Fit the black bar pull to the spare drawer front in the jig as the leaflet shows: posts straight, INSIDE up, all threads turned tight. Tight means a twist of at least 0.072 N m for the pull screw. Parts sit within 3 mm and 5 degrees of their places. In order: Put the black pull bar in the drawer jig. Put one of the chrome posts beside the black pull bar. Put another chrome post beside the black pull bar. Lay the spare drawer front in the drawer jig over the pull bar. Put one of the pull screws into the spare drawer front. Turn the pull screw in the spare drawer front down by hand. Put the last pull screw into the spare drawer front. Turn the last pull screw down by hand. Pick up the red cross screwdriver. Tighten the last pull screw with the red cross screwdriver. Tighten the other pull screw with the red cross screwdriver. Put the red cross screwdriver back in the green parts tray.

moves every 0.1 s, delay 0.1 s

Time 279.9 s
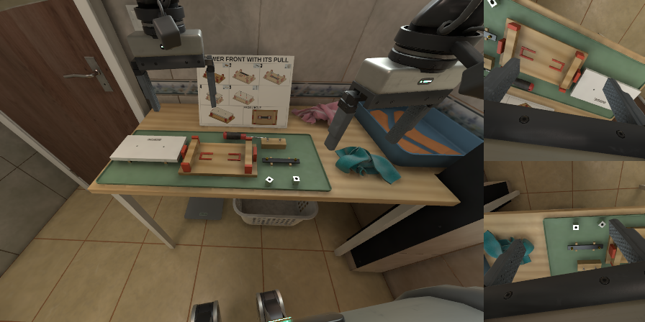C547 R553550305500600500401500485110e609484261 L469547332500600500401500485110e415505286 E492547

hold
B501500504
B503500515
B506500530
R499500501 B509500544
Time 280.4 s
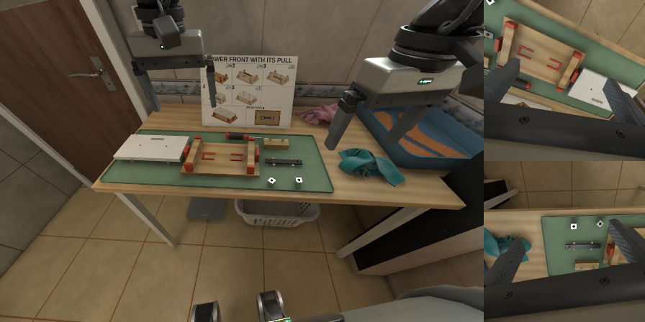C547 R553550305500600500401500485110e609484261 L469547332500600500401500485110e414505287 E492547

L498500500 B512501556
R499500501 B514501565
B515501571
R499500500 B515501574
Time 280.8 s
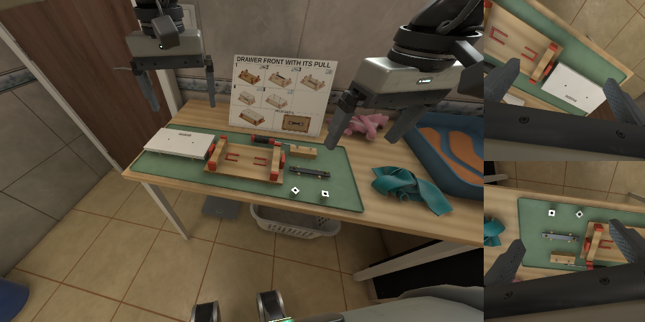C547 R553550306500600500401500485110e610484257 L468547332500600500401500485110e416505288 E492547

L500500500 B515501574
B514501571
B513501564
B511501554
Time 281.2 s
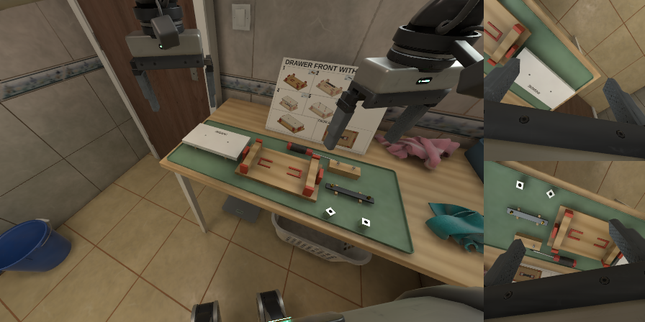C547 R553550306500600500401500485110e610484258 L468547332500600500401500485110e416505288 E492547

B508500542
L501500500 B505500528
R501500499 B503500513
R502500499 L502500500 B503500496
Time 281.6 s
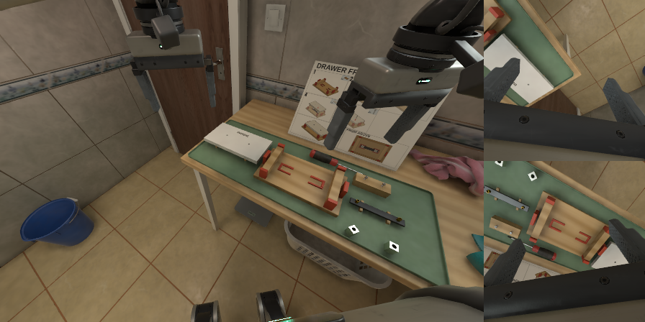C547 R553550306500600500401500485110e609484260 L469547332500600500401500485110e415505287 E492547

B506500480
B511500464
L501500501 B516499451
B520499439
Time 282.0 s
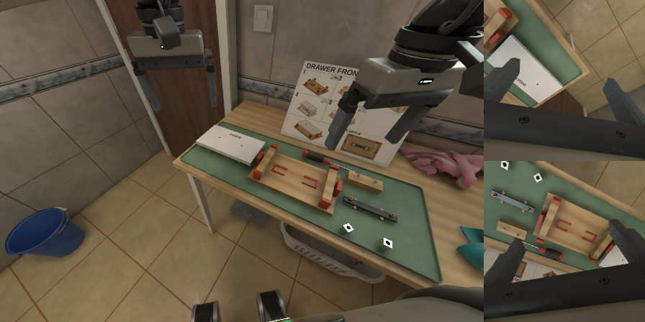C547 R553550305500600500401500485110e608484262 L469547332500600500401500485110e414505284 E492547

R501500500 B522499432
R501500499 L501500500 B523499428
B523498429
B522498433
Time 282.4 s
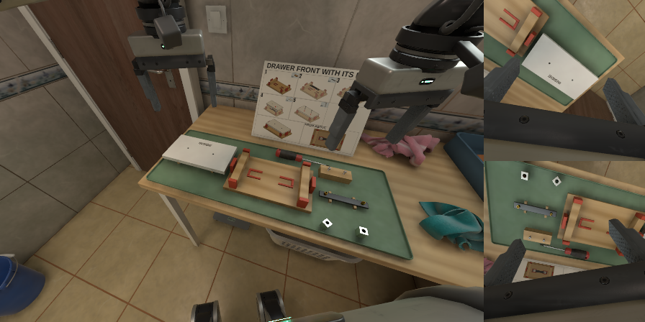C547 R553550305500600500401500485110e608485262 L469547333500600500401500485110e413505283 E492547

B519499441
R500500500 B515499452
B511500466
L499500499 B506500483
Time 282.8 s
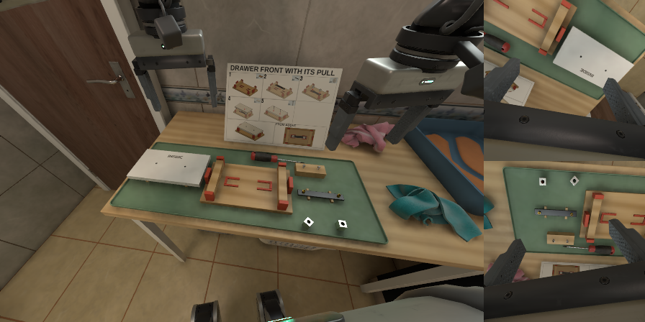C547 R553550305500600500401500485110e609485261 L469547332500600500401500485110e414505285 E492547

R499500500
R498499500 L498500499
hold
hold
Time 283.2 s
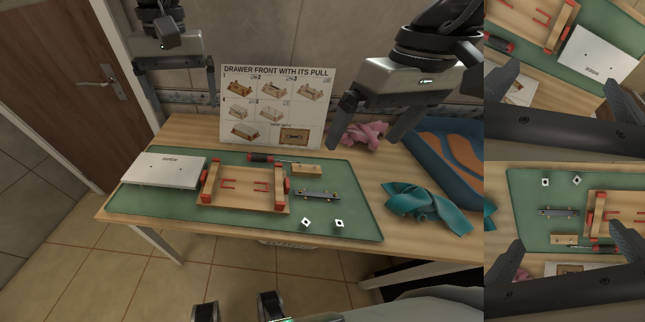C547 R553550305500600500401500485110e609484261 L469547332500600500401500485110e415505287 E492547

hold
E503500
E509500
E512500
hold
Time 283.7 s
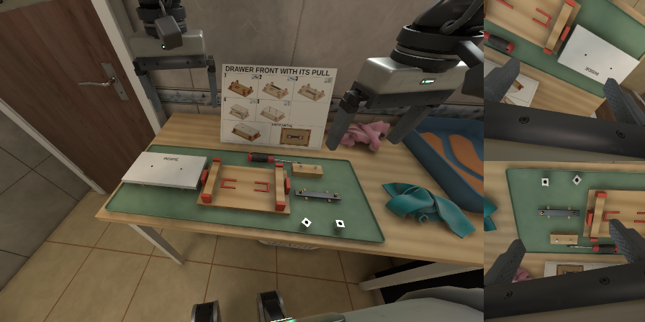C547 R554550305500600500401500486110e609484259 L470547333500600500401500486110e415505287 E492547

hold
hold
hold
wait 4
R502500500500501500500
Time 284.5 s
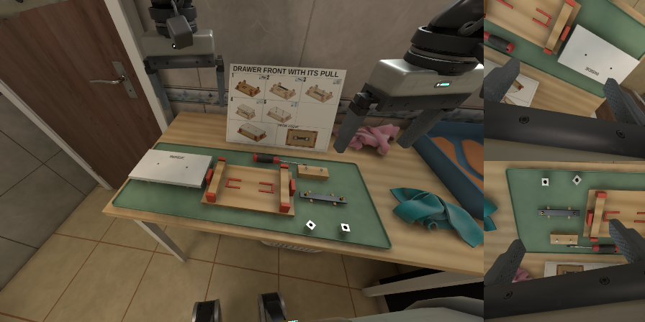C547 R556550303500600500401500490110e610484256 L473547334500600500401500490110e417505290 E494547

R505500501501504500500
R508500502501507501500
R512500503501510501500
R515500503502513501500e507505489
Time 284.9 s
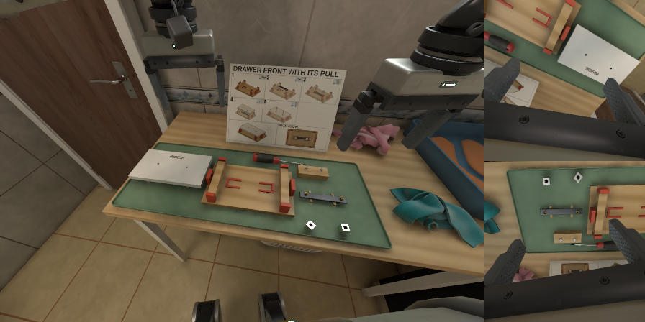C547 R559550304499600501400499497110e611485255 L473547334500600500401500490110e417505290 E494547

R518501502502516502500e509507485
R520502502502519502500e511510484
R522504502501521503500e512514485
R523506502501523504500e513517484
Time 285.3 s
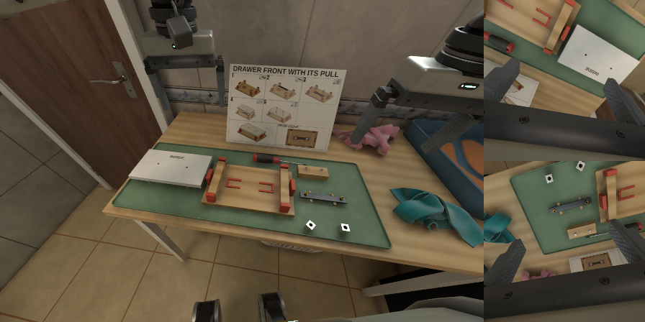C547 R567550305497600504402496522110e615489249 L473547334500600500401500490110e417505290 E494547

R523508501501524504500
R522511500500525505500
R520514499499525506500e514526487
R517516500498525506500e514529490
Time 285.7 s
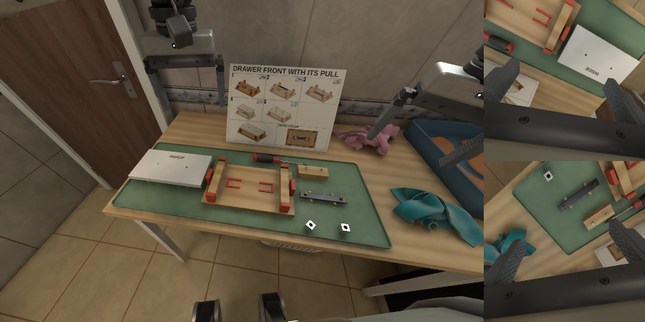C547 R576554305491599507417489555110e621497242 L473547334500600500401500490110e417505290 E494547

R513519500497525506500e512530494
R508521501496524507500e510530497
R503523501496523507500e509532499
R499524502495522506500e507532505
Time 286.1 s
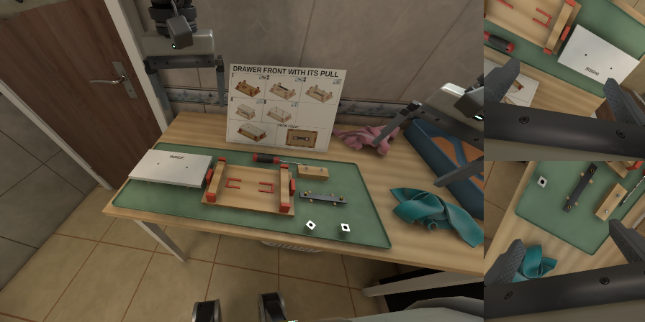C547 R581563305483598507443485581110e626510239 L473547334500600500401500490110e417505290 E494547

R494524503494520505500e505531510
R490524505493518504500e503529516
R487523505493517503500e502526518
R484521506494515501500e499522520
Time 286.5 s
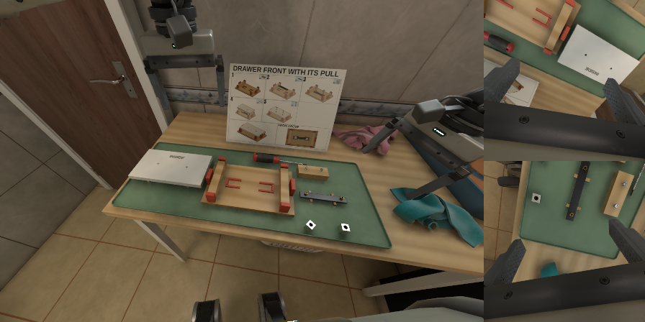C547 R578573307478597503470490595110e629523243 L473547334500600500401500489110e417505290 E494547

R483519506494514500500e498520522
R482517506494513499500e496516523 Le500500499
R483514507495511497500e496512524
R483512508497511495500e494507527
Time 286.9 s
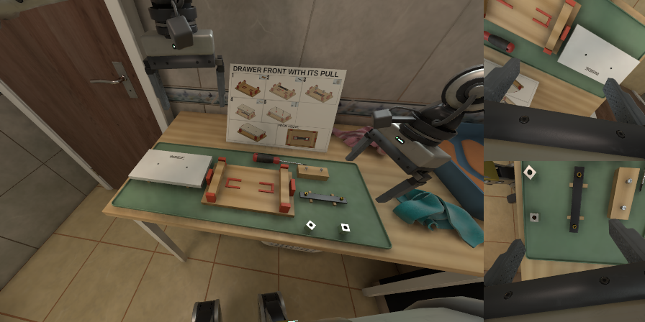C547 R571580309478598500489498599110e628532252 L473547334500600500401500490110e417505290 E494547

R485512507497510494500e493504526
R489509506498508494500e493499523
R491507506499507494500e493498520
R492505506500507494500e493498518
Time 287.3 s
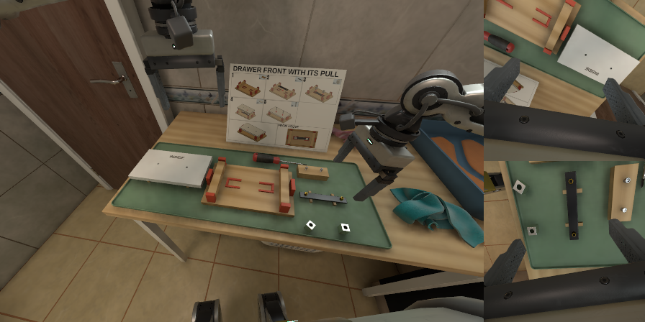C547 R565585312487599498503502600110e625533262 L473547334500600500401500489110e417505290 E494547

R494505505500506494500e494496516
R496503504500505494500e494493515
R498502504501505495500e495494511
R499501503501504496500e497497508
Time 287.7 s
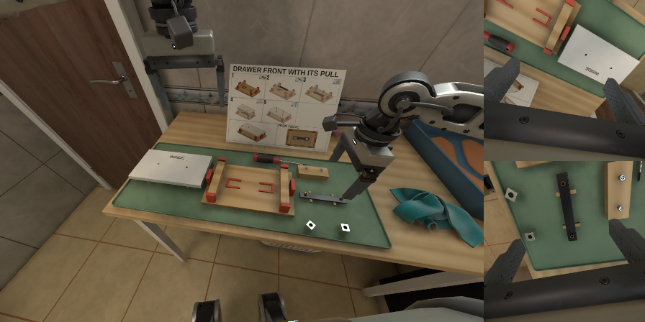C547 R563587314496600499512502599110e622532269 L473547334500600500401500490110e417505290 E494547

R499501502501503497500
R499501502500502497500
hold
R500500500500500500500
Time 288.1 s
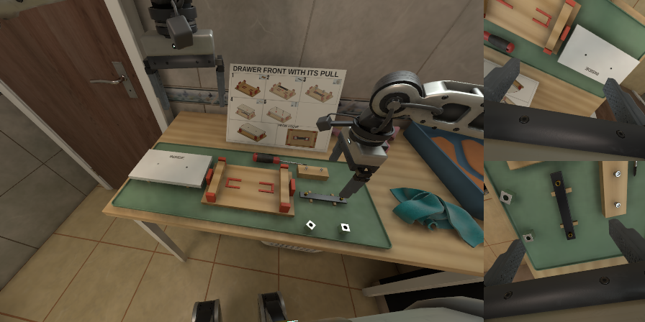C547 R562587315500600500516500599110e621531272 L473547334500600500401500490110e417505290 E494547

hold
hold
hold
R500509501500499500460 L492506502500496500490
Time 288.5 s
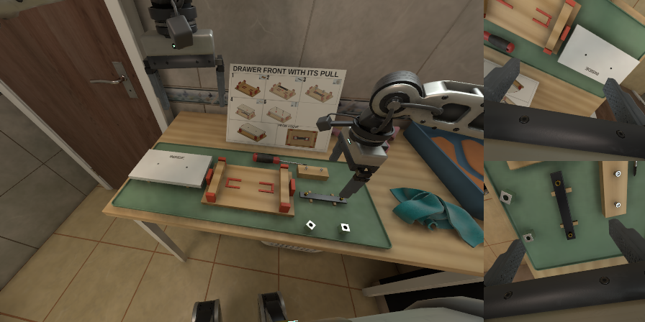C547 R563587315500600500516500599110e621531272 L473547334500600500401500490110e417504290 E494547

R500519501500499500460 L482513504500490500500
R500530500500500500460 L470522507500484500500
R500535500500500500480e498506503 L463527508500480500500
R500532500 L458530509500478500500
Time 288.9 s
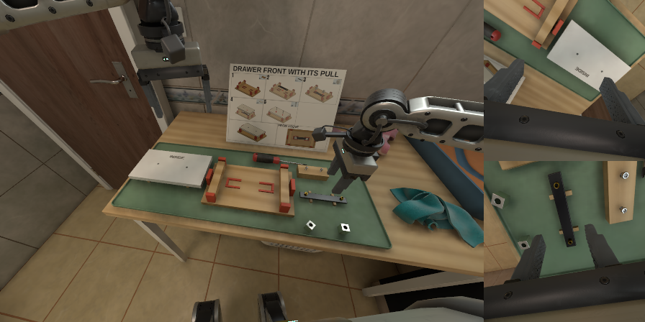C547 R563594316500600500515500599053e620533273 L466552335500600500403500477100e412507289 E494547

R500522501501500500500 L458530510500477500500
R500512499 L457531510500477500500
L458531510500477500500
L458531510500477500500
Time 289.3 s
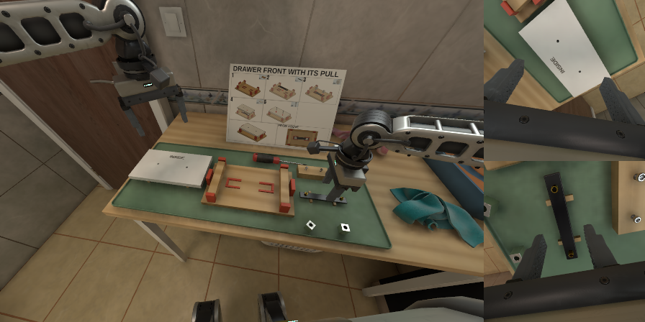C547 R563605315500600500515500599050e620535274 L446567340500600500418500442100e402514285 E494547

L458530509500477500500
L457530509500477500500
L457530510500477500500
L458531510500477501500e493510495
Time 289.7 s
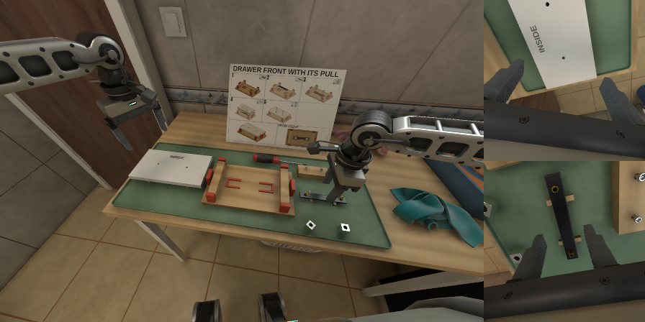C547 R563604315500600500515500599050e620535273 L428580344500600500442500418100e395521281 E494547

L458531510500477501500
L459530510501478500500
L461529508500479500500
L471525506500484500500
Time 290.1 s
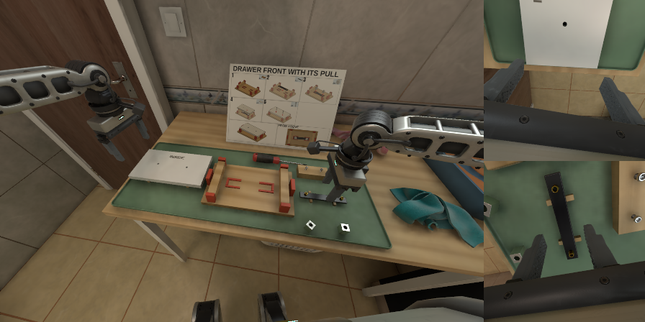C547 R563604315500600500515500599050e620535273 L411593348500600500473500404100e392526279 E494547

L483519504500491501500
L493510502501496501500
L498503501
hold
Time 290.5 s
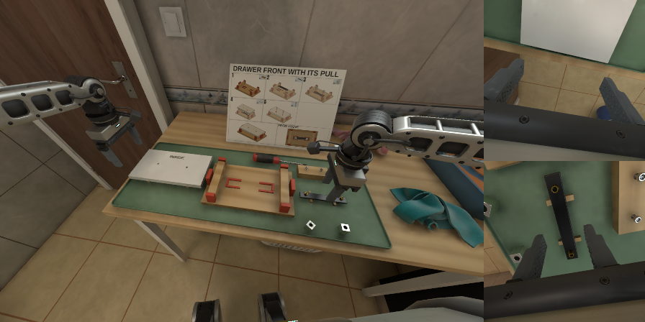C547 R563604315500600500515500599050e620535273 L404600349500600500485500401100e393530280 E494547

hold
R500507501
R500514501
R500519500
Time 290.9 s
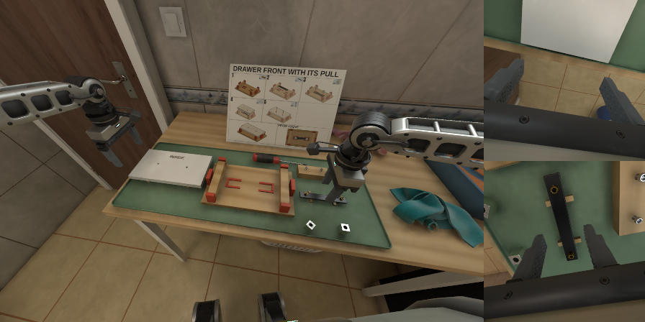C547 R563605316500600500515500599050e620535274 L404600349500600500485500401100e392530279 E494547

R500519500
R500516500
R500511500
R500506500
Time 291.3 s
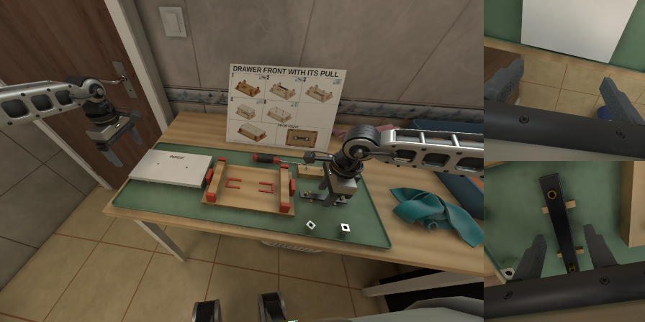C547 R563613316500600500515500599050e619538275 L404599349500600500485500401100e392530279 E494547

hold
hold
R500499500500500500460
R500500500500500500460
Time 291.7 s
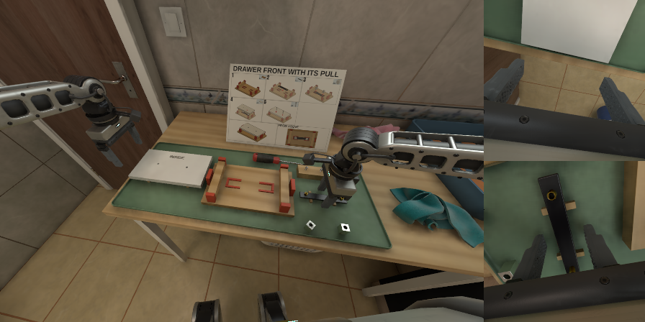C547 R563614316500600500515500599050e619538275 L404599349500600500485500401100e392530279 E494547

R500500500500500500460
R500500500500500500480
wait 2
R499491500
R498480500
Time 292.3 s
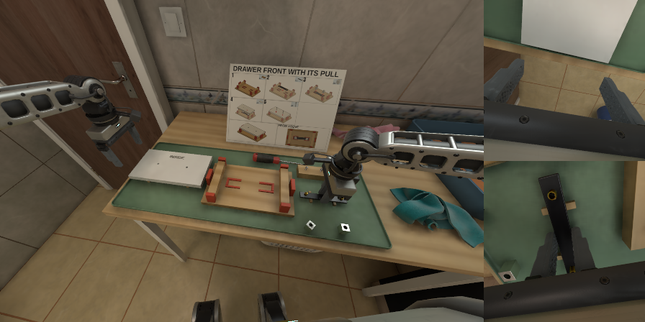C547 R563614316500600500515500599020e619538275 L404599349500600500485500401100e392530279 E494547

R490470502
R481466503
R469470506e485491524
R460478508
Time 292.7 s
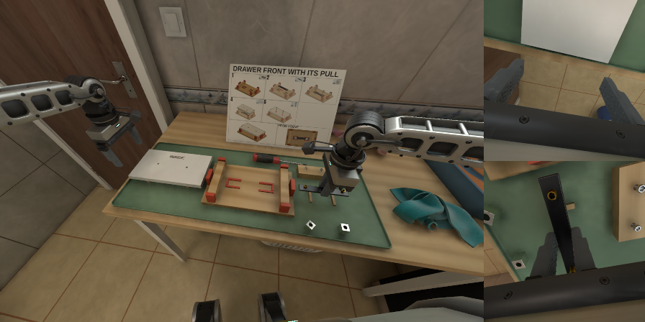C547 R559603316500600500515500599020e618535277 L404599349500600500485500401100e392530279 E494547

R454488509
R451495509
R450500509
R451503509
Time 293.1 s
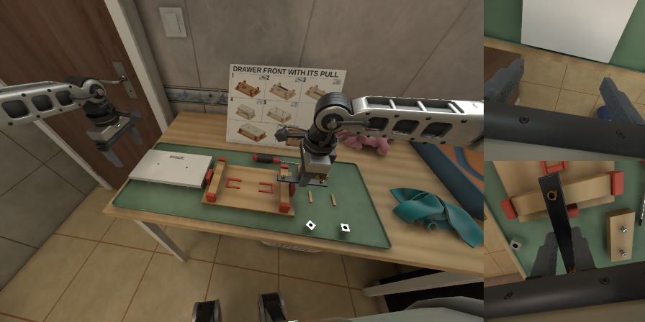C547 R540597320500600500515500599020e606535291 L404600349500600500485500401100e392530279 E494547

R451504509e459502528
R451505509e457501525
R454508509
R458512508
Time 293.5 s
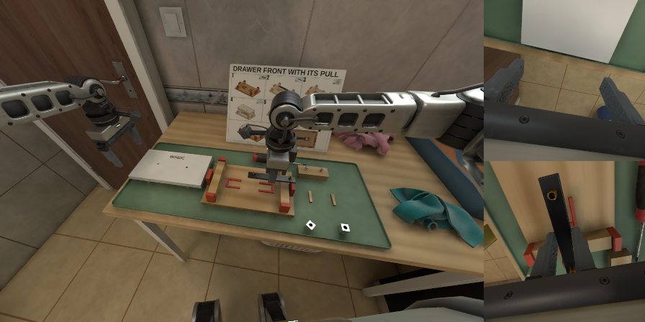C547 R519599323500600500515500599020e588536304 L404600349500600500485500401100e392530279 E494547

R471516505
R485516502
R496510501
hold
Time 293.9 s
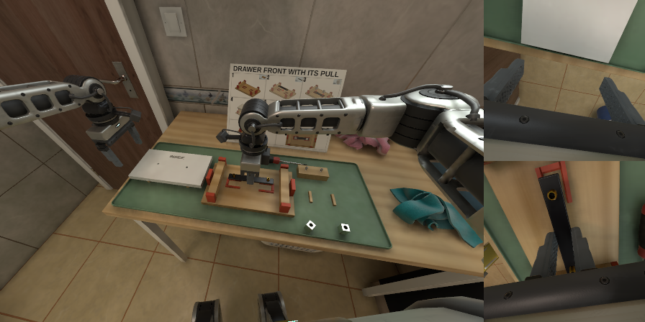C547 R506605326500600500515500599020e575539308 L404599349500600500485500401100e393530279 E494547

hold
R500500500
R500501500
R500506500
R500510500
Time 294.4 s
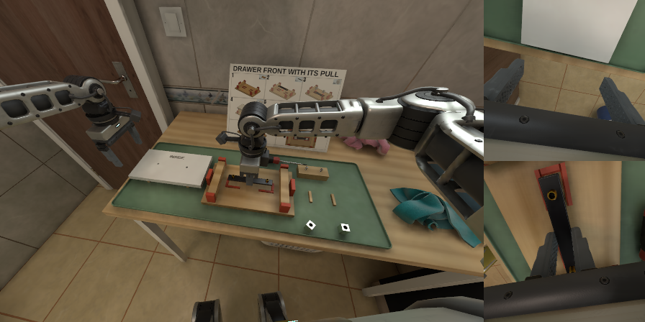C547 R506606326500600500515500599020e575540308 L404599349500600500485500401100e392530279 E494547

R500512500
R500512500
R500511500
R500508500
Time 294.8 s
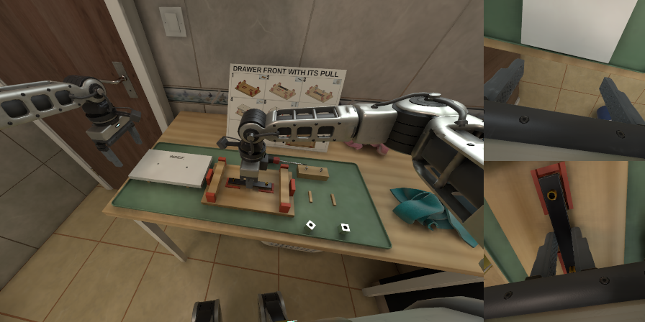C547 R506610326500600500515500599020e575542308 L404599349500600500485500401100e392530279 E494547

R500504500
hold
hold
R500500500500500500520
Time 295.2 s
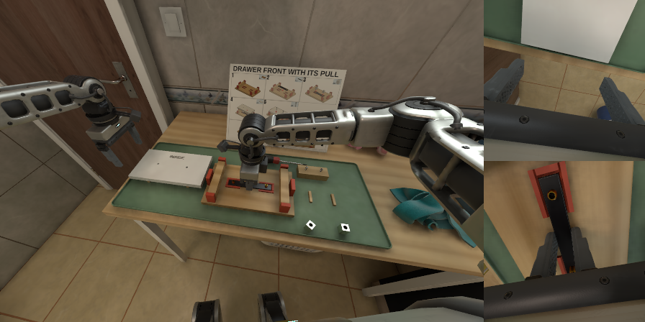C547 R506613326500600500515500599020e574543308 L404599349500600500485500401100e392530279 E494547

hold
hold
hold
R500495500
R500486499
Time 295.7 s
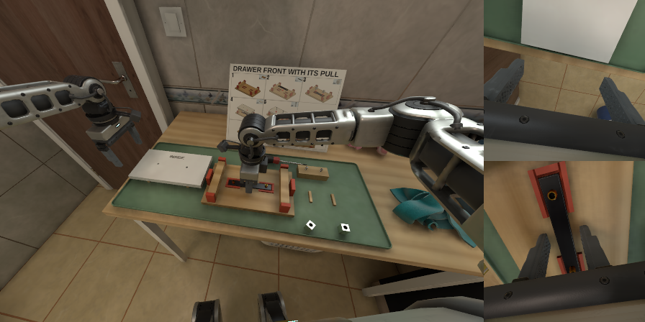C547 R506613326500600500515500599040e574543308 L404599349500600500485500401100e392530279 E494547

R507477494500503500500
R517473486500509500500
R528477478500514500500
R535485472500517500500
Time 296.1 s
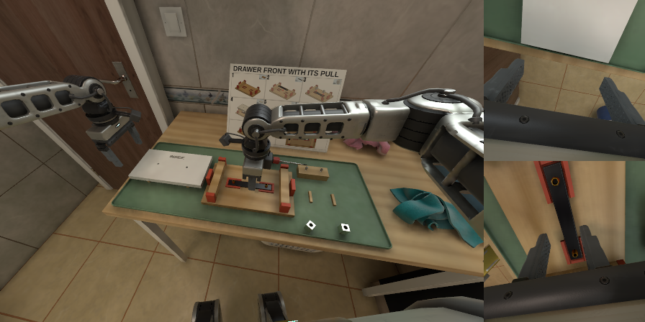C547 R509604323500600501521499598040e579539307 L404600349500600500485500401100e393530279 E494547

R538493469499519500500
R539497467499520500500
R539499467499520500500
R540499467500520500500
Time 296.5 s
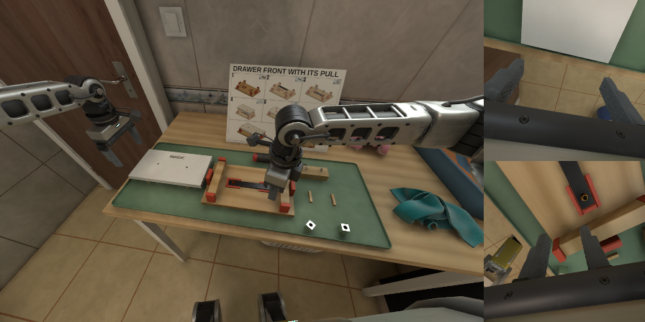C547 R525600310500600500546500589040e596537299 L404599349500600500485500401100e392530279 E494547

R539502468500519499500
R537506469499518499500
R529511476499515500500
R518515485499509500500
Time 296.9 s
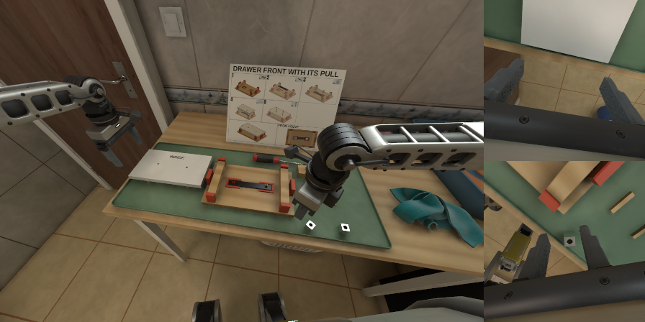C547 R541601297500600501569500573040e612537285 L404599349500600500485500401100e392530279 E494547

R508513493500504500500e504502492
R503507498e501499498
hold
hold
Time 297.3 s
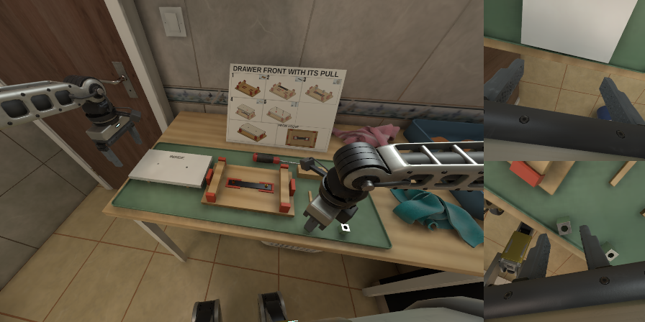C547 R546605293500600501575500566040e616538279 L404599349500600500485500401100e392530279 E494547

hold
R500506500
R500512500500501500500
R500516500
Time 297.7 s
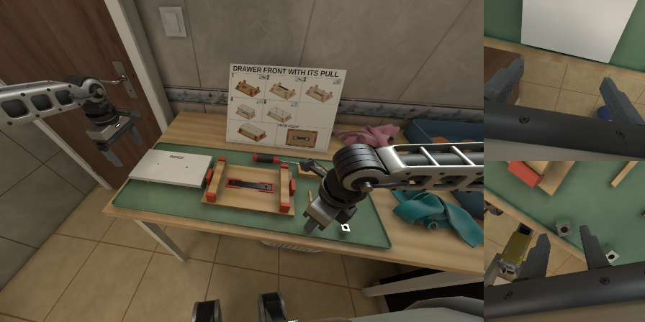C547 R546606293500600501575500566040e616538279 L404599349500600500485500401100e393530279 E494547

R500516501
R500513500
R500509500
R500505500
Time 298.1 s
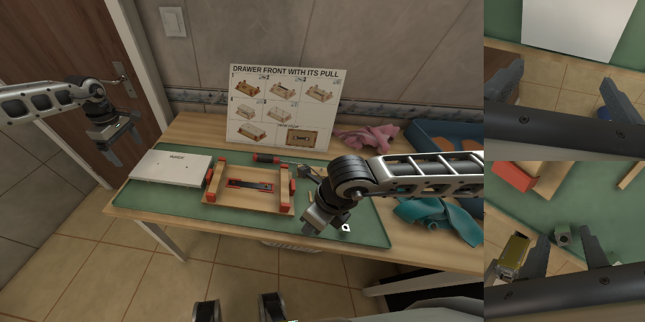C547 R546613293500600500576500566040e615541279 L404599349500600500485500401100e392530279 E494547

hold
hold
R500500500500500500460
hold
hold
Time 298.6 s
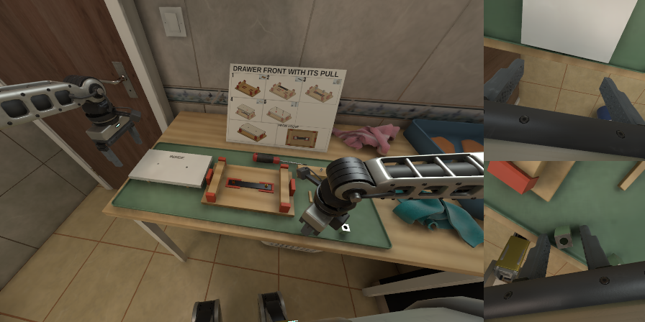C547 R546614293500600500576500565040e615542279 L404599349500600500485500401100e392530279 E494547

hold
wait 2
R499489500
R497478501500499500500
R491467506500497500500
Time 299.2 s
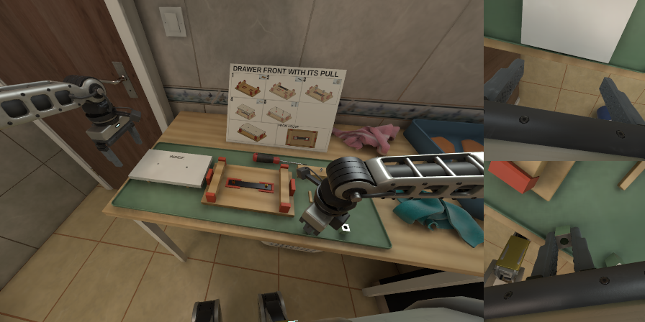C547 R546612293500600500576500566019e615541279 L404599349500600500485500401100e392530279 E494547

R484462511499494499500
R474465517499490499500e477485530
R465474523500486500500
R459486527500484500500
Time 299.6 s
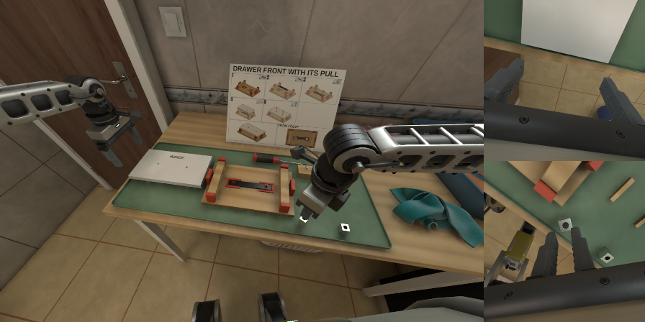C547 R539598297500600500570500572011e610536287 L404599349500600500485500401100e392530280 E494547

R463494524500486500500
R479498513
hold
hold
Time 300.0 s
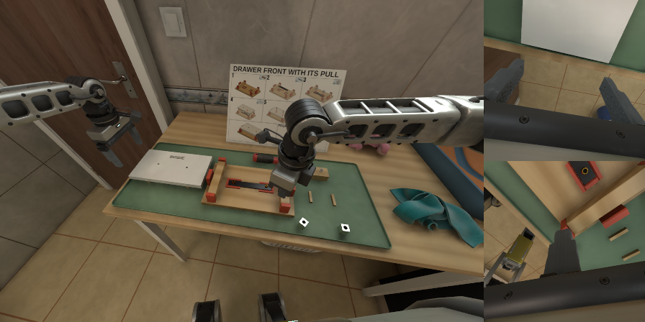C547 R526594306501600500555500583000e597535298 L404600349500600500485500401100e393530279 E494547

R505503496500502500540
R511507492500504500500
R520512486500506500500
R527515482500508500500
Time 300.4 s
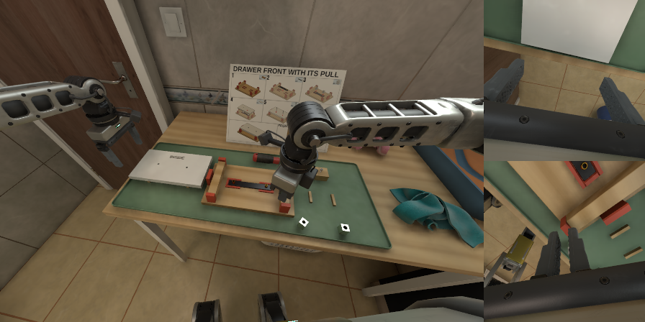C547 R528595305501600500558500582028e599535297 L404600349500600500485500401100e393530279 E494547

R529517480500510500500
R527517481500509501500
R519516486500506500500
R511513493500504500500
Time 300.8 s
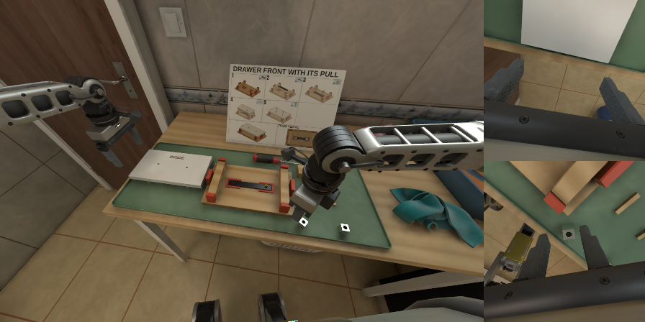C547 R539602297500600500568500574040e610538287 L404600349500600500485500401100e393530279 E494547

R504507497
hold
R500500500
hold
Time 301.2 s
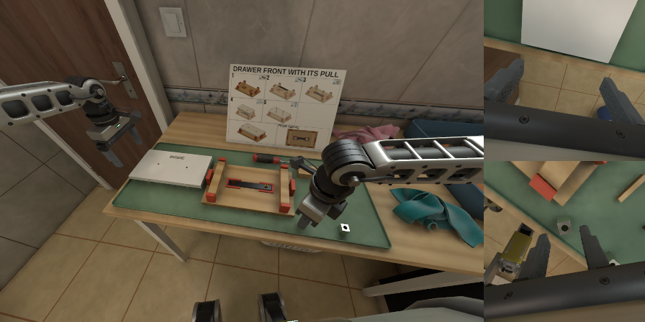C547 R542606295500600500570500571040e612539284 L404600349500600500485500401100e392530279 E494547

R500501501
R500506501
R500512500500501500500
R500515500
R500516500
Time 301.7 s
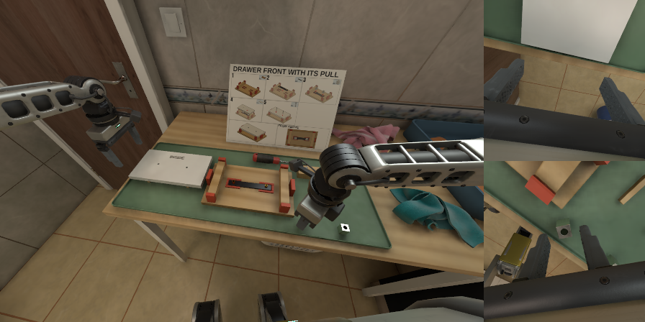C547 R542609295500600500571500571040e612541284 L404600349500600500485500401100e393530279 E494547

R500513500
R500510500
hold
hold
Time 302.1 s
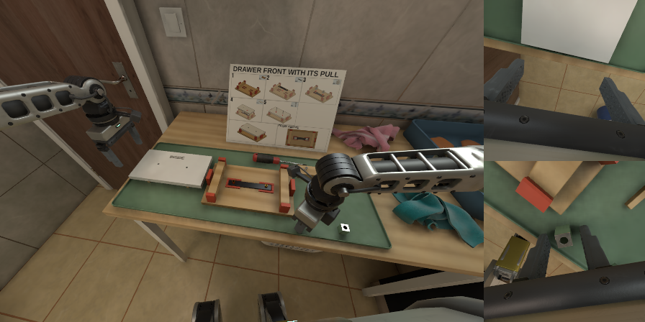C547 R542614295500600500571500571040e612543284 L404600349500600500485500401100e393530279 E494547

hold
R500500500500500500460
hold
hold
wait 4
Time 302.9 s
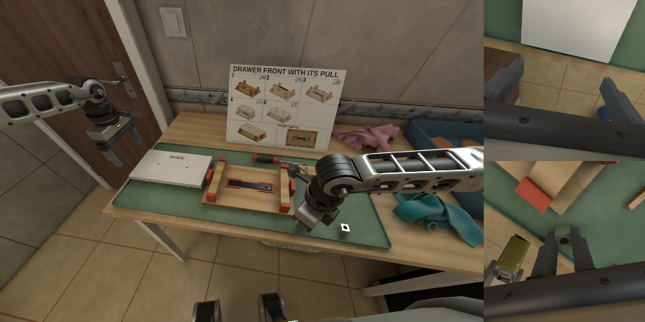C547 R542614295500600500571500571018e612543284 L404600349500600500485500401100e393530279 E494547

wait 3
R500490500
R498479501500499500500
R493468504500497500500e497485507
R487463509500495500500e490483514
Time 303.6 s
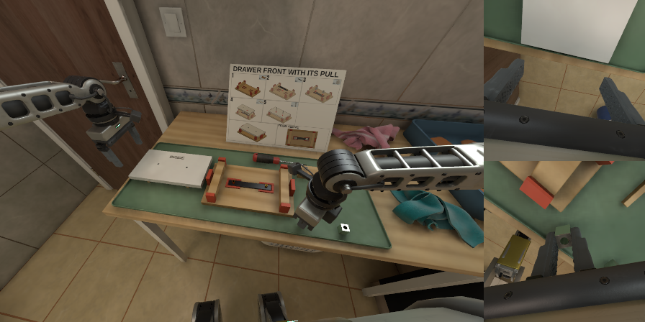C547 R542610295500600500570500571019e612542284 L404600349500600500485500401100e392530279 E494547

R477465516500492500500e481485523
R468473521500489500500e471488530
R462484525500486500500e464494532
R459492528500485500500e461498530
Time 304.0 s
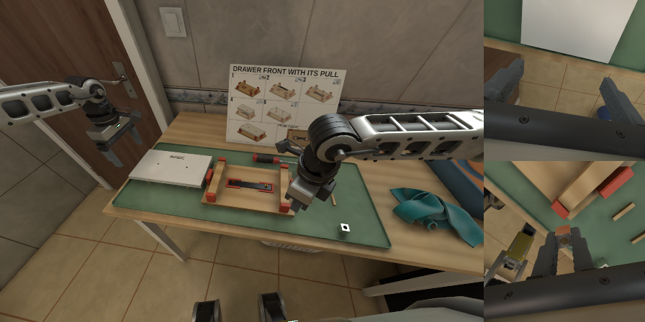C547 R533596301500600500562500579019e604535293 L404600349500600500485500401100e392530279 E494547

R459499529500484500500e457502527
R458503529500484500500e459503523
R458506528501485500500e456502520
R458506528501485501500
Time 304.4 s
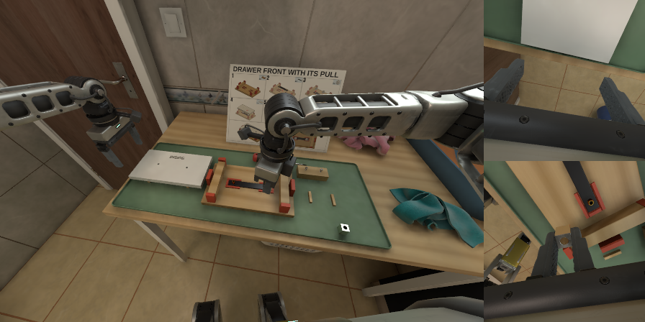C547 R515595313500600499542500591019e586536304 L404600349500600500485500401100e393530279 E494547

R459506528501485501500
R462507527501486501500
R471509520501489500500
R482510513501493500500
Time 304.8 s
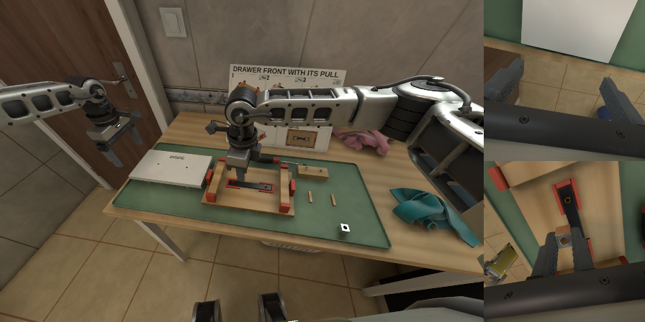C547 R498597324500600500522500598019e568537310 L404600349500600500485500401100e393530279 E494547

R493507506
R499503502500499501500
R500501500
R500500500500500500500
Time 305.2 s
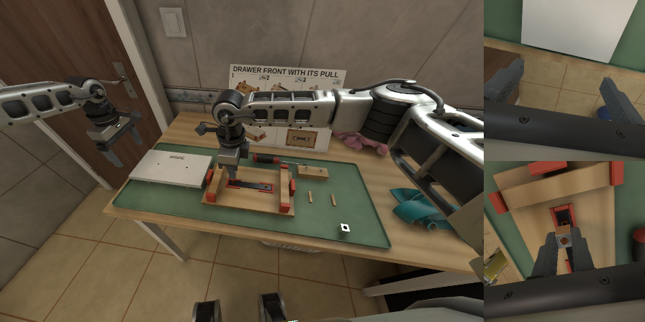C547 R493600328500600500515500599019e563538311 L404600349500600500485500401100e393530279 E494547

R500501500
R500506500
R500512500
R501515500
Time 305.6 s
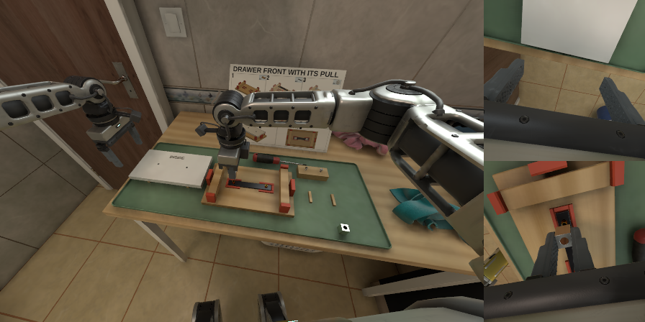C547 R493601328500600500515500599019e563539311 L404600349500600500485500401100e393530280 E494547

R501514500
R500511500
R500508500
R500507500
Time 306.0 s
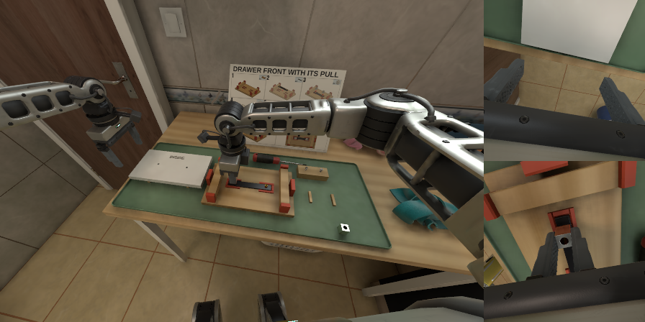C547 R493606328500600500515500599019e563541311 L404600349500600500485500401100e392530280 E494547

R500506500
R500503500
hold
hold
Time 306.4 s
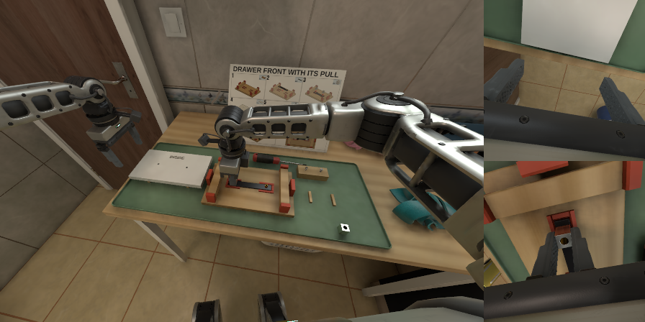C547 R493609328500600500515500599019e562543310 L404600349500600500485500401100e393530279 E494547

R500500500500500500518
hold
hold
hold
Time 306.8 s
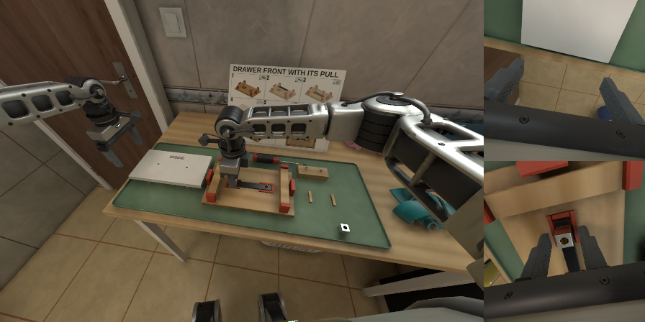C547 R493609328500600500515500599037e562543310 L404600349500600500485500401100e393530279 E494547

R500498500
R500489500
R504479498500502500504
R519477491500511500500
R535482483500521500500
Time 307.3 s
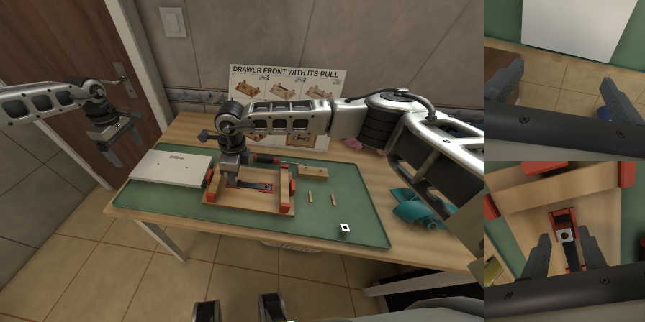C547 R494605327500600500516500599037e564540311 L404600349500600500485500401100e393530279 E494547

R545490478500527500500
R549496476499529500500
R550500476499530500500
R551501475499530500500
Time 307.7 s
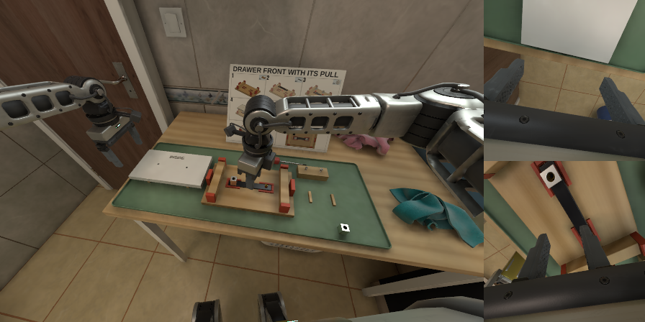C547 R511599319500600501550500587041e582538306 L404600349500600500485500401100e393530279 E494547

R551501475500530500500
R551501475500530499500
R550501475499530499500
R550501476499530500500e543494455
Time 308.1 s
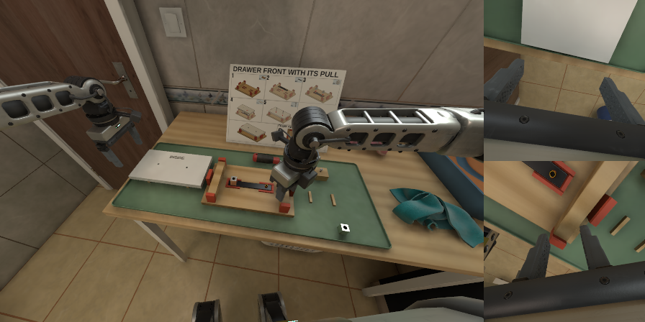C547 R532600309500600501582500557041e603538293 L404600349500600500485500401100e392530280 E494547

R550501476499530500500e541492449
R550501475499530500500
R549503476500529500500
R546508477500527499500
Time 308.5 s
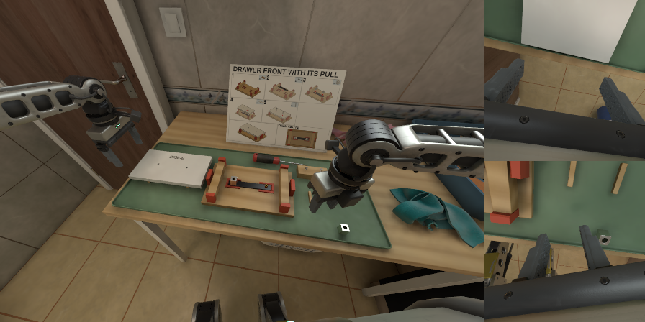C547 R551600300499600500598500522041e621535272 L404600349500600500485500401100e392530279 E494547

R533513484499519499500
R519516491499511499500
R508512497
R502505499500501500500
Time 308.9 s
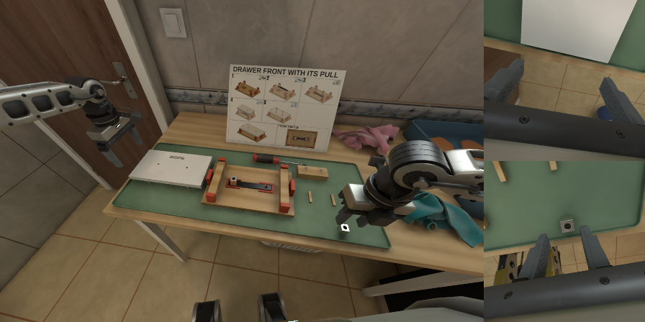C547 R568605291500600500599500487041e627533254 L404600349500600500485500401100e392530280 E494547

hold
hold
R500505501
R500512501500501500500
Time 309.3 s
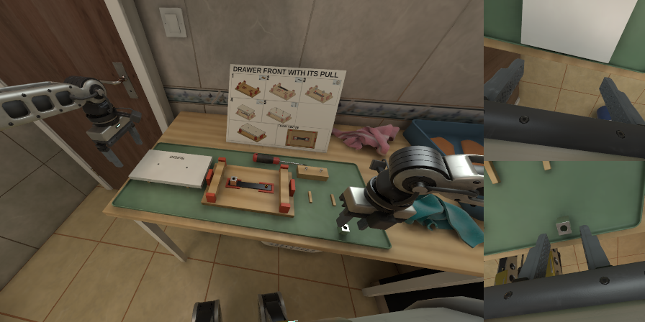C547 R569606291500600500599500486041e628533253 L404600349500600500485500401100e393530280 E494547

R500516500
R500516499
R500513500
R500509500
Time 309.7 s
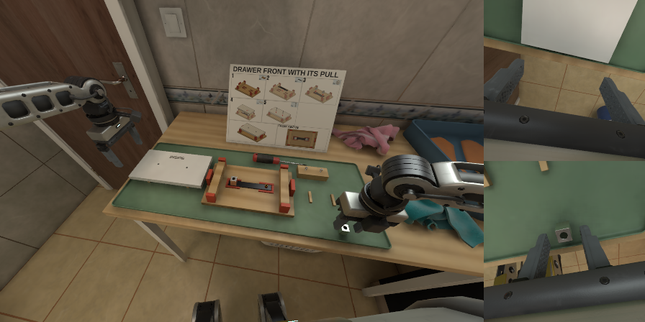C547 R569612291500600500599500485041e627535255 L404600349500600500485500401100e393530279 E494547

R500505500
hold
hold
R500500500500500500460
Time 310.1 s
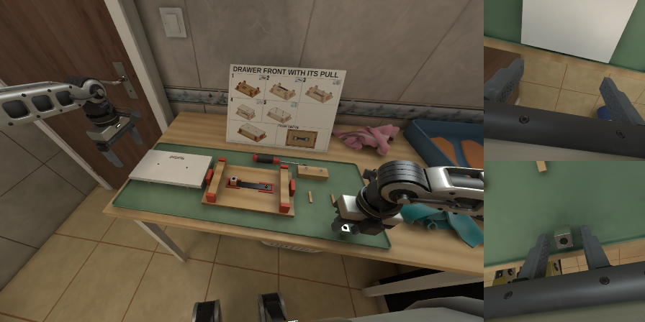C547 R569615291500600500599500485041e627535256 L404600349500600500485500401100e393530279 E494547

hold
hold
hold
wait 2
R497490502
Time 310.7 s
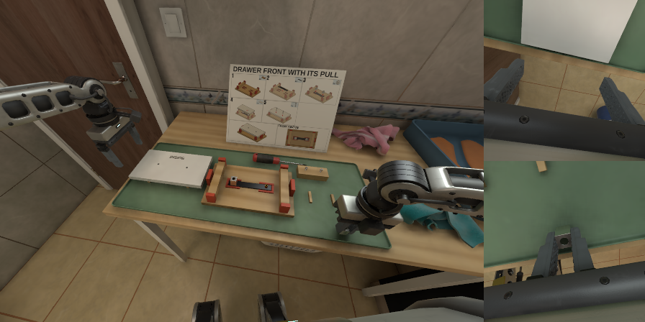C547 R569615291500600500599500485018e627535256 L404600349500600500485500401100e393530279 E494547

R493480505
R482476512
R470478519
R461481526e479505551
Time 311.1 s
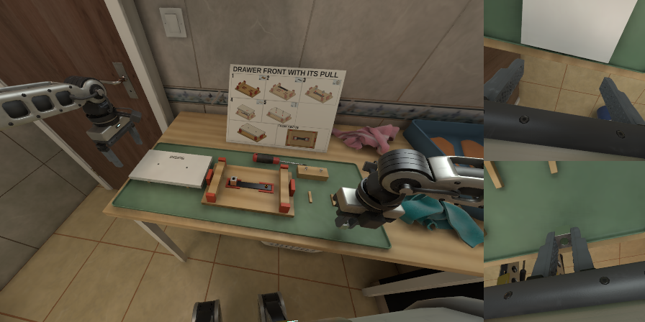C547 R565608293500600500599500485018e626535259 L404600349500600500485500401100e392530280 E494547

R457484530e473502555
R455485531e467500554
R454486530
R454487530
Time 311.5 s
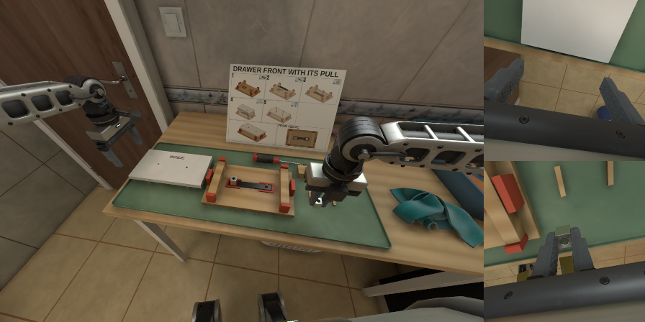C547 R548600305500600500599500485018e615536281 L404600349500600500485500401100e392530279 E494547

R454488530
R454492530
R457499528
R470509520
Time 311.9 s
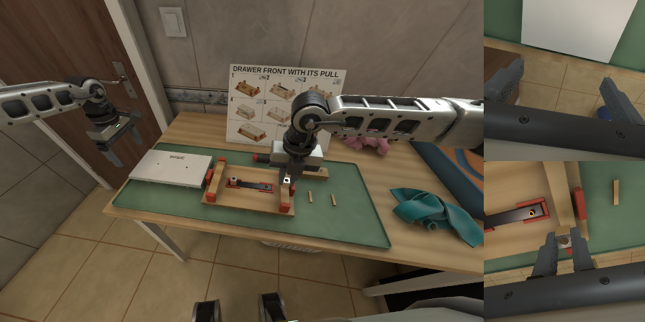C547 R530596316500600499599500485018e597537298 L404600349500600500485500401100e392530279 E494547

R484516511
R495513504
hold
hold
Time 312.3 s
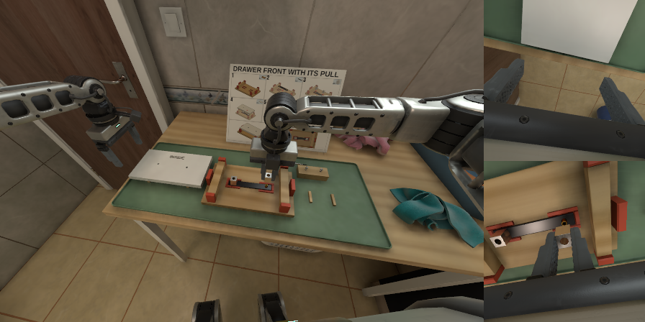C547 R519600324500600500599500485018e588539303 L404600349500600500485500401100e392530279 E494547

hold
R501506500
R501512500500501500500
R500515500
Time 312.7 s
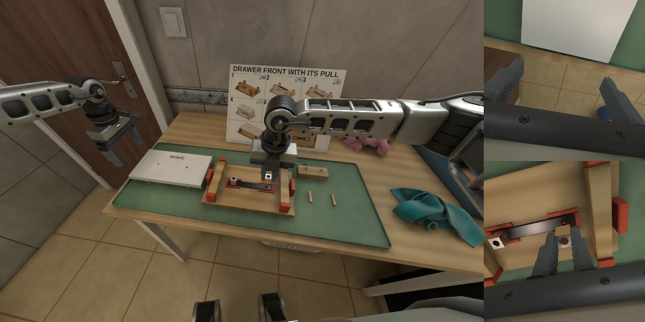C547 R519602324500600500599500485018e588540303 L404600349500600500485500401100e393530279 E494547

R500514500
R500511500
R500507500
R499507500
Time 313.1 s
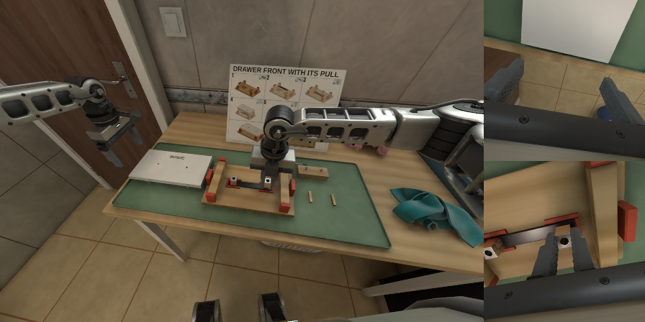C547 R519606324500600500599500484018e588542303 L404600349500600500485500401100e392530280 E494547

R500509500
R500510500
hold
hold
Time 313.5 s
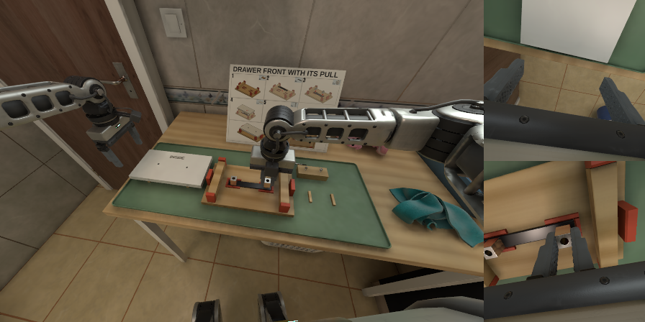C547 R519607324500600500599500484018e588543303 L404600349500600500485500401100e392530280 E494547

R500503500
R500497500
R500491500e500493501
R500486499e501490501
R500490499
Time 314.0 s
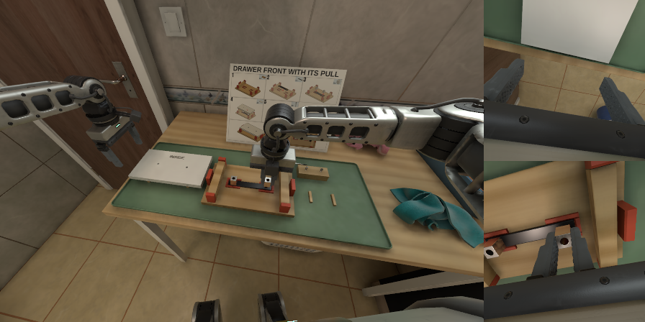C547 R519605324500600500599500484018e588541303 L404600349500600500485500401100e393530279 E494547

hold
hold
hold
R500506501
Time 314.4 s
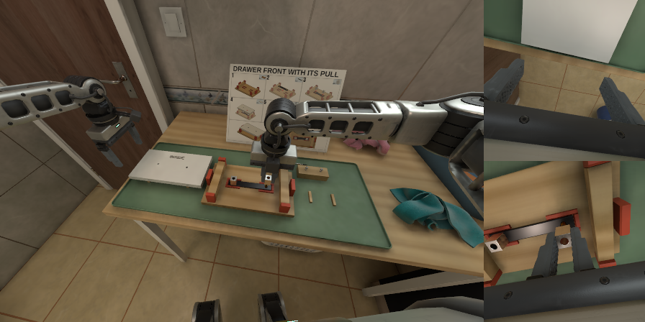C547 R519603324500600500599500484018e588540303 L404600349500600500485500401100e392530279 E494547

R499512501500499500500
R499513500
R500510499
R500507500
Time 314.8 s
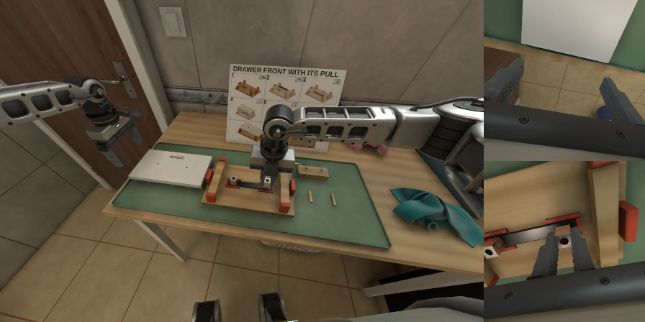C547 R519607324500600500599500485018e588542303 L404600349500600500485500401100e392530279 E494547

R500506500
R500504500
R500502500
hold
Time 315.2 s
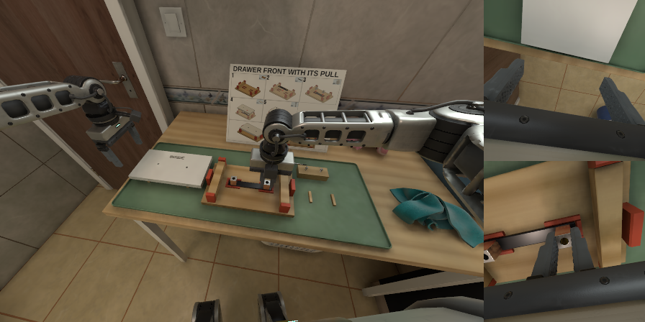C547 R519609324500600500599500485018e587543303 L404600349500600500485500401100e392530279 E494547

hold
R500500500500500500518
hold
hold
hold
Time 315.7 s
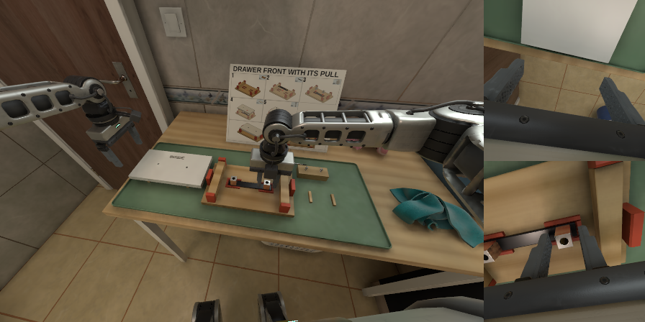C547 R519609324500600500599500485036e587543303 L404600349500600500485500401100e392530279 E494547

R500498500
R500490500
R497480501500497500540
R485477505500485500540
R471479509500472500540
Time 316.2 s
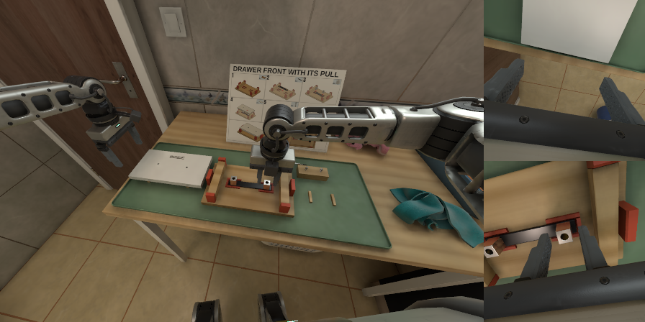C547 R519605324500600500599500486050e587541303 L404600349500600500485500401100e392530279 E494547

R463487512500464500534
R460494513500460500500
R459498513501459500500
R459498514501459500500
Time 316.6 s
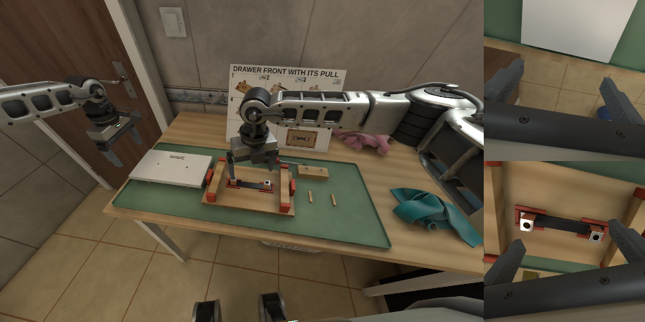C547 R505599328500600500594500534110e574538309 L404600349500600500485500401100e393530279 E494547

R459499514500459500500
R459499513500459500500
R460499513501459500500
R462499513501462501500
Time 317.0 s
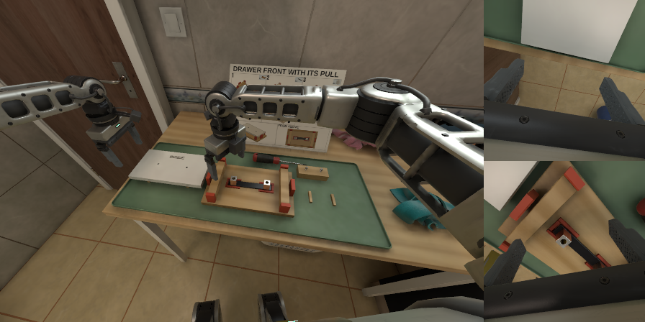C547 R489598334500600499564500577110e555538311 L404600349500600500485500401100e393530279 E494547

R471503510500471501500
R481506506500480500500
R491505503501490500500
R497502501
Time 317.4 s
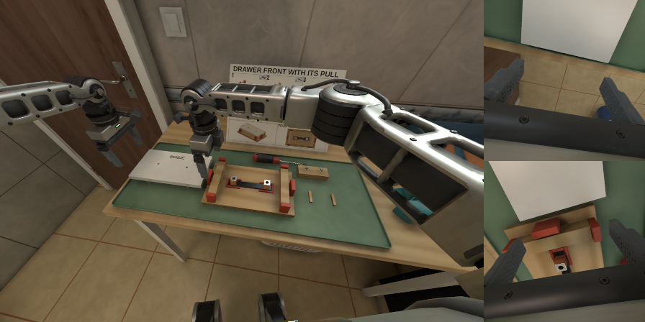C547 R474599338500600499518500598110e540538310 L404600349500600500485500401100e393530279 E494547

hold
hold
R500510500 L500510500
R500520500 L500520500
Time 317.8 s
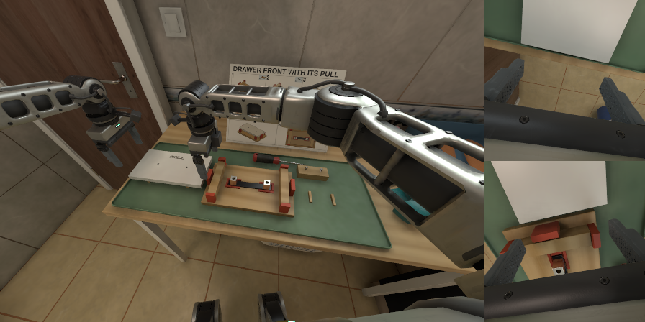C547 R474600338500600500515500599110e540538310 L404600349500600500485500401100e392530279 E494547

R500525500 L500525500
R500523500 L500524501
R498518500 L502519500
R496513501 L504513499
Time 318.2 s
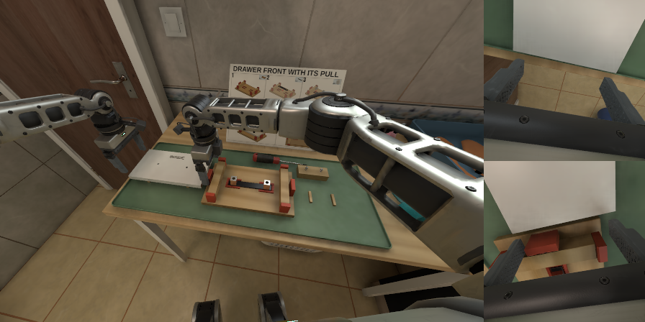C547 R474609338500600500515500599110e539543309 L404609349500600500485500401100e394535281 E494547

R494506501 L505506499
R493502501 L506502499
R493500501 L507500499
R491500501 L509500499
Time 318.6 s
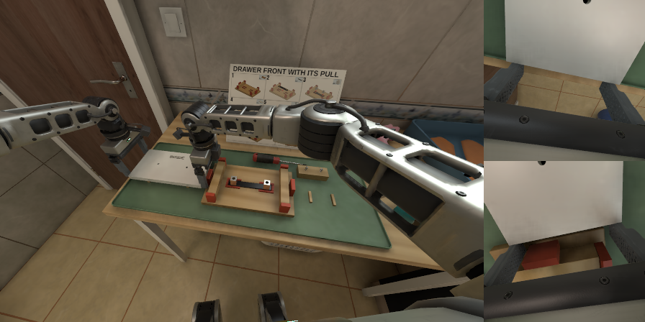C547 R472612339500600500515500599110e536545308 L405612349499600500485500401100e394536281 E494547

L510500500
hold
hold
R491492501 L511492500
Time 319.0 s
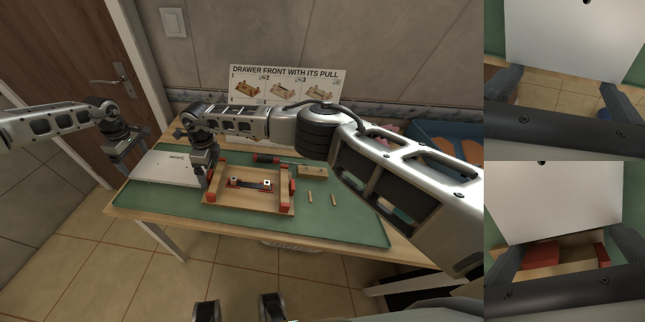C547 R472612339502600500515500599110e534545308 L405612349498600500485500401100e394536281 E494547

R491482501 L511482500
R491470500 L511472500
R493465498 L513467498
R502467496 L522469496
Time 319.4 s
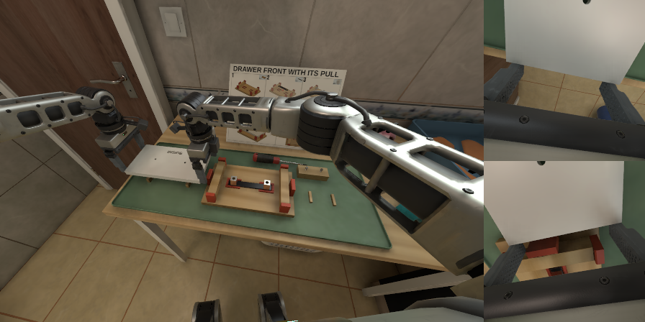C547 R472605339502600500515500599110e535542308 L405604349497600501486500401100e393533280 E494547

R514472494 L534474494
R527481491 L547483490
R535490488 L555492487
R539495486 L559498486e509493508
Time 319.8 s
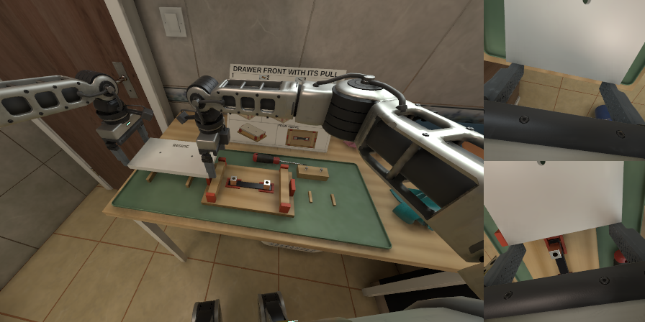C547 R483596336503600500515499599110e546536311 L416596346497600500486500401100e392528279 E494547

R541497486 L561499486
R541497486 L561498485
R541497486 L561498485
R540496486500500503500 L560498485
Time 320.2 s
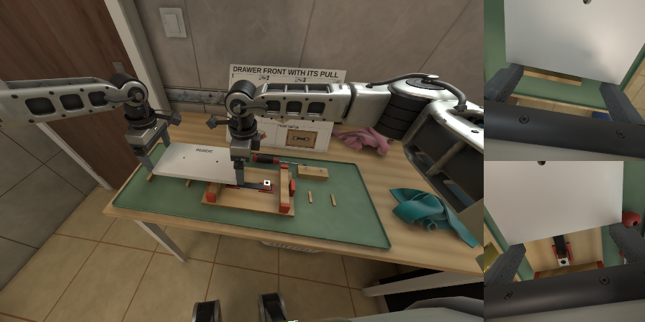C547 R503597331502600500515499599110e568536310 L437596341497600500485500401100e396527283 E494547

R541496487 L561498485
R541497487 L561498485
R540498486 L560498485
R537500487 L557501486
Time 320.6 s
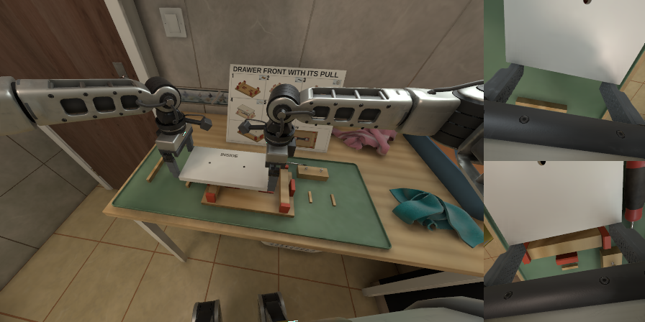C547 R524596325502600501515499599110e589535303 L457597335497600500485499401100e404526289 E494547

R532503489 L552504487
R519507492 L539509490
R505510496 L525511494
R496506499 L516507497
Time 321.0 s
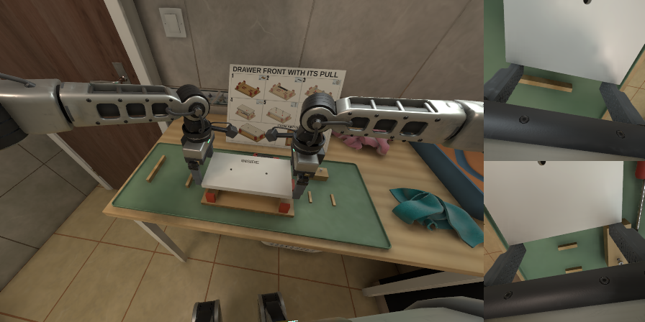C547 R538599322502600501515499599110e603536294 L471599332497600500485499401100e414528294 E494547

R493501500
L511498498
hold
hold
R491501500 L510501497
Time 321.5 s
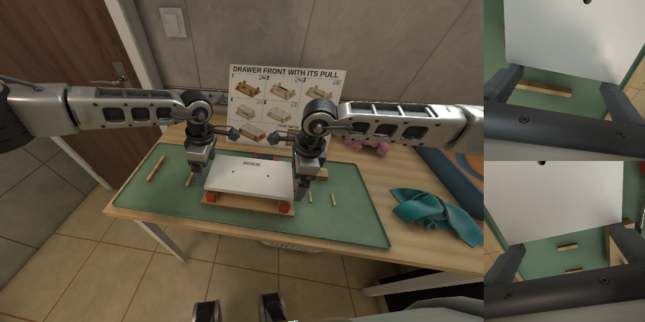C547 R539601321503600500515499599110e604537293 L473601331497600500485499401100e415529294 E494547

R491504499 L510505496e502501501
R491505499 L510506497e502502501
R491504500 L511505498e503501501
R491504501e497500503 L510505498
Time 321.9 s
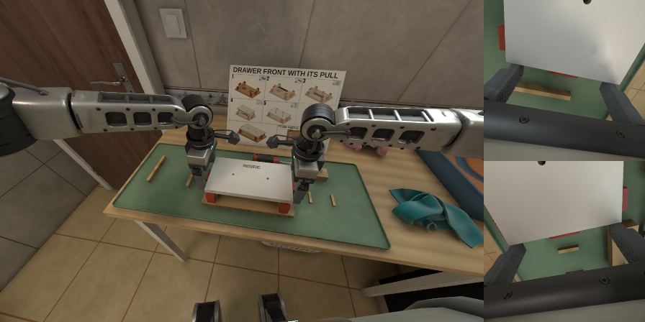C547 R539604321503600500515499599110e604538293 L473604331497600499485499401100e415530294 E494547

R490504500 L510505498
hold
R491499500
L511499498500499497500
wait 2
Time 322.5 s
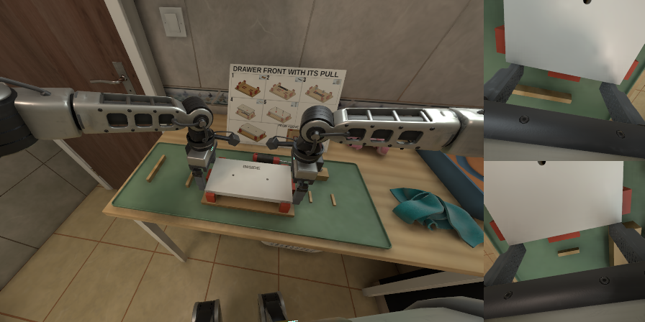C547 R539605321503600500515499599110e604537293 L473605331497600500485499401100e415530295 E494547

R495499500 L506499498
R500499499 L502499499
R505499498 L496499500
R509498497 L491498501
R507491498 L492490501
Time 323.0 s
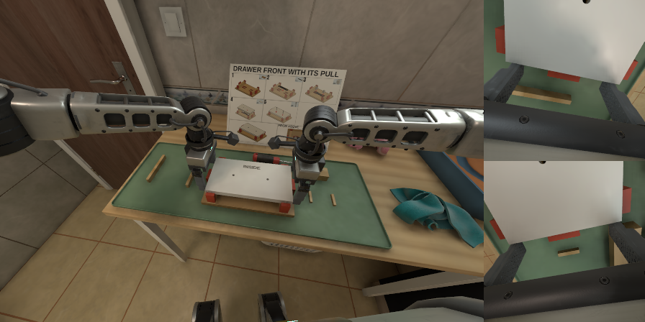C547 R540605321500600501515499599110e605537292 L472605331499600500485500401100e414530294 E494547

R504484501500497500460 L495481502500497500510
R506484509500484500460 L490472506500487502500
R511489517500469500460 L481468512500475504500
R514496522499460500460 L475467516500467505500
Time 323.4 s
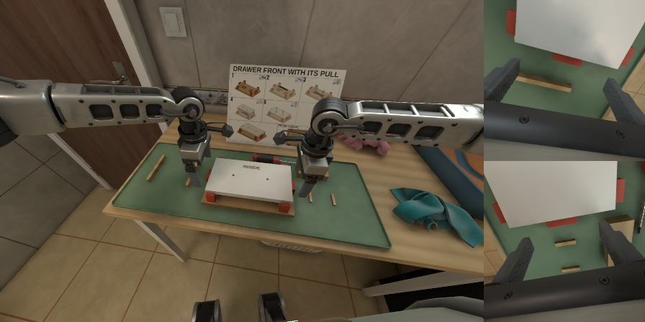C547 R543600322500600501505499600072e607535290 L469598332499600500493500400110e411526293 E494547

R515501524500457500464 L472470517499463506500
R515503524500457500500 L472471517498462506500
R515503523500457500500 L473471517497462505500
R514503522500457500500e497498503 L473471516497462505500
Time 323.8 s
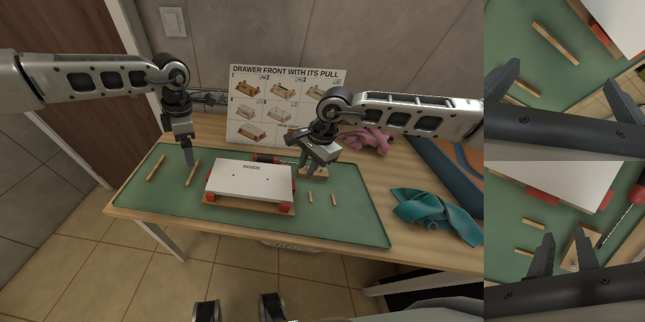C547 R549599331500600500448500585026e608535290 L457585339492600496544500410110e411520291 E494547

R514504521501459500500e497498503 L473471516497462505500
R510507516501469500500e497500503 L473472516496462504500
R506509510500481499500 L474472516495462503500
R503506505500491499500 L475472515495463502500
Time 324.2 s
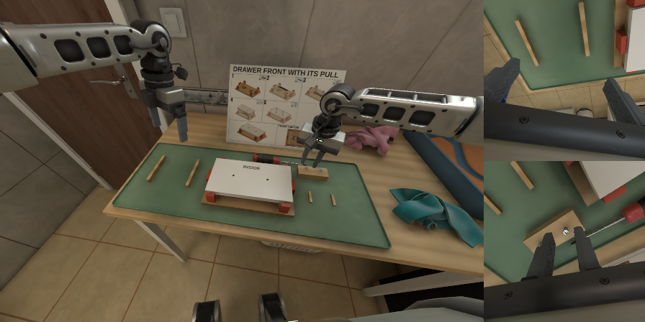C547 R554602340499600500411499545026e606535291 L446572346491598485585500448110e414516292 E494547

L477473515495466502500
L482478512496473501500
L488486508497481501500
L493493504499490501500
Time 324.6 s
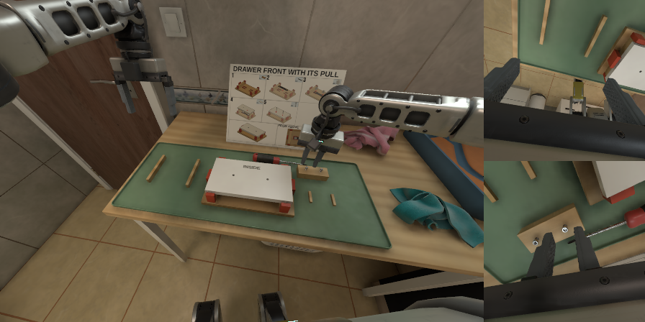C547 R555603341500600500407500538026e606535291 L437561352499597475600500494110e423514295 E494547

hold
hold
hold
R500506500
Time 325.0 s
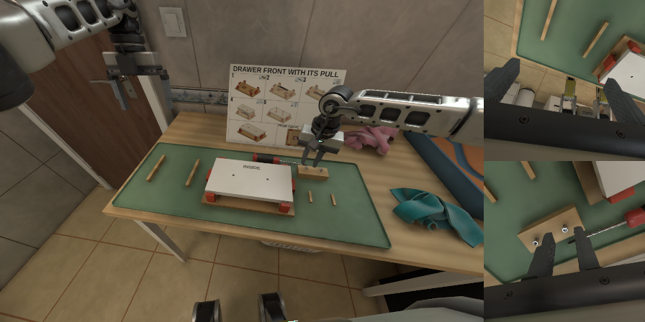C547 R555603341500600500407500538026e606535291 L435559353500597474600501503110e425514296 E494547

R500513500
R500514500500499500500
R500511500
hold
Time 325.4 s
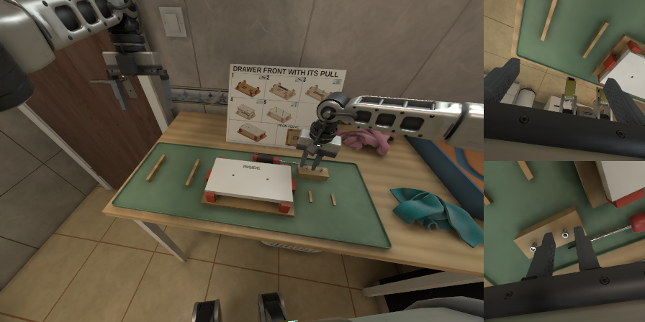C547 R555607341500600500407500537026e605537291 L435559353500597474600501503110e425514296 E494547

R500502500
hold
R500500500500500500474
hold
hold
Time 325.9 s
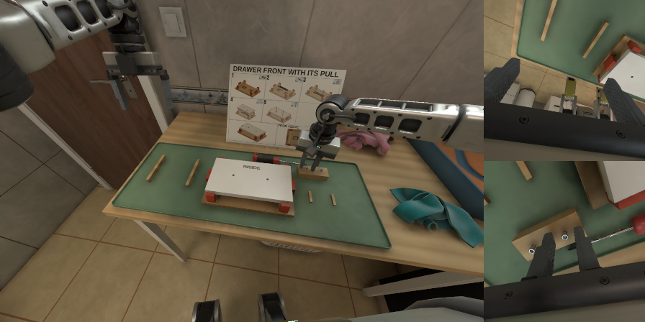C547 R555608341500600500407500537025e605537292 L435559353500597474600501503110e425514296 E494547

hold
hold
hold
R500492500
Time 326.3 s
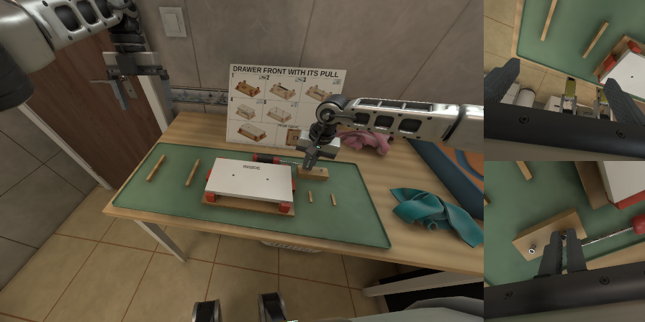C547 R555608341500600500407500537008e605537292 L435559353500597474600501503110e425514296 E494547

R500483500
R500473500
R498467500500499500500
R488466497500493500500
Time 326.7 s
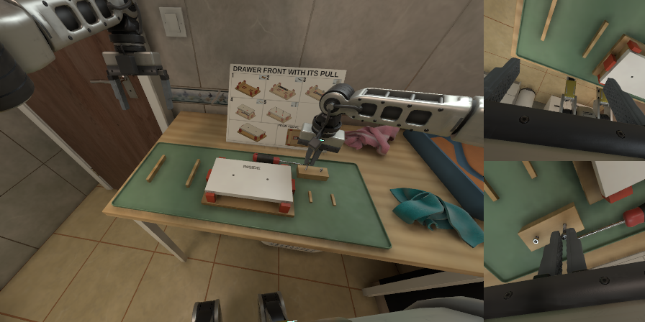C547 R555600341500600500407500537008e606535291 L435559353500597474600501503110e425514296 E494547

R475470494500485500500
R462479492500477500500
R454489491500472500500
R451495490500470500500e471495521
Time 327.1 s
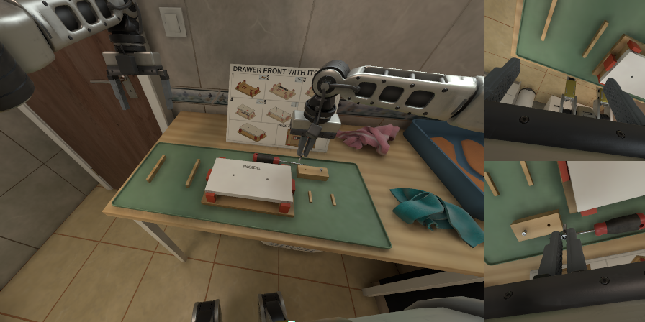C547 R543589338500600500401500513008e603531294 L435559353500597474600501503110e425514296 E494547

R450498490500469500500
R450499490500469500500
R450501489500470500500
R450501490500470500500
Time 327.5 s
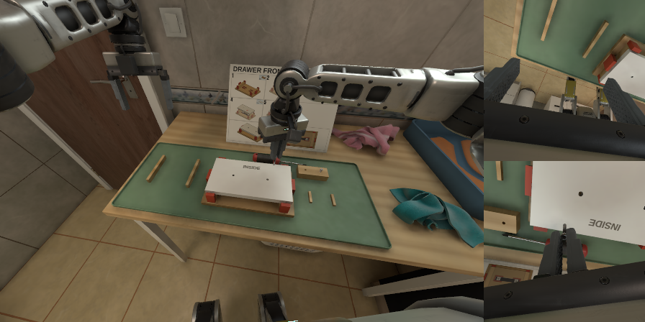C547 R522588334500600500405501468008e589530303 L435560353500597474600501503110e425514296 E494547

R450501490500469501500
R451500490500470501500
R455501490500472500500
R466504492500479500500
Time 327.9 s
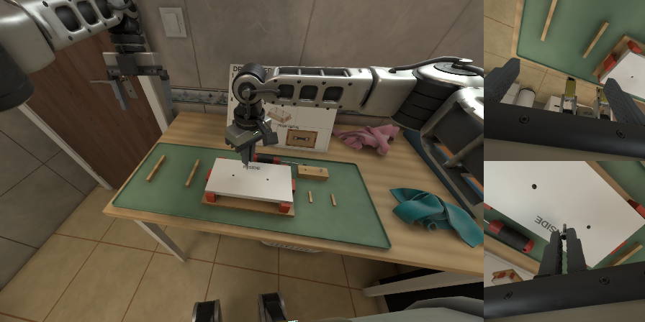C547 R501588330500600500429500430008e573530310 L435560353500597474600501503110e425514296 E494547

R478507495500487500500
R490506498500494501500
hold
R500500501500500500500
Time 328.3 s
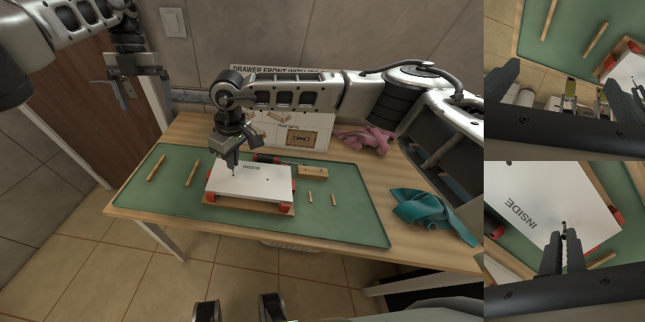C547 R493591328500600500442500419008e563532311 L435560353500597474600501503110e425514296 E494547

hold
hold
R501505500
R501511500
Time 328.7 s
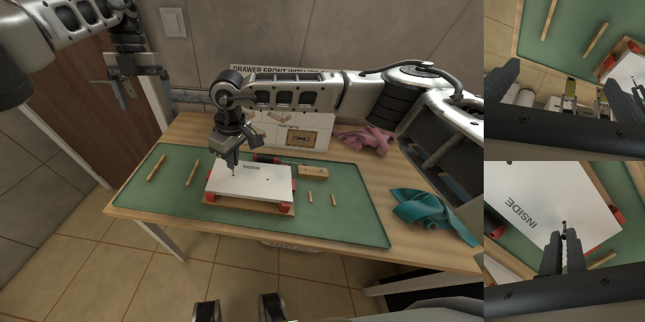C547 R493591328500600500442500419008e563532311 L435560353500597474600501503110e425514296 E494547

R501513500
R500512500
R500512500
R500512500
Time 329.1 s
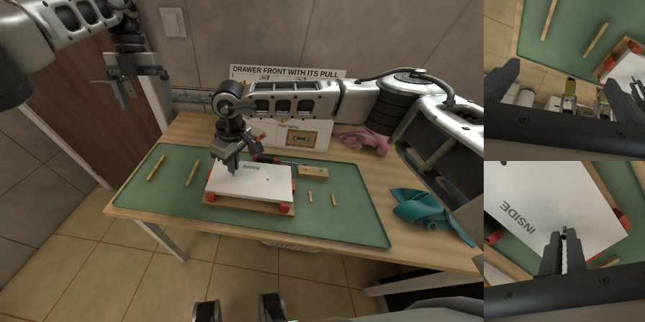C547 R493596328500600500442500419008e563534311 L435560353500597474600501503110e425514296 E494547

R500512500
R500511500
R500507500
hold
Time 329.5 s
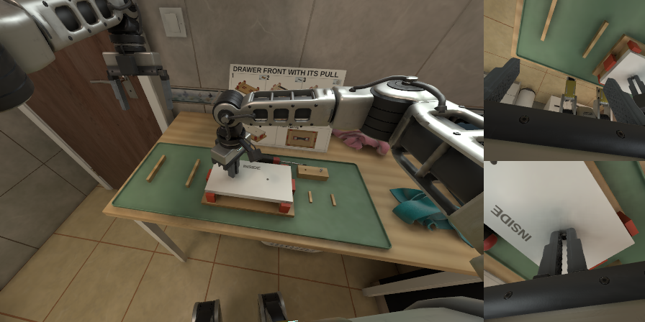C547 R493601328500600500442500419008e563537311 L435560353500597474600501503110e425514296 E494547

hold
R500501500500524500500
R500501500500549500500
R500501500500560500500
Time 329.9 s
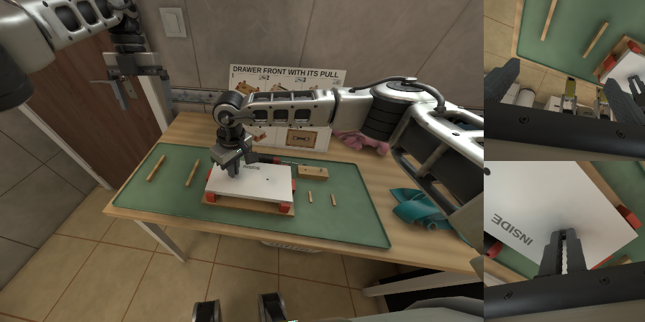C547 R493601328500600500425500434008e563537311 L435560353500597474600501503110e425515296 E494547

R500501500500560500500
R500501500500561500500e500500500
R501501500500561501500
R501501500500561501500
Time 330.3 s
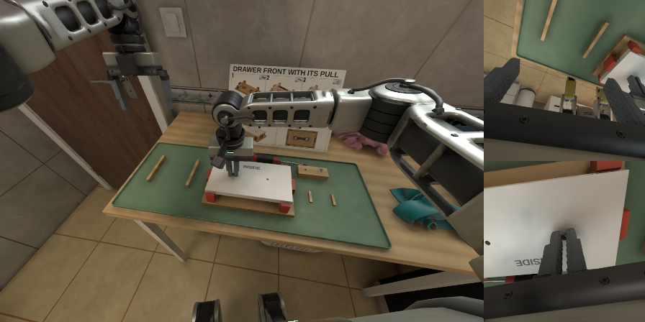C547 R493601328500600500401500515008e563538311 L435560353500597474600501503110e425514296 E494547

R501501500500561500500
R501501500499561500500
R501500500500560500500
R501500500500560500500
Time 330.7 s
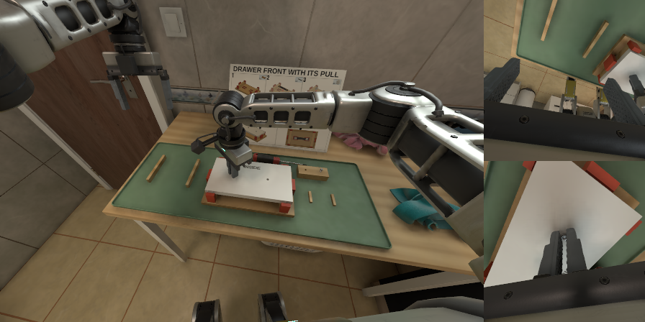C547 R493601328499600500449500586008e563539311 L435560353500597474600501503110e425514296 E494547

R501500500500560499500
R501500500499561500500 L500500500
R501500500499561500500
R502500500500560500500
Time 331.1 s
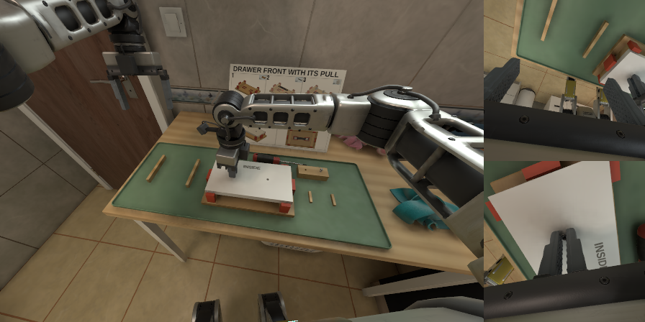C547 R493601328499600500534500594008e563540311 L435560353500597474600501503110e425514296 E494547

R501500499500560499500
R501500499500560499500
R501500499499560500500
R501500499500560500500
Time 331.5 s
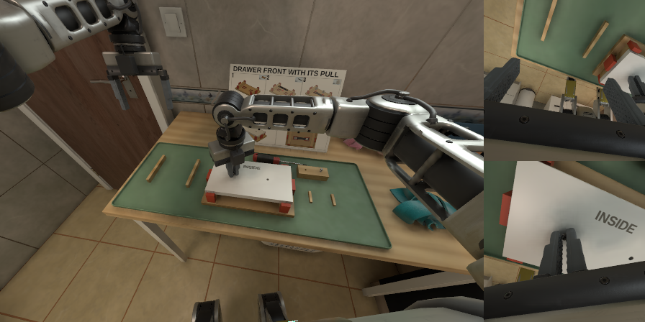C547 R493601328500600501590500544008e563542310 L435560353500597474600501503110e425514296 E494547

R501500500500561500500
R501500500500561500500e499501500
R501500500499560500500
R500500500499560500500
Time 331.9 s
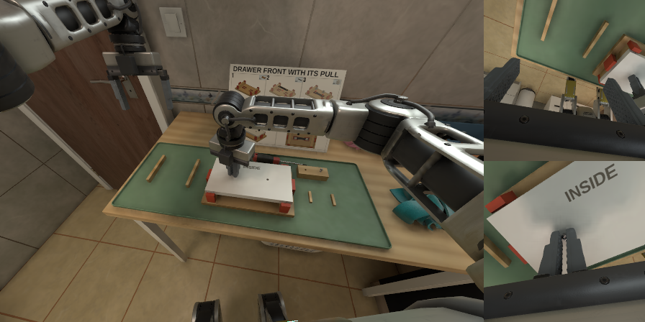C547 R493601328500600501586501449008e563544310 L435560353500597474600501503110e425515296 E494547

R500500499500558500500
R500500499500547500500
R500500500500533500510
R500500500500518500500
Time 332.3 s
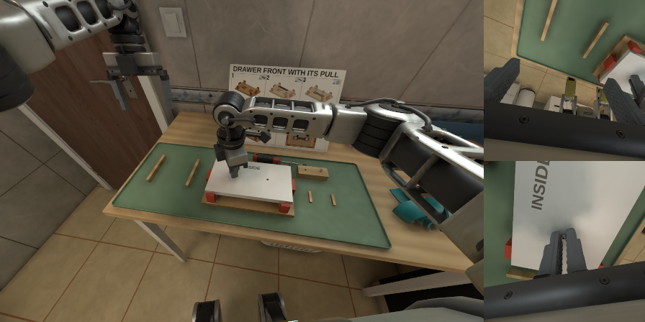C547 R493601328500600500528500404008e563546310 L435560353500597474600501503110e425515296 E494547

hold
hold
R500500500499495500500
R500500500500475500500
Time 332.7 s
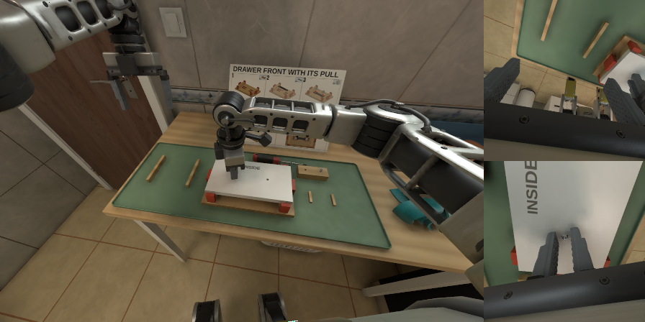C547 R493601328500600500519500402018e563546310 L435560353500597474600501503110e425515296 E494547

R500500500500453500500
R500501500500441500500
R500501500500439500500
R500501500500439500500
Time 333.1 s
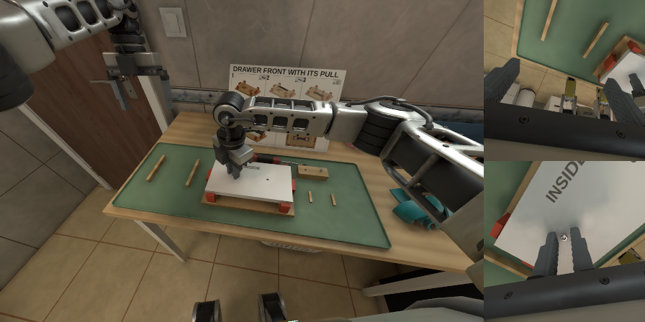C547 R493601328500600500576500435018e563545310 L435560353500597474600501503110e425515296 E494547

R500500500500439500500
R500501500500439500500
R500501500500439500500
R500500500500439500500
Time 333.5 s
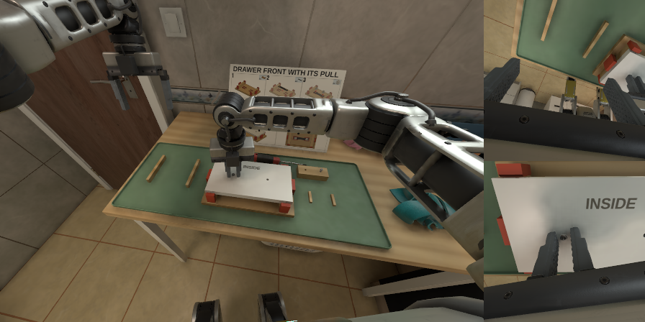C547 R493602328500600500598500518018e563543310 L435560353500597474600501503110e425515296 E494547

R500500500500439500500
R500500500500438500500
R500500500500438500500
R500500501500439500500
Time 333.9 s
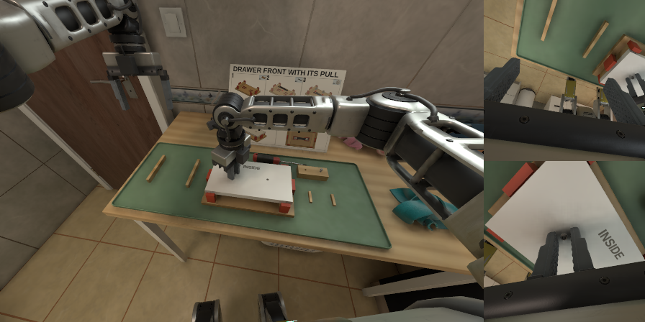C547 R493602328500600500557500582018e563541311 L435560353500597474600501503110e425515296 E494547

R500500500500439500500
R500500500500439500500
R500500500500439500500
R500500500500439500500
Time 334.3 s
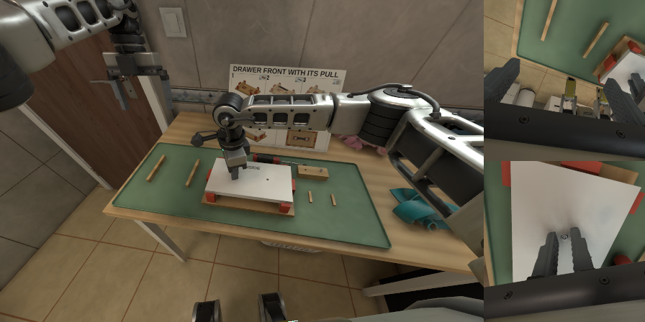C547 R493602328500600500461500592018e563540311 L435560353500597474600501503110e425515296 E494547

R500500500500439500500
R500500500500439500500
R500500500500439500500
R500500500500438500500
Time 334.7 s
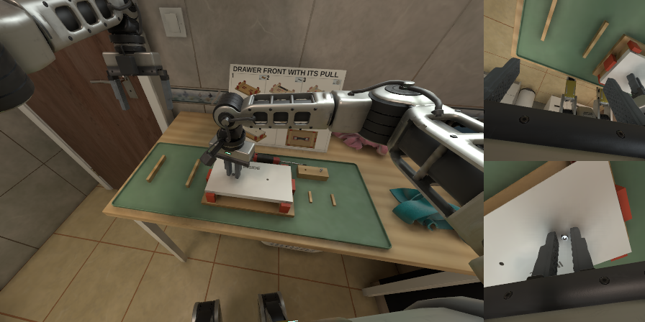C547 R493602328500600500408500538018e563538311 L435560353500597474600501503110e425515296 E494547

R500500500500438500500
R500500500500439500500
R500500500500441500500
R500500500500453499500
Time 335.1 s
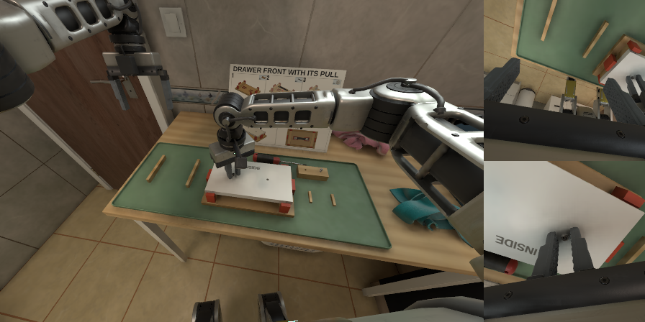C547 R493602328499600500418500443018e563537311 L435560353500597474600501503110e425515296 E494547

R500500500500467499483
R500500500500481500500
R500500500500491500500
R500500500500497500500
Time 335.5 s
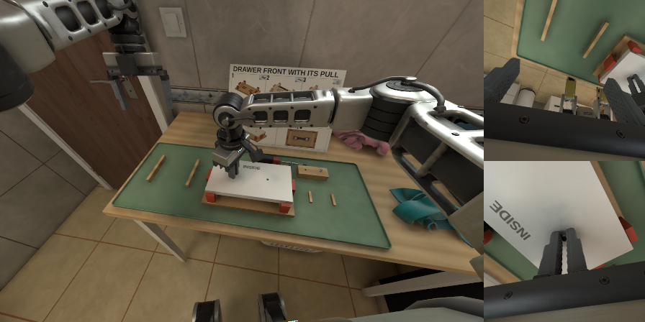C547 R493602328500600500450500414008e563537311 L435560353500597474600501503110e425515296 E494547

hold
hold
R500500500500525500500
R500500500500550500500
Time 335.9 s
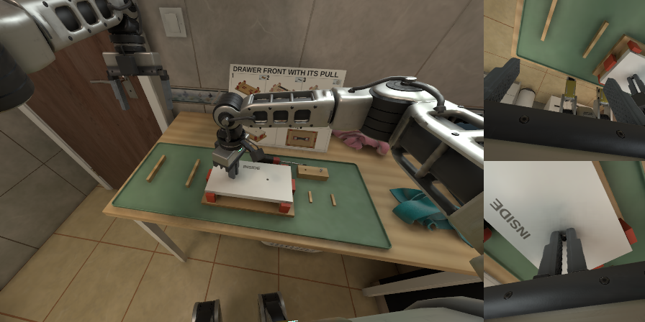C547 R493602328500600500448500415008e563537311 L435560353500597474600501503110e425515296 E494547

R500500500500560500500
R500500500500561500500
R500500500500561500500
R500500500500561500500e500500500
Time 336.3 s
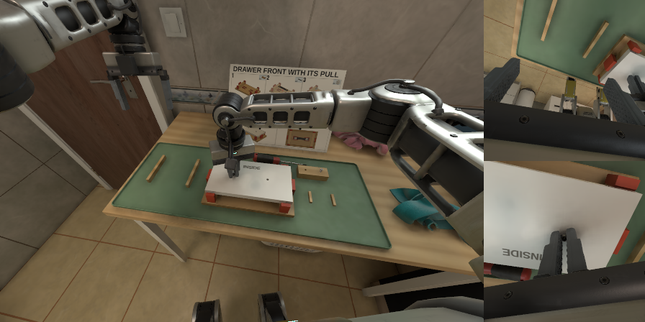C547 R493602328500600500401500485008e563538311 L435560353500597474600501503110e425515296 E494547

R501500500500561500500
R501500500500562500500
R501500500500562500500
R501500500500561500500
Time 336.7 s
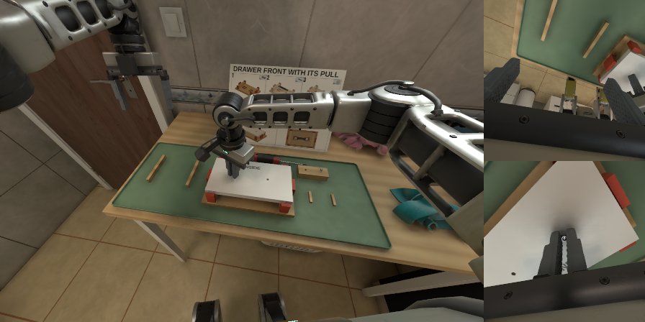C547 R493602328500600500426500568008e563538311 L435560353500597474600501503110e425515296 E494547

R501500500500561500500
R501500500500561500500
R501500500500562500500
R501500500500562500500
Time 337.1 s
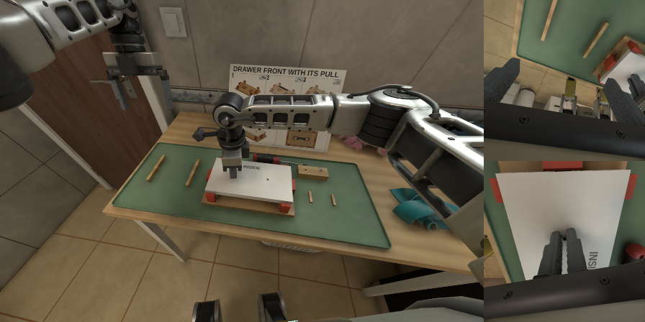C547 R493602328500600500506500600008e563540311 L435560353500597474600501503110e425514296 E494547

R501500500500561500500
R501500500500561500500
R501500500500561500500
R501500499500561500500
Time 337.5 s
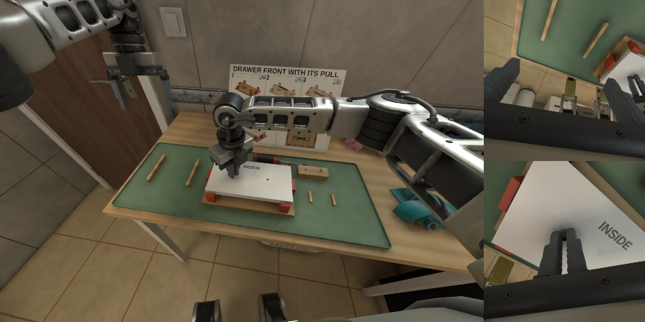C547 R493602328500600500582500558008e563542310 L435560353500597474600501503110e425514296 E494547

R501500499499561500500
R501500500499562500500e500501500
R501500500500562500500
R501499500500561500500
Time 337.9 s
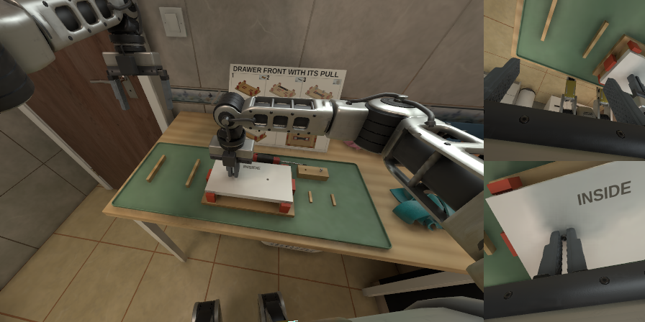C547 R493602328499600500599500483008e563544310 L435560353500597474600501503110e425514296 E494547

R500499500500561500500
R500500499499559500500
R500500499500549500500
R500499500500536500510
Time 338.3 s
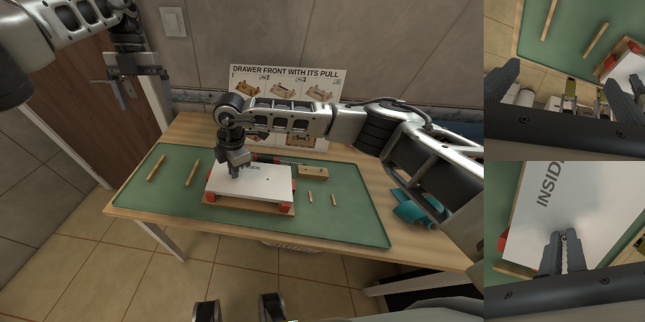C547 R493602328500600500541500409008e563545310 L435560353500597474600501503110e425514296 E494547

R500499500500519500509
hold
R500500500500501500500
R500500500500496500500
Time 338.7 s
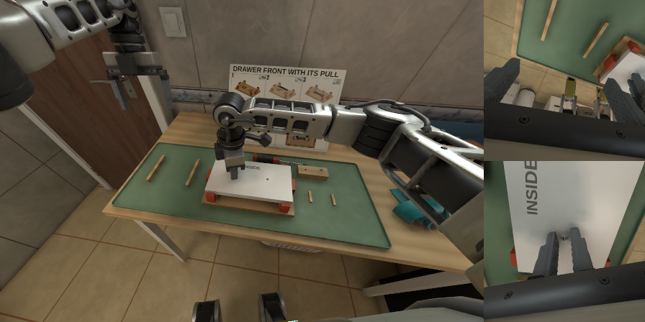C547 R493601328500600500518501402017e563546310 L435559353500597474600501503110e425514296 E494547

R500500500500475500500
R500500500500453500500
R500500500500441500500
R500500500500439500500
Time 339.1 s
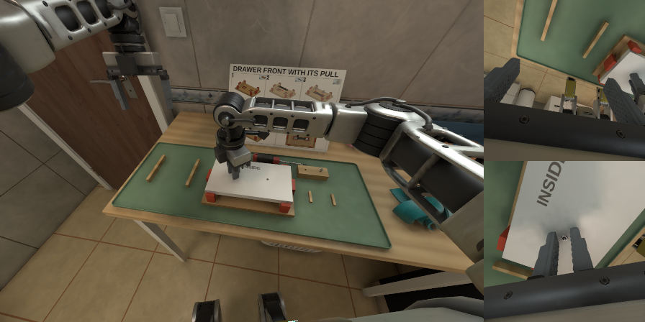C547 R493601328500600500559500420017e563545310 L435560353500597474600501503110e425514296 E494547

R500500500500439500500
R500500500500439500500
R500500500500439500500
R500500500500439500500
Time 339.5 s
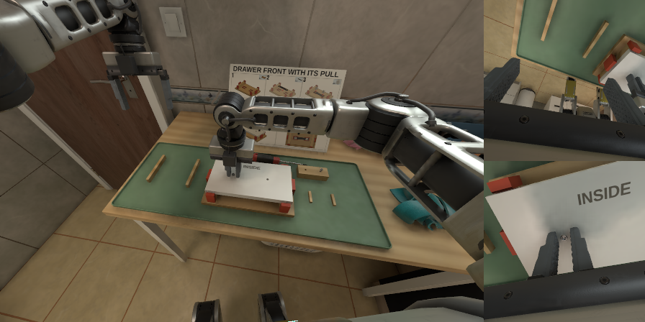C547 R493601328500600500600500496017e563543310 L435560353500597474600501503110e425514296 E494547

R500500500501438500500
R500500500501438500500
R500500500500439500500
R500500500500439500500
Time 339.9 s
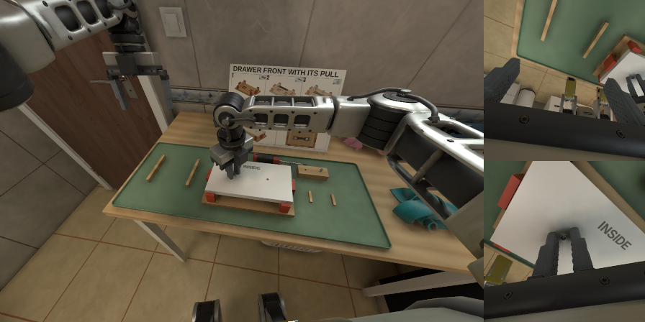C547 R493601328500600500566500576017e563541310 L435560353500597474600501503110e425514296 E494547

R500500500500439500500
R500500500500439500500
R500500500500439500500
R500500500500439500500
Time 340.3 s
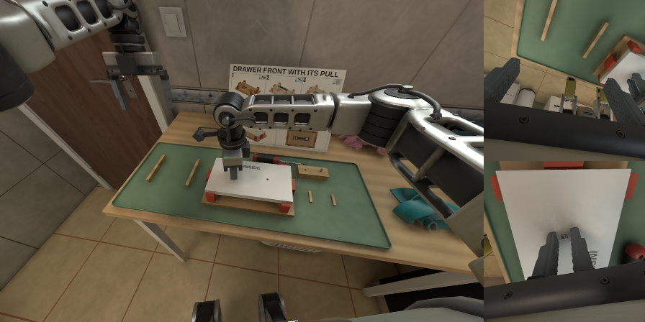C547 R493601328500600500494500600017e563540311 L435559353500597474600501503110e425514296 E494547

R500500500500439500500
R500500500500439500500
R500500500500438500500
R500500500500438500500
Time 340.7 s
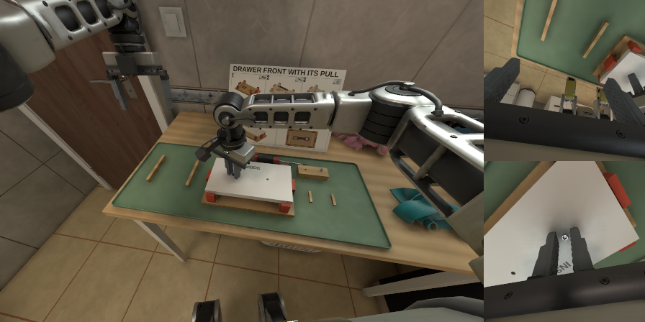C547 R493601328500600500412500548017e563539311 L435560353500597474600501503110e425514296 E494547

R500500500500439500500
R500500500500439500500
R500500500500439500500
R500500500500441500500
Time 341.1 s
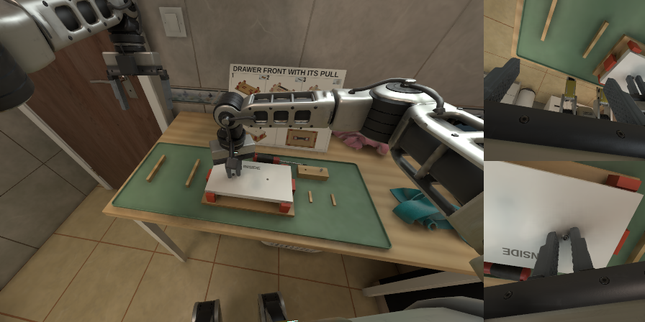C547 R493601328500600500408500462017e563538311 L435560353500597474600501503110e425514296 E494547

R500500500501452500500
R500500500501466500483
R500500500500481500500
R500500500500492500500
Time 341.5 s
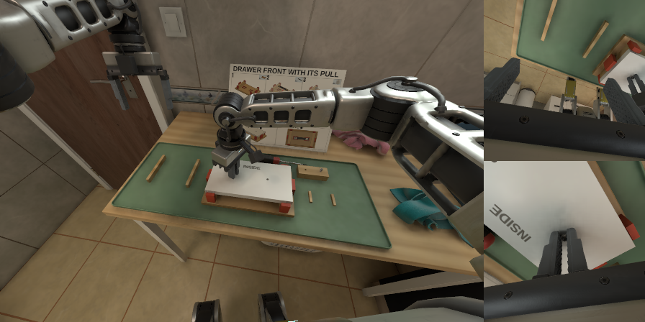C547 R493601328500600501444500417009e563537311 L435560353500597474600501503110e425514296 E494547

hold
R500500500500499500500
hold
hold
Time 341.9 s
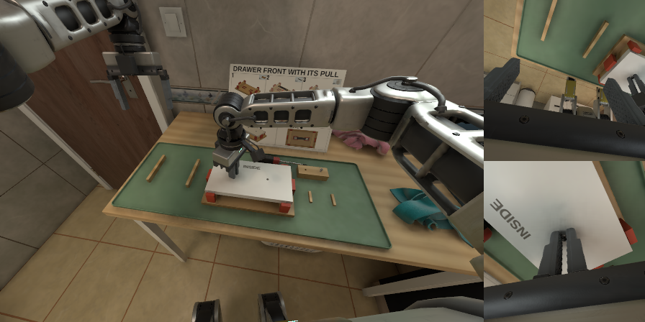C547 R493601328500600500451500413008e563537311 L435560353500597474600501503110e425514296 E494547

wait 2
R500500500500525500500
R500500500500550500500
R500500500500561500500e500499500
R500500500500561500500
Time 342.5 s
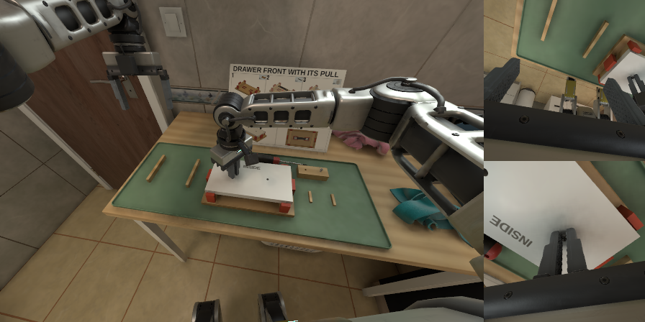C547 R493601328500600500432500427008e563537311 L435560353500597474600501503110e425514296 E494547

R500500500500561500500
R500500500500561500500
R500500500500561501500
R501500500500561501500
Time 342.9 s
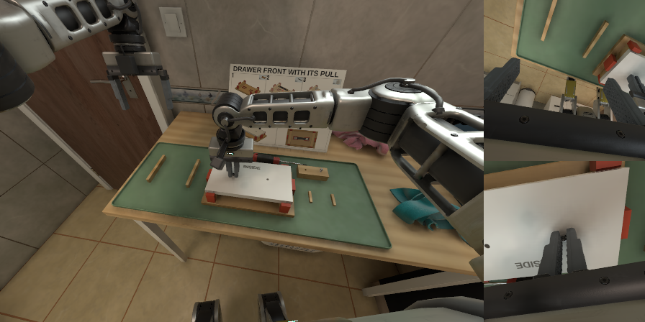C547 R493601328500600500402500518008e563538311 L435560353500597474600501503110e425514296 E494547

R501500500500562500500
R501500500500562500500
R501500500500561500500
R501500500500561500500
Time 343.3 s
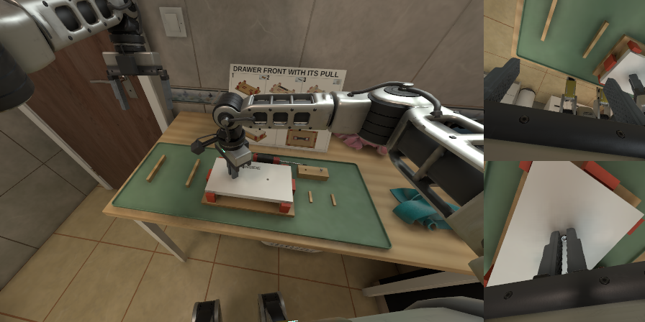C547 R493602328500600500453500588008e563539311 L435560353500597474600501503110e425514296 E494547

R501500500499561500500
R501500500499561500500
R501500500500562500500
R501500500500562500500
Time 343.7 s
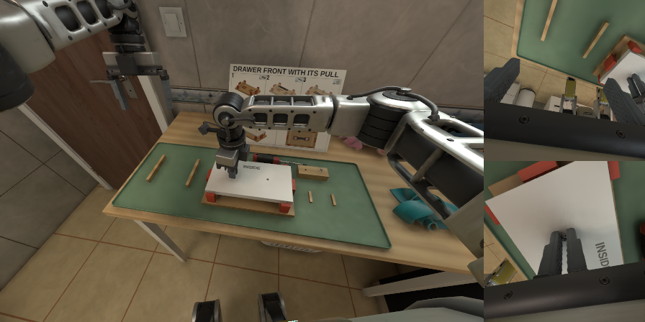C547 R493602328500600500538500592008e563541311 L435560353500597474600501503110e425514296 E494547

R501499499500561500500e500501500
R501499499499561500500
R501500499499561500500
R501500500500561500500
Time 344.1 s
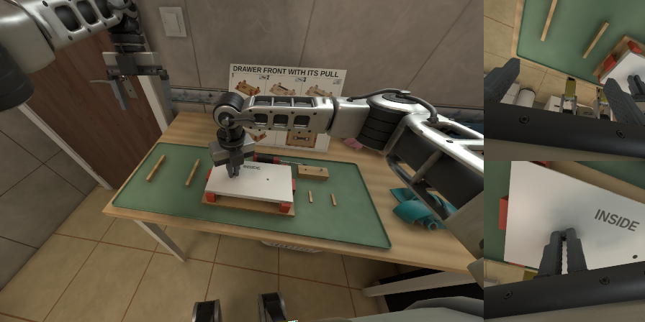C547 R493601328500600501592500538008e563542310 L435560353500597474600501503110e425514296 E494547

R501500500500561500500
R500499500500562500500
R500499499499562500500
R500499499500559500500
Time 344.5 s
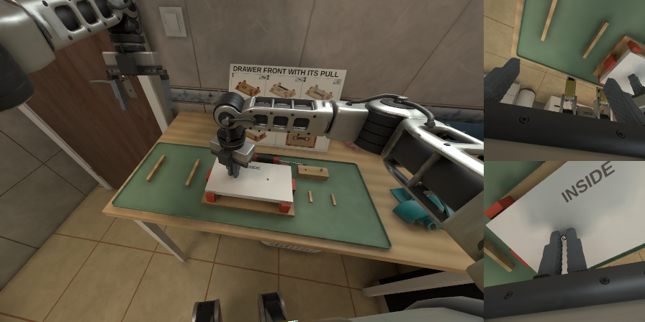C547 R493601328500600500582500442008e563544310 L435559353500597474600501503110e425514296 E494547

R500499500500549500500
R500499500500536500510
R500499500500519500509
R500500499500506500500
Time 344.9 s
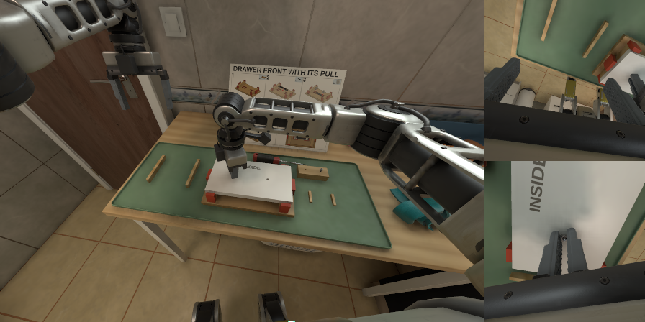C547 R493601328500600500529500404009e563546310 L435559353500597474600501503110e425514296 E494547

hold
R500501500500496500500
R500500500500475500500
R500500500500453500500
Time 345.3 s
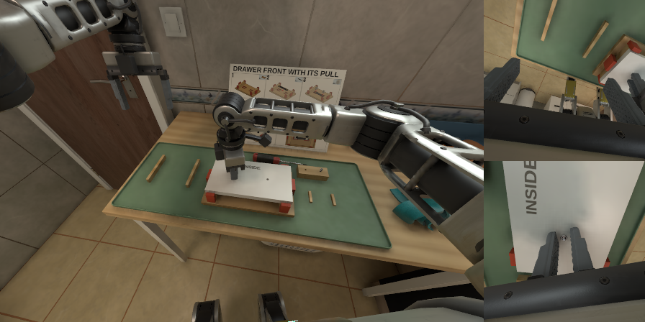C547 R493601328500600500520500402017e563547310 L435559353500597474600501503110e425514296 E494547

R500500500500441500500
R500500500500439500500
R500500501500439500500
R500499501500439500500
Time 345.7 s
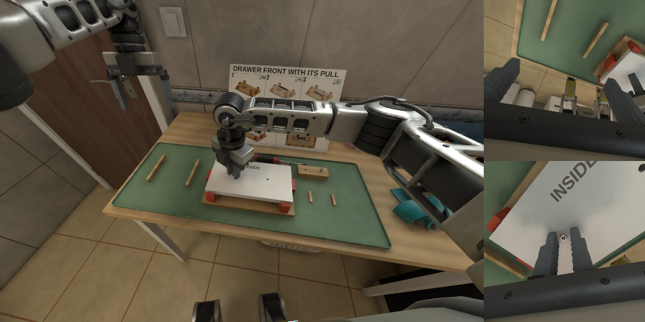C547 R493601328500600500583500444017e563545310 L435559353500597474600501503110e425514296 E494547

R500500500500439500500
R500500500500439500500
R500500500500439500500
R500500500500439500500
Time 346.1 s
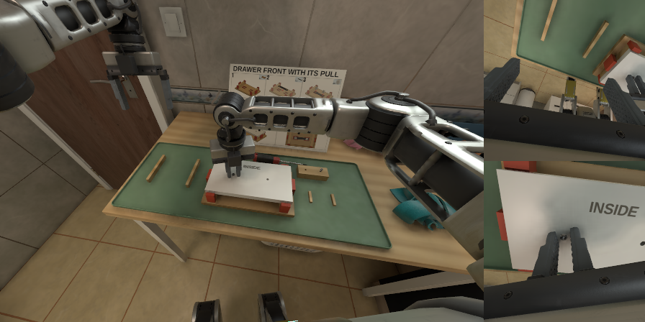C547 R493601328500600500598500518017e563543310 L435559353500597474600501503110e425514296 E494547

R500500500500438500500
R500500500501438500500
R500500500501439500500
R500500500500439500500
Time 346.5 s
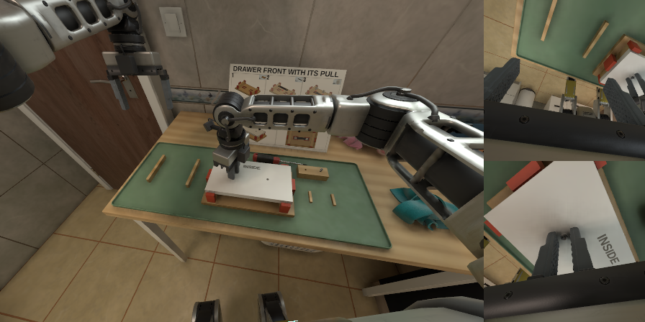C547 R493601328500600500537500593017e563541311 L435559353500597474600501503110e425514296 E494547

R500500500499439500500
R500500500500439500500
R500500500500439500500
R500500500500439500500
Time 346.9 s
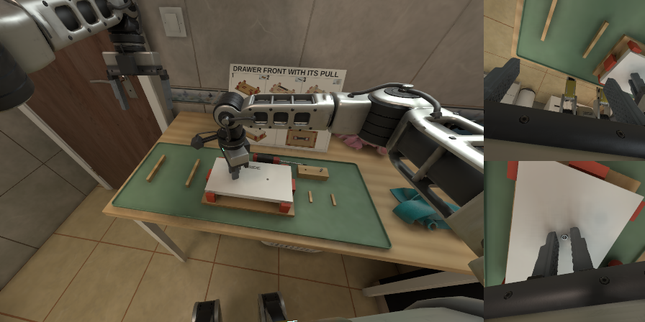C547 R493601328500600500461500592017e563539311 L435559353500597474600501503110e425514296 E494547

R500500500500439500500
R500500500500439500500
R500500500500438500500
R500500500500438500500
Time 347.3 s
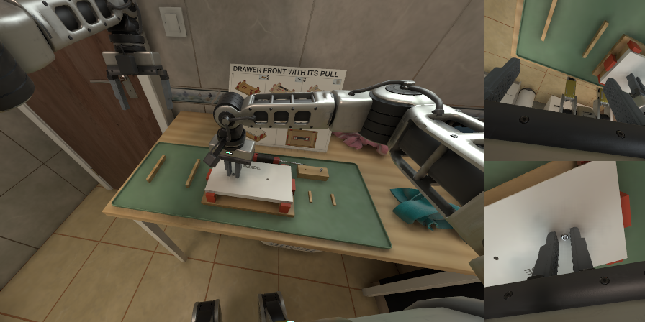C547 R493601328500600500401500517017e563538311 L435559353500597474600501503110e425514296 E494547

R500500500500439500500
R500500500500441500500
R500500500500452500500
R500500500501467500483
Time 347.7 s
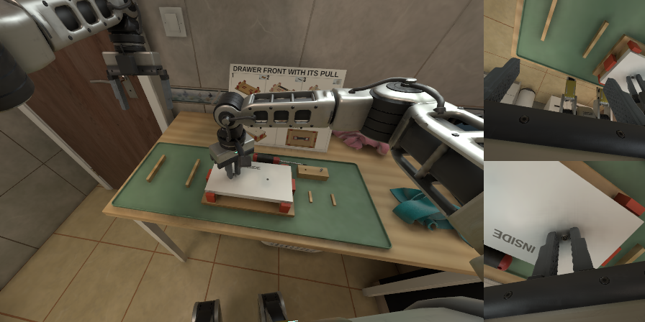C547 R493601328500600500425500434017e563537311 L435559353500597474600501503110e425514296 E494547

R500500500501481500500
R500500500500491500500
hold
hold
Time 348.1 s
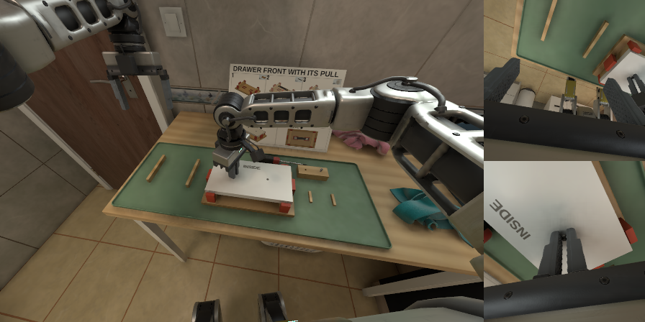C547 R493601328500600500451500413008e563537311 L435559353500597474600501503110e425514296 E494547

hold
hold
R500500500500525500500e500498500
R500500500500550500500
R500500500500560500500
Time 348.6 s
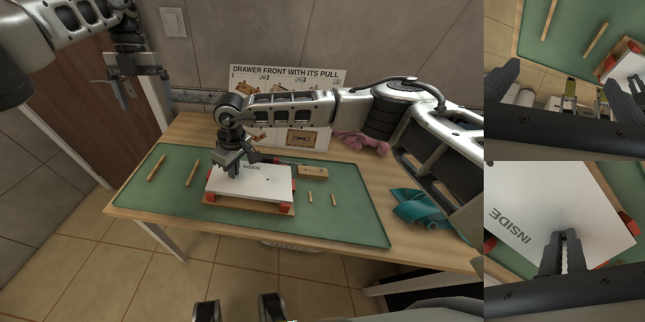C547 R493602328500600500431500427008e563537311 L435560353500597474600501503110e425515296 E494547

R500500500500561500500
R500500500500561500500
R500500500500561500500
R500500500500561500500
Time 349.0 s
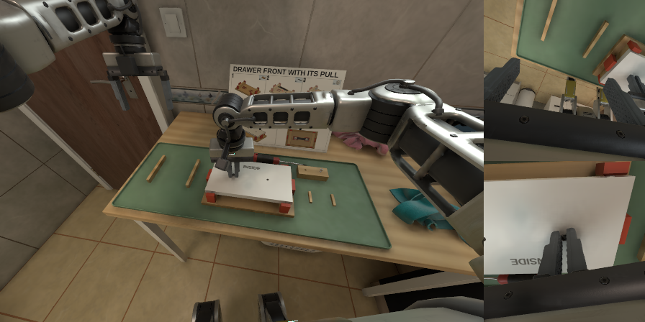C547 R493602328500600500400500507008e563538311 L435560353500597474600501503110e425515296 E494547

R501500500500562500500
R501499500500562501500
R501499500500561501500e501501500
R501500500500561500500
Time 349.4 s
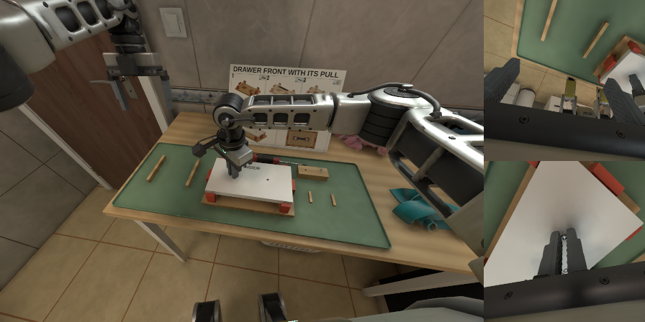C547 R493602328500600500443499582008e563539311 L435560353500597474600501503110e425515296 E494547

R501500500500561500500
R501500500500561500500
R501500500500561500500
R501500500499562500500
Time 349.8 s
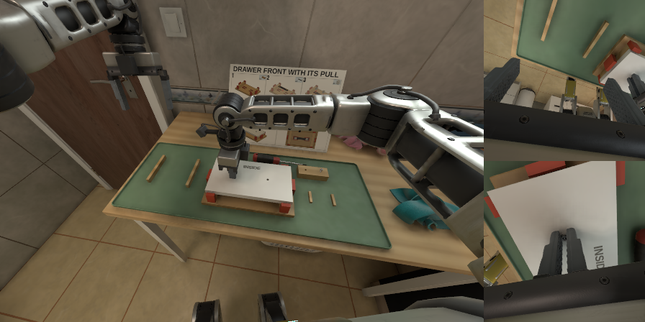C547 R493602328500600500517500599008e563540311 L435560353500597474600501503110e425515296 E494547

R501499500500562500500
R501499500500561500500
R501500499500561500500
R501500500500562500500e500501500
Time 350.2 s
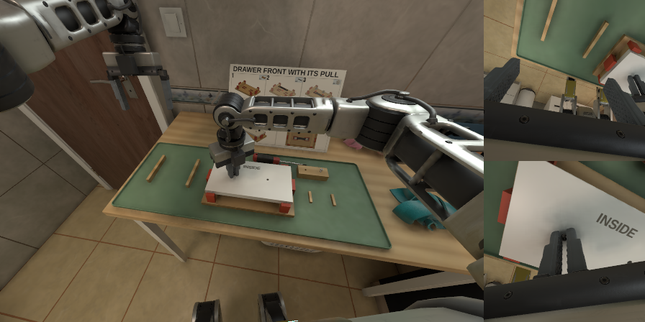C547 R493602328500600500592500538008e563542310 L435560353500597474600501503110e425515296 E494547

R501500500500562500500
R500499500500561500500
R500499499500561500500
R500499499500561500500
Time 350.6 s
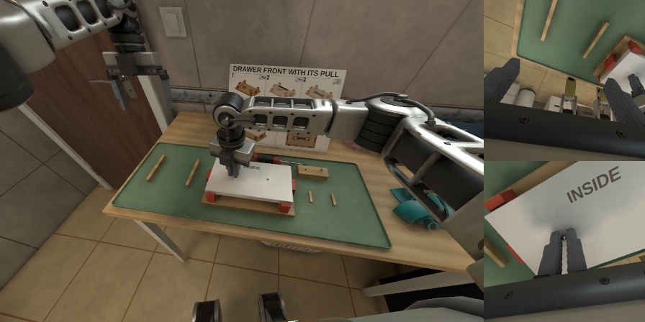C547 R493601328500600500588500452008e563543310 L435560353500597474600501503110e425514296 E494547

R500499500500559500500
R500499500500549500500
R500499500500536500510
R500499500500520500509
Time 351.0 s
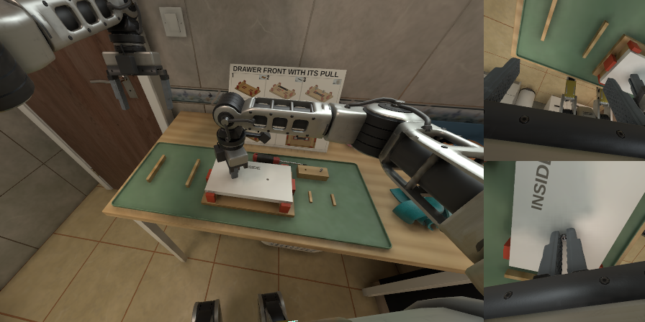C547 R493601328500600500529500404008e563546310 L435559353500597474600501503110e425514296 E494547

hold
hold
R500501500500496500500
R500501499500477500500
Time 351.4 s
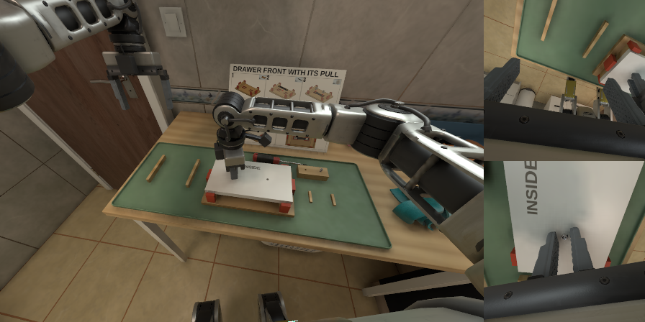C547 R493601328500600500518500402017e563546310 L435559353500597474600501503110e425514296 E494547

R500500500500456500500
R500500500500445500500
R500500500500443500500
R500500500500443500500
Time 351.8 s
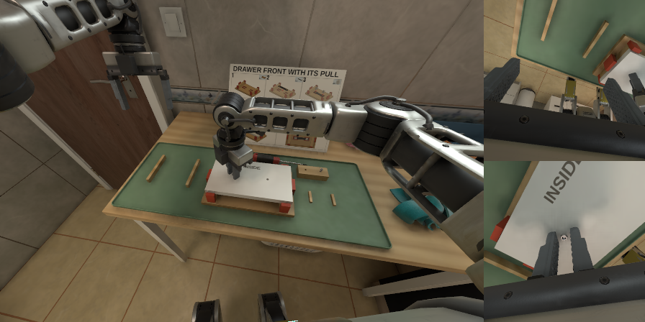C547 R493602328500600500573500431017e563545310 L435560353500597474600501503110e425514296 E494547

R500500500500443500500
R500500500500443500500
R500500500500443500500
R500499500500443500500
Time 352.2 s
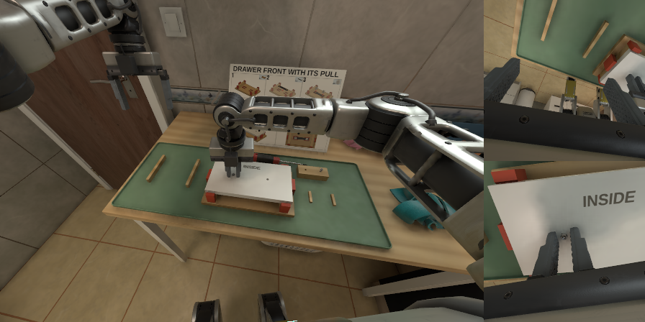C547 R493601328500600500600500507017e563543310 L435560353500597474600501503110e425514296 E494547

R500500500500443500500
R500500500500443500500
R500500500500443500500
R500500500500443500500
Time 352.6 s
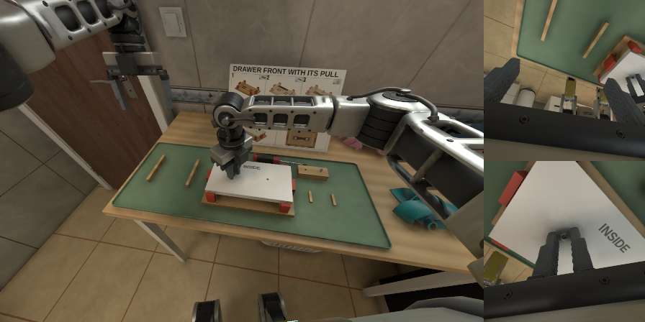C547 R493601328500600500562500579017e563541311 L435559353500597474600501503110e425514296 E494547

R500500500500443500500
R500500500500443500500
R500500500500443500500
R500500500500443500500
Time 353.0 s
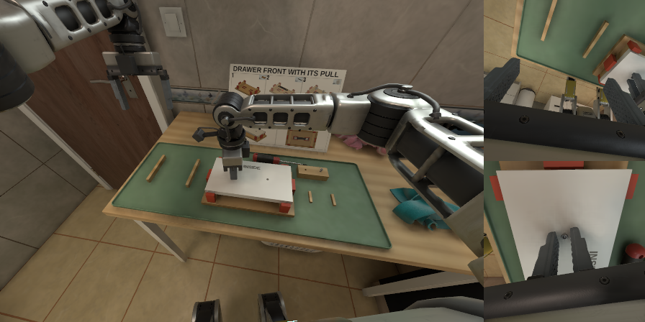C547 R493601328500600500483500599017e563540311 L435559353500597474600501503110e425514296 E494547

R500500500500443500500
R500500500500443500500
R500500500500443500500
R500500500500443500500
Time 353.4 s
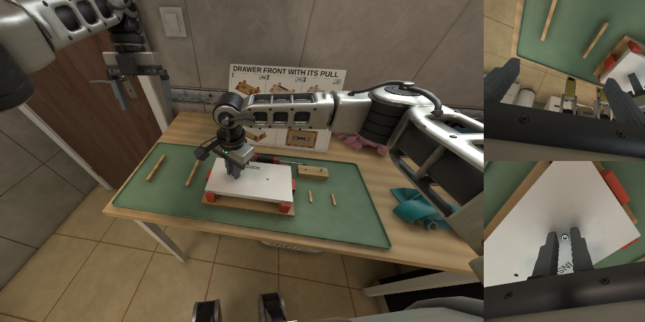C547 R493601328500600500416500554017e563539311 L435559353500597474600501503110e425514296 E494547

R500500500500443500500
R500500500500443500500
R500500500500445500500
R500500500500455500500
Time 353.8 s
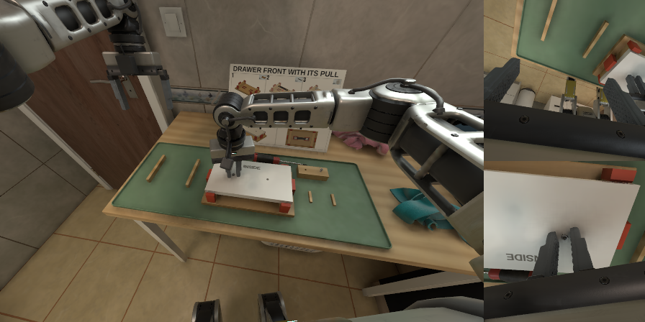C547 R493601328500600500403500474017e563538311 L435559353500597474600501503110e425514296 E494547

R500500500500467500483
R500500500500481500500
R500500500500492500500
hold
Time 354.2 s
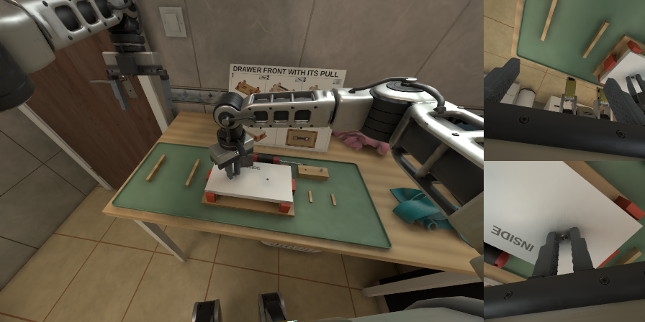C547 R493601328500600500422500437017e563537311 L435559353500597474600501503110e425514296 E494547

R500500500500499500500
hold
hold
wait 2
R500500500500523500500
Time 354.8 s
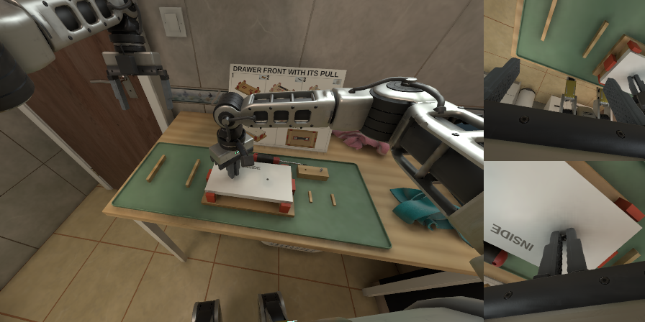C547 R493601328500600500423500436008e563537311 L435559353500597474600501503110e425514296 E494547

R500500500500547500500
R500500500500557500500e500499500
R500500500500557500500
R501500500500557500500
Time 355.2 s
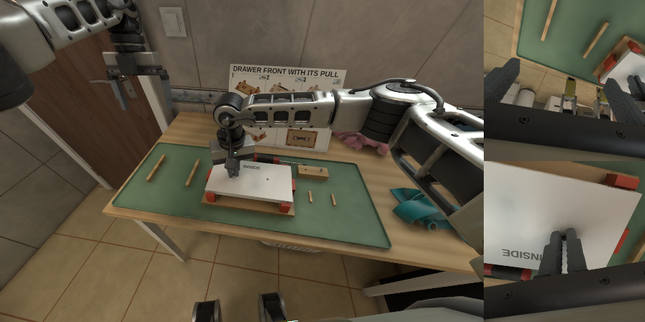C547 R493602328500600500401500485008e563537311 L435560353500597474600501503110e425514296 E494547

R501500500500557500500
R501500500500557500500
R501500500500558500500
R501500500500558500500
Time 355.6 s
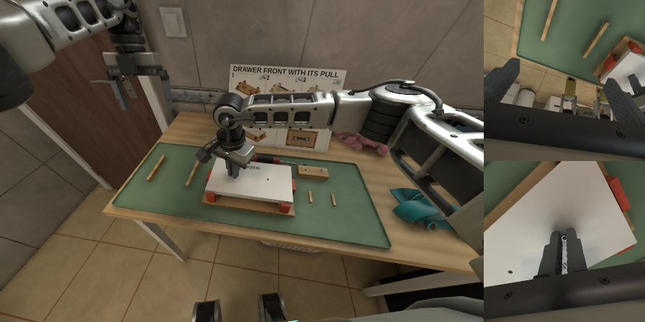C547 R493602328500600500422500562008e563538311 L435560353500597474600501503110e425515296 E494547

R501500500500557500500
R501500500500557500500
R501500500499557500500
R501500500499558500500
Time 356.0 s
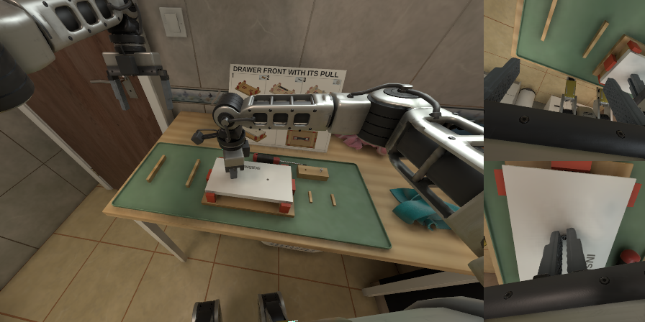C547 R493602328500600501494499600008e563540311 L435560353500597474600501503110e425515296 E494547

R501500500500558500500
R501499500500557500500
R501499500500557500500
R501500500500557500500e500500500
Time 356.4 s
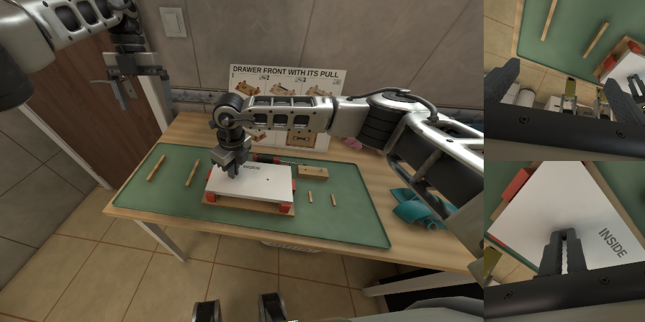C547 R493602328500600500563500578008e563542310 L435560353500597474600501503110e425515296 E494547

R501500499500557500500
R501499499500558500500
R500499500499558500500
R500499500499558500500
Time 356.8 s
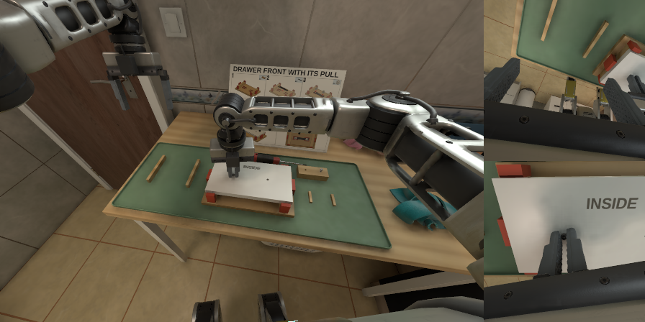C547 R493602328500600501600500496008e563543310 L435560353500597474600501503110e425515296 E494547

R501500500500555500500
R501500500500545500500
R501500500500533499510
R500500500500518499509
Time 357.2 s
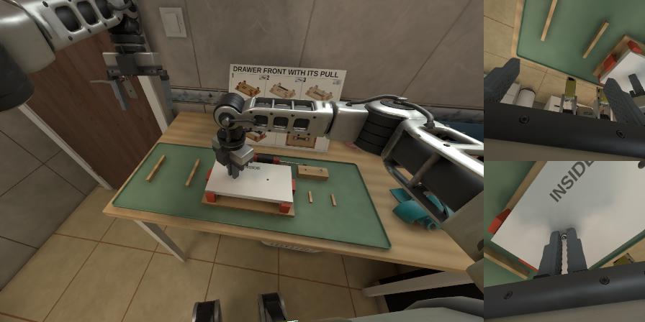C547 R493602328499600500574501432008e564545310 L435560353500597474600501503110e425515296 E494547

R500500500500506500500
hold
hold
hold
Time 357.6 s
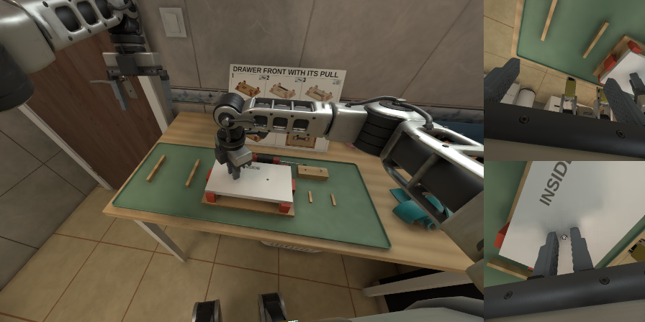C547 R493602328500600500557500418017e563545310 L435560353500597474600501503110e425515296 E494547

R503491500500496500509
R510484501500490500500
R525487504500477500500
R539495506500463500500
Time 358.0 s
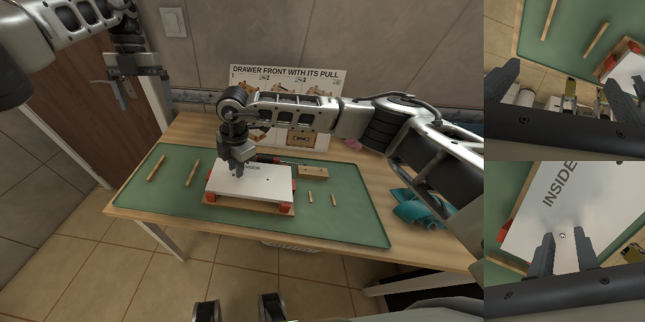C547 R496598328500600500565500424026e565543310 L435560353500597474600501503110e425515296 E494547

R546499507500455500500
R548500507500454500500
R548500507500453499500
R548500507500453499500
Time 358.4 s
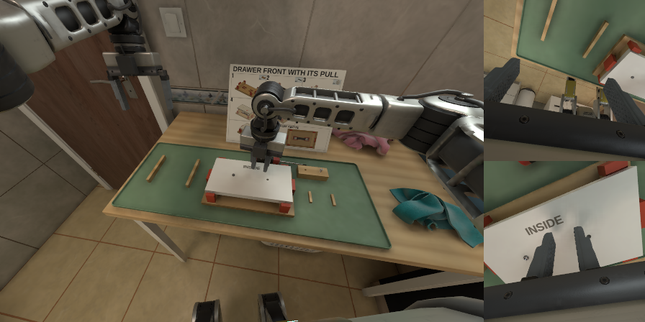C547 R516597331499600500597501478026e581541306 L435560353500597474600501503110e425515296 E494547

R548500507500453500500
R548500507500453500500
R548500507500453499500
R547500507500453499500
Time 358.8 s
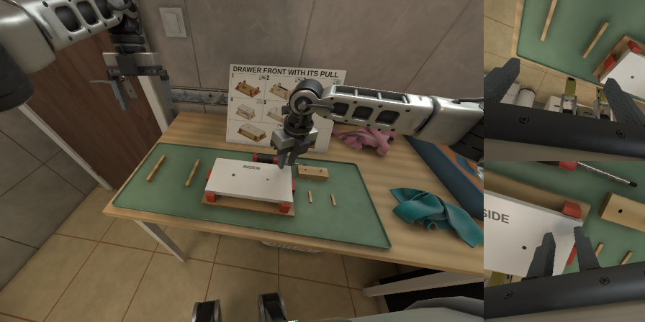C547 R536597334500600500590500545026e597539298 L435560353500597474600501503110e425515296 E494547

R547500507500453500500
R547501507500453500500
R547504507500453500500
R544508507500456499500e516495483
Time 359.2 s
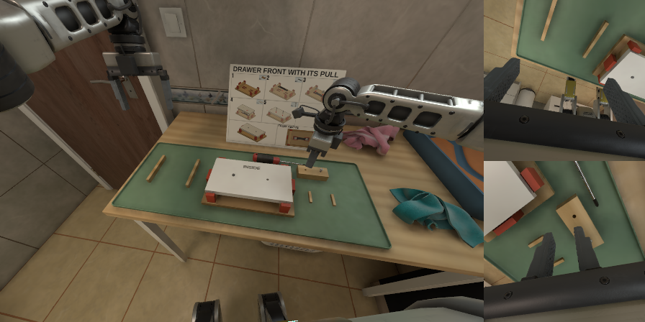C547 R556597337500600500541500591026e608537289 L435560353500597474600501503110e425515296 E494547

R531513505500469499500
R516515503500483500500
R506511501500493500500
R502504500
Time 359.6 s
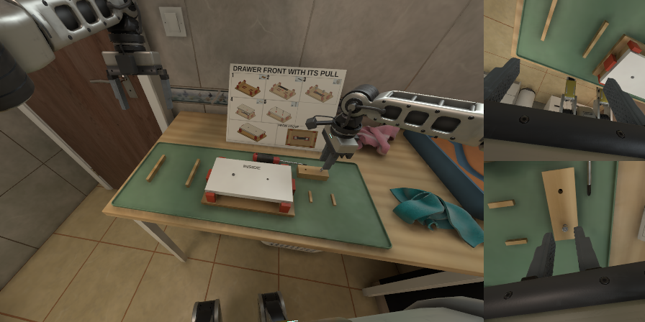C547 R567602339500600500504500600026e613536284 L435559353500597474600501503110e425514296 E494547

hold
hold
R500507500
R500513500
R500514500
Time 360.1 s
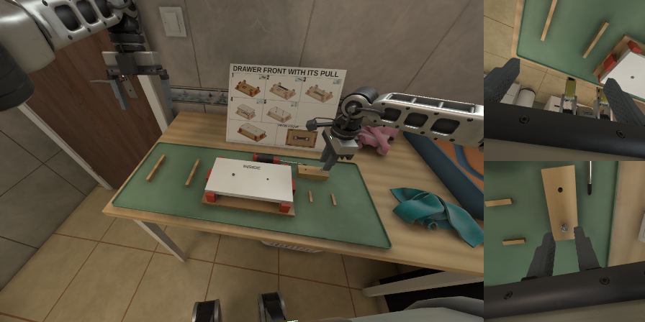C547 R568603339500600500503500600026e613537284 L435559353500597474600501503110e425514296 E494547

R500510500
R500506500
hold
hold
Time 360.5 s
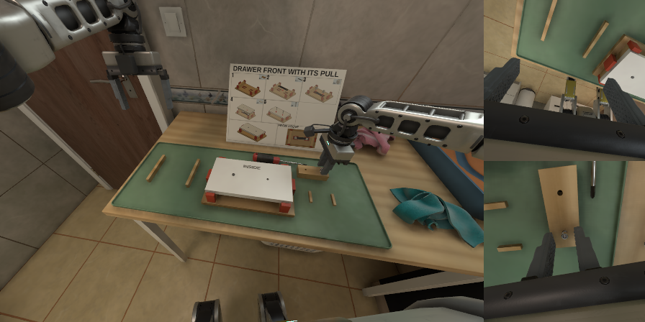C547 R568608339500600500503500600026e612539284 L435559353500597474600501503110e425514296 E494547

R500500500500500500474
hold
hold
hold
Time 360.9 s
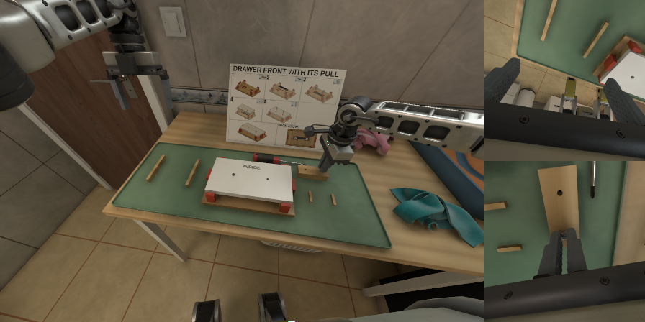C547 R568608339500600500503500600008e612539284 L435559353500597474600501503110e425514296 E494547

hold
hold
R500492500
R500482500
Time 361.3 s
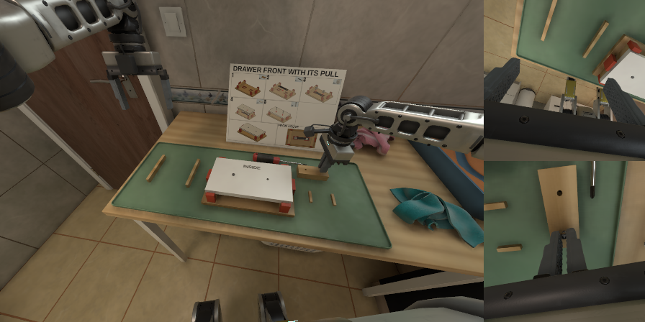C547 R568608339500600500503500600008e612539284 L435559353500597474600501503110e425514296 E494547

R500471500
R498466499500497500500
R487468496500482500500
R477474493500466500500
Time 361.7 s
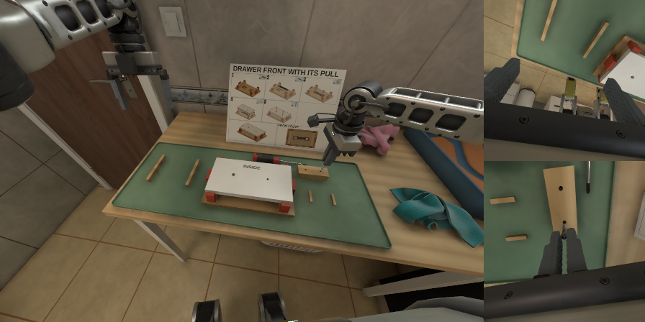C547 R567597339500600500502500600008e613536283 L435559353500597474600501503110e425514296 E494547

R470484491500457500500
R469493491500454500500
R468497491500453500500e487498514
R468498491500453500500e488497513
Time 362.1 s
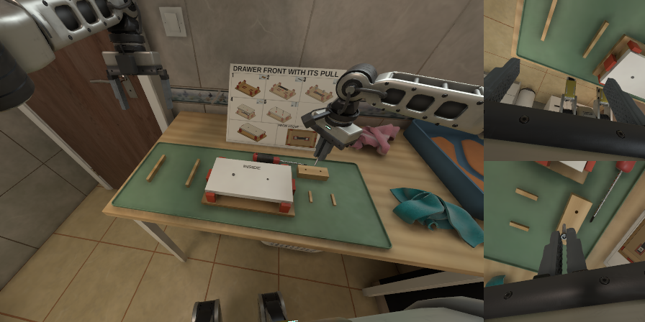C547 R558590336500600500455499589008e610534287 L435559353500597474600501503110e425514296 E494547

R469499490500453500500e486497514
R469500490500453500500
R468499490500453500500
R468498490500454500500
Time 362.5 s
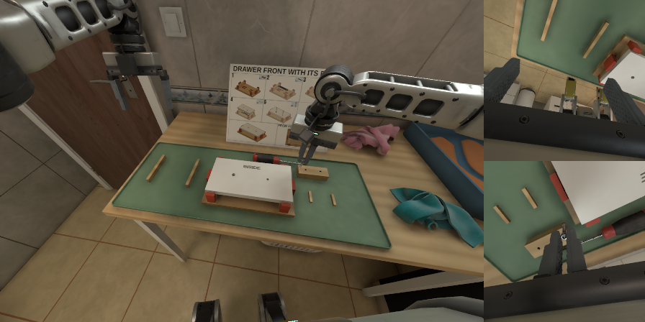C547 R543589331500600500405500531008e604533293 L435560353500597474600501503110e425514296 E494547

R469499490500454500500
R469499490500453500500
R469499491500454500500
R471500491500457500500
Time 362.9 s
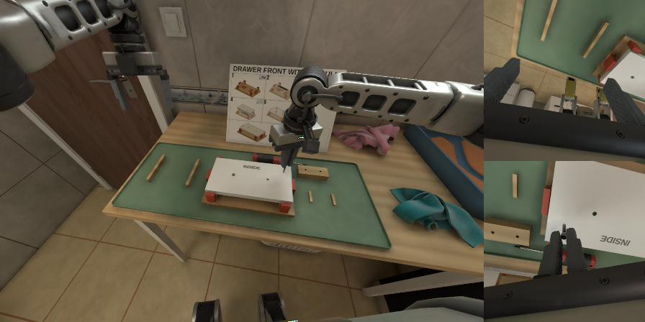C547 R529589327500600500407500464008e596533299 L435559353500597474600501503110e425514296 E494547

R478503493500466500500
R486506495500478500500
R493505498500489500500
hold
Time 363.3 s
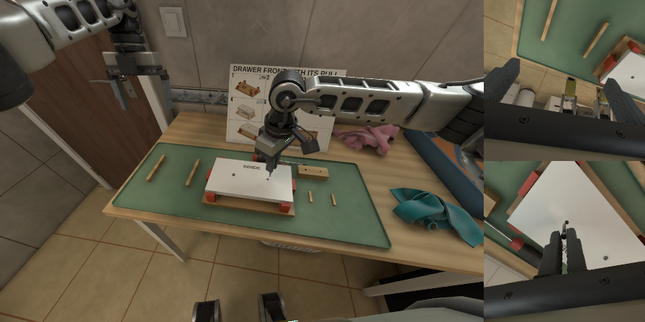C547 R520590324500600500435500424008e589534303 L435559353500597474600501503110e425514296 E494547

hold
hold
R501506500
R500511500
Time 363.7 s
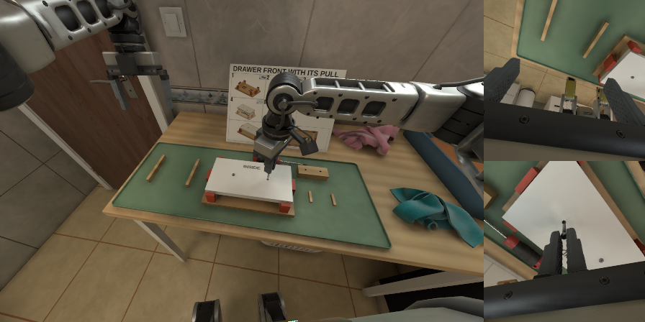C547 R519590324500600500438500422008e588535304 L435559353500597474600501503110e425514296 E494547

R500513500
R500512500
R500512500
R500512500
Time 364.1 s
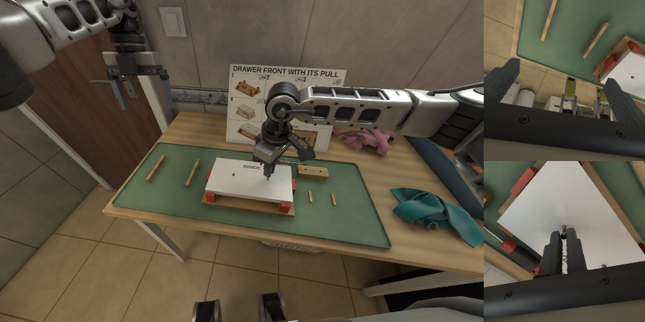C547 R519595324500600500438500422008e588537303 L435559353500597474600501503110e425514296 E494547

R500511500e500500500
R500510500e500500500
R500506500
hold
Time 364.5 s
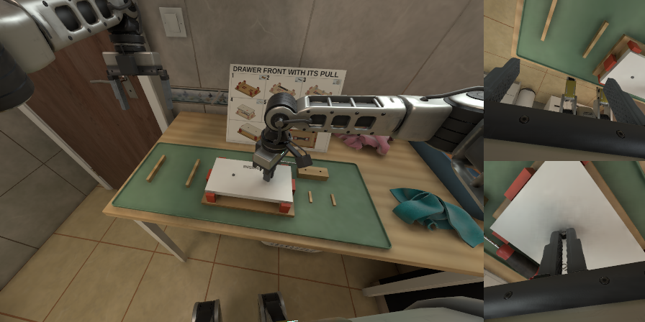C547 R519600324500600500438500422008e588538303 L435560353500597474600501503110e425514296 E494547

hold
R500500500500524500500
R500500500500549500500
R500500500500559500500
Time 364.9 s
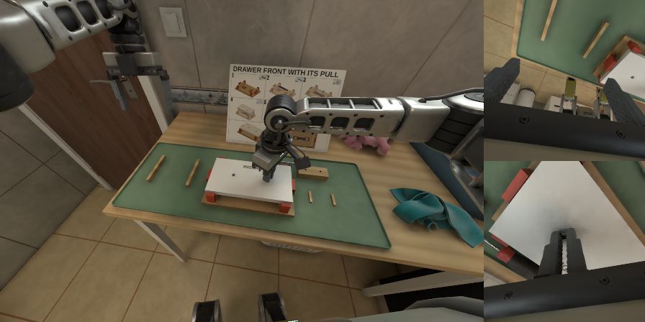C547 R519601324500600500428500430008e588539303 L435560353500597474600501503110e425515296 E494547

R500500500500560500500
R500500500500560500500
R500500500500560500500
R500500500500560500500
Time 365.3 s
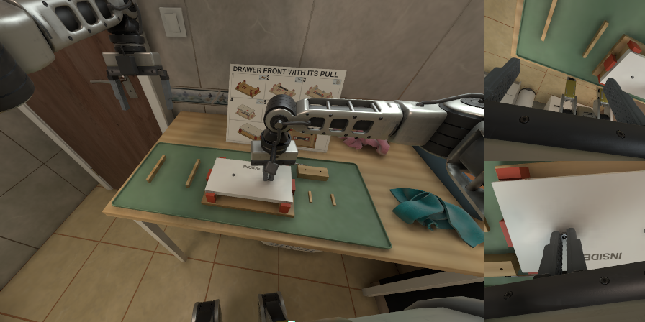C547 R519601324500600500400500499008e588541303 L435560353500597474600501503110e425515296 E494547

R500500500500561501500
R499500500500561501500
R500500500500560500500
R500500500500560500500e499502500
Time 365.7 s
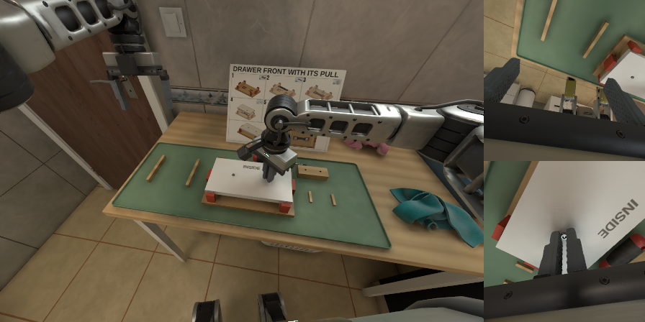C547 R519601324500600500444500583008e588543303 L435560353500597474600501503110e425514296 E494547

R500500500500560500500
R500500500500560500500
R500500500500561500500
R500500500500561500500
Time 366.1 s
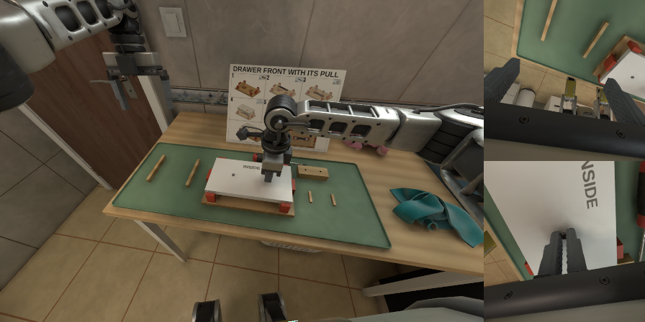C547 R519601324500600500528500596008e588545302 L435560353500597474600501503110e425515296 E494547

R500500500500560500500
R500500500500560500500
R500500500500560500500
R500500500500560500500
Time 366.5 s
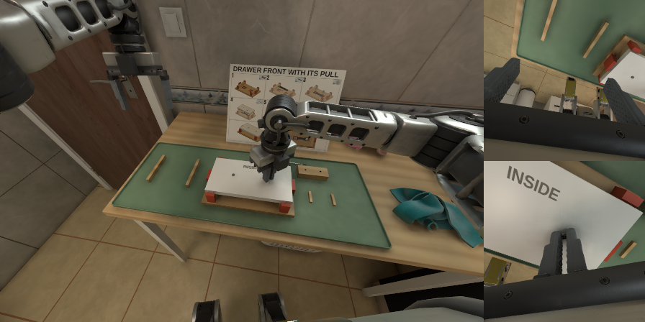C547 R519601324500600500592500539008e588548302 L435560353500597474600501503110e425514296 E494547

R500500500500560500500e500503499
R500500500500561500500
R500500500500561500500
R500500500500560500500
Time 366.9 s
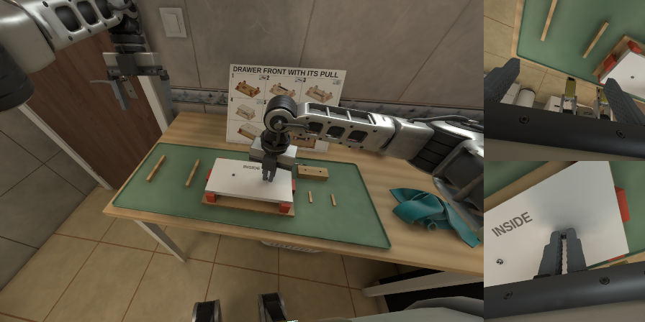C547 R519601324500600500589500454008e588550301 L435560353500597474600501503110e425515296 E494547

R500500500500558500500
R500500500500547500500
R500500500500533500510
R500500500500518500500
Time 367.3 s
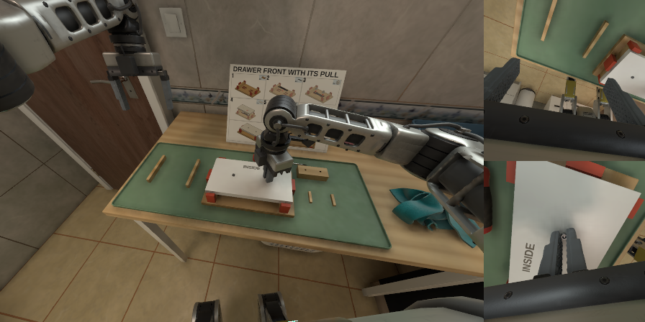C547 R519601324500600500529500404008e587553301 L435560353500597474600501503110e425515296 E494547

R500500500500502500500
R500500500500476500500
R500500500500453500500
R500501500500441500500
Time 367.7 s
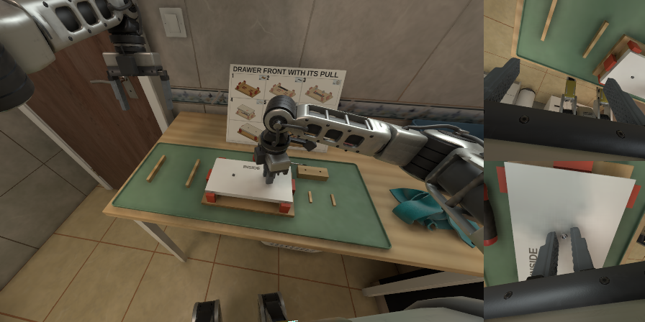C547 R519601324500600500527500404018e587553301 L435560353500597474600501503110e425515296 E494547

R500501500500439500500
R500501500500439500500
R500501500500439500500
R500501500500438500500
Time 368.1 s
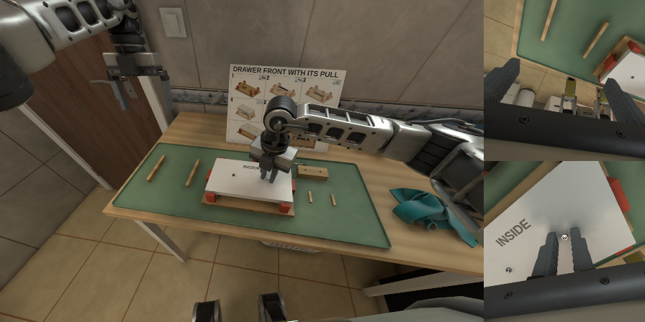C547 R519601324500600500591500459018e587550301 L435560353500597474600501503110e425515296 E494547

R500500500500438500500
R500500500500439500500e502490502
R500500500500439500500
R500500500500439500500
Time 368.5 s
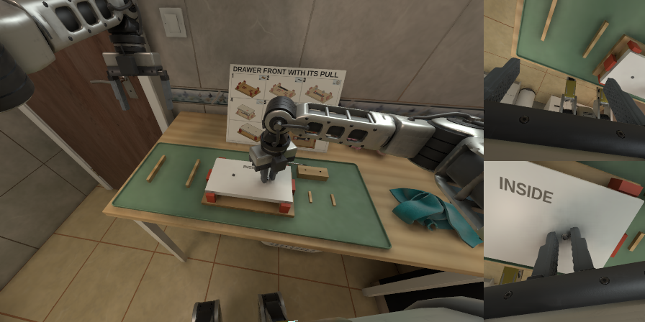C547 R519602324500600500589500545018e588547302 L435560353500597474600501503110e425515296 E494547

R500500500500439500500
R500500500500439500500
R500500500500439500500
R500500500500439500500
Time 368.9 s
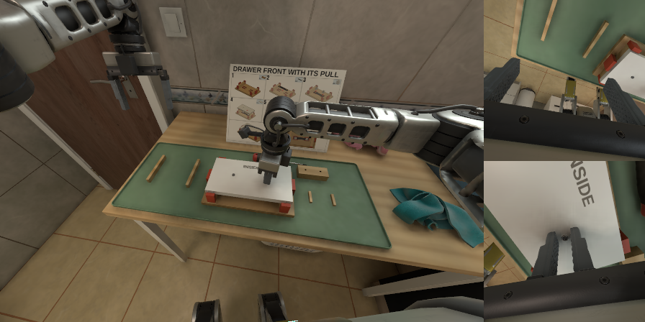C547 R519602324500600500521500598018e588545302 L435560353500597474600501503110e425514296 E494547

R500500500500439500500
R500500500500438500500
R500500500500438500500
R500500500500439500500
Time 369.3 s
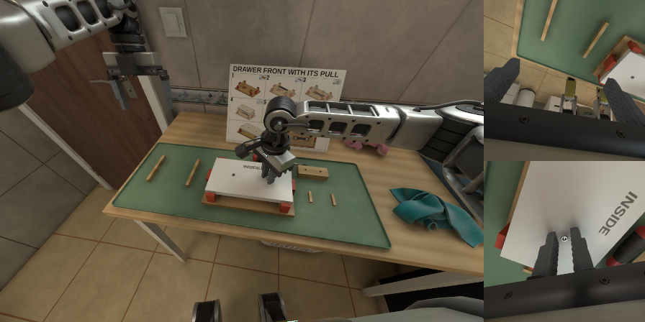C547 R519602324500600500437500577018e588543303 L435560353500597474600501503110e425514296 E494547

R500500500500439500500
R500500500500439500500
R500500500500439500500e498492502
R500500500500439500500
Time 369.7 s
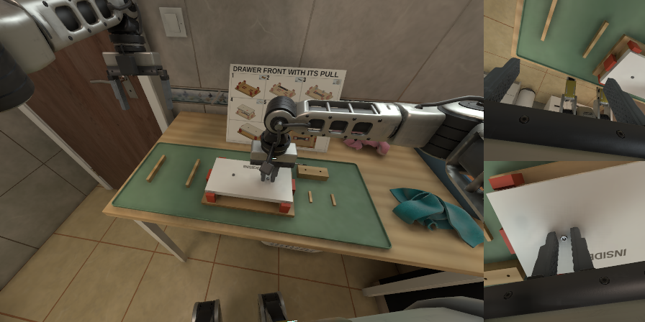C547 R519602324500600500400500499018e588541303 L435560353500597474600501503110e425514296 E494547

R500500500500441500500
R500500500500452500500
R500500500500466500482
R500500500500481500500
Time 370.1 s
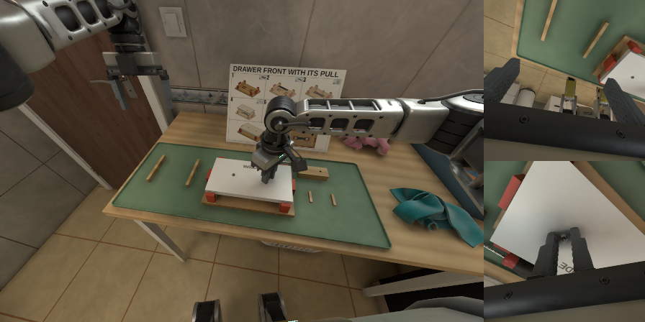C547 R519601324500600500432500427018e588539303 L435560353500597474600501503110e425514296 E494547

R500500500500492500500
hold
R500500500500499500500
hold
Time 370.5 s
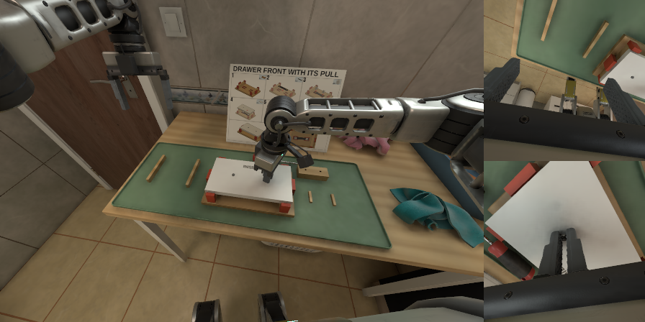C547 R519601324500600500446500416008e588539303 L435559353500597474600501503110e425514296 E494547

hold
R500500500500525500500
R500500500500550500500
R500500500500561500500
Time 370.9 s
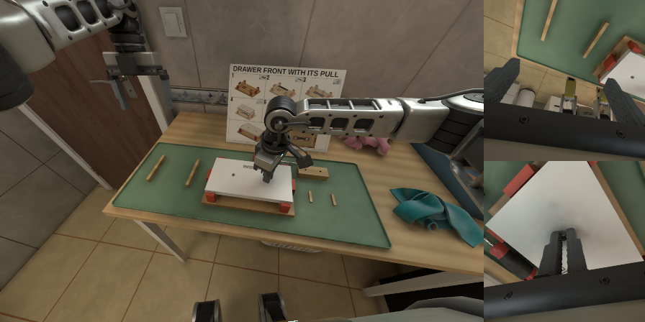C547 R519601324500600500436500423008e588539303 L435559353500597474600501503110e425514296 E494547

R500500500500561500500
R500500500500561500500
R500500500500561500500
R500500500500561500500e500500500
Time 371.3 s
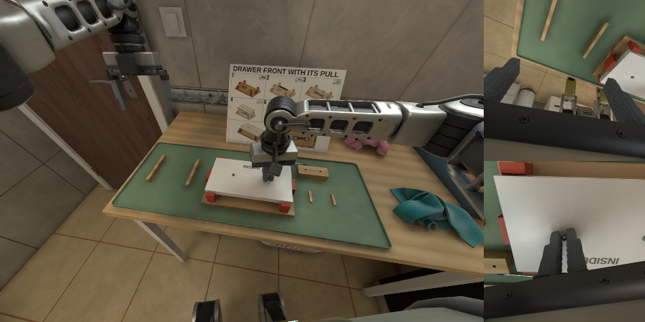C547 R519601324500600500400500501008e588541303 L435560353500597474600501503110e425514296 E494547

R500500500500561500500
R500500500500561500500
R500500500500562500500
R500500500500562500500
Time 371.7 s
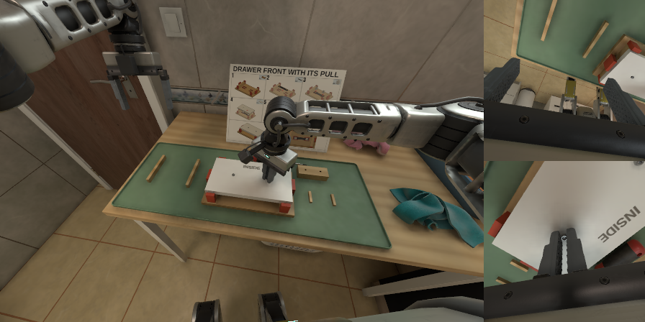C547 R519602324500600500438500578008e588542303 L435560353500597474600501503110e425514296 E494547

R500500500500561500500
R500500500500561500500
R500500500500561501500
R500500500500561501500
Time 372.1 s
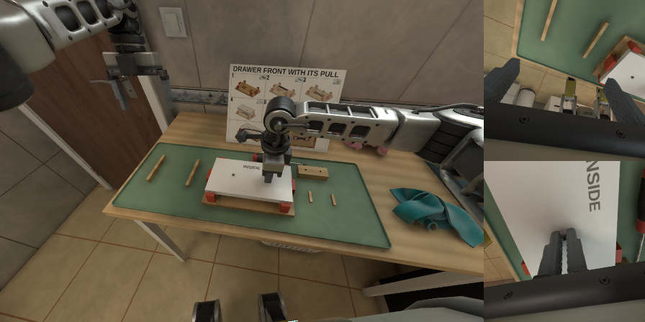C547 R519602324500600500522500597008e588545302 L435560353500597474600501503110e425514296 E494547

R500499500500561500500
R500499500500562500500
R500500500500562500500
R500500500500561500500e500504499
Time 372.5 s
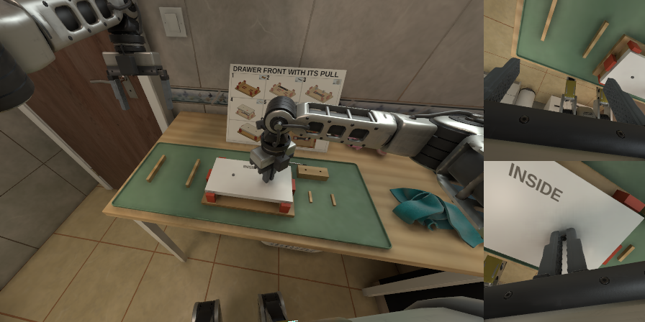C547 R519602324500600500590500544008e588548302 L435560353500597474600501503110e425514296 E494547

R500499500500561500500
R500499500500561500500
R500499500500561500500
R500499500500561500500
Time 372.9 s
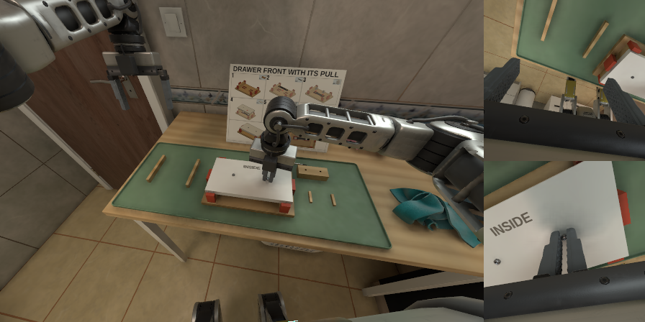C547 R519602324500600500590500457008e588550301 L435560353500597474600501503110e425514296 E494547

R500499500500560500500
R500500500500549500500
R500500500500536500510
R500499500500520500509
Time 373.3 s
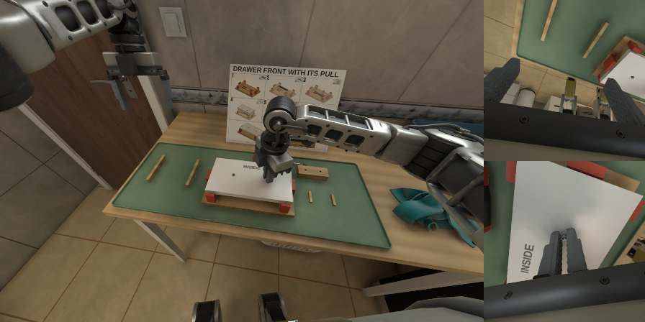C547 R519602324500600500530500405008e587553300 L435560353500597474600501503110e425514296 E494547

hold
hold
R500501500500495500500
R500501500500475500500
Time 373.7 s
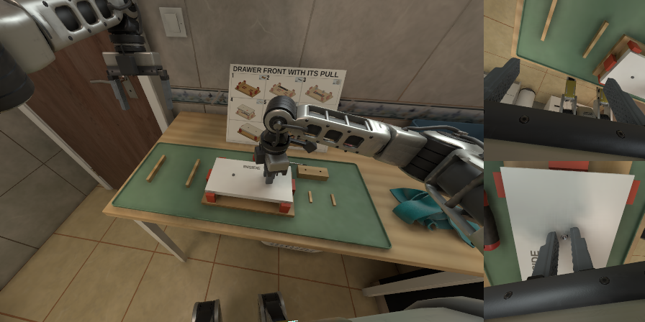C547 R519601324500600500513500401017e587554300 L435560353500597474600501503110e425514296 E494547

R500500500500453500500e503490502
R500499500500441500500
R500500500500439500500
R500500500500439500500
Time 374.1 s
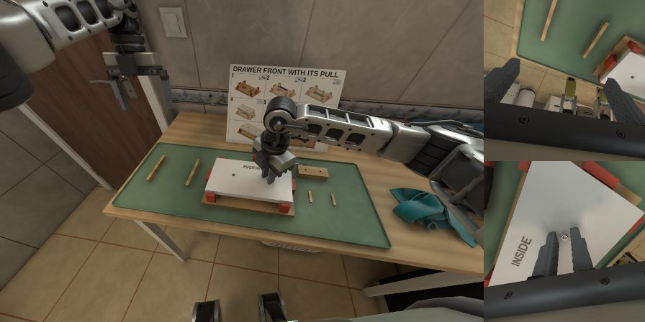C547 R519601324500600500564500424017e587551301 L435560353500597474600501503110e425515296 E494547

R500500500500439500500
R500500500500439500500
R500500500500439500500
R500500500500439500500
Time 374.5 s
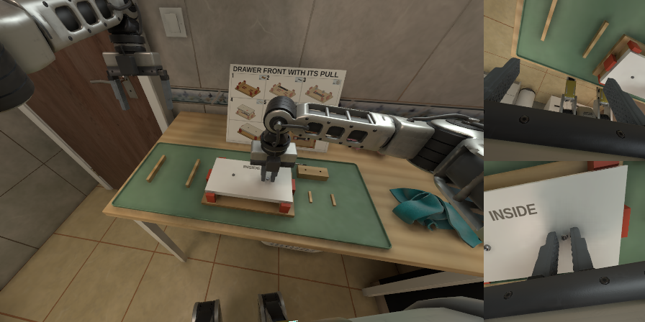C547 R519602324500600500600500491017e588548302 L435560353500597474600501503110e425515296 E494547

R500500500500438500500
R500500500500438500500
R500500500500439500500
R500500500500439500500
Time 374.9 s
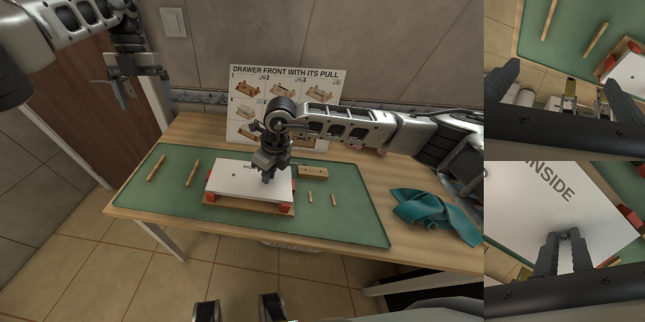C547 R519602324500600500561500579017e588546302 L435560353500597474600501503110e425515296 E494547

R500500500500439500500
R500500500500439500500
R500500500500439500500e500490502
R500500500500439500500
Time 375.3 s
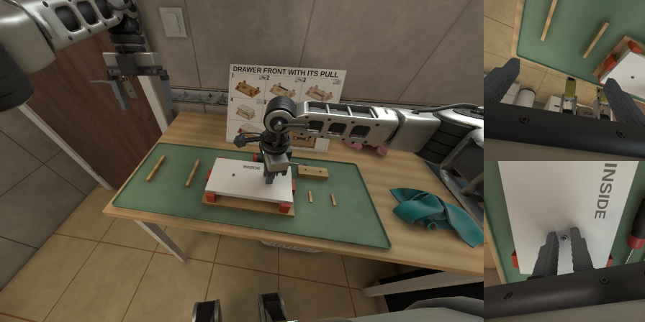C547 R519602324500600500477500597017e588544302 L435560353500597474600501503110e425515296 E494547

R500499500500439500500
R500500500500439500500
R500500500500439500500
R500500500500438500500
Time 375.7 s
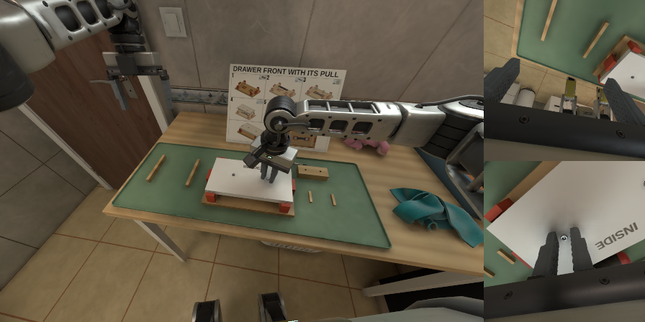C547 R519601324500600500415500553017e588541303 L435560353500597474600501503110e425514296 E494547

R500500500500438500500
R500500500500439500500
R500500500500441500500
R500500500500453500500
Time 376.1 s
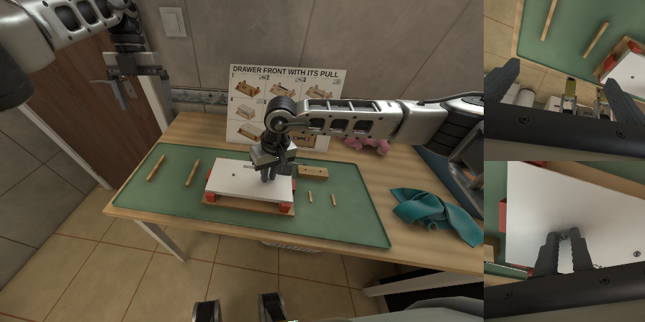C547 R519601324500600500410500456017e588540303 L435560353500597474600501503110e425514296 E494547

R500500500500467500483
R500500500500481500500
R500500500500491500500
hold
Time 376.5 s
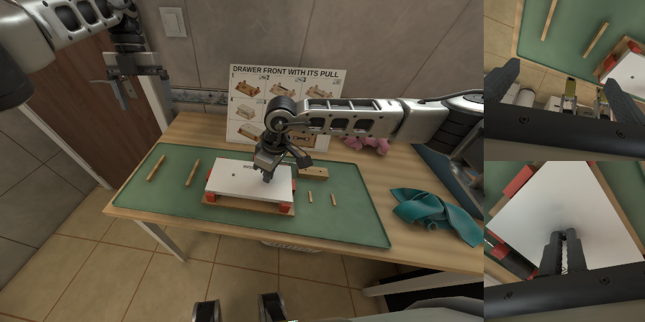C547 R519601324500600500444500417008e588539303 L435560353500597474600501503110e425514296 E494547

hold
hold
hold
R500500500500524500500
R500500500500549500500
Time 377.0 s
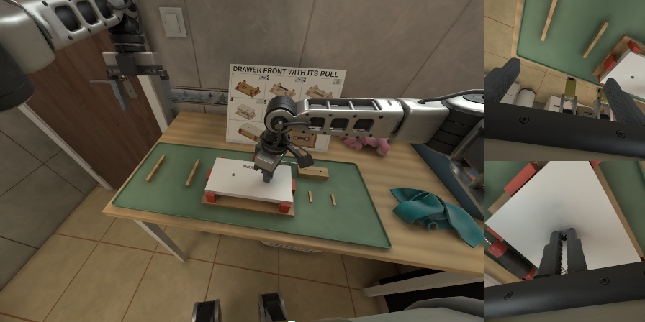C547 R519601324500600500446499416008e588539303 L435560353500597474600501503110e425514296 E494547

R500500500500560500500
R500500500500561500500e499502500
R500500500500562500500
R500500500500562500500
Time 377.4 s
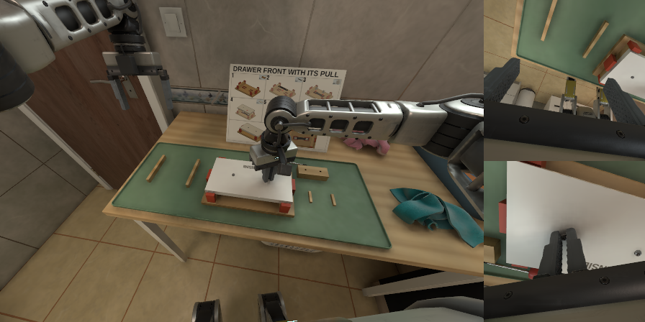C547 R519602324500600500402500479008e588540303 L435560353500597474600501503110e425514296 E494547

R500500500500561500500
R500500500500561500500
R500500500500561500500
R500500500500561500500e499502500
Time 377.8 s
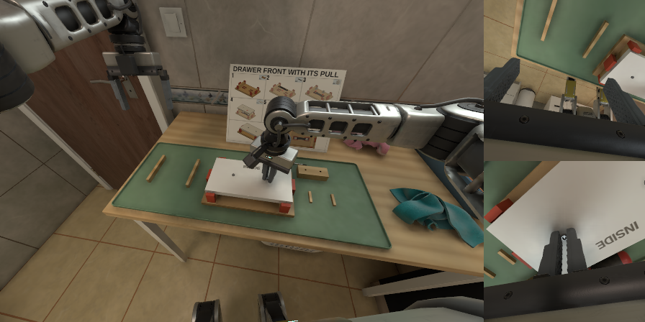C547 R519602324500600500416500554008e588542303 L435560353500597474600501503110e425515296 E494547

R500500500500561500500
R500500500500561500500
R500500500500562501500
R500500500500562501500
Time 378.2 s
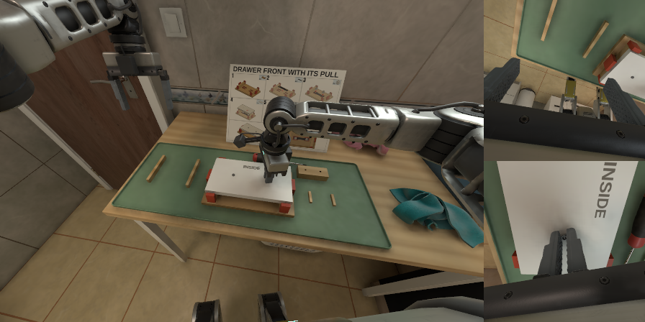C547 R519602324500600500500500600008e588544303 L435560353500597474600501503110e425515296 E494547

R500500500500561500500
R500500500500561500500
R500500500500561500500
R500500500500561500500e499503500
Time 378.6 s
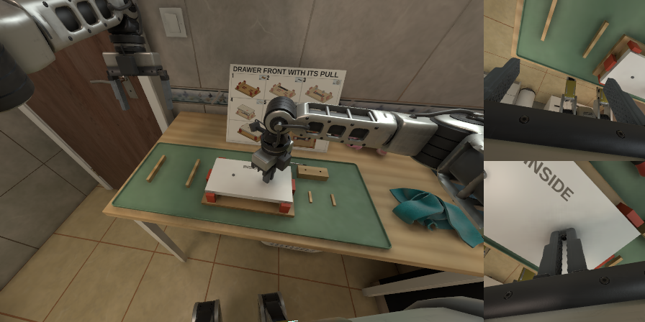C547 R519602324500600500578500562008e588547302 L435560353500597474600501503110e425515296 E494547

R500500500500561500500
R500499500500561500500
R500499500500562500500
R500499500500562501500
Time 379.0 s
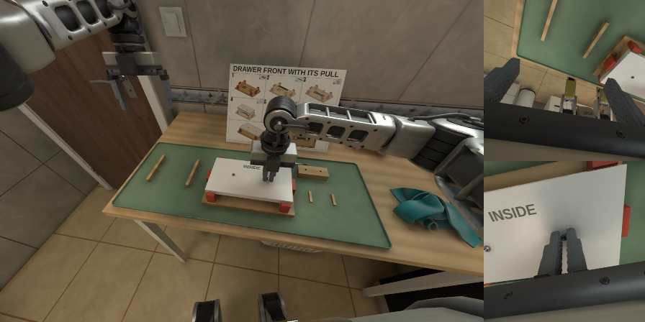C547 R519601324500600500598500479008e588549301 L435559353500597474600501503110e425514296 E494547

R500499500500561501500
R500499500500559500500
R500499500500549500500
R500499500500536500510
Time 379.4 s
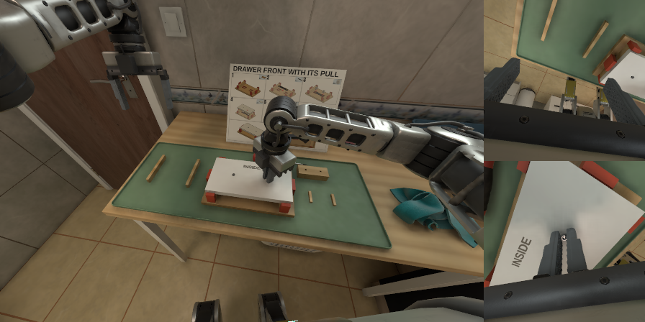C547 R519601324500600500545500411008e587552301 L435559353500597474600501503110e425514296 E494547

R500500500500519500509
R500500500500507500500
hold
R500500500500496500500
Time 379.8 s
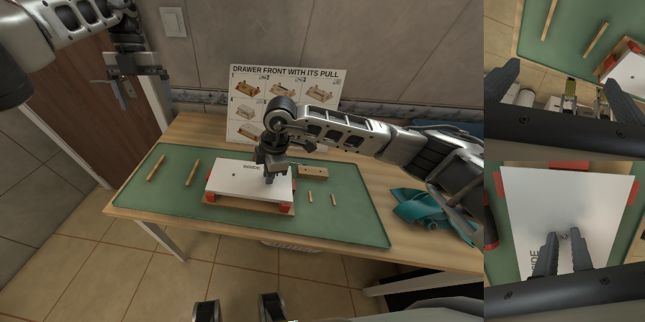C547 R519601324500600500513500401017e587554300 L435559353500597474600501503110e425514296 E494547

R500500500500475500500
R500500500500452500500
R500500500500441500500e503489502
R500500500500439500500
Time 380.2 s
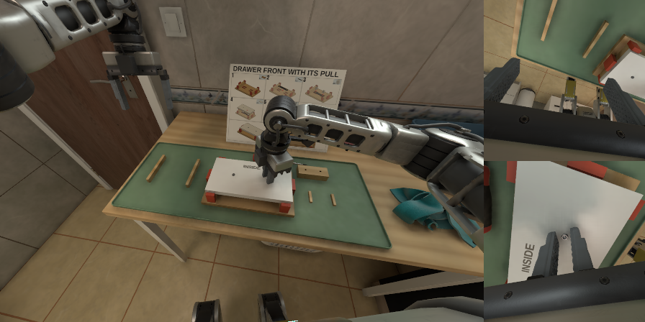C547 R519601324500600500546500411017e587552301 L435559353500597474600501503110e425514296 E494547

R500500500500439500500
R500501500500439500500
R500500500500439500500
R500500500500439500500
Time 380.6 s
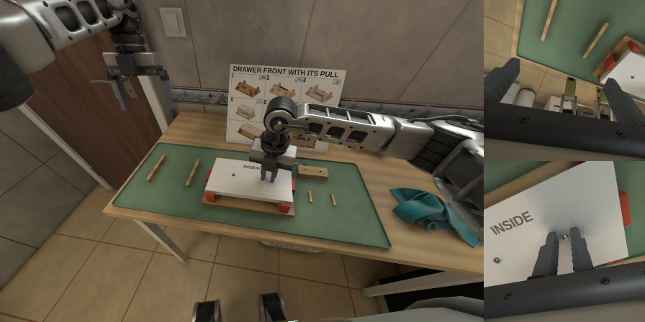C547 R519602324500600500598500480017e588549301 L435560353500597474600501503110e425515296 E494547

R500500500500438500500
R500500500500438500500
R500500500500439500500
R500499500500439500500
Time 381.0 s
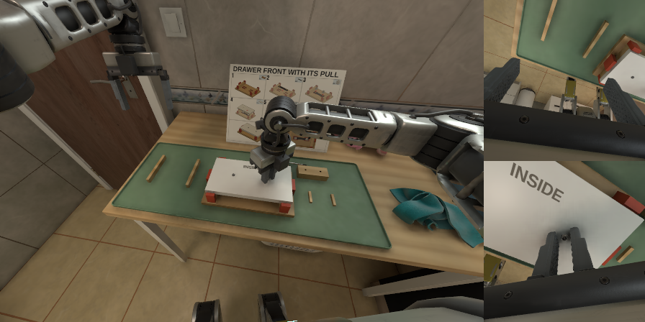C547 R519602324500600500577500564017e588547302 L435560353500597474600501503110e425515296 E494547

R500500500500439500500
R500500500500439500500
R500500500500439500500e502492501
R500500500500439500500
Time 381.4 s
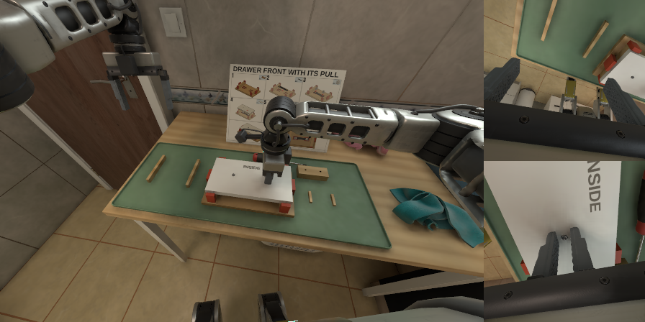C547 R519602324500600500499500600017e588545302 L435560353500597474600501503110e425515296 E494547

R500500499500439500500
R500500500500439500500
R500500500500439500500
R500500500500439500500
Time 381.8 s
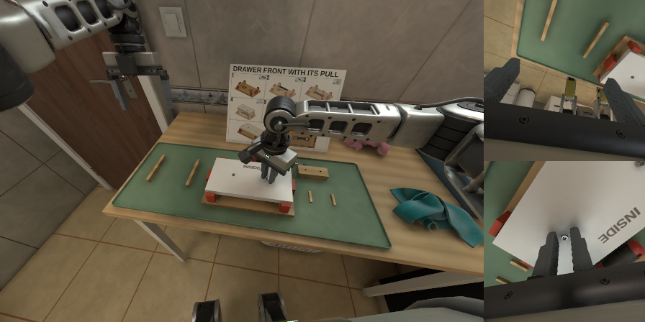C547 R519601324500600500421500562017e588542303 L435560353500597474600501503110e425514296 E494547

R500500500500438500500
R500500500500438500500
R500500500500439500500
R500500500500441500500
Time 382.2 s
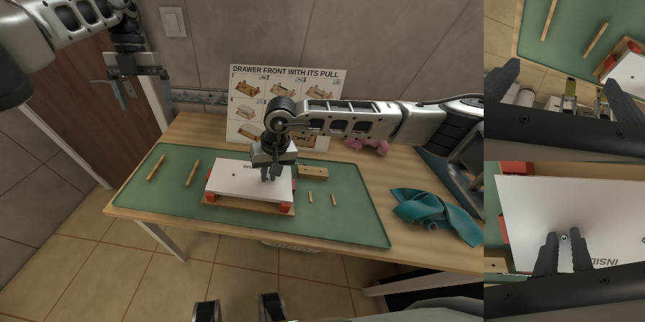C547 R519601324500600500403500477017e588540303 L435560353500597474600501503110e425514296 E494547

R500500500500452500500e500492501
R500500500500467500483
R500500500500481500500
R500500500500491500500
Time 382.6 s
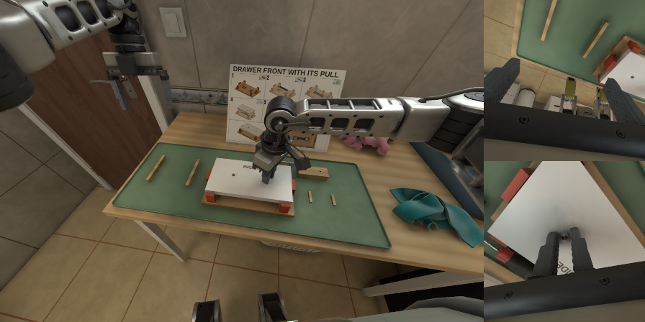C547 R519602324500600500440500420012e588538303 L435560353500597474600501503110e425515296 E494547

hold
hold
hold
hold
R500500500500525500500
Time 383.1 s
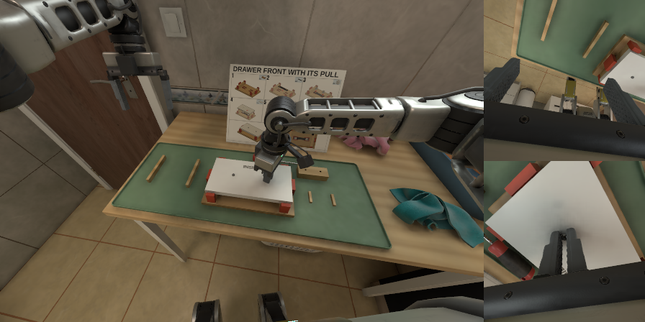C547 R519602324500600500446500416008e588538303 L435560353500597474600501503110e425515296 E494547

R500500500500550500500
R500500500500560500500
R500500500500561500500
R500500500500561500500
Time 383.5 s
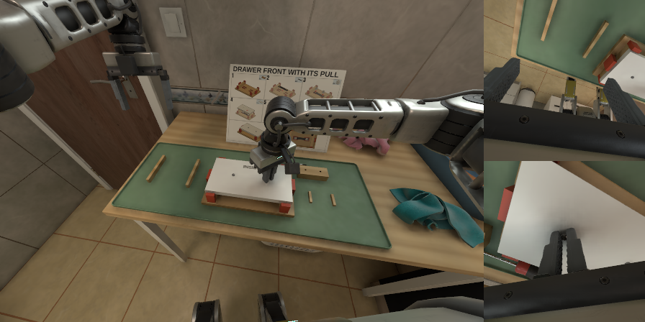C547 R519602324500600500409500458008e588539303 L435560353500597474600501503110e425515296 E494547

R500500500500561500500
R500500500500561500500
R500500500500562500500
R500500500500562500500
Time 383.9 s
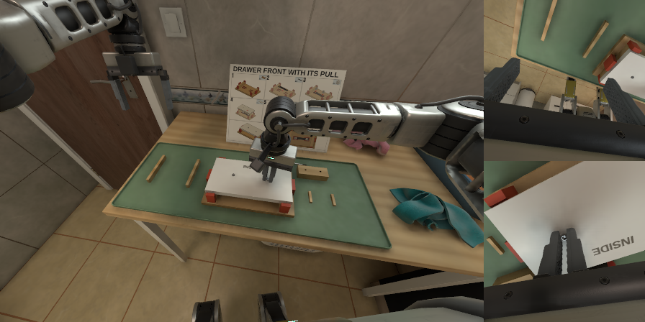C547 R519602324500600500410500544008e588542303 L435560353500597474600501503110e425515296 E494547

R500500500500561500500
R500500500500561500500e499502500
R500500500500561500500
R500500500500561500500
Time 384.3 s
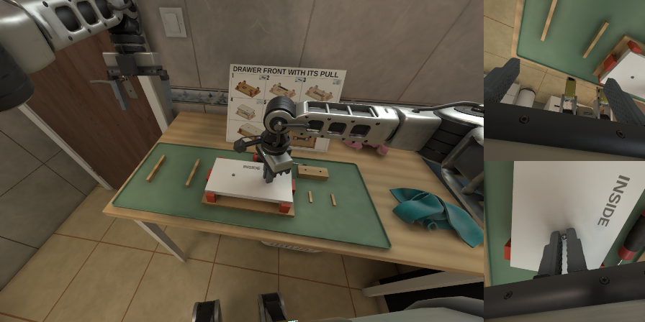C547 R519602324500600500478500598008e588544303 L435560353500597474600501503110e425515296 E494547

R500500500500561500500
R500500500500561500500
R500500500500561500500
R500500500500562500500
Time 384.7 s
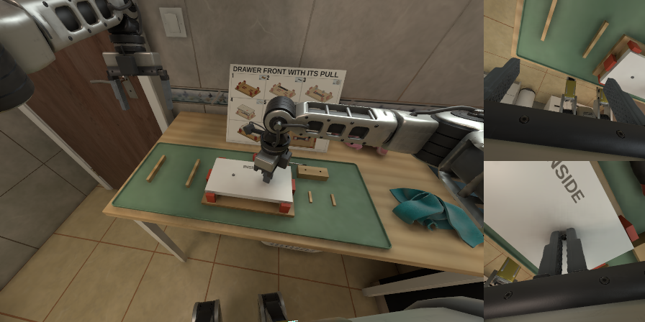C547 R519602324500600500562500578008e588546302 L435560353500597474600501503110e425515296 E494547

R500500500500562500500
R500500500500561500500
R500499500501561500500e500504499
R500499500501561500500
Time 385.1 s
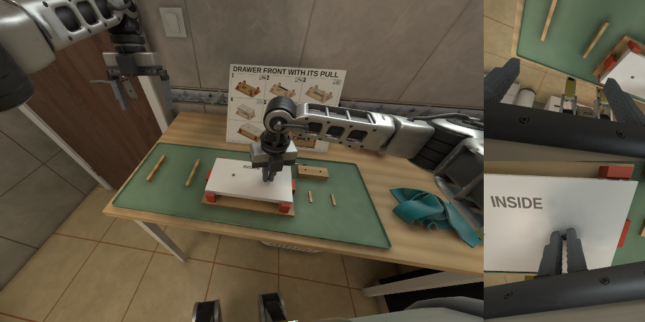C547 R519602324500600500600500500008e588549302 L435560353500597474600501503110e425515296 E494547

R500500500500561500500
R500499500500561500500
R500499500500559500500
R500500500500549500500
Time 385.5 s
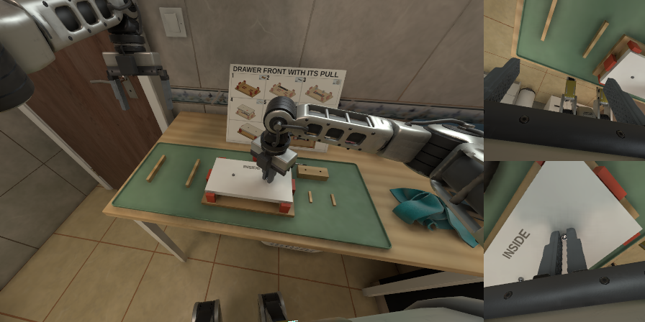C547 R519602324500600500571500430008e587551301 L435560353500597474600501503110e425514296 E494547

R500500500500536501510
R500499500500520500509
hold
hold
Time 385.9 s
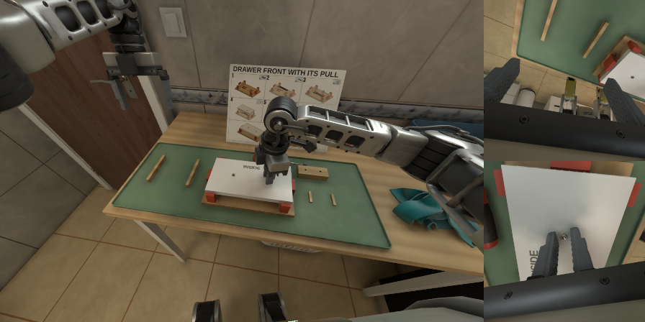C547 R519602324500600500514500401017e587554300 L435560353500597474600501503110e425514296 E494547

R500500500500496500500
R500500500500477500500
R500500500500456500500e502491502
R500501500500445500500
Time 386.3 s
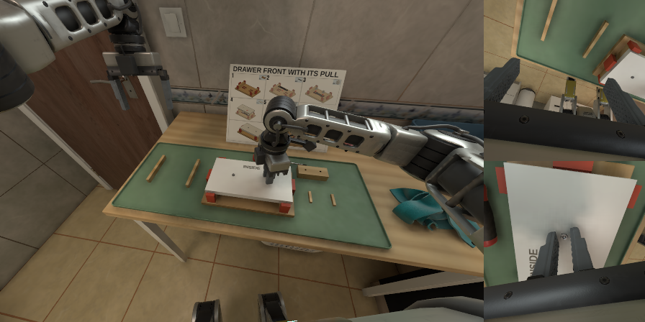C547 R519601324500600500526500403017e587553301 L435560353500597474600501503110e425515296 E494547

R500501500500443500500
R500500500500443500500
R500499500500443500500
R500500500500443500500
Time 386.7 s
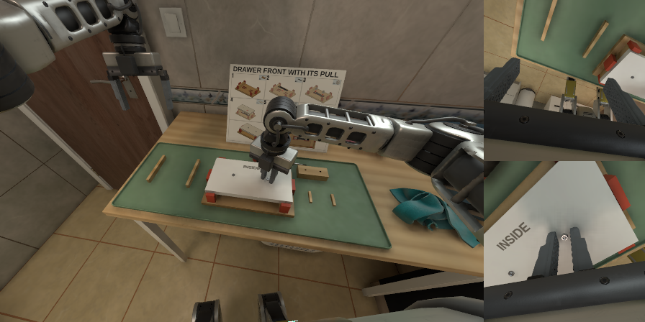C547 R519602324500600500583500444017e588550301 L435560353500597474600501503110e425515296 E494547

R500500500500443500500
R500500500500443500500
R500500500500443500500
R500500500500443500500
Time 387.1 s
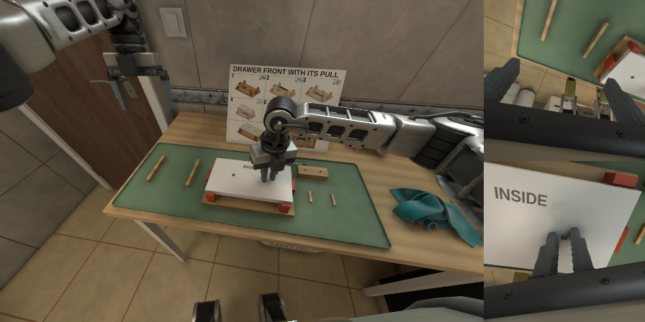C547 R519602324500600500594500533017e588547302 L435560353500597474600501503110e425515296 E494547

R500500500500443500500
R500500500500443500500
R500500500500443500500
R500500500500443500500e502492501
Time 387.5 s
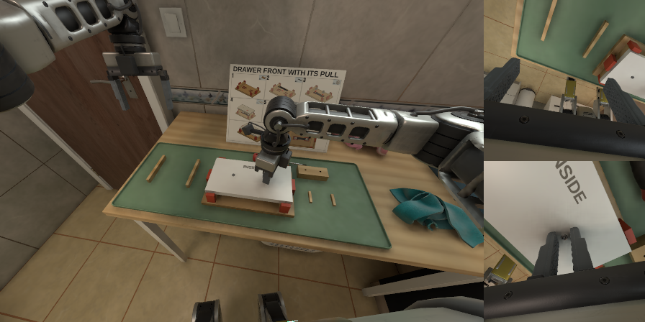C547 R519602324500600500539500592017e588545302 L435560353500597474600501503110e425515296 E494547

R500500500500443500500
R500500500500443500500
R500500500500443500500
R500500500500443500500
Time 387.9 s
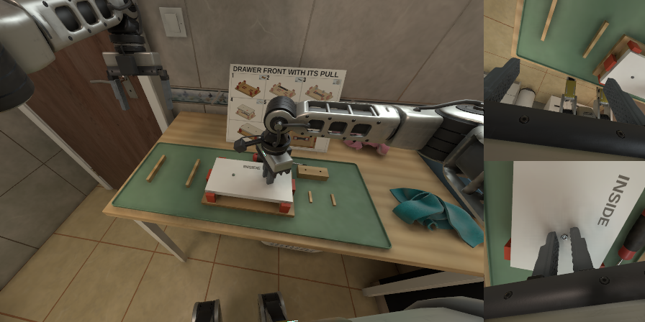C547 R519602324500600500458500591017e588543303 L435560353500597474600501503110e425515296 E494547

R500500500500443500500
R500500500500443500500
R500500500500443500500
R500500500500443500500
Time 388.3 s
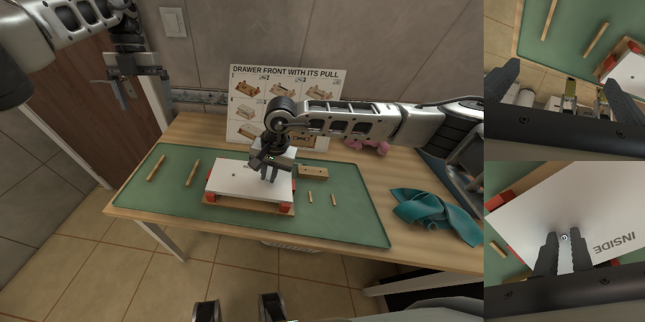C547 R519602324500600500405500530017e588541303 L435560353500597474600501503110e425514296 E494547

R500500500500445500500
R500500500500455500500
R500500500500468500483
R500500500500481500500
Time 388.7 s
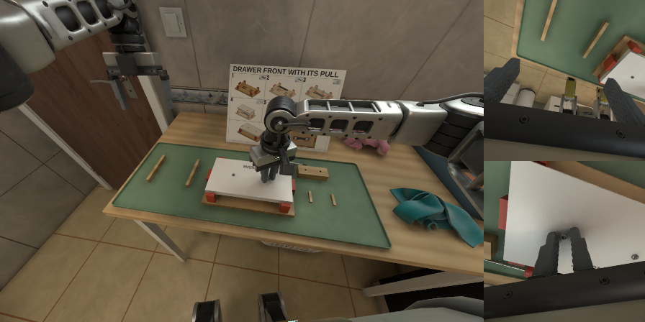C547 R519602324500600500408500462017e588540303 L435560353500597474600501503110e425515296 E494547

R500500500500491500500
hold
hold
hold
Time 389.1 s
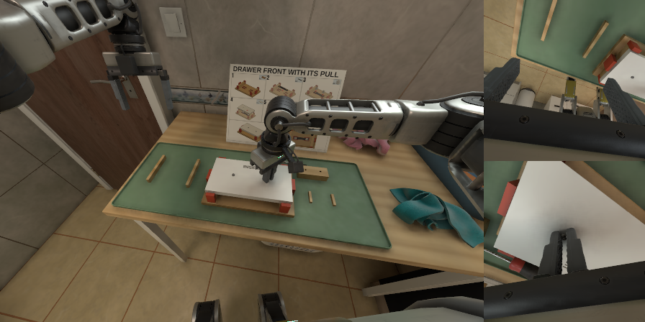C547 R519602324500600500420500440008e588540303 L435560353500597474600501503110e425515296 E494547

hold
R500500500500524500500e498498501
R500500500500548500500
R500500500500558500500
R500500500500558500500
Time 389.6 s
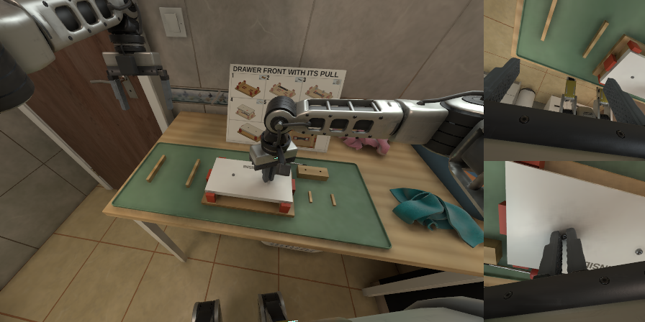C547 R519602324500600500402500480008e588539303 L435560353500597474600501503110e425515296 E494547

R500500500500558500500
R500500500500559500500
R500500500500559500500
R500500500500558500500
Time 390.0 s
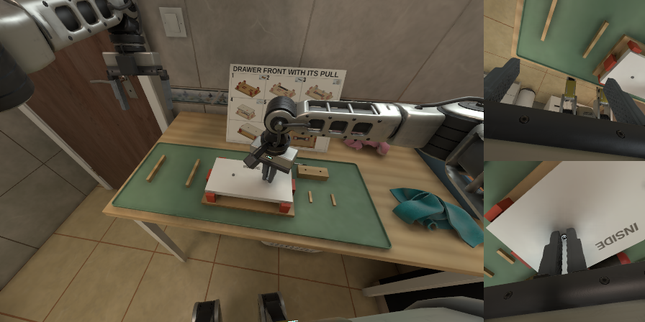C547 R519602324500600500421500561008e588542303 L435560353500597474600501503110e425514296 E494547

R500500500500558500500
R500500500500559500500e500501500
R500500500500559500500
R500500500500559500500
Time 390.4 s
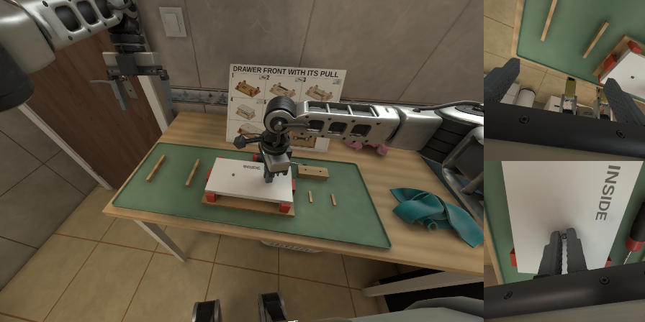C547 R519601324500600500494500600008e588543303 L435560353500597474600501503110e425514296 E494547

R500500500500559500500
R500500500500558500500
R500499500500558501500
R500499500500559501500
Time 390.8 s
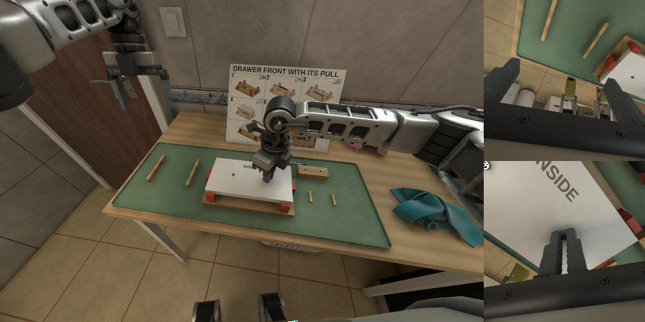C547 R519601324500600500571500570008e588545302 L435559353500597474600501503110e425514296 E494547

R500499500500559500500
R500499500500559500500
R500500500500559500500
R500500500500559500500
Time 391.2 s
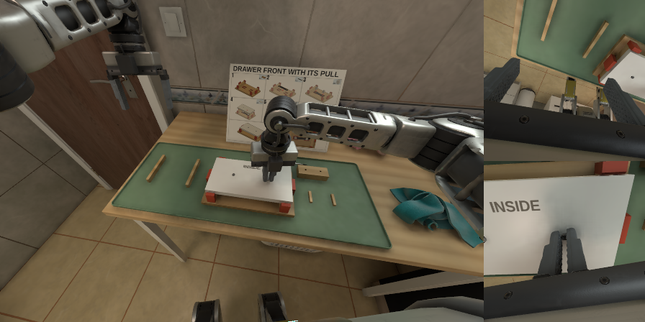C547 R519601324500600500600500492008e588548302 L435559353500597474600501503110e425514296 E494547

R500500500500559500500e498502500
R500500500500556500500
R500500500500546500500
R499500500500533500510
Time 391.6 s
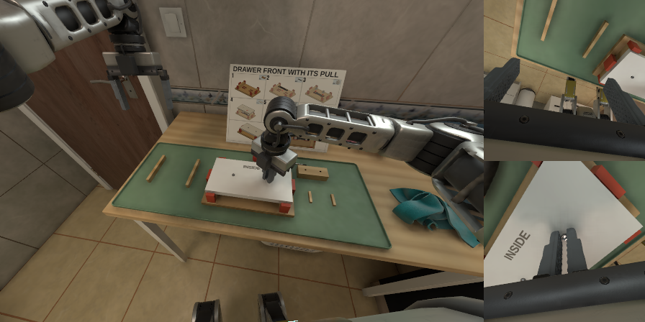C547 R519602324500600500569500427008e588550301 L435560353500597474600501503110e425514296 E494547

R499500500500518500509
R500500500
hold
hold
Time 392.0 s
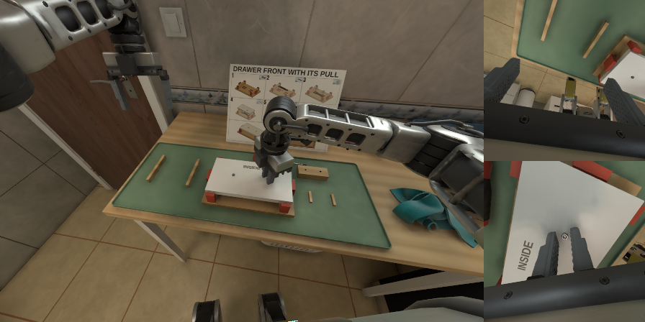C547 R519602324500600500543500410017e587551301 L435560353500597474600501503110e425515296 E494547

hold
R500491502499496501525
R499484504498490502500
R498486509497478504500
R498493514495466507500
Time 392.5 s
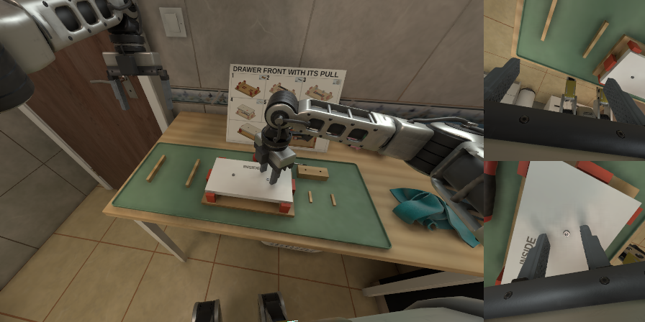C547 R519598325499600499549500413042e588550301 L435560353500597474600501503110e425514296 E494547

R498497517493460507500
R499499517492459506500
R499499516492458505500
R500498516491458504500
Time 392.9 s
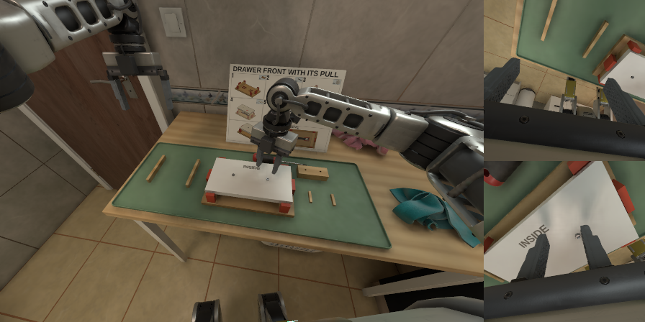C547 R518596331493599487587499450042e585548303 L435560353500597474600501503110e425514296 E494547

R501498515491458502500
R501498515490458500500e466487513
R502498516490458499500e463476513
R503498518491459498500e460473511
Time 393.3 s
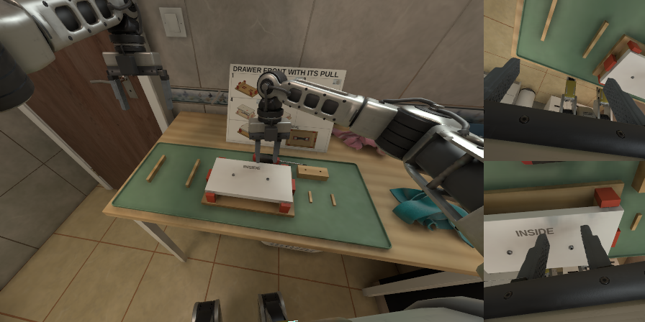C547 R519595338503596471600500509042e573545308 L435560353500597474600501503110e425514296 E494547

R505497520492459496500e455479508
R504498520492458495500e454488503
R504499521493458493500
R504501522494459492500
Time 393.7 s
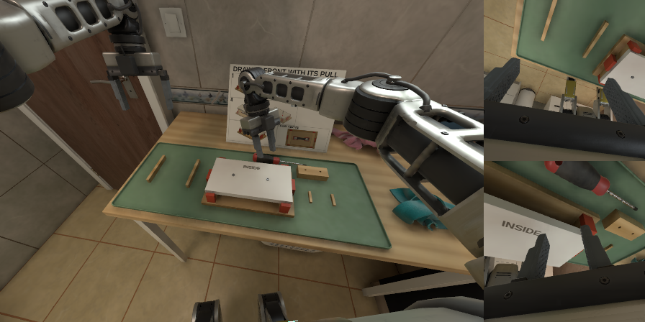C547 R520595345524591467581500558042e554536312 L435560353500597474600501503110e425515296 E494547

R504508522496459492500
R503516521497461492500
R502522515498473494500
R501523508499487497500
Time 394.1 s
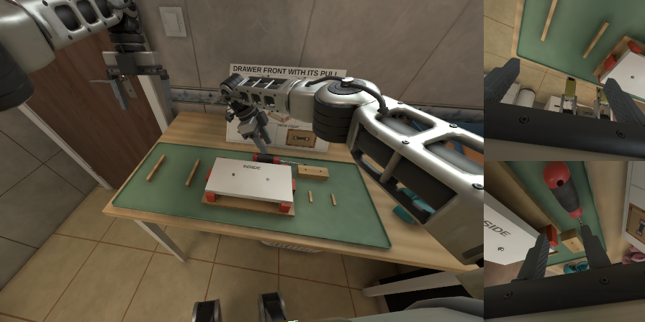C547 R522597355553584485528500596042e539537310 L435559353500597474600501503110e425514296 E494547

R501515503500496499500
hold
hold
R500508500
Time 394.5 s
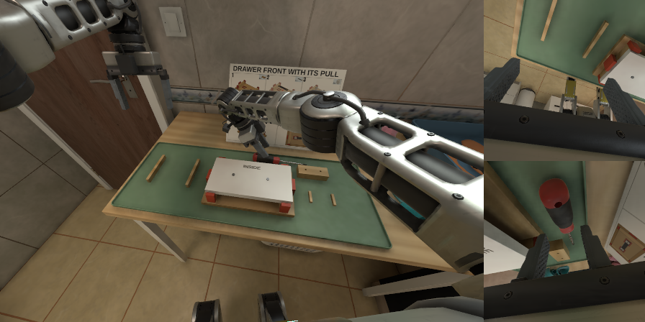C547 R522604357557582491517500599042e536541309 L435559353500597474600501503110e425514296 E494547

R500515500
R500520500
R500519500
R500517500
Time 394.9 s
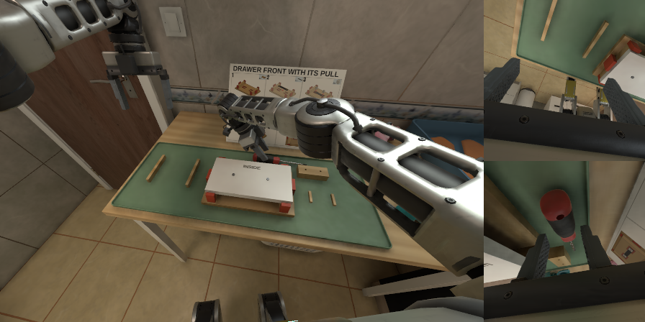C547 R522609357556582490517500599042e534544308 L435559353500597474600501503110e425514296 E494547

R499512500500499500500
hold
R500502500
hold
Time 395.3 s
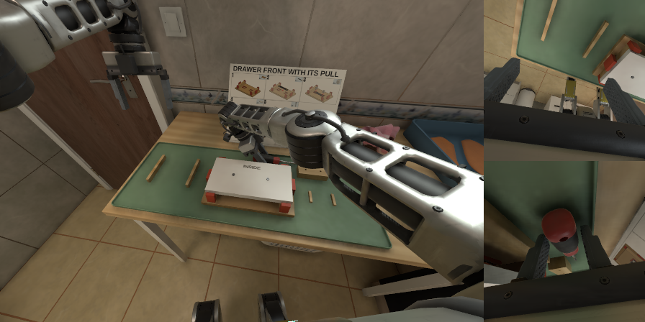C547 R522614357557582491516500599042e531548306 L435559353500597474600501503110e425514296 E494547

R500500500500500500460
R500500500500500500460
R500500500500500500467
hold
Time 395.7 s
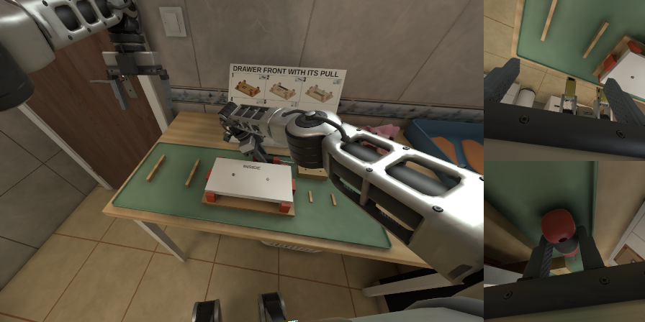C547 R522614357557582491516500599033e531548306 L435559353500597474600501503110e425514296 E494547

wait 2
R500490500
R500479500
R500467500
R500460499
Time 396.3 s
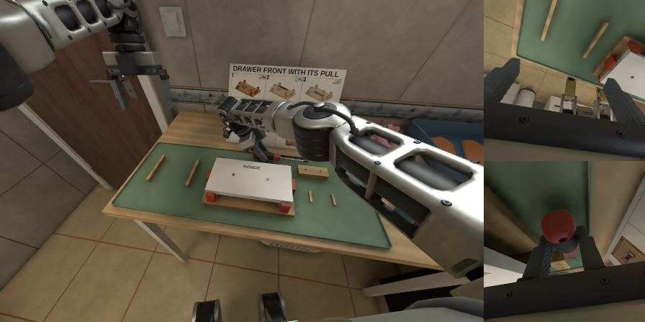C547 R522609357556582491516500599033e534545307 L435559353500597474600501503110e425514296 E494547

R500455500
R500453499500500501500
R499453496501496507500
R499454492501492514500e544454503
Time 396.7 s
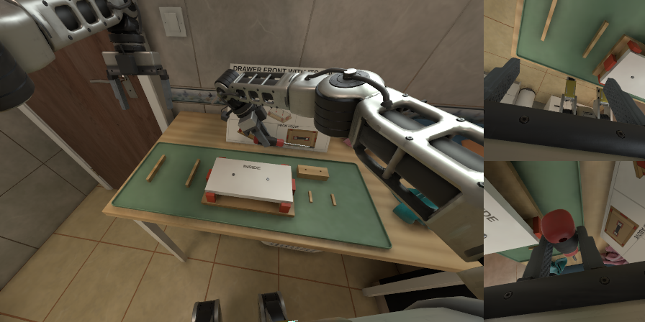C547 R522590356555583492515499599033e540533310 L435559353500597474600501503110e425514296 E494547

R499461486501489522500e557453498
R498468481500486528500
R497475479499484530500
R496479479497484530500
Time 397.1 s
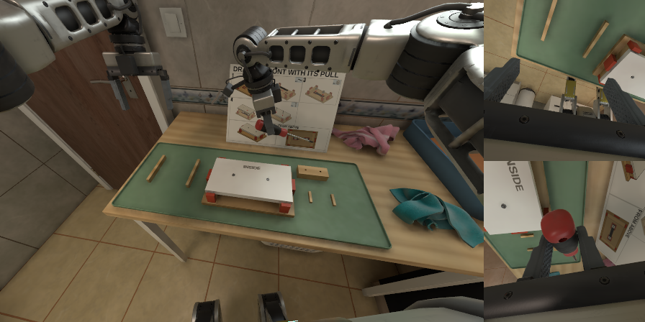C547 R521574350525597501497500600033e563517310 L435560353500597474600501503110e425515296 E494547

R495483478495484530500
R496485477494483530500
R497485477492483530500
R497484476490484529500
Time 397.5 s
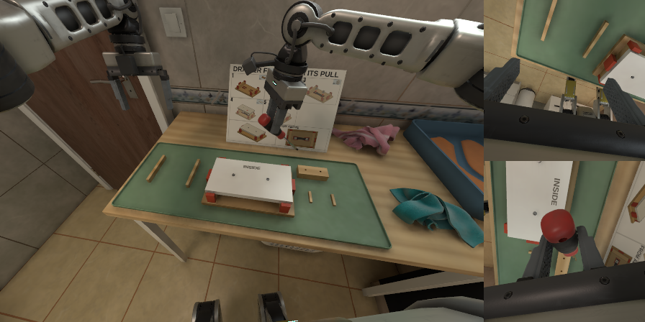C547 R519567341482598495472500596033e586519304 L435560353500597474600501503110e425515296 E494547

R497484475488484528500
R498484474487484527500
R500485475486484526500
R501488476485485524500
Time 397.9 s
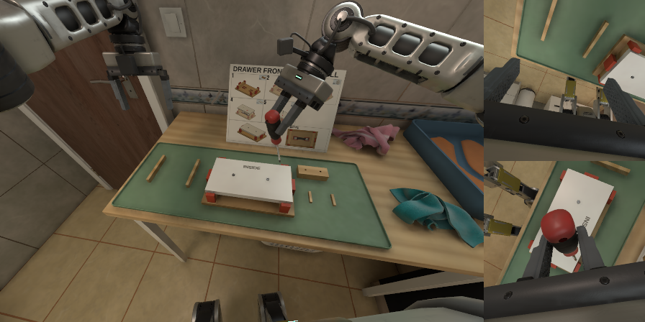C547 R518560330448580471451500587033e598528298 L435560353500597474600501503110e425515296 E494547

R500499482488488517500
R500509489493493510500
R500509495497497504500
hold
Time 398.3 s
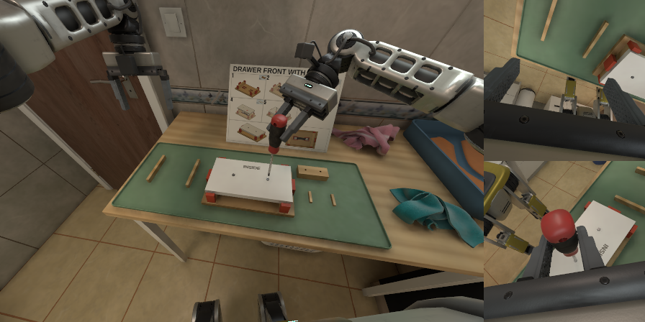C547 R519560323438562452439500579033e600536296 L435560353500597474600501503110e425515296 E494547

hold
R500500500500500500500
hold
R500502500
R499504500
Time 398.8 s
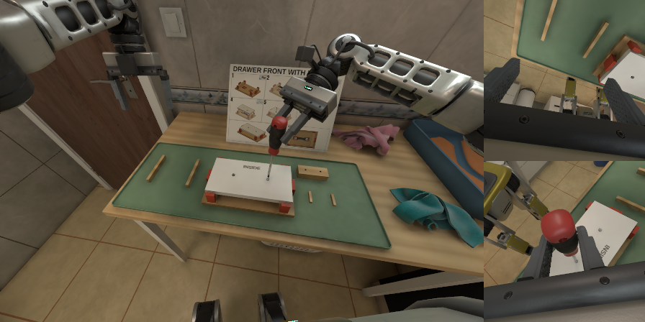C547 R519560323438562452438500579033e600537296 L435560353500597474600501503110e425515296 E494547

R499505500
R500505499
R500505500
R500505500
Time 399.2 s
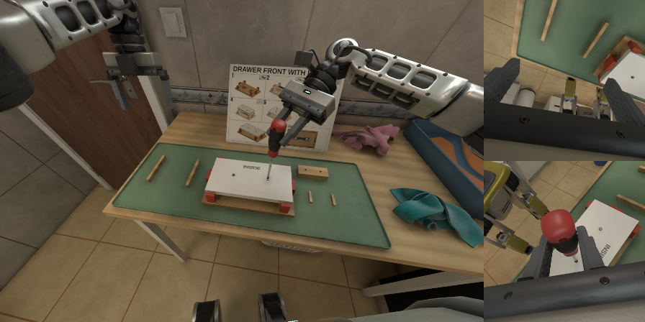C547 R519562323438562452438500579033e600537296 L435560353500597474600501503110e425515296 E494547

hold
hold
R499504500500504499500
R499504500500509499500
R500504500500511500500
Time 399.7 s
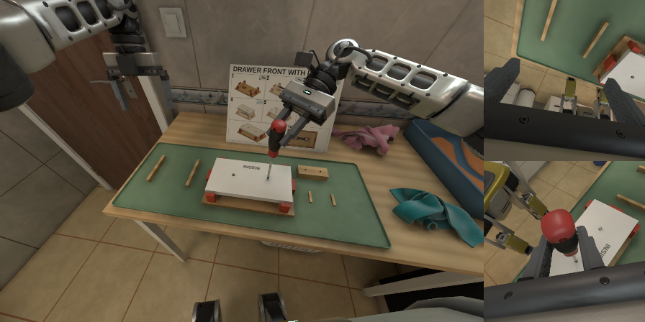C547 R519562323438562452439500579033e601537296 L435560353500597474600501503110e425515296 E494547

R500504500500511500500
R500504500500514500500
R500504501500517499500
R500503501500519499500
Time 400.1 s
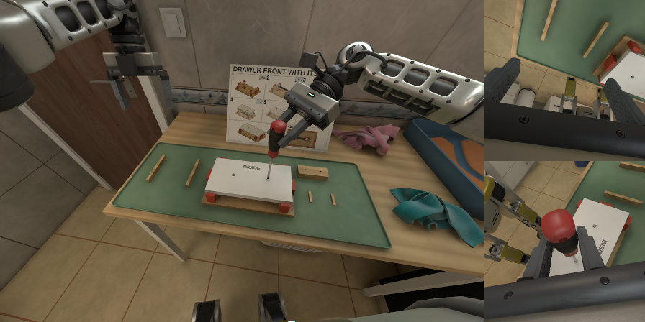C547 R518563323431562462452500588033e606538291 L435560353500597474600501503110e425515296 E494547

R500503501500519499500
R500503501500519499500
R500504501500519499500
R500504501500519499500
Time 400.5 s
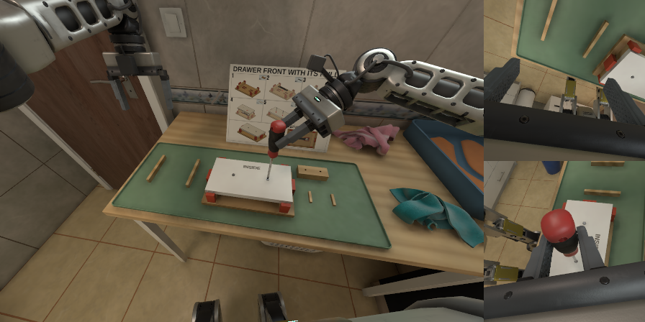C547 R518563323423561485480499598033e613537283 L435560353500597474600501503110e425515296 E494547

R501504501499519499500
R501504501499519499500
R501504501499519499500
R501504501499519499500
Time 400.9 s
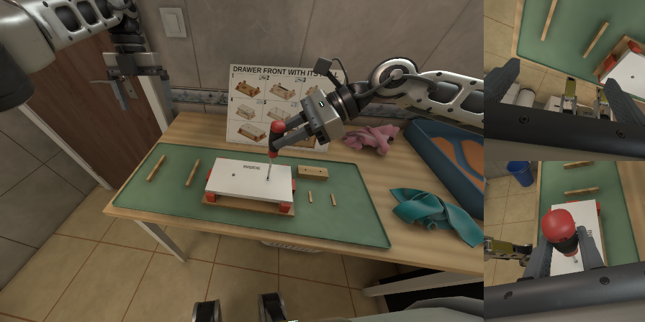C547 R518563324421561506507499600033e618535276 L435560353500597474600501503110e425515296 E494547

R501504501499519499500
R500504500499516499500
R500503500499511499500
R500503500499506499500
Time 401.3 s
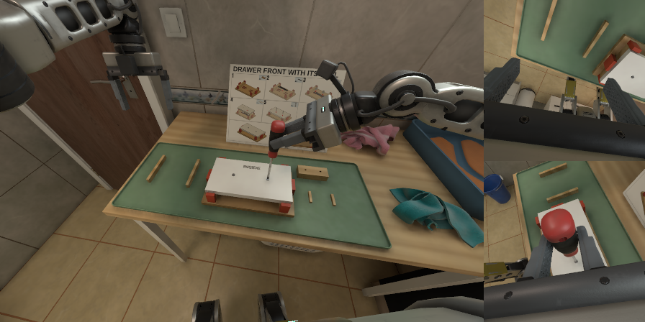C547 R518563324425561526532499595033e621533272 L435560353500597474600501503110e425515296 E494547

hold
R501503500
hold
hold
R500503500499496499500
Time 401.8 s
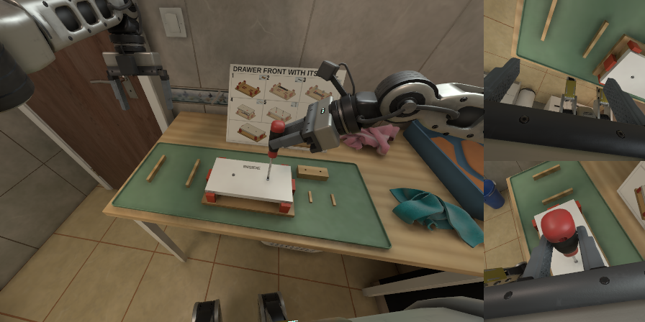C547 R518563324426561529537499593033e621533272 L435560353500597474600501503110e425515296 E494547

R500502500499492499500
R500499499499493499500
R501495499
R501491499
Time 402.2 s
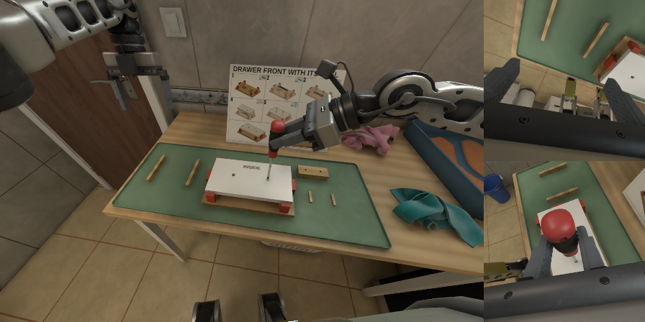C547 R518563324425561523530500596033e620534272 L435560353500597474600501503110e425514296 E494547

R501490500
R500494501
hold
hold
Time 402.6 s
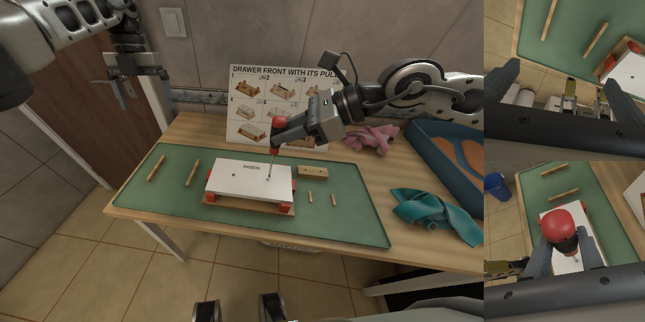C547 R518559324425562523529500596033e620533273 L435560353500597474600501503110e425514296 E494547

hold
R494494500e497495506
R485489502500499500500e492493515
R471491505500498500500
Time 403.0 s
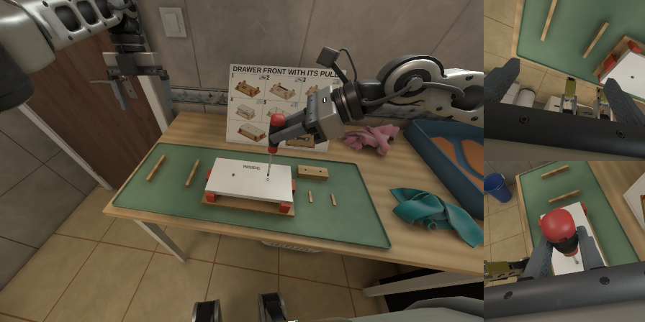C547 R517558324425562523529500596033e620532274 L435560353500597474600501503110e425514296 E494547

R459498507500497500500
R453502507
R454503507501498501500
R467507505501498501500
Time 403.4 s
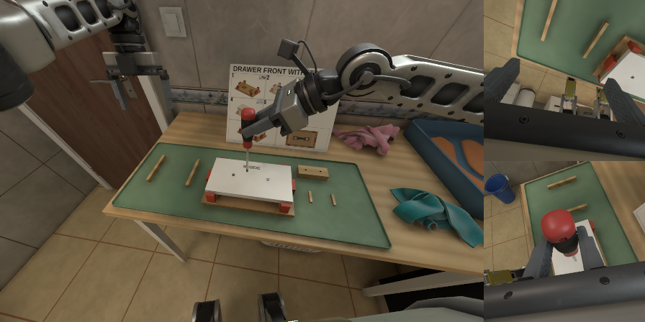C547 R499557327424562520526500597033e610531288 L435560353500597474600501503110e425514296 E494547

R481511503500499500500
R493509501
hold
hold
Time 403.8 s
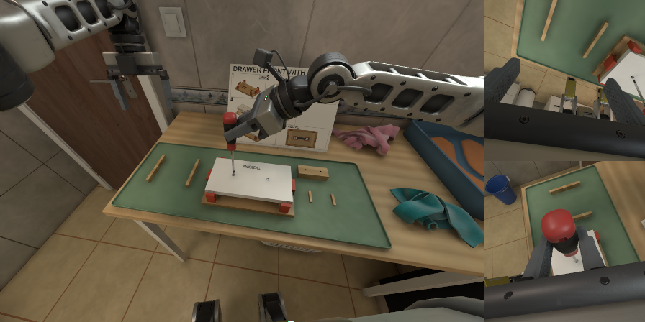C547 R492560328424562519524500597033e602532295 L435560353500597474600501503110e425514296 E494547

hold
R500502501
R500504501
R500505501500500501500
R500505500
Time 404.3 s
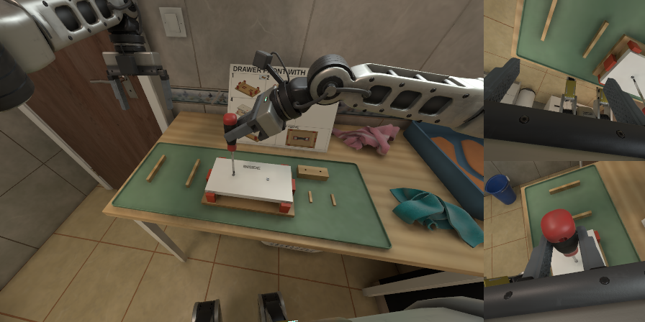C547 R492561328424562519524500597033e602533295 L435560353500597474600501503110e425514296 E494547

R501505500
R500504500
R500504500
hold
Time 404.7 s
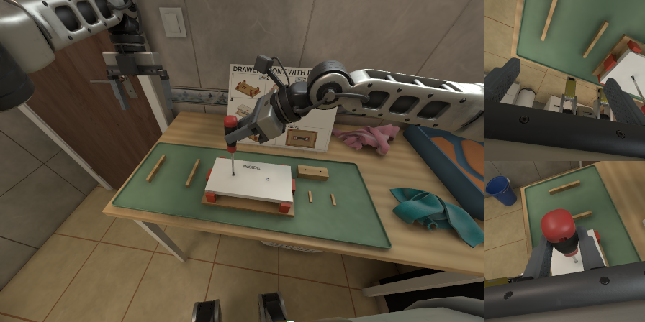C547 R492562328423561519524500597033e603534294 L435560353500597474600501503110e425514296 E494547

hold
R500504500500504499500
R500504500500508499500e501494500
R500504501500510499500
R500504501499511499500
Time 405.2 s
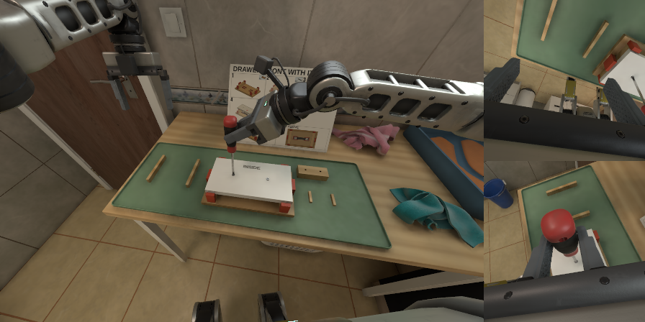C547 R492562328424561524530499595033e603532294 L435559353500597474600501503110e425514296 E494547

R500504501499514499500
R501504500499517499500
R501504500499519499500
R501504501499520499500
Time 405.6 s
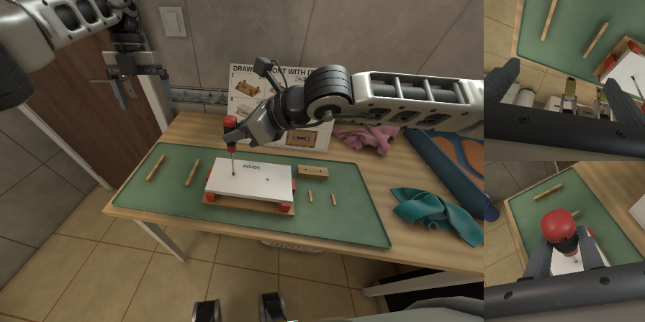C547 R492562328430561538548500588033e601532295 L435559353500597474600501503110e425514296 E494547

R501504501499520499500
R501504501499519500500
R501504501499519500500
R501504501499520500500
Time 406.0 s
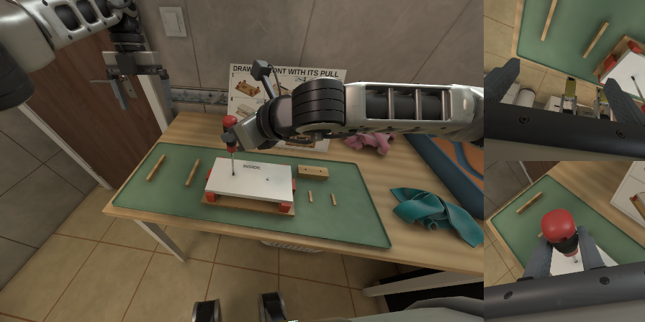C547 R492562329443561556570499572033e596534300 L435559353500597474600501503110e425514296 E494547

R501504501499520500500e473500514
R501504501499520500500e470497514
R501504501499520500500
R501504501499519500500
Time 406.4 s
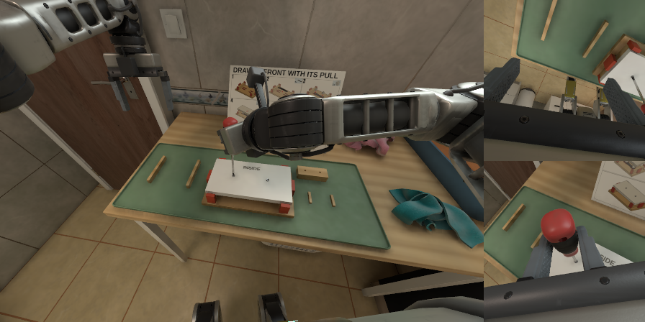C547 R492563329460560569586500550033e585535305 L435560353500597474600501503110e425515296 E494547

R501503501499516500500
R501503501499512500500
R501503501499507500500
hold
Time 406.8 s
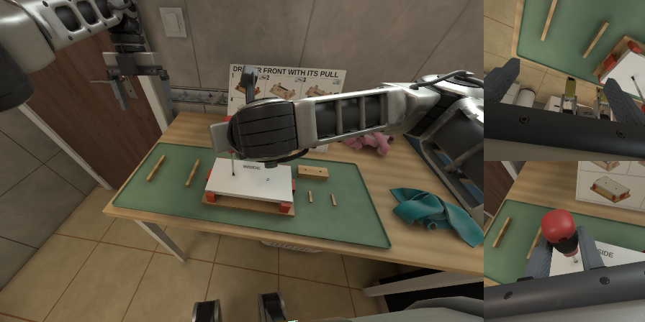C547 R493563329476561576595500531033e575534309 L435560353500597474600501503110e425515296 E494547

hold
R500503500499497500500
R500502500499492500500
R500495500499493499500
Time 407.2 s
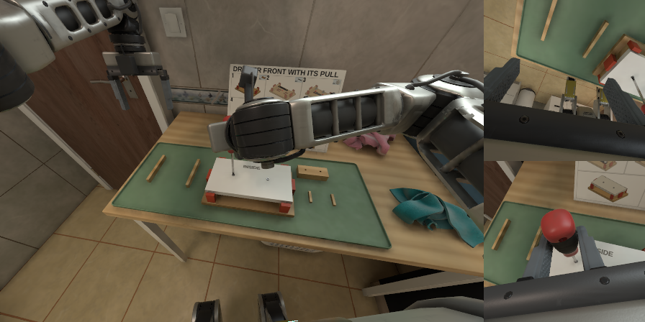C547 R493563329476561576595500530033e575534309 L435560353500597474600501503110e425514296 E494547

R501488501497496499500
R505486506491494495500
R509491511484488492500
R513501514479484489500
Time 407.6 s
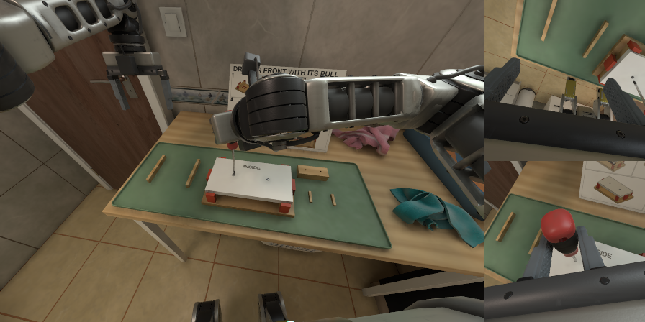C547 R494559330471566569592499539033e580531308 L435560353500597474600501503110e425514296 E494547

R515510515477481487500
R516515515477480484500
R517516515478480482500
R518516515479480480500
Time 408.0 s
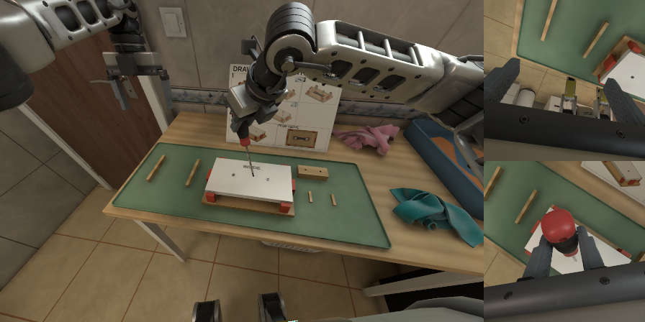C547 R500562336473589536579499562033e584528306 L435560353500597474600501503110e425514296 E494547

R519516516480480479500
R520516517482480477500
R521517518485480476500
R522519519487480474500e455487507
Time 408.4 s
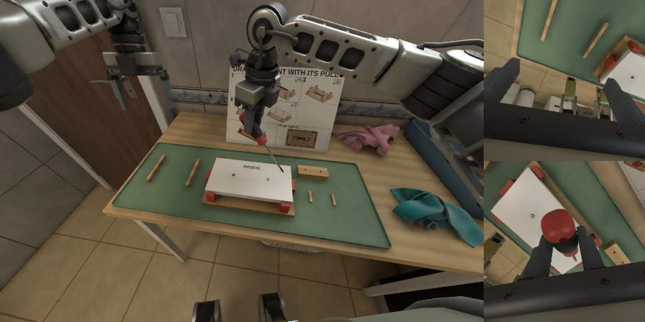C547 R508569343497600502557500582033e573526309 L435560353500597474600501503110e425514296 E494547

R523521521488480473500e449483504
R522525522490481474500e447491501
R520530521493483476500e451509499
R516534517496486480500e459520498
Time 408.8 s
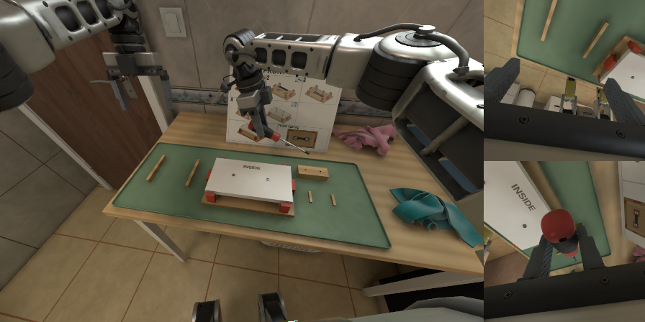C547 R517578351535593488531500595033e552522311 L435560353500597474600501503110e425515296 E494547

R512537512498490486500e471526498
R506537507499494492500
R503537503
R500537501
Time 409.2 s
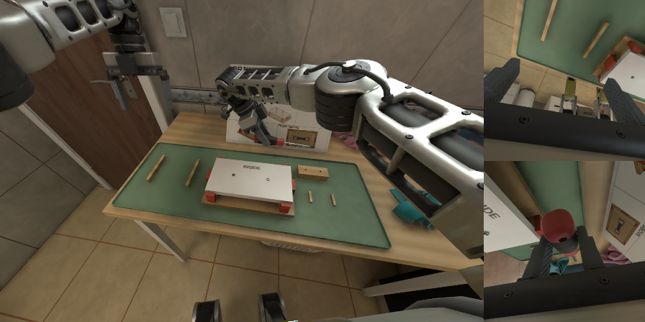C547 R522593356556582490517500599033e539532310 L435560353500597474600501503110e425514296 E494547

R500536500
R500533500
R500528500
R500521500
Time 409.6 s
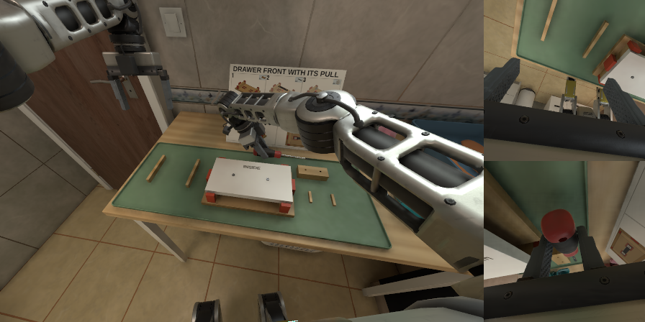C547 R522608357556582491516500599033e534542308 L435560353500597474600501503110e425514296 E494547

R500514500
hold
hold
R500500500
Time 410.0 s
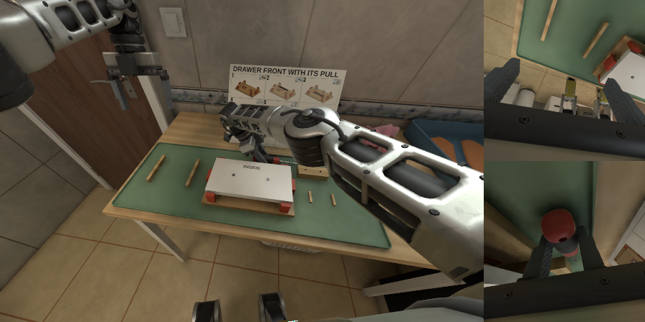C547 R522615357556582491516500599033e531546306 L435560353500597474600501503110e425514296 E494547

hold
R500500500500500499510
hold
hold
hold
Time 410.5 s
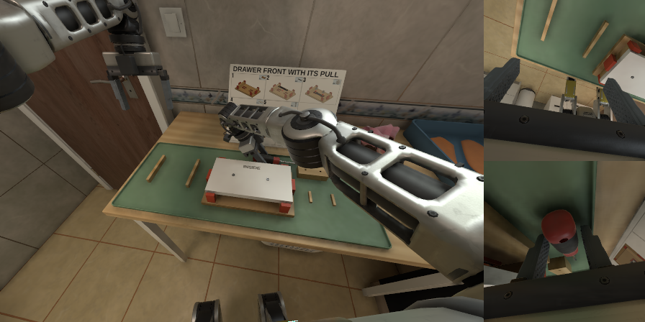C547 R522615357557582491516500599043e530547306 L435560353500597474600501503110e425514296 E494547

R500499500
R500492500
R500483500
R500471500
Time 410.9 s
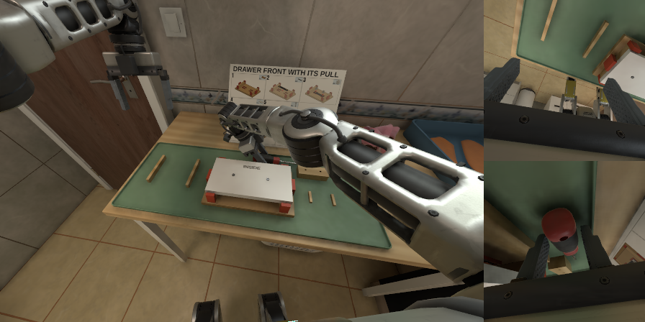C547 R522613357557582491516500599043e531546306 L435560353500597474600501503110e425515296 E494547

R500463499
R500459499
R500458498500500501540
R499458494500500500540
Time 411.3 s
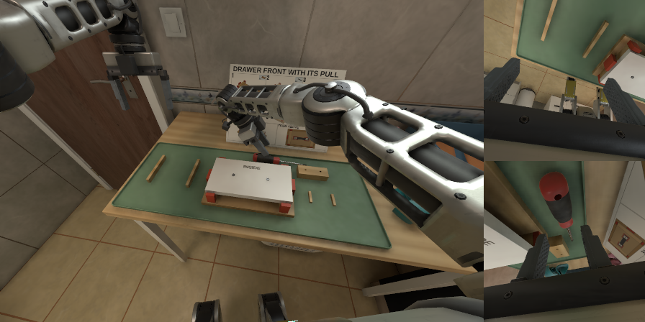C547 R522599357557582491516499599043e537536310 L435560353500597474600501503110e425515296 E494547

R499461490499500500540
R499471489499500500528e511477500
R499481490e507480499
R499491494e502488499
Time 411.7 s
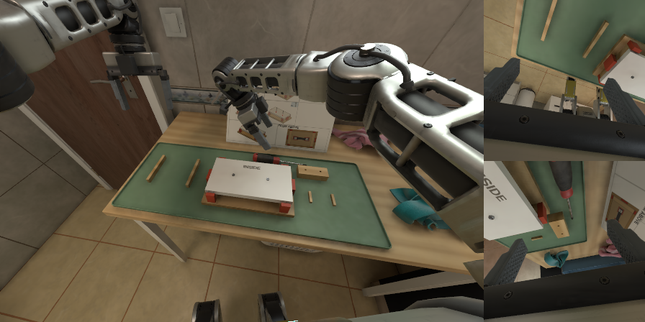C547 R521583353556582491516500599110e543524311 L435560353500597474600501503110e425515296 E494547

hold
hold
hold
hold
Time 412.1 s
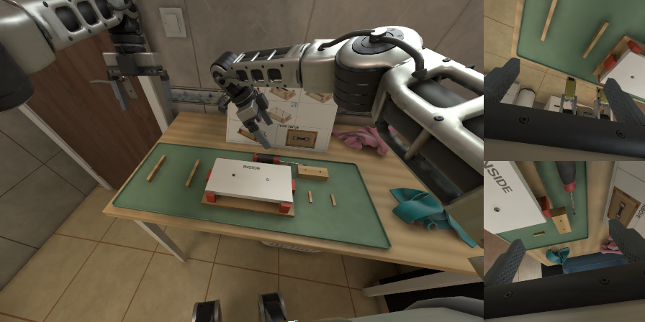C547 R521581352556582491516500599110e544522310 L435560353500597474600501503110e425515296 E494547

hold
hold
hold
hold
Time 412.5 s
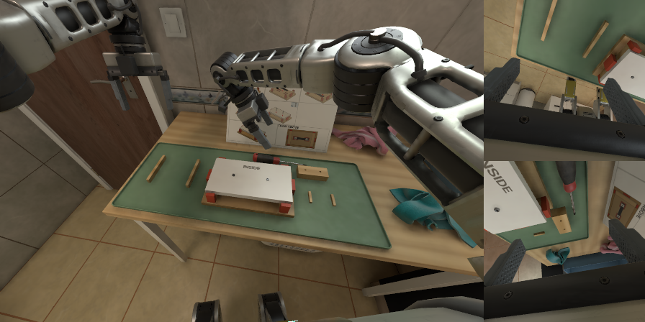C547 R521581352556582491516500599110e544522310 L435560353500597474600501503110e425515296 E494547

hold
hold
hold
hold
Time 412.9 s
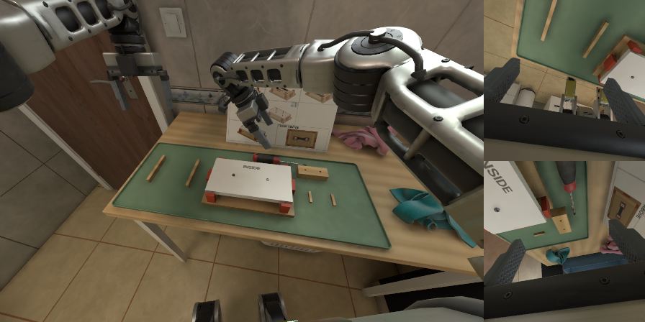C547 R521581352556582491516500599110e544522310 L435560353500597474600501503110e425515296 E494547

done
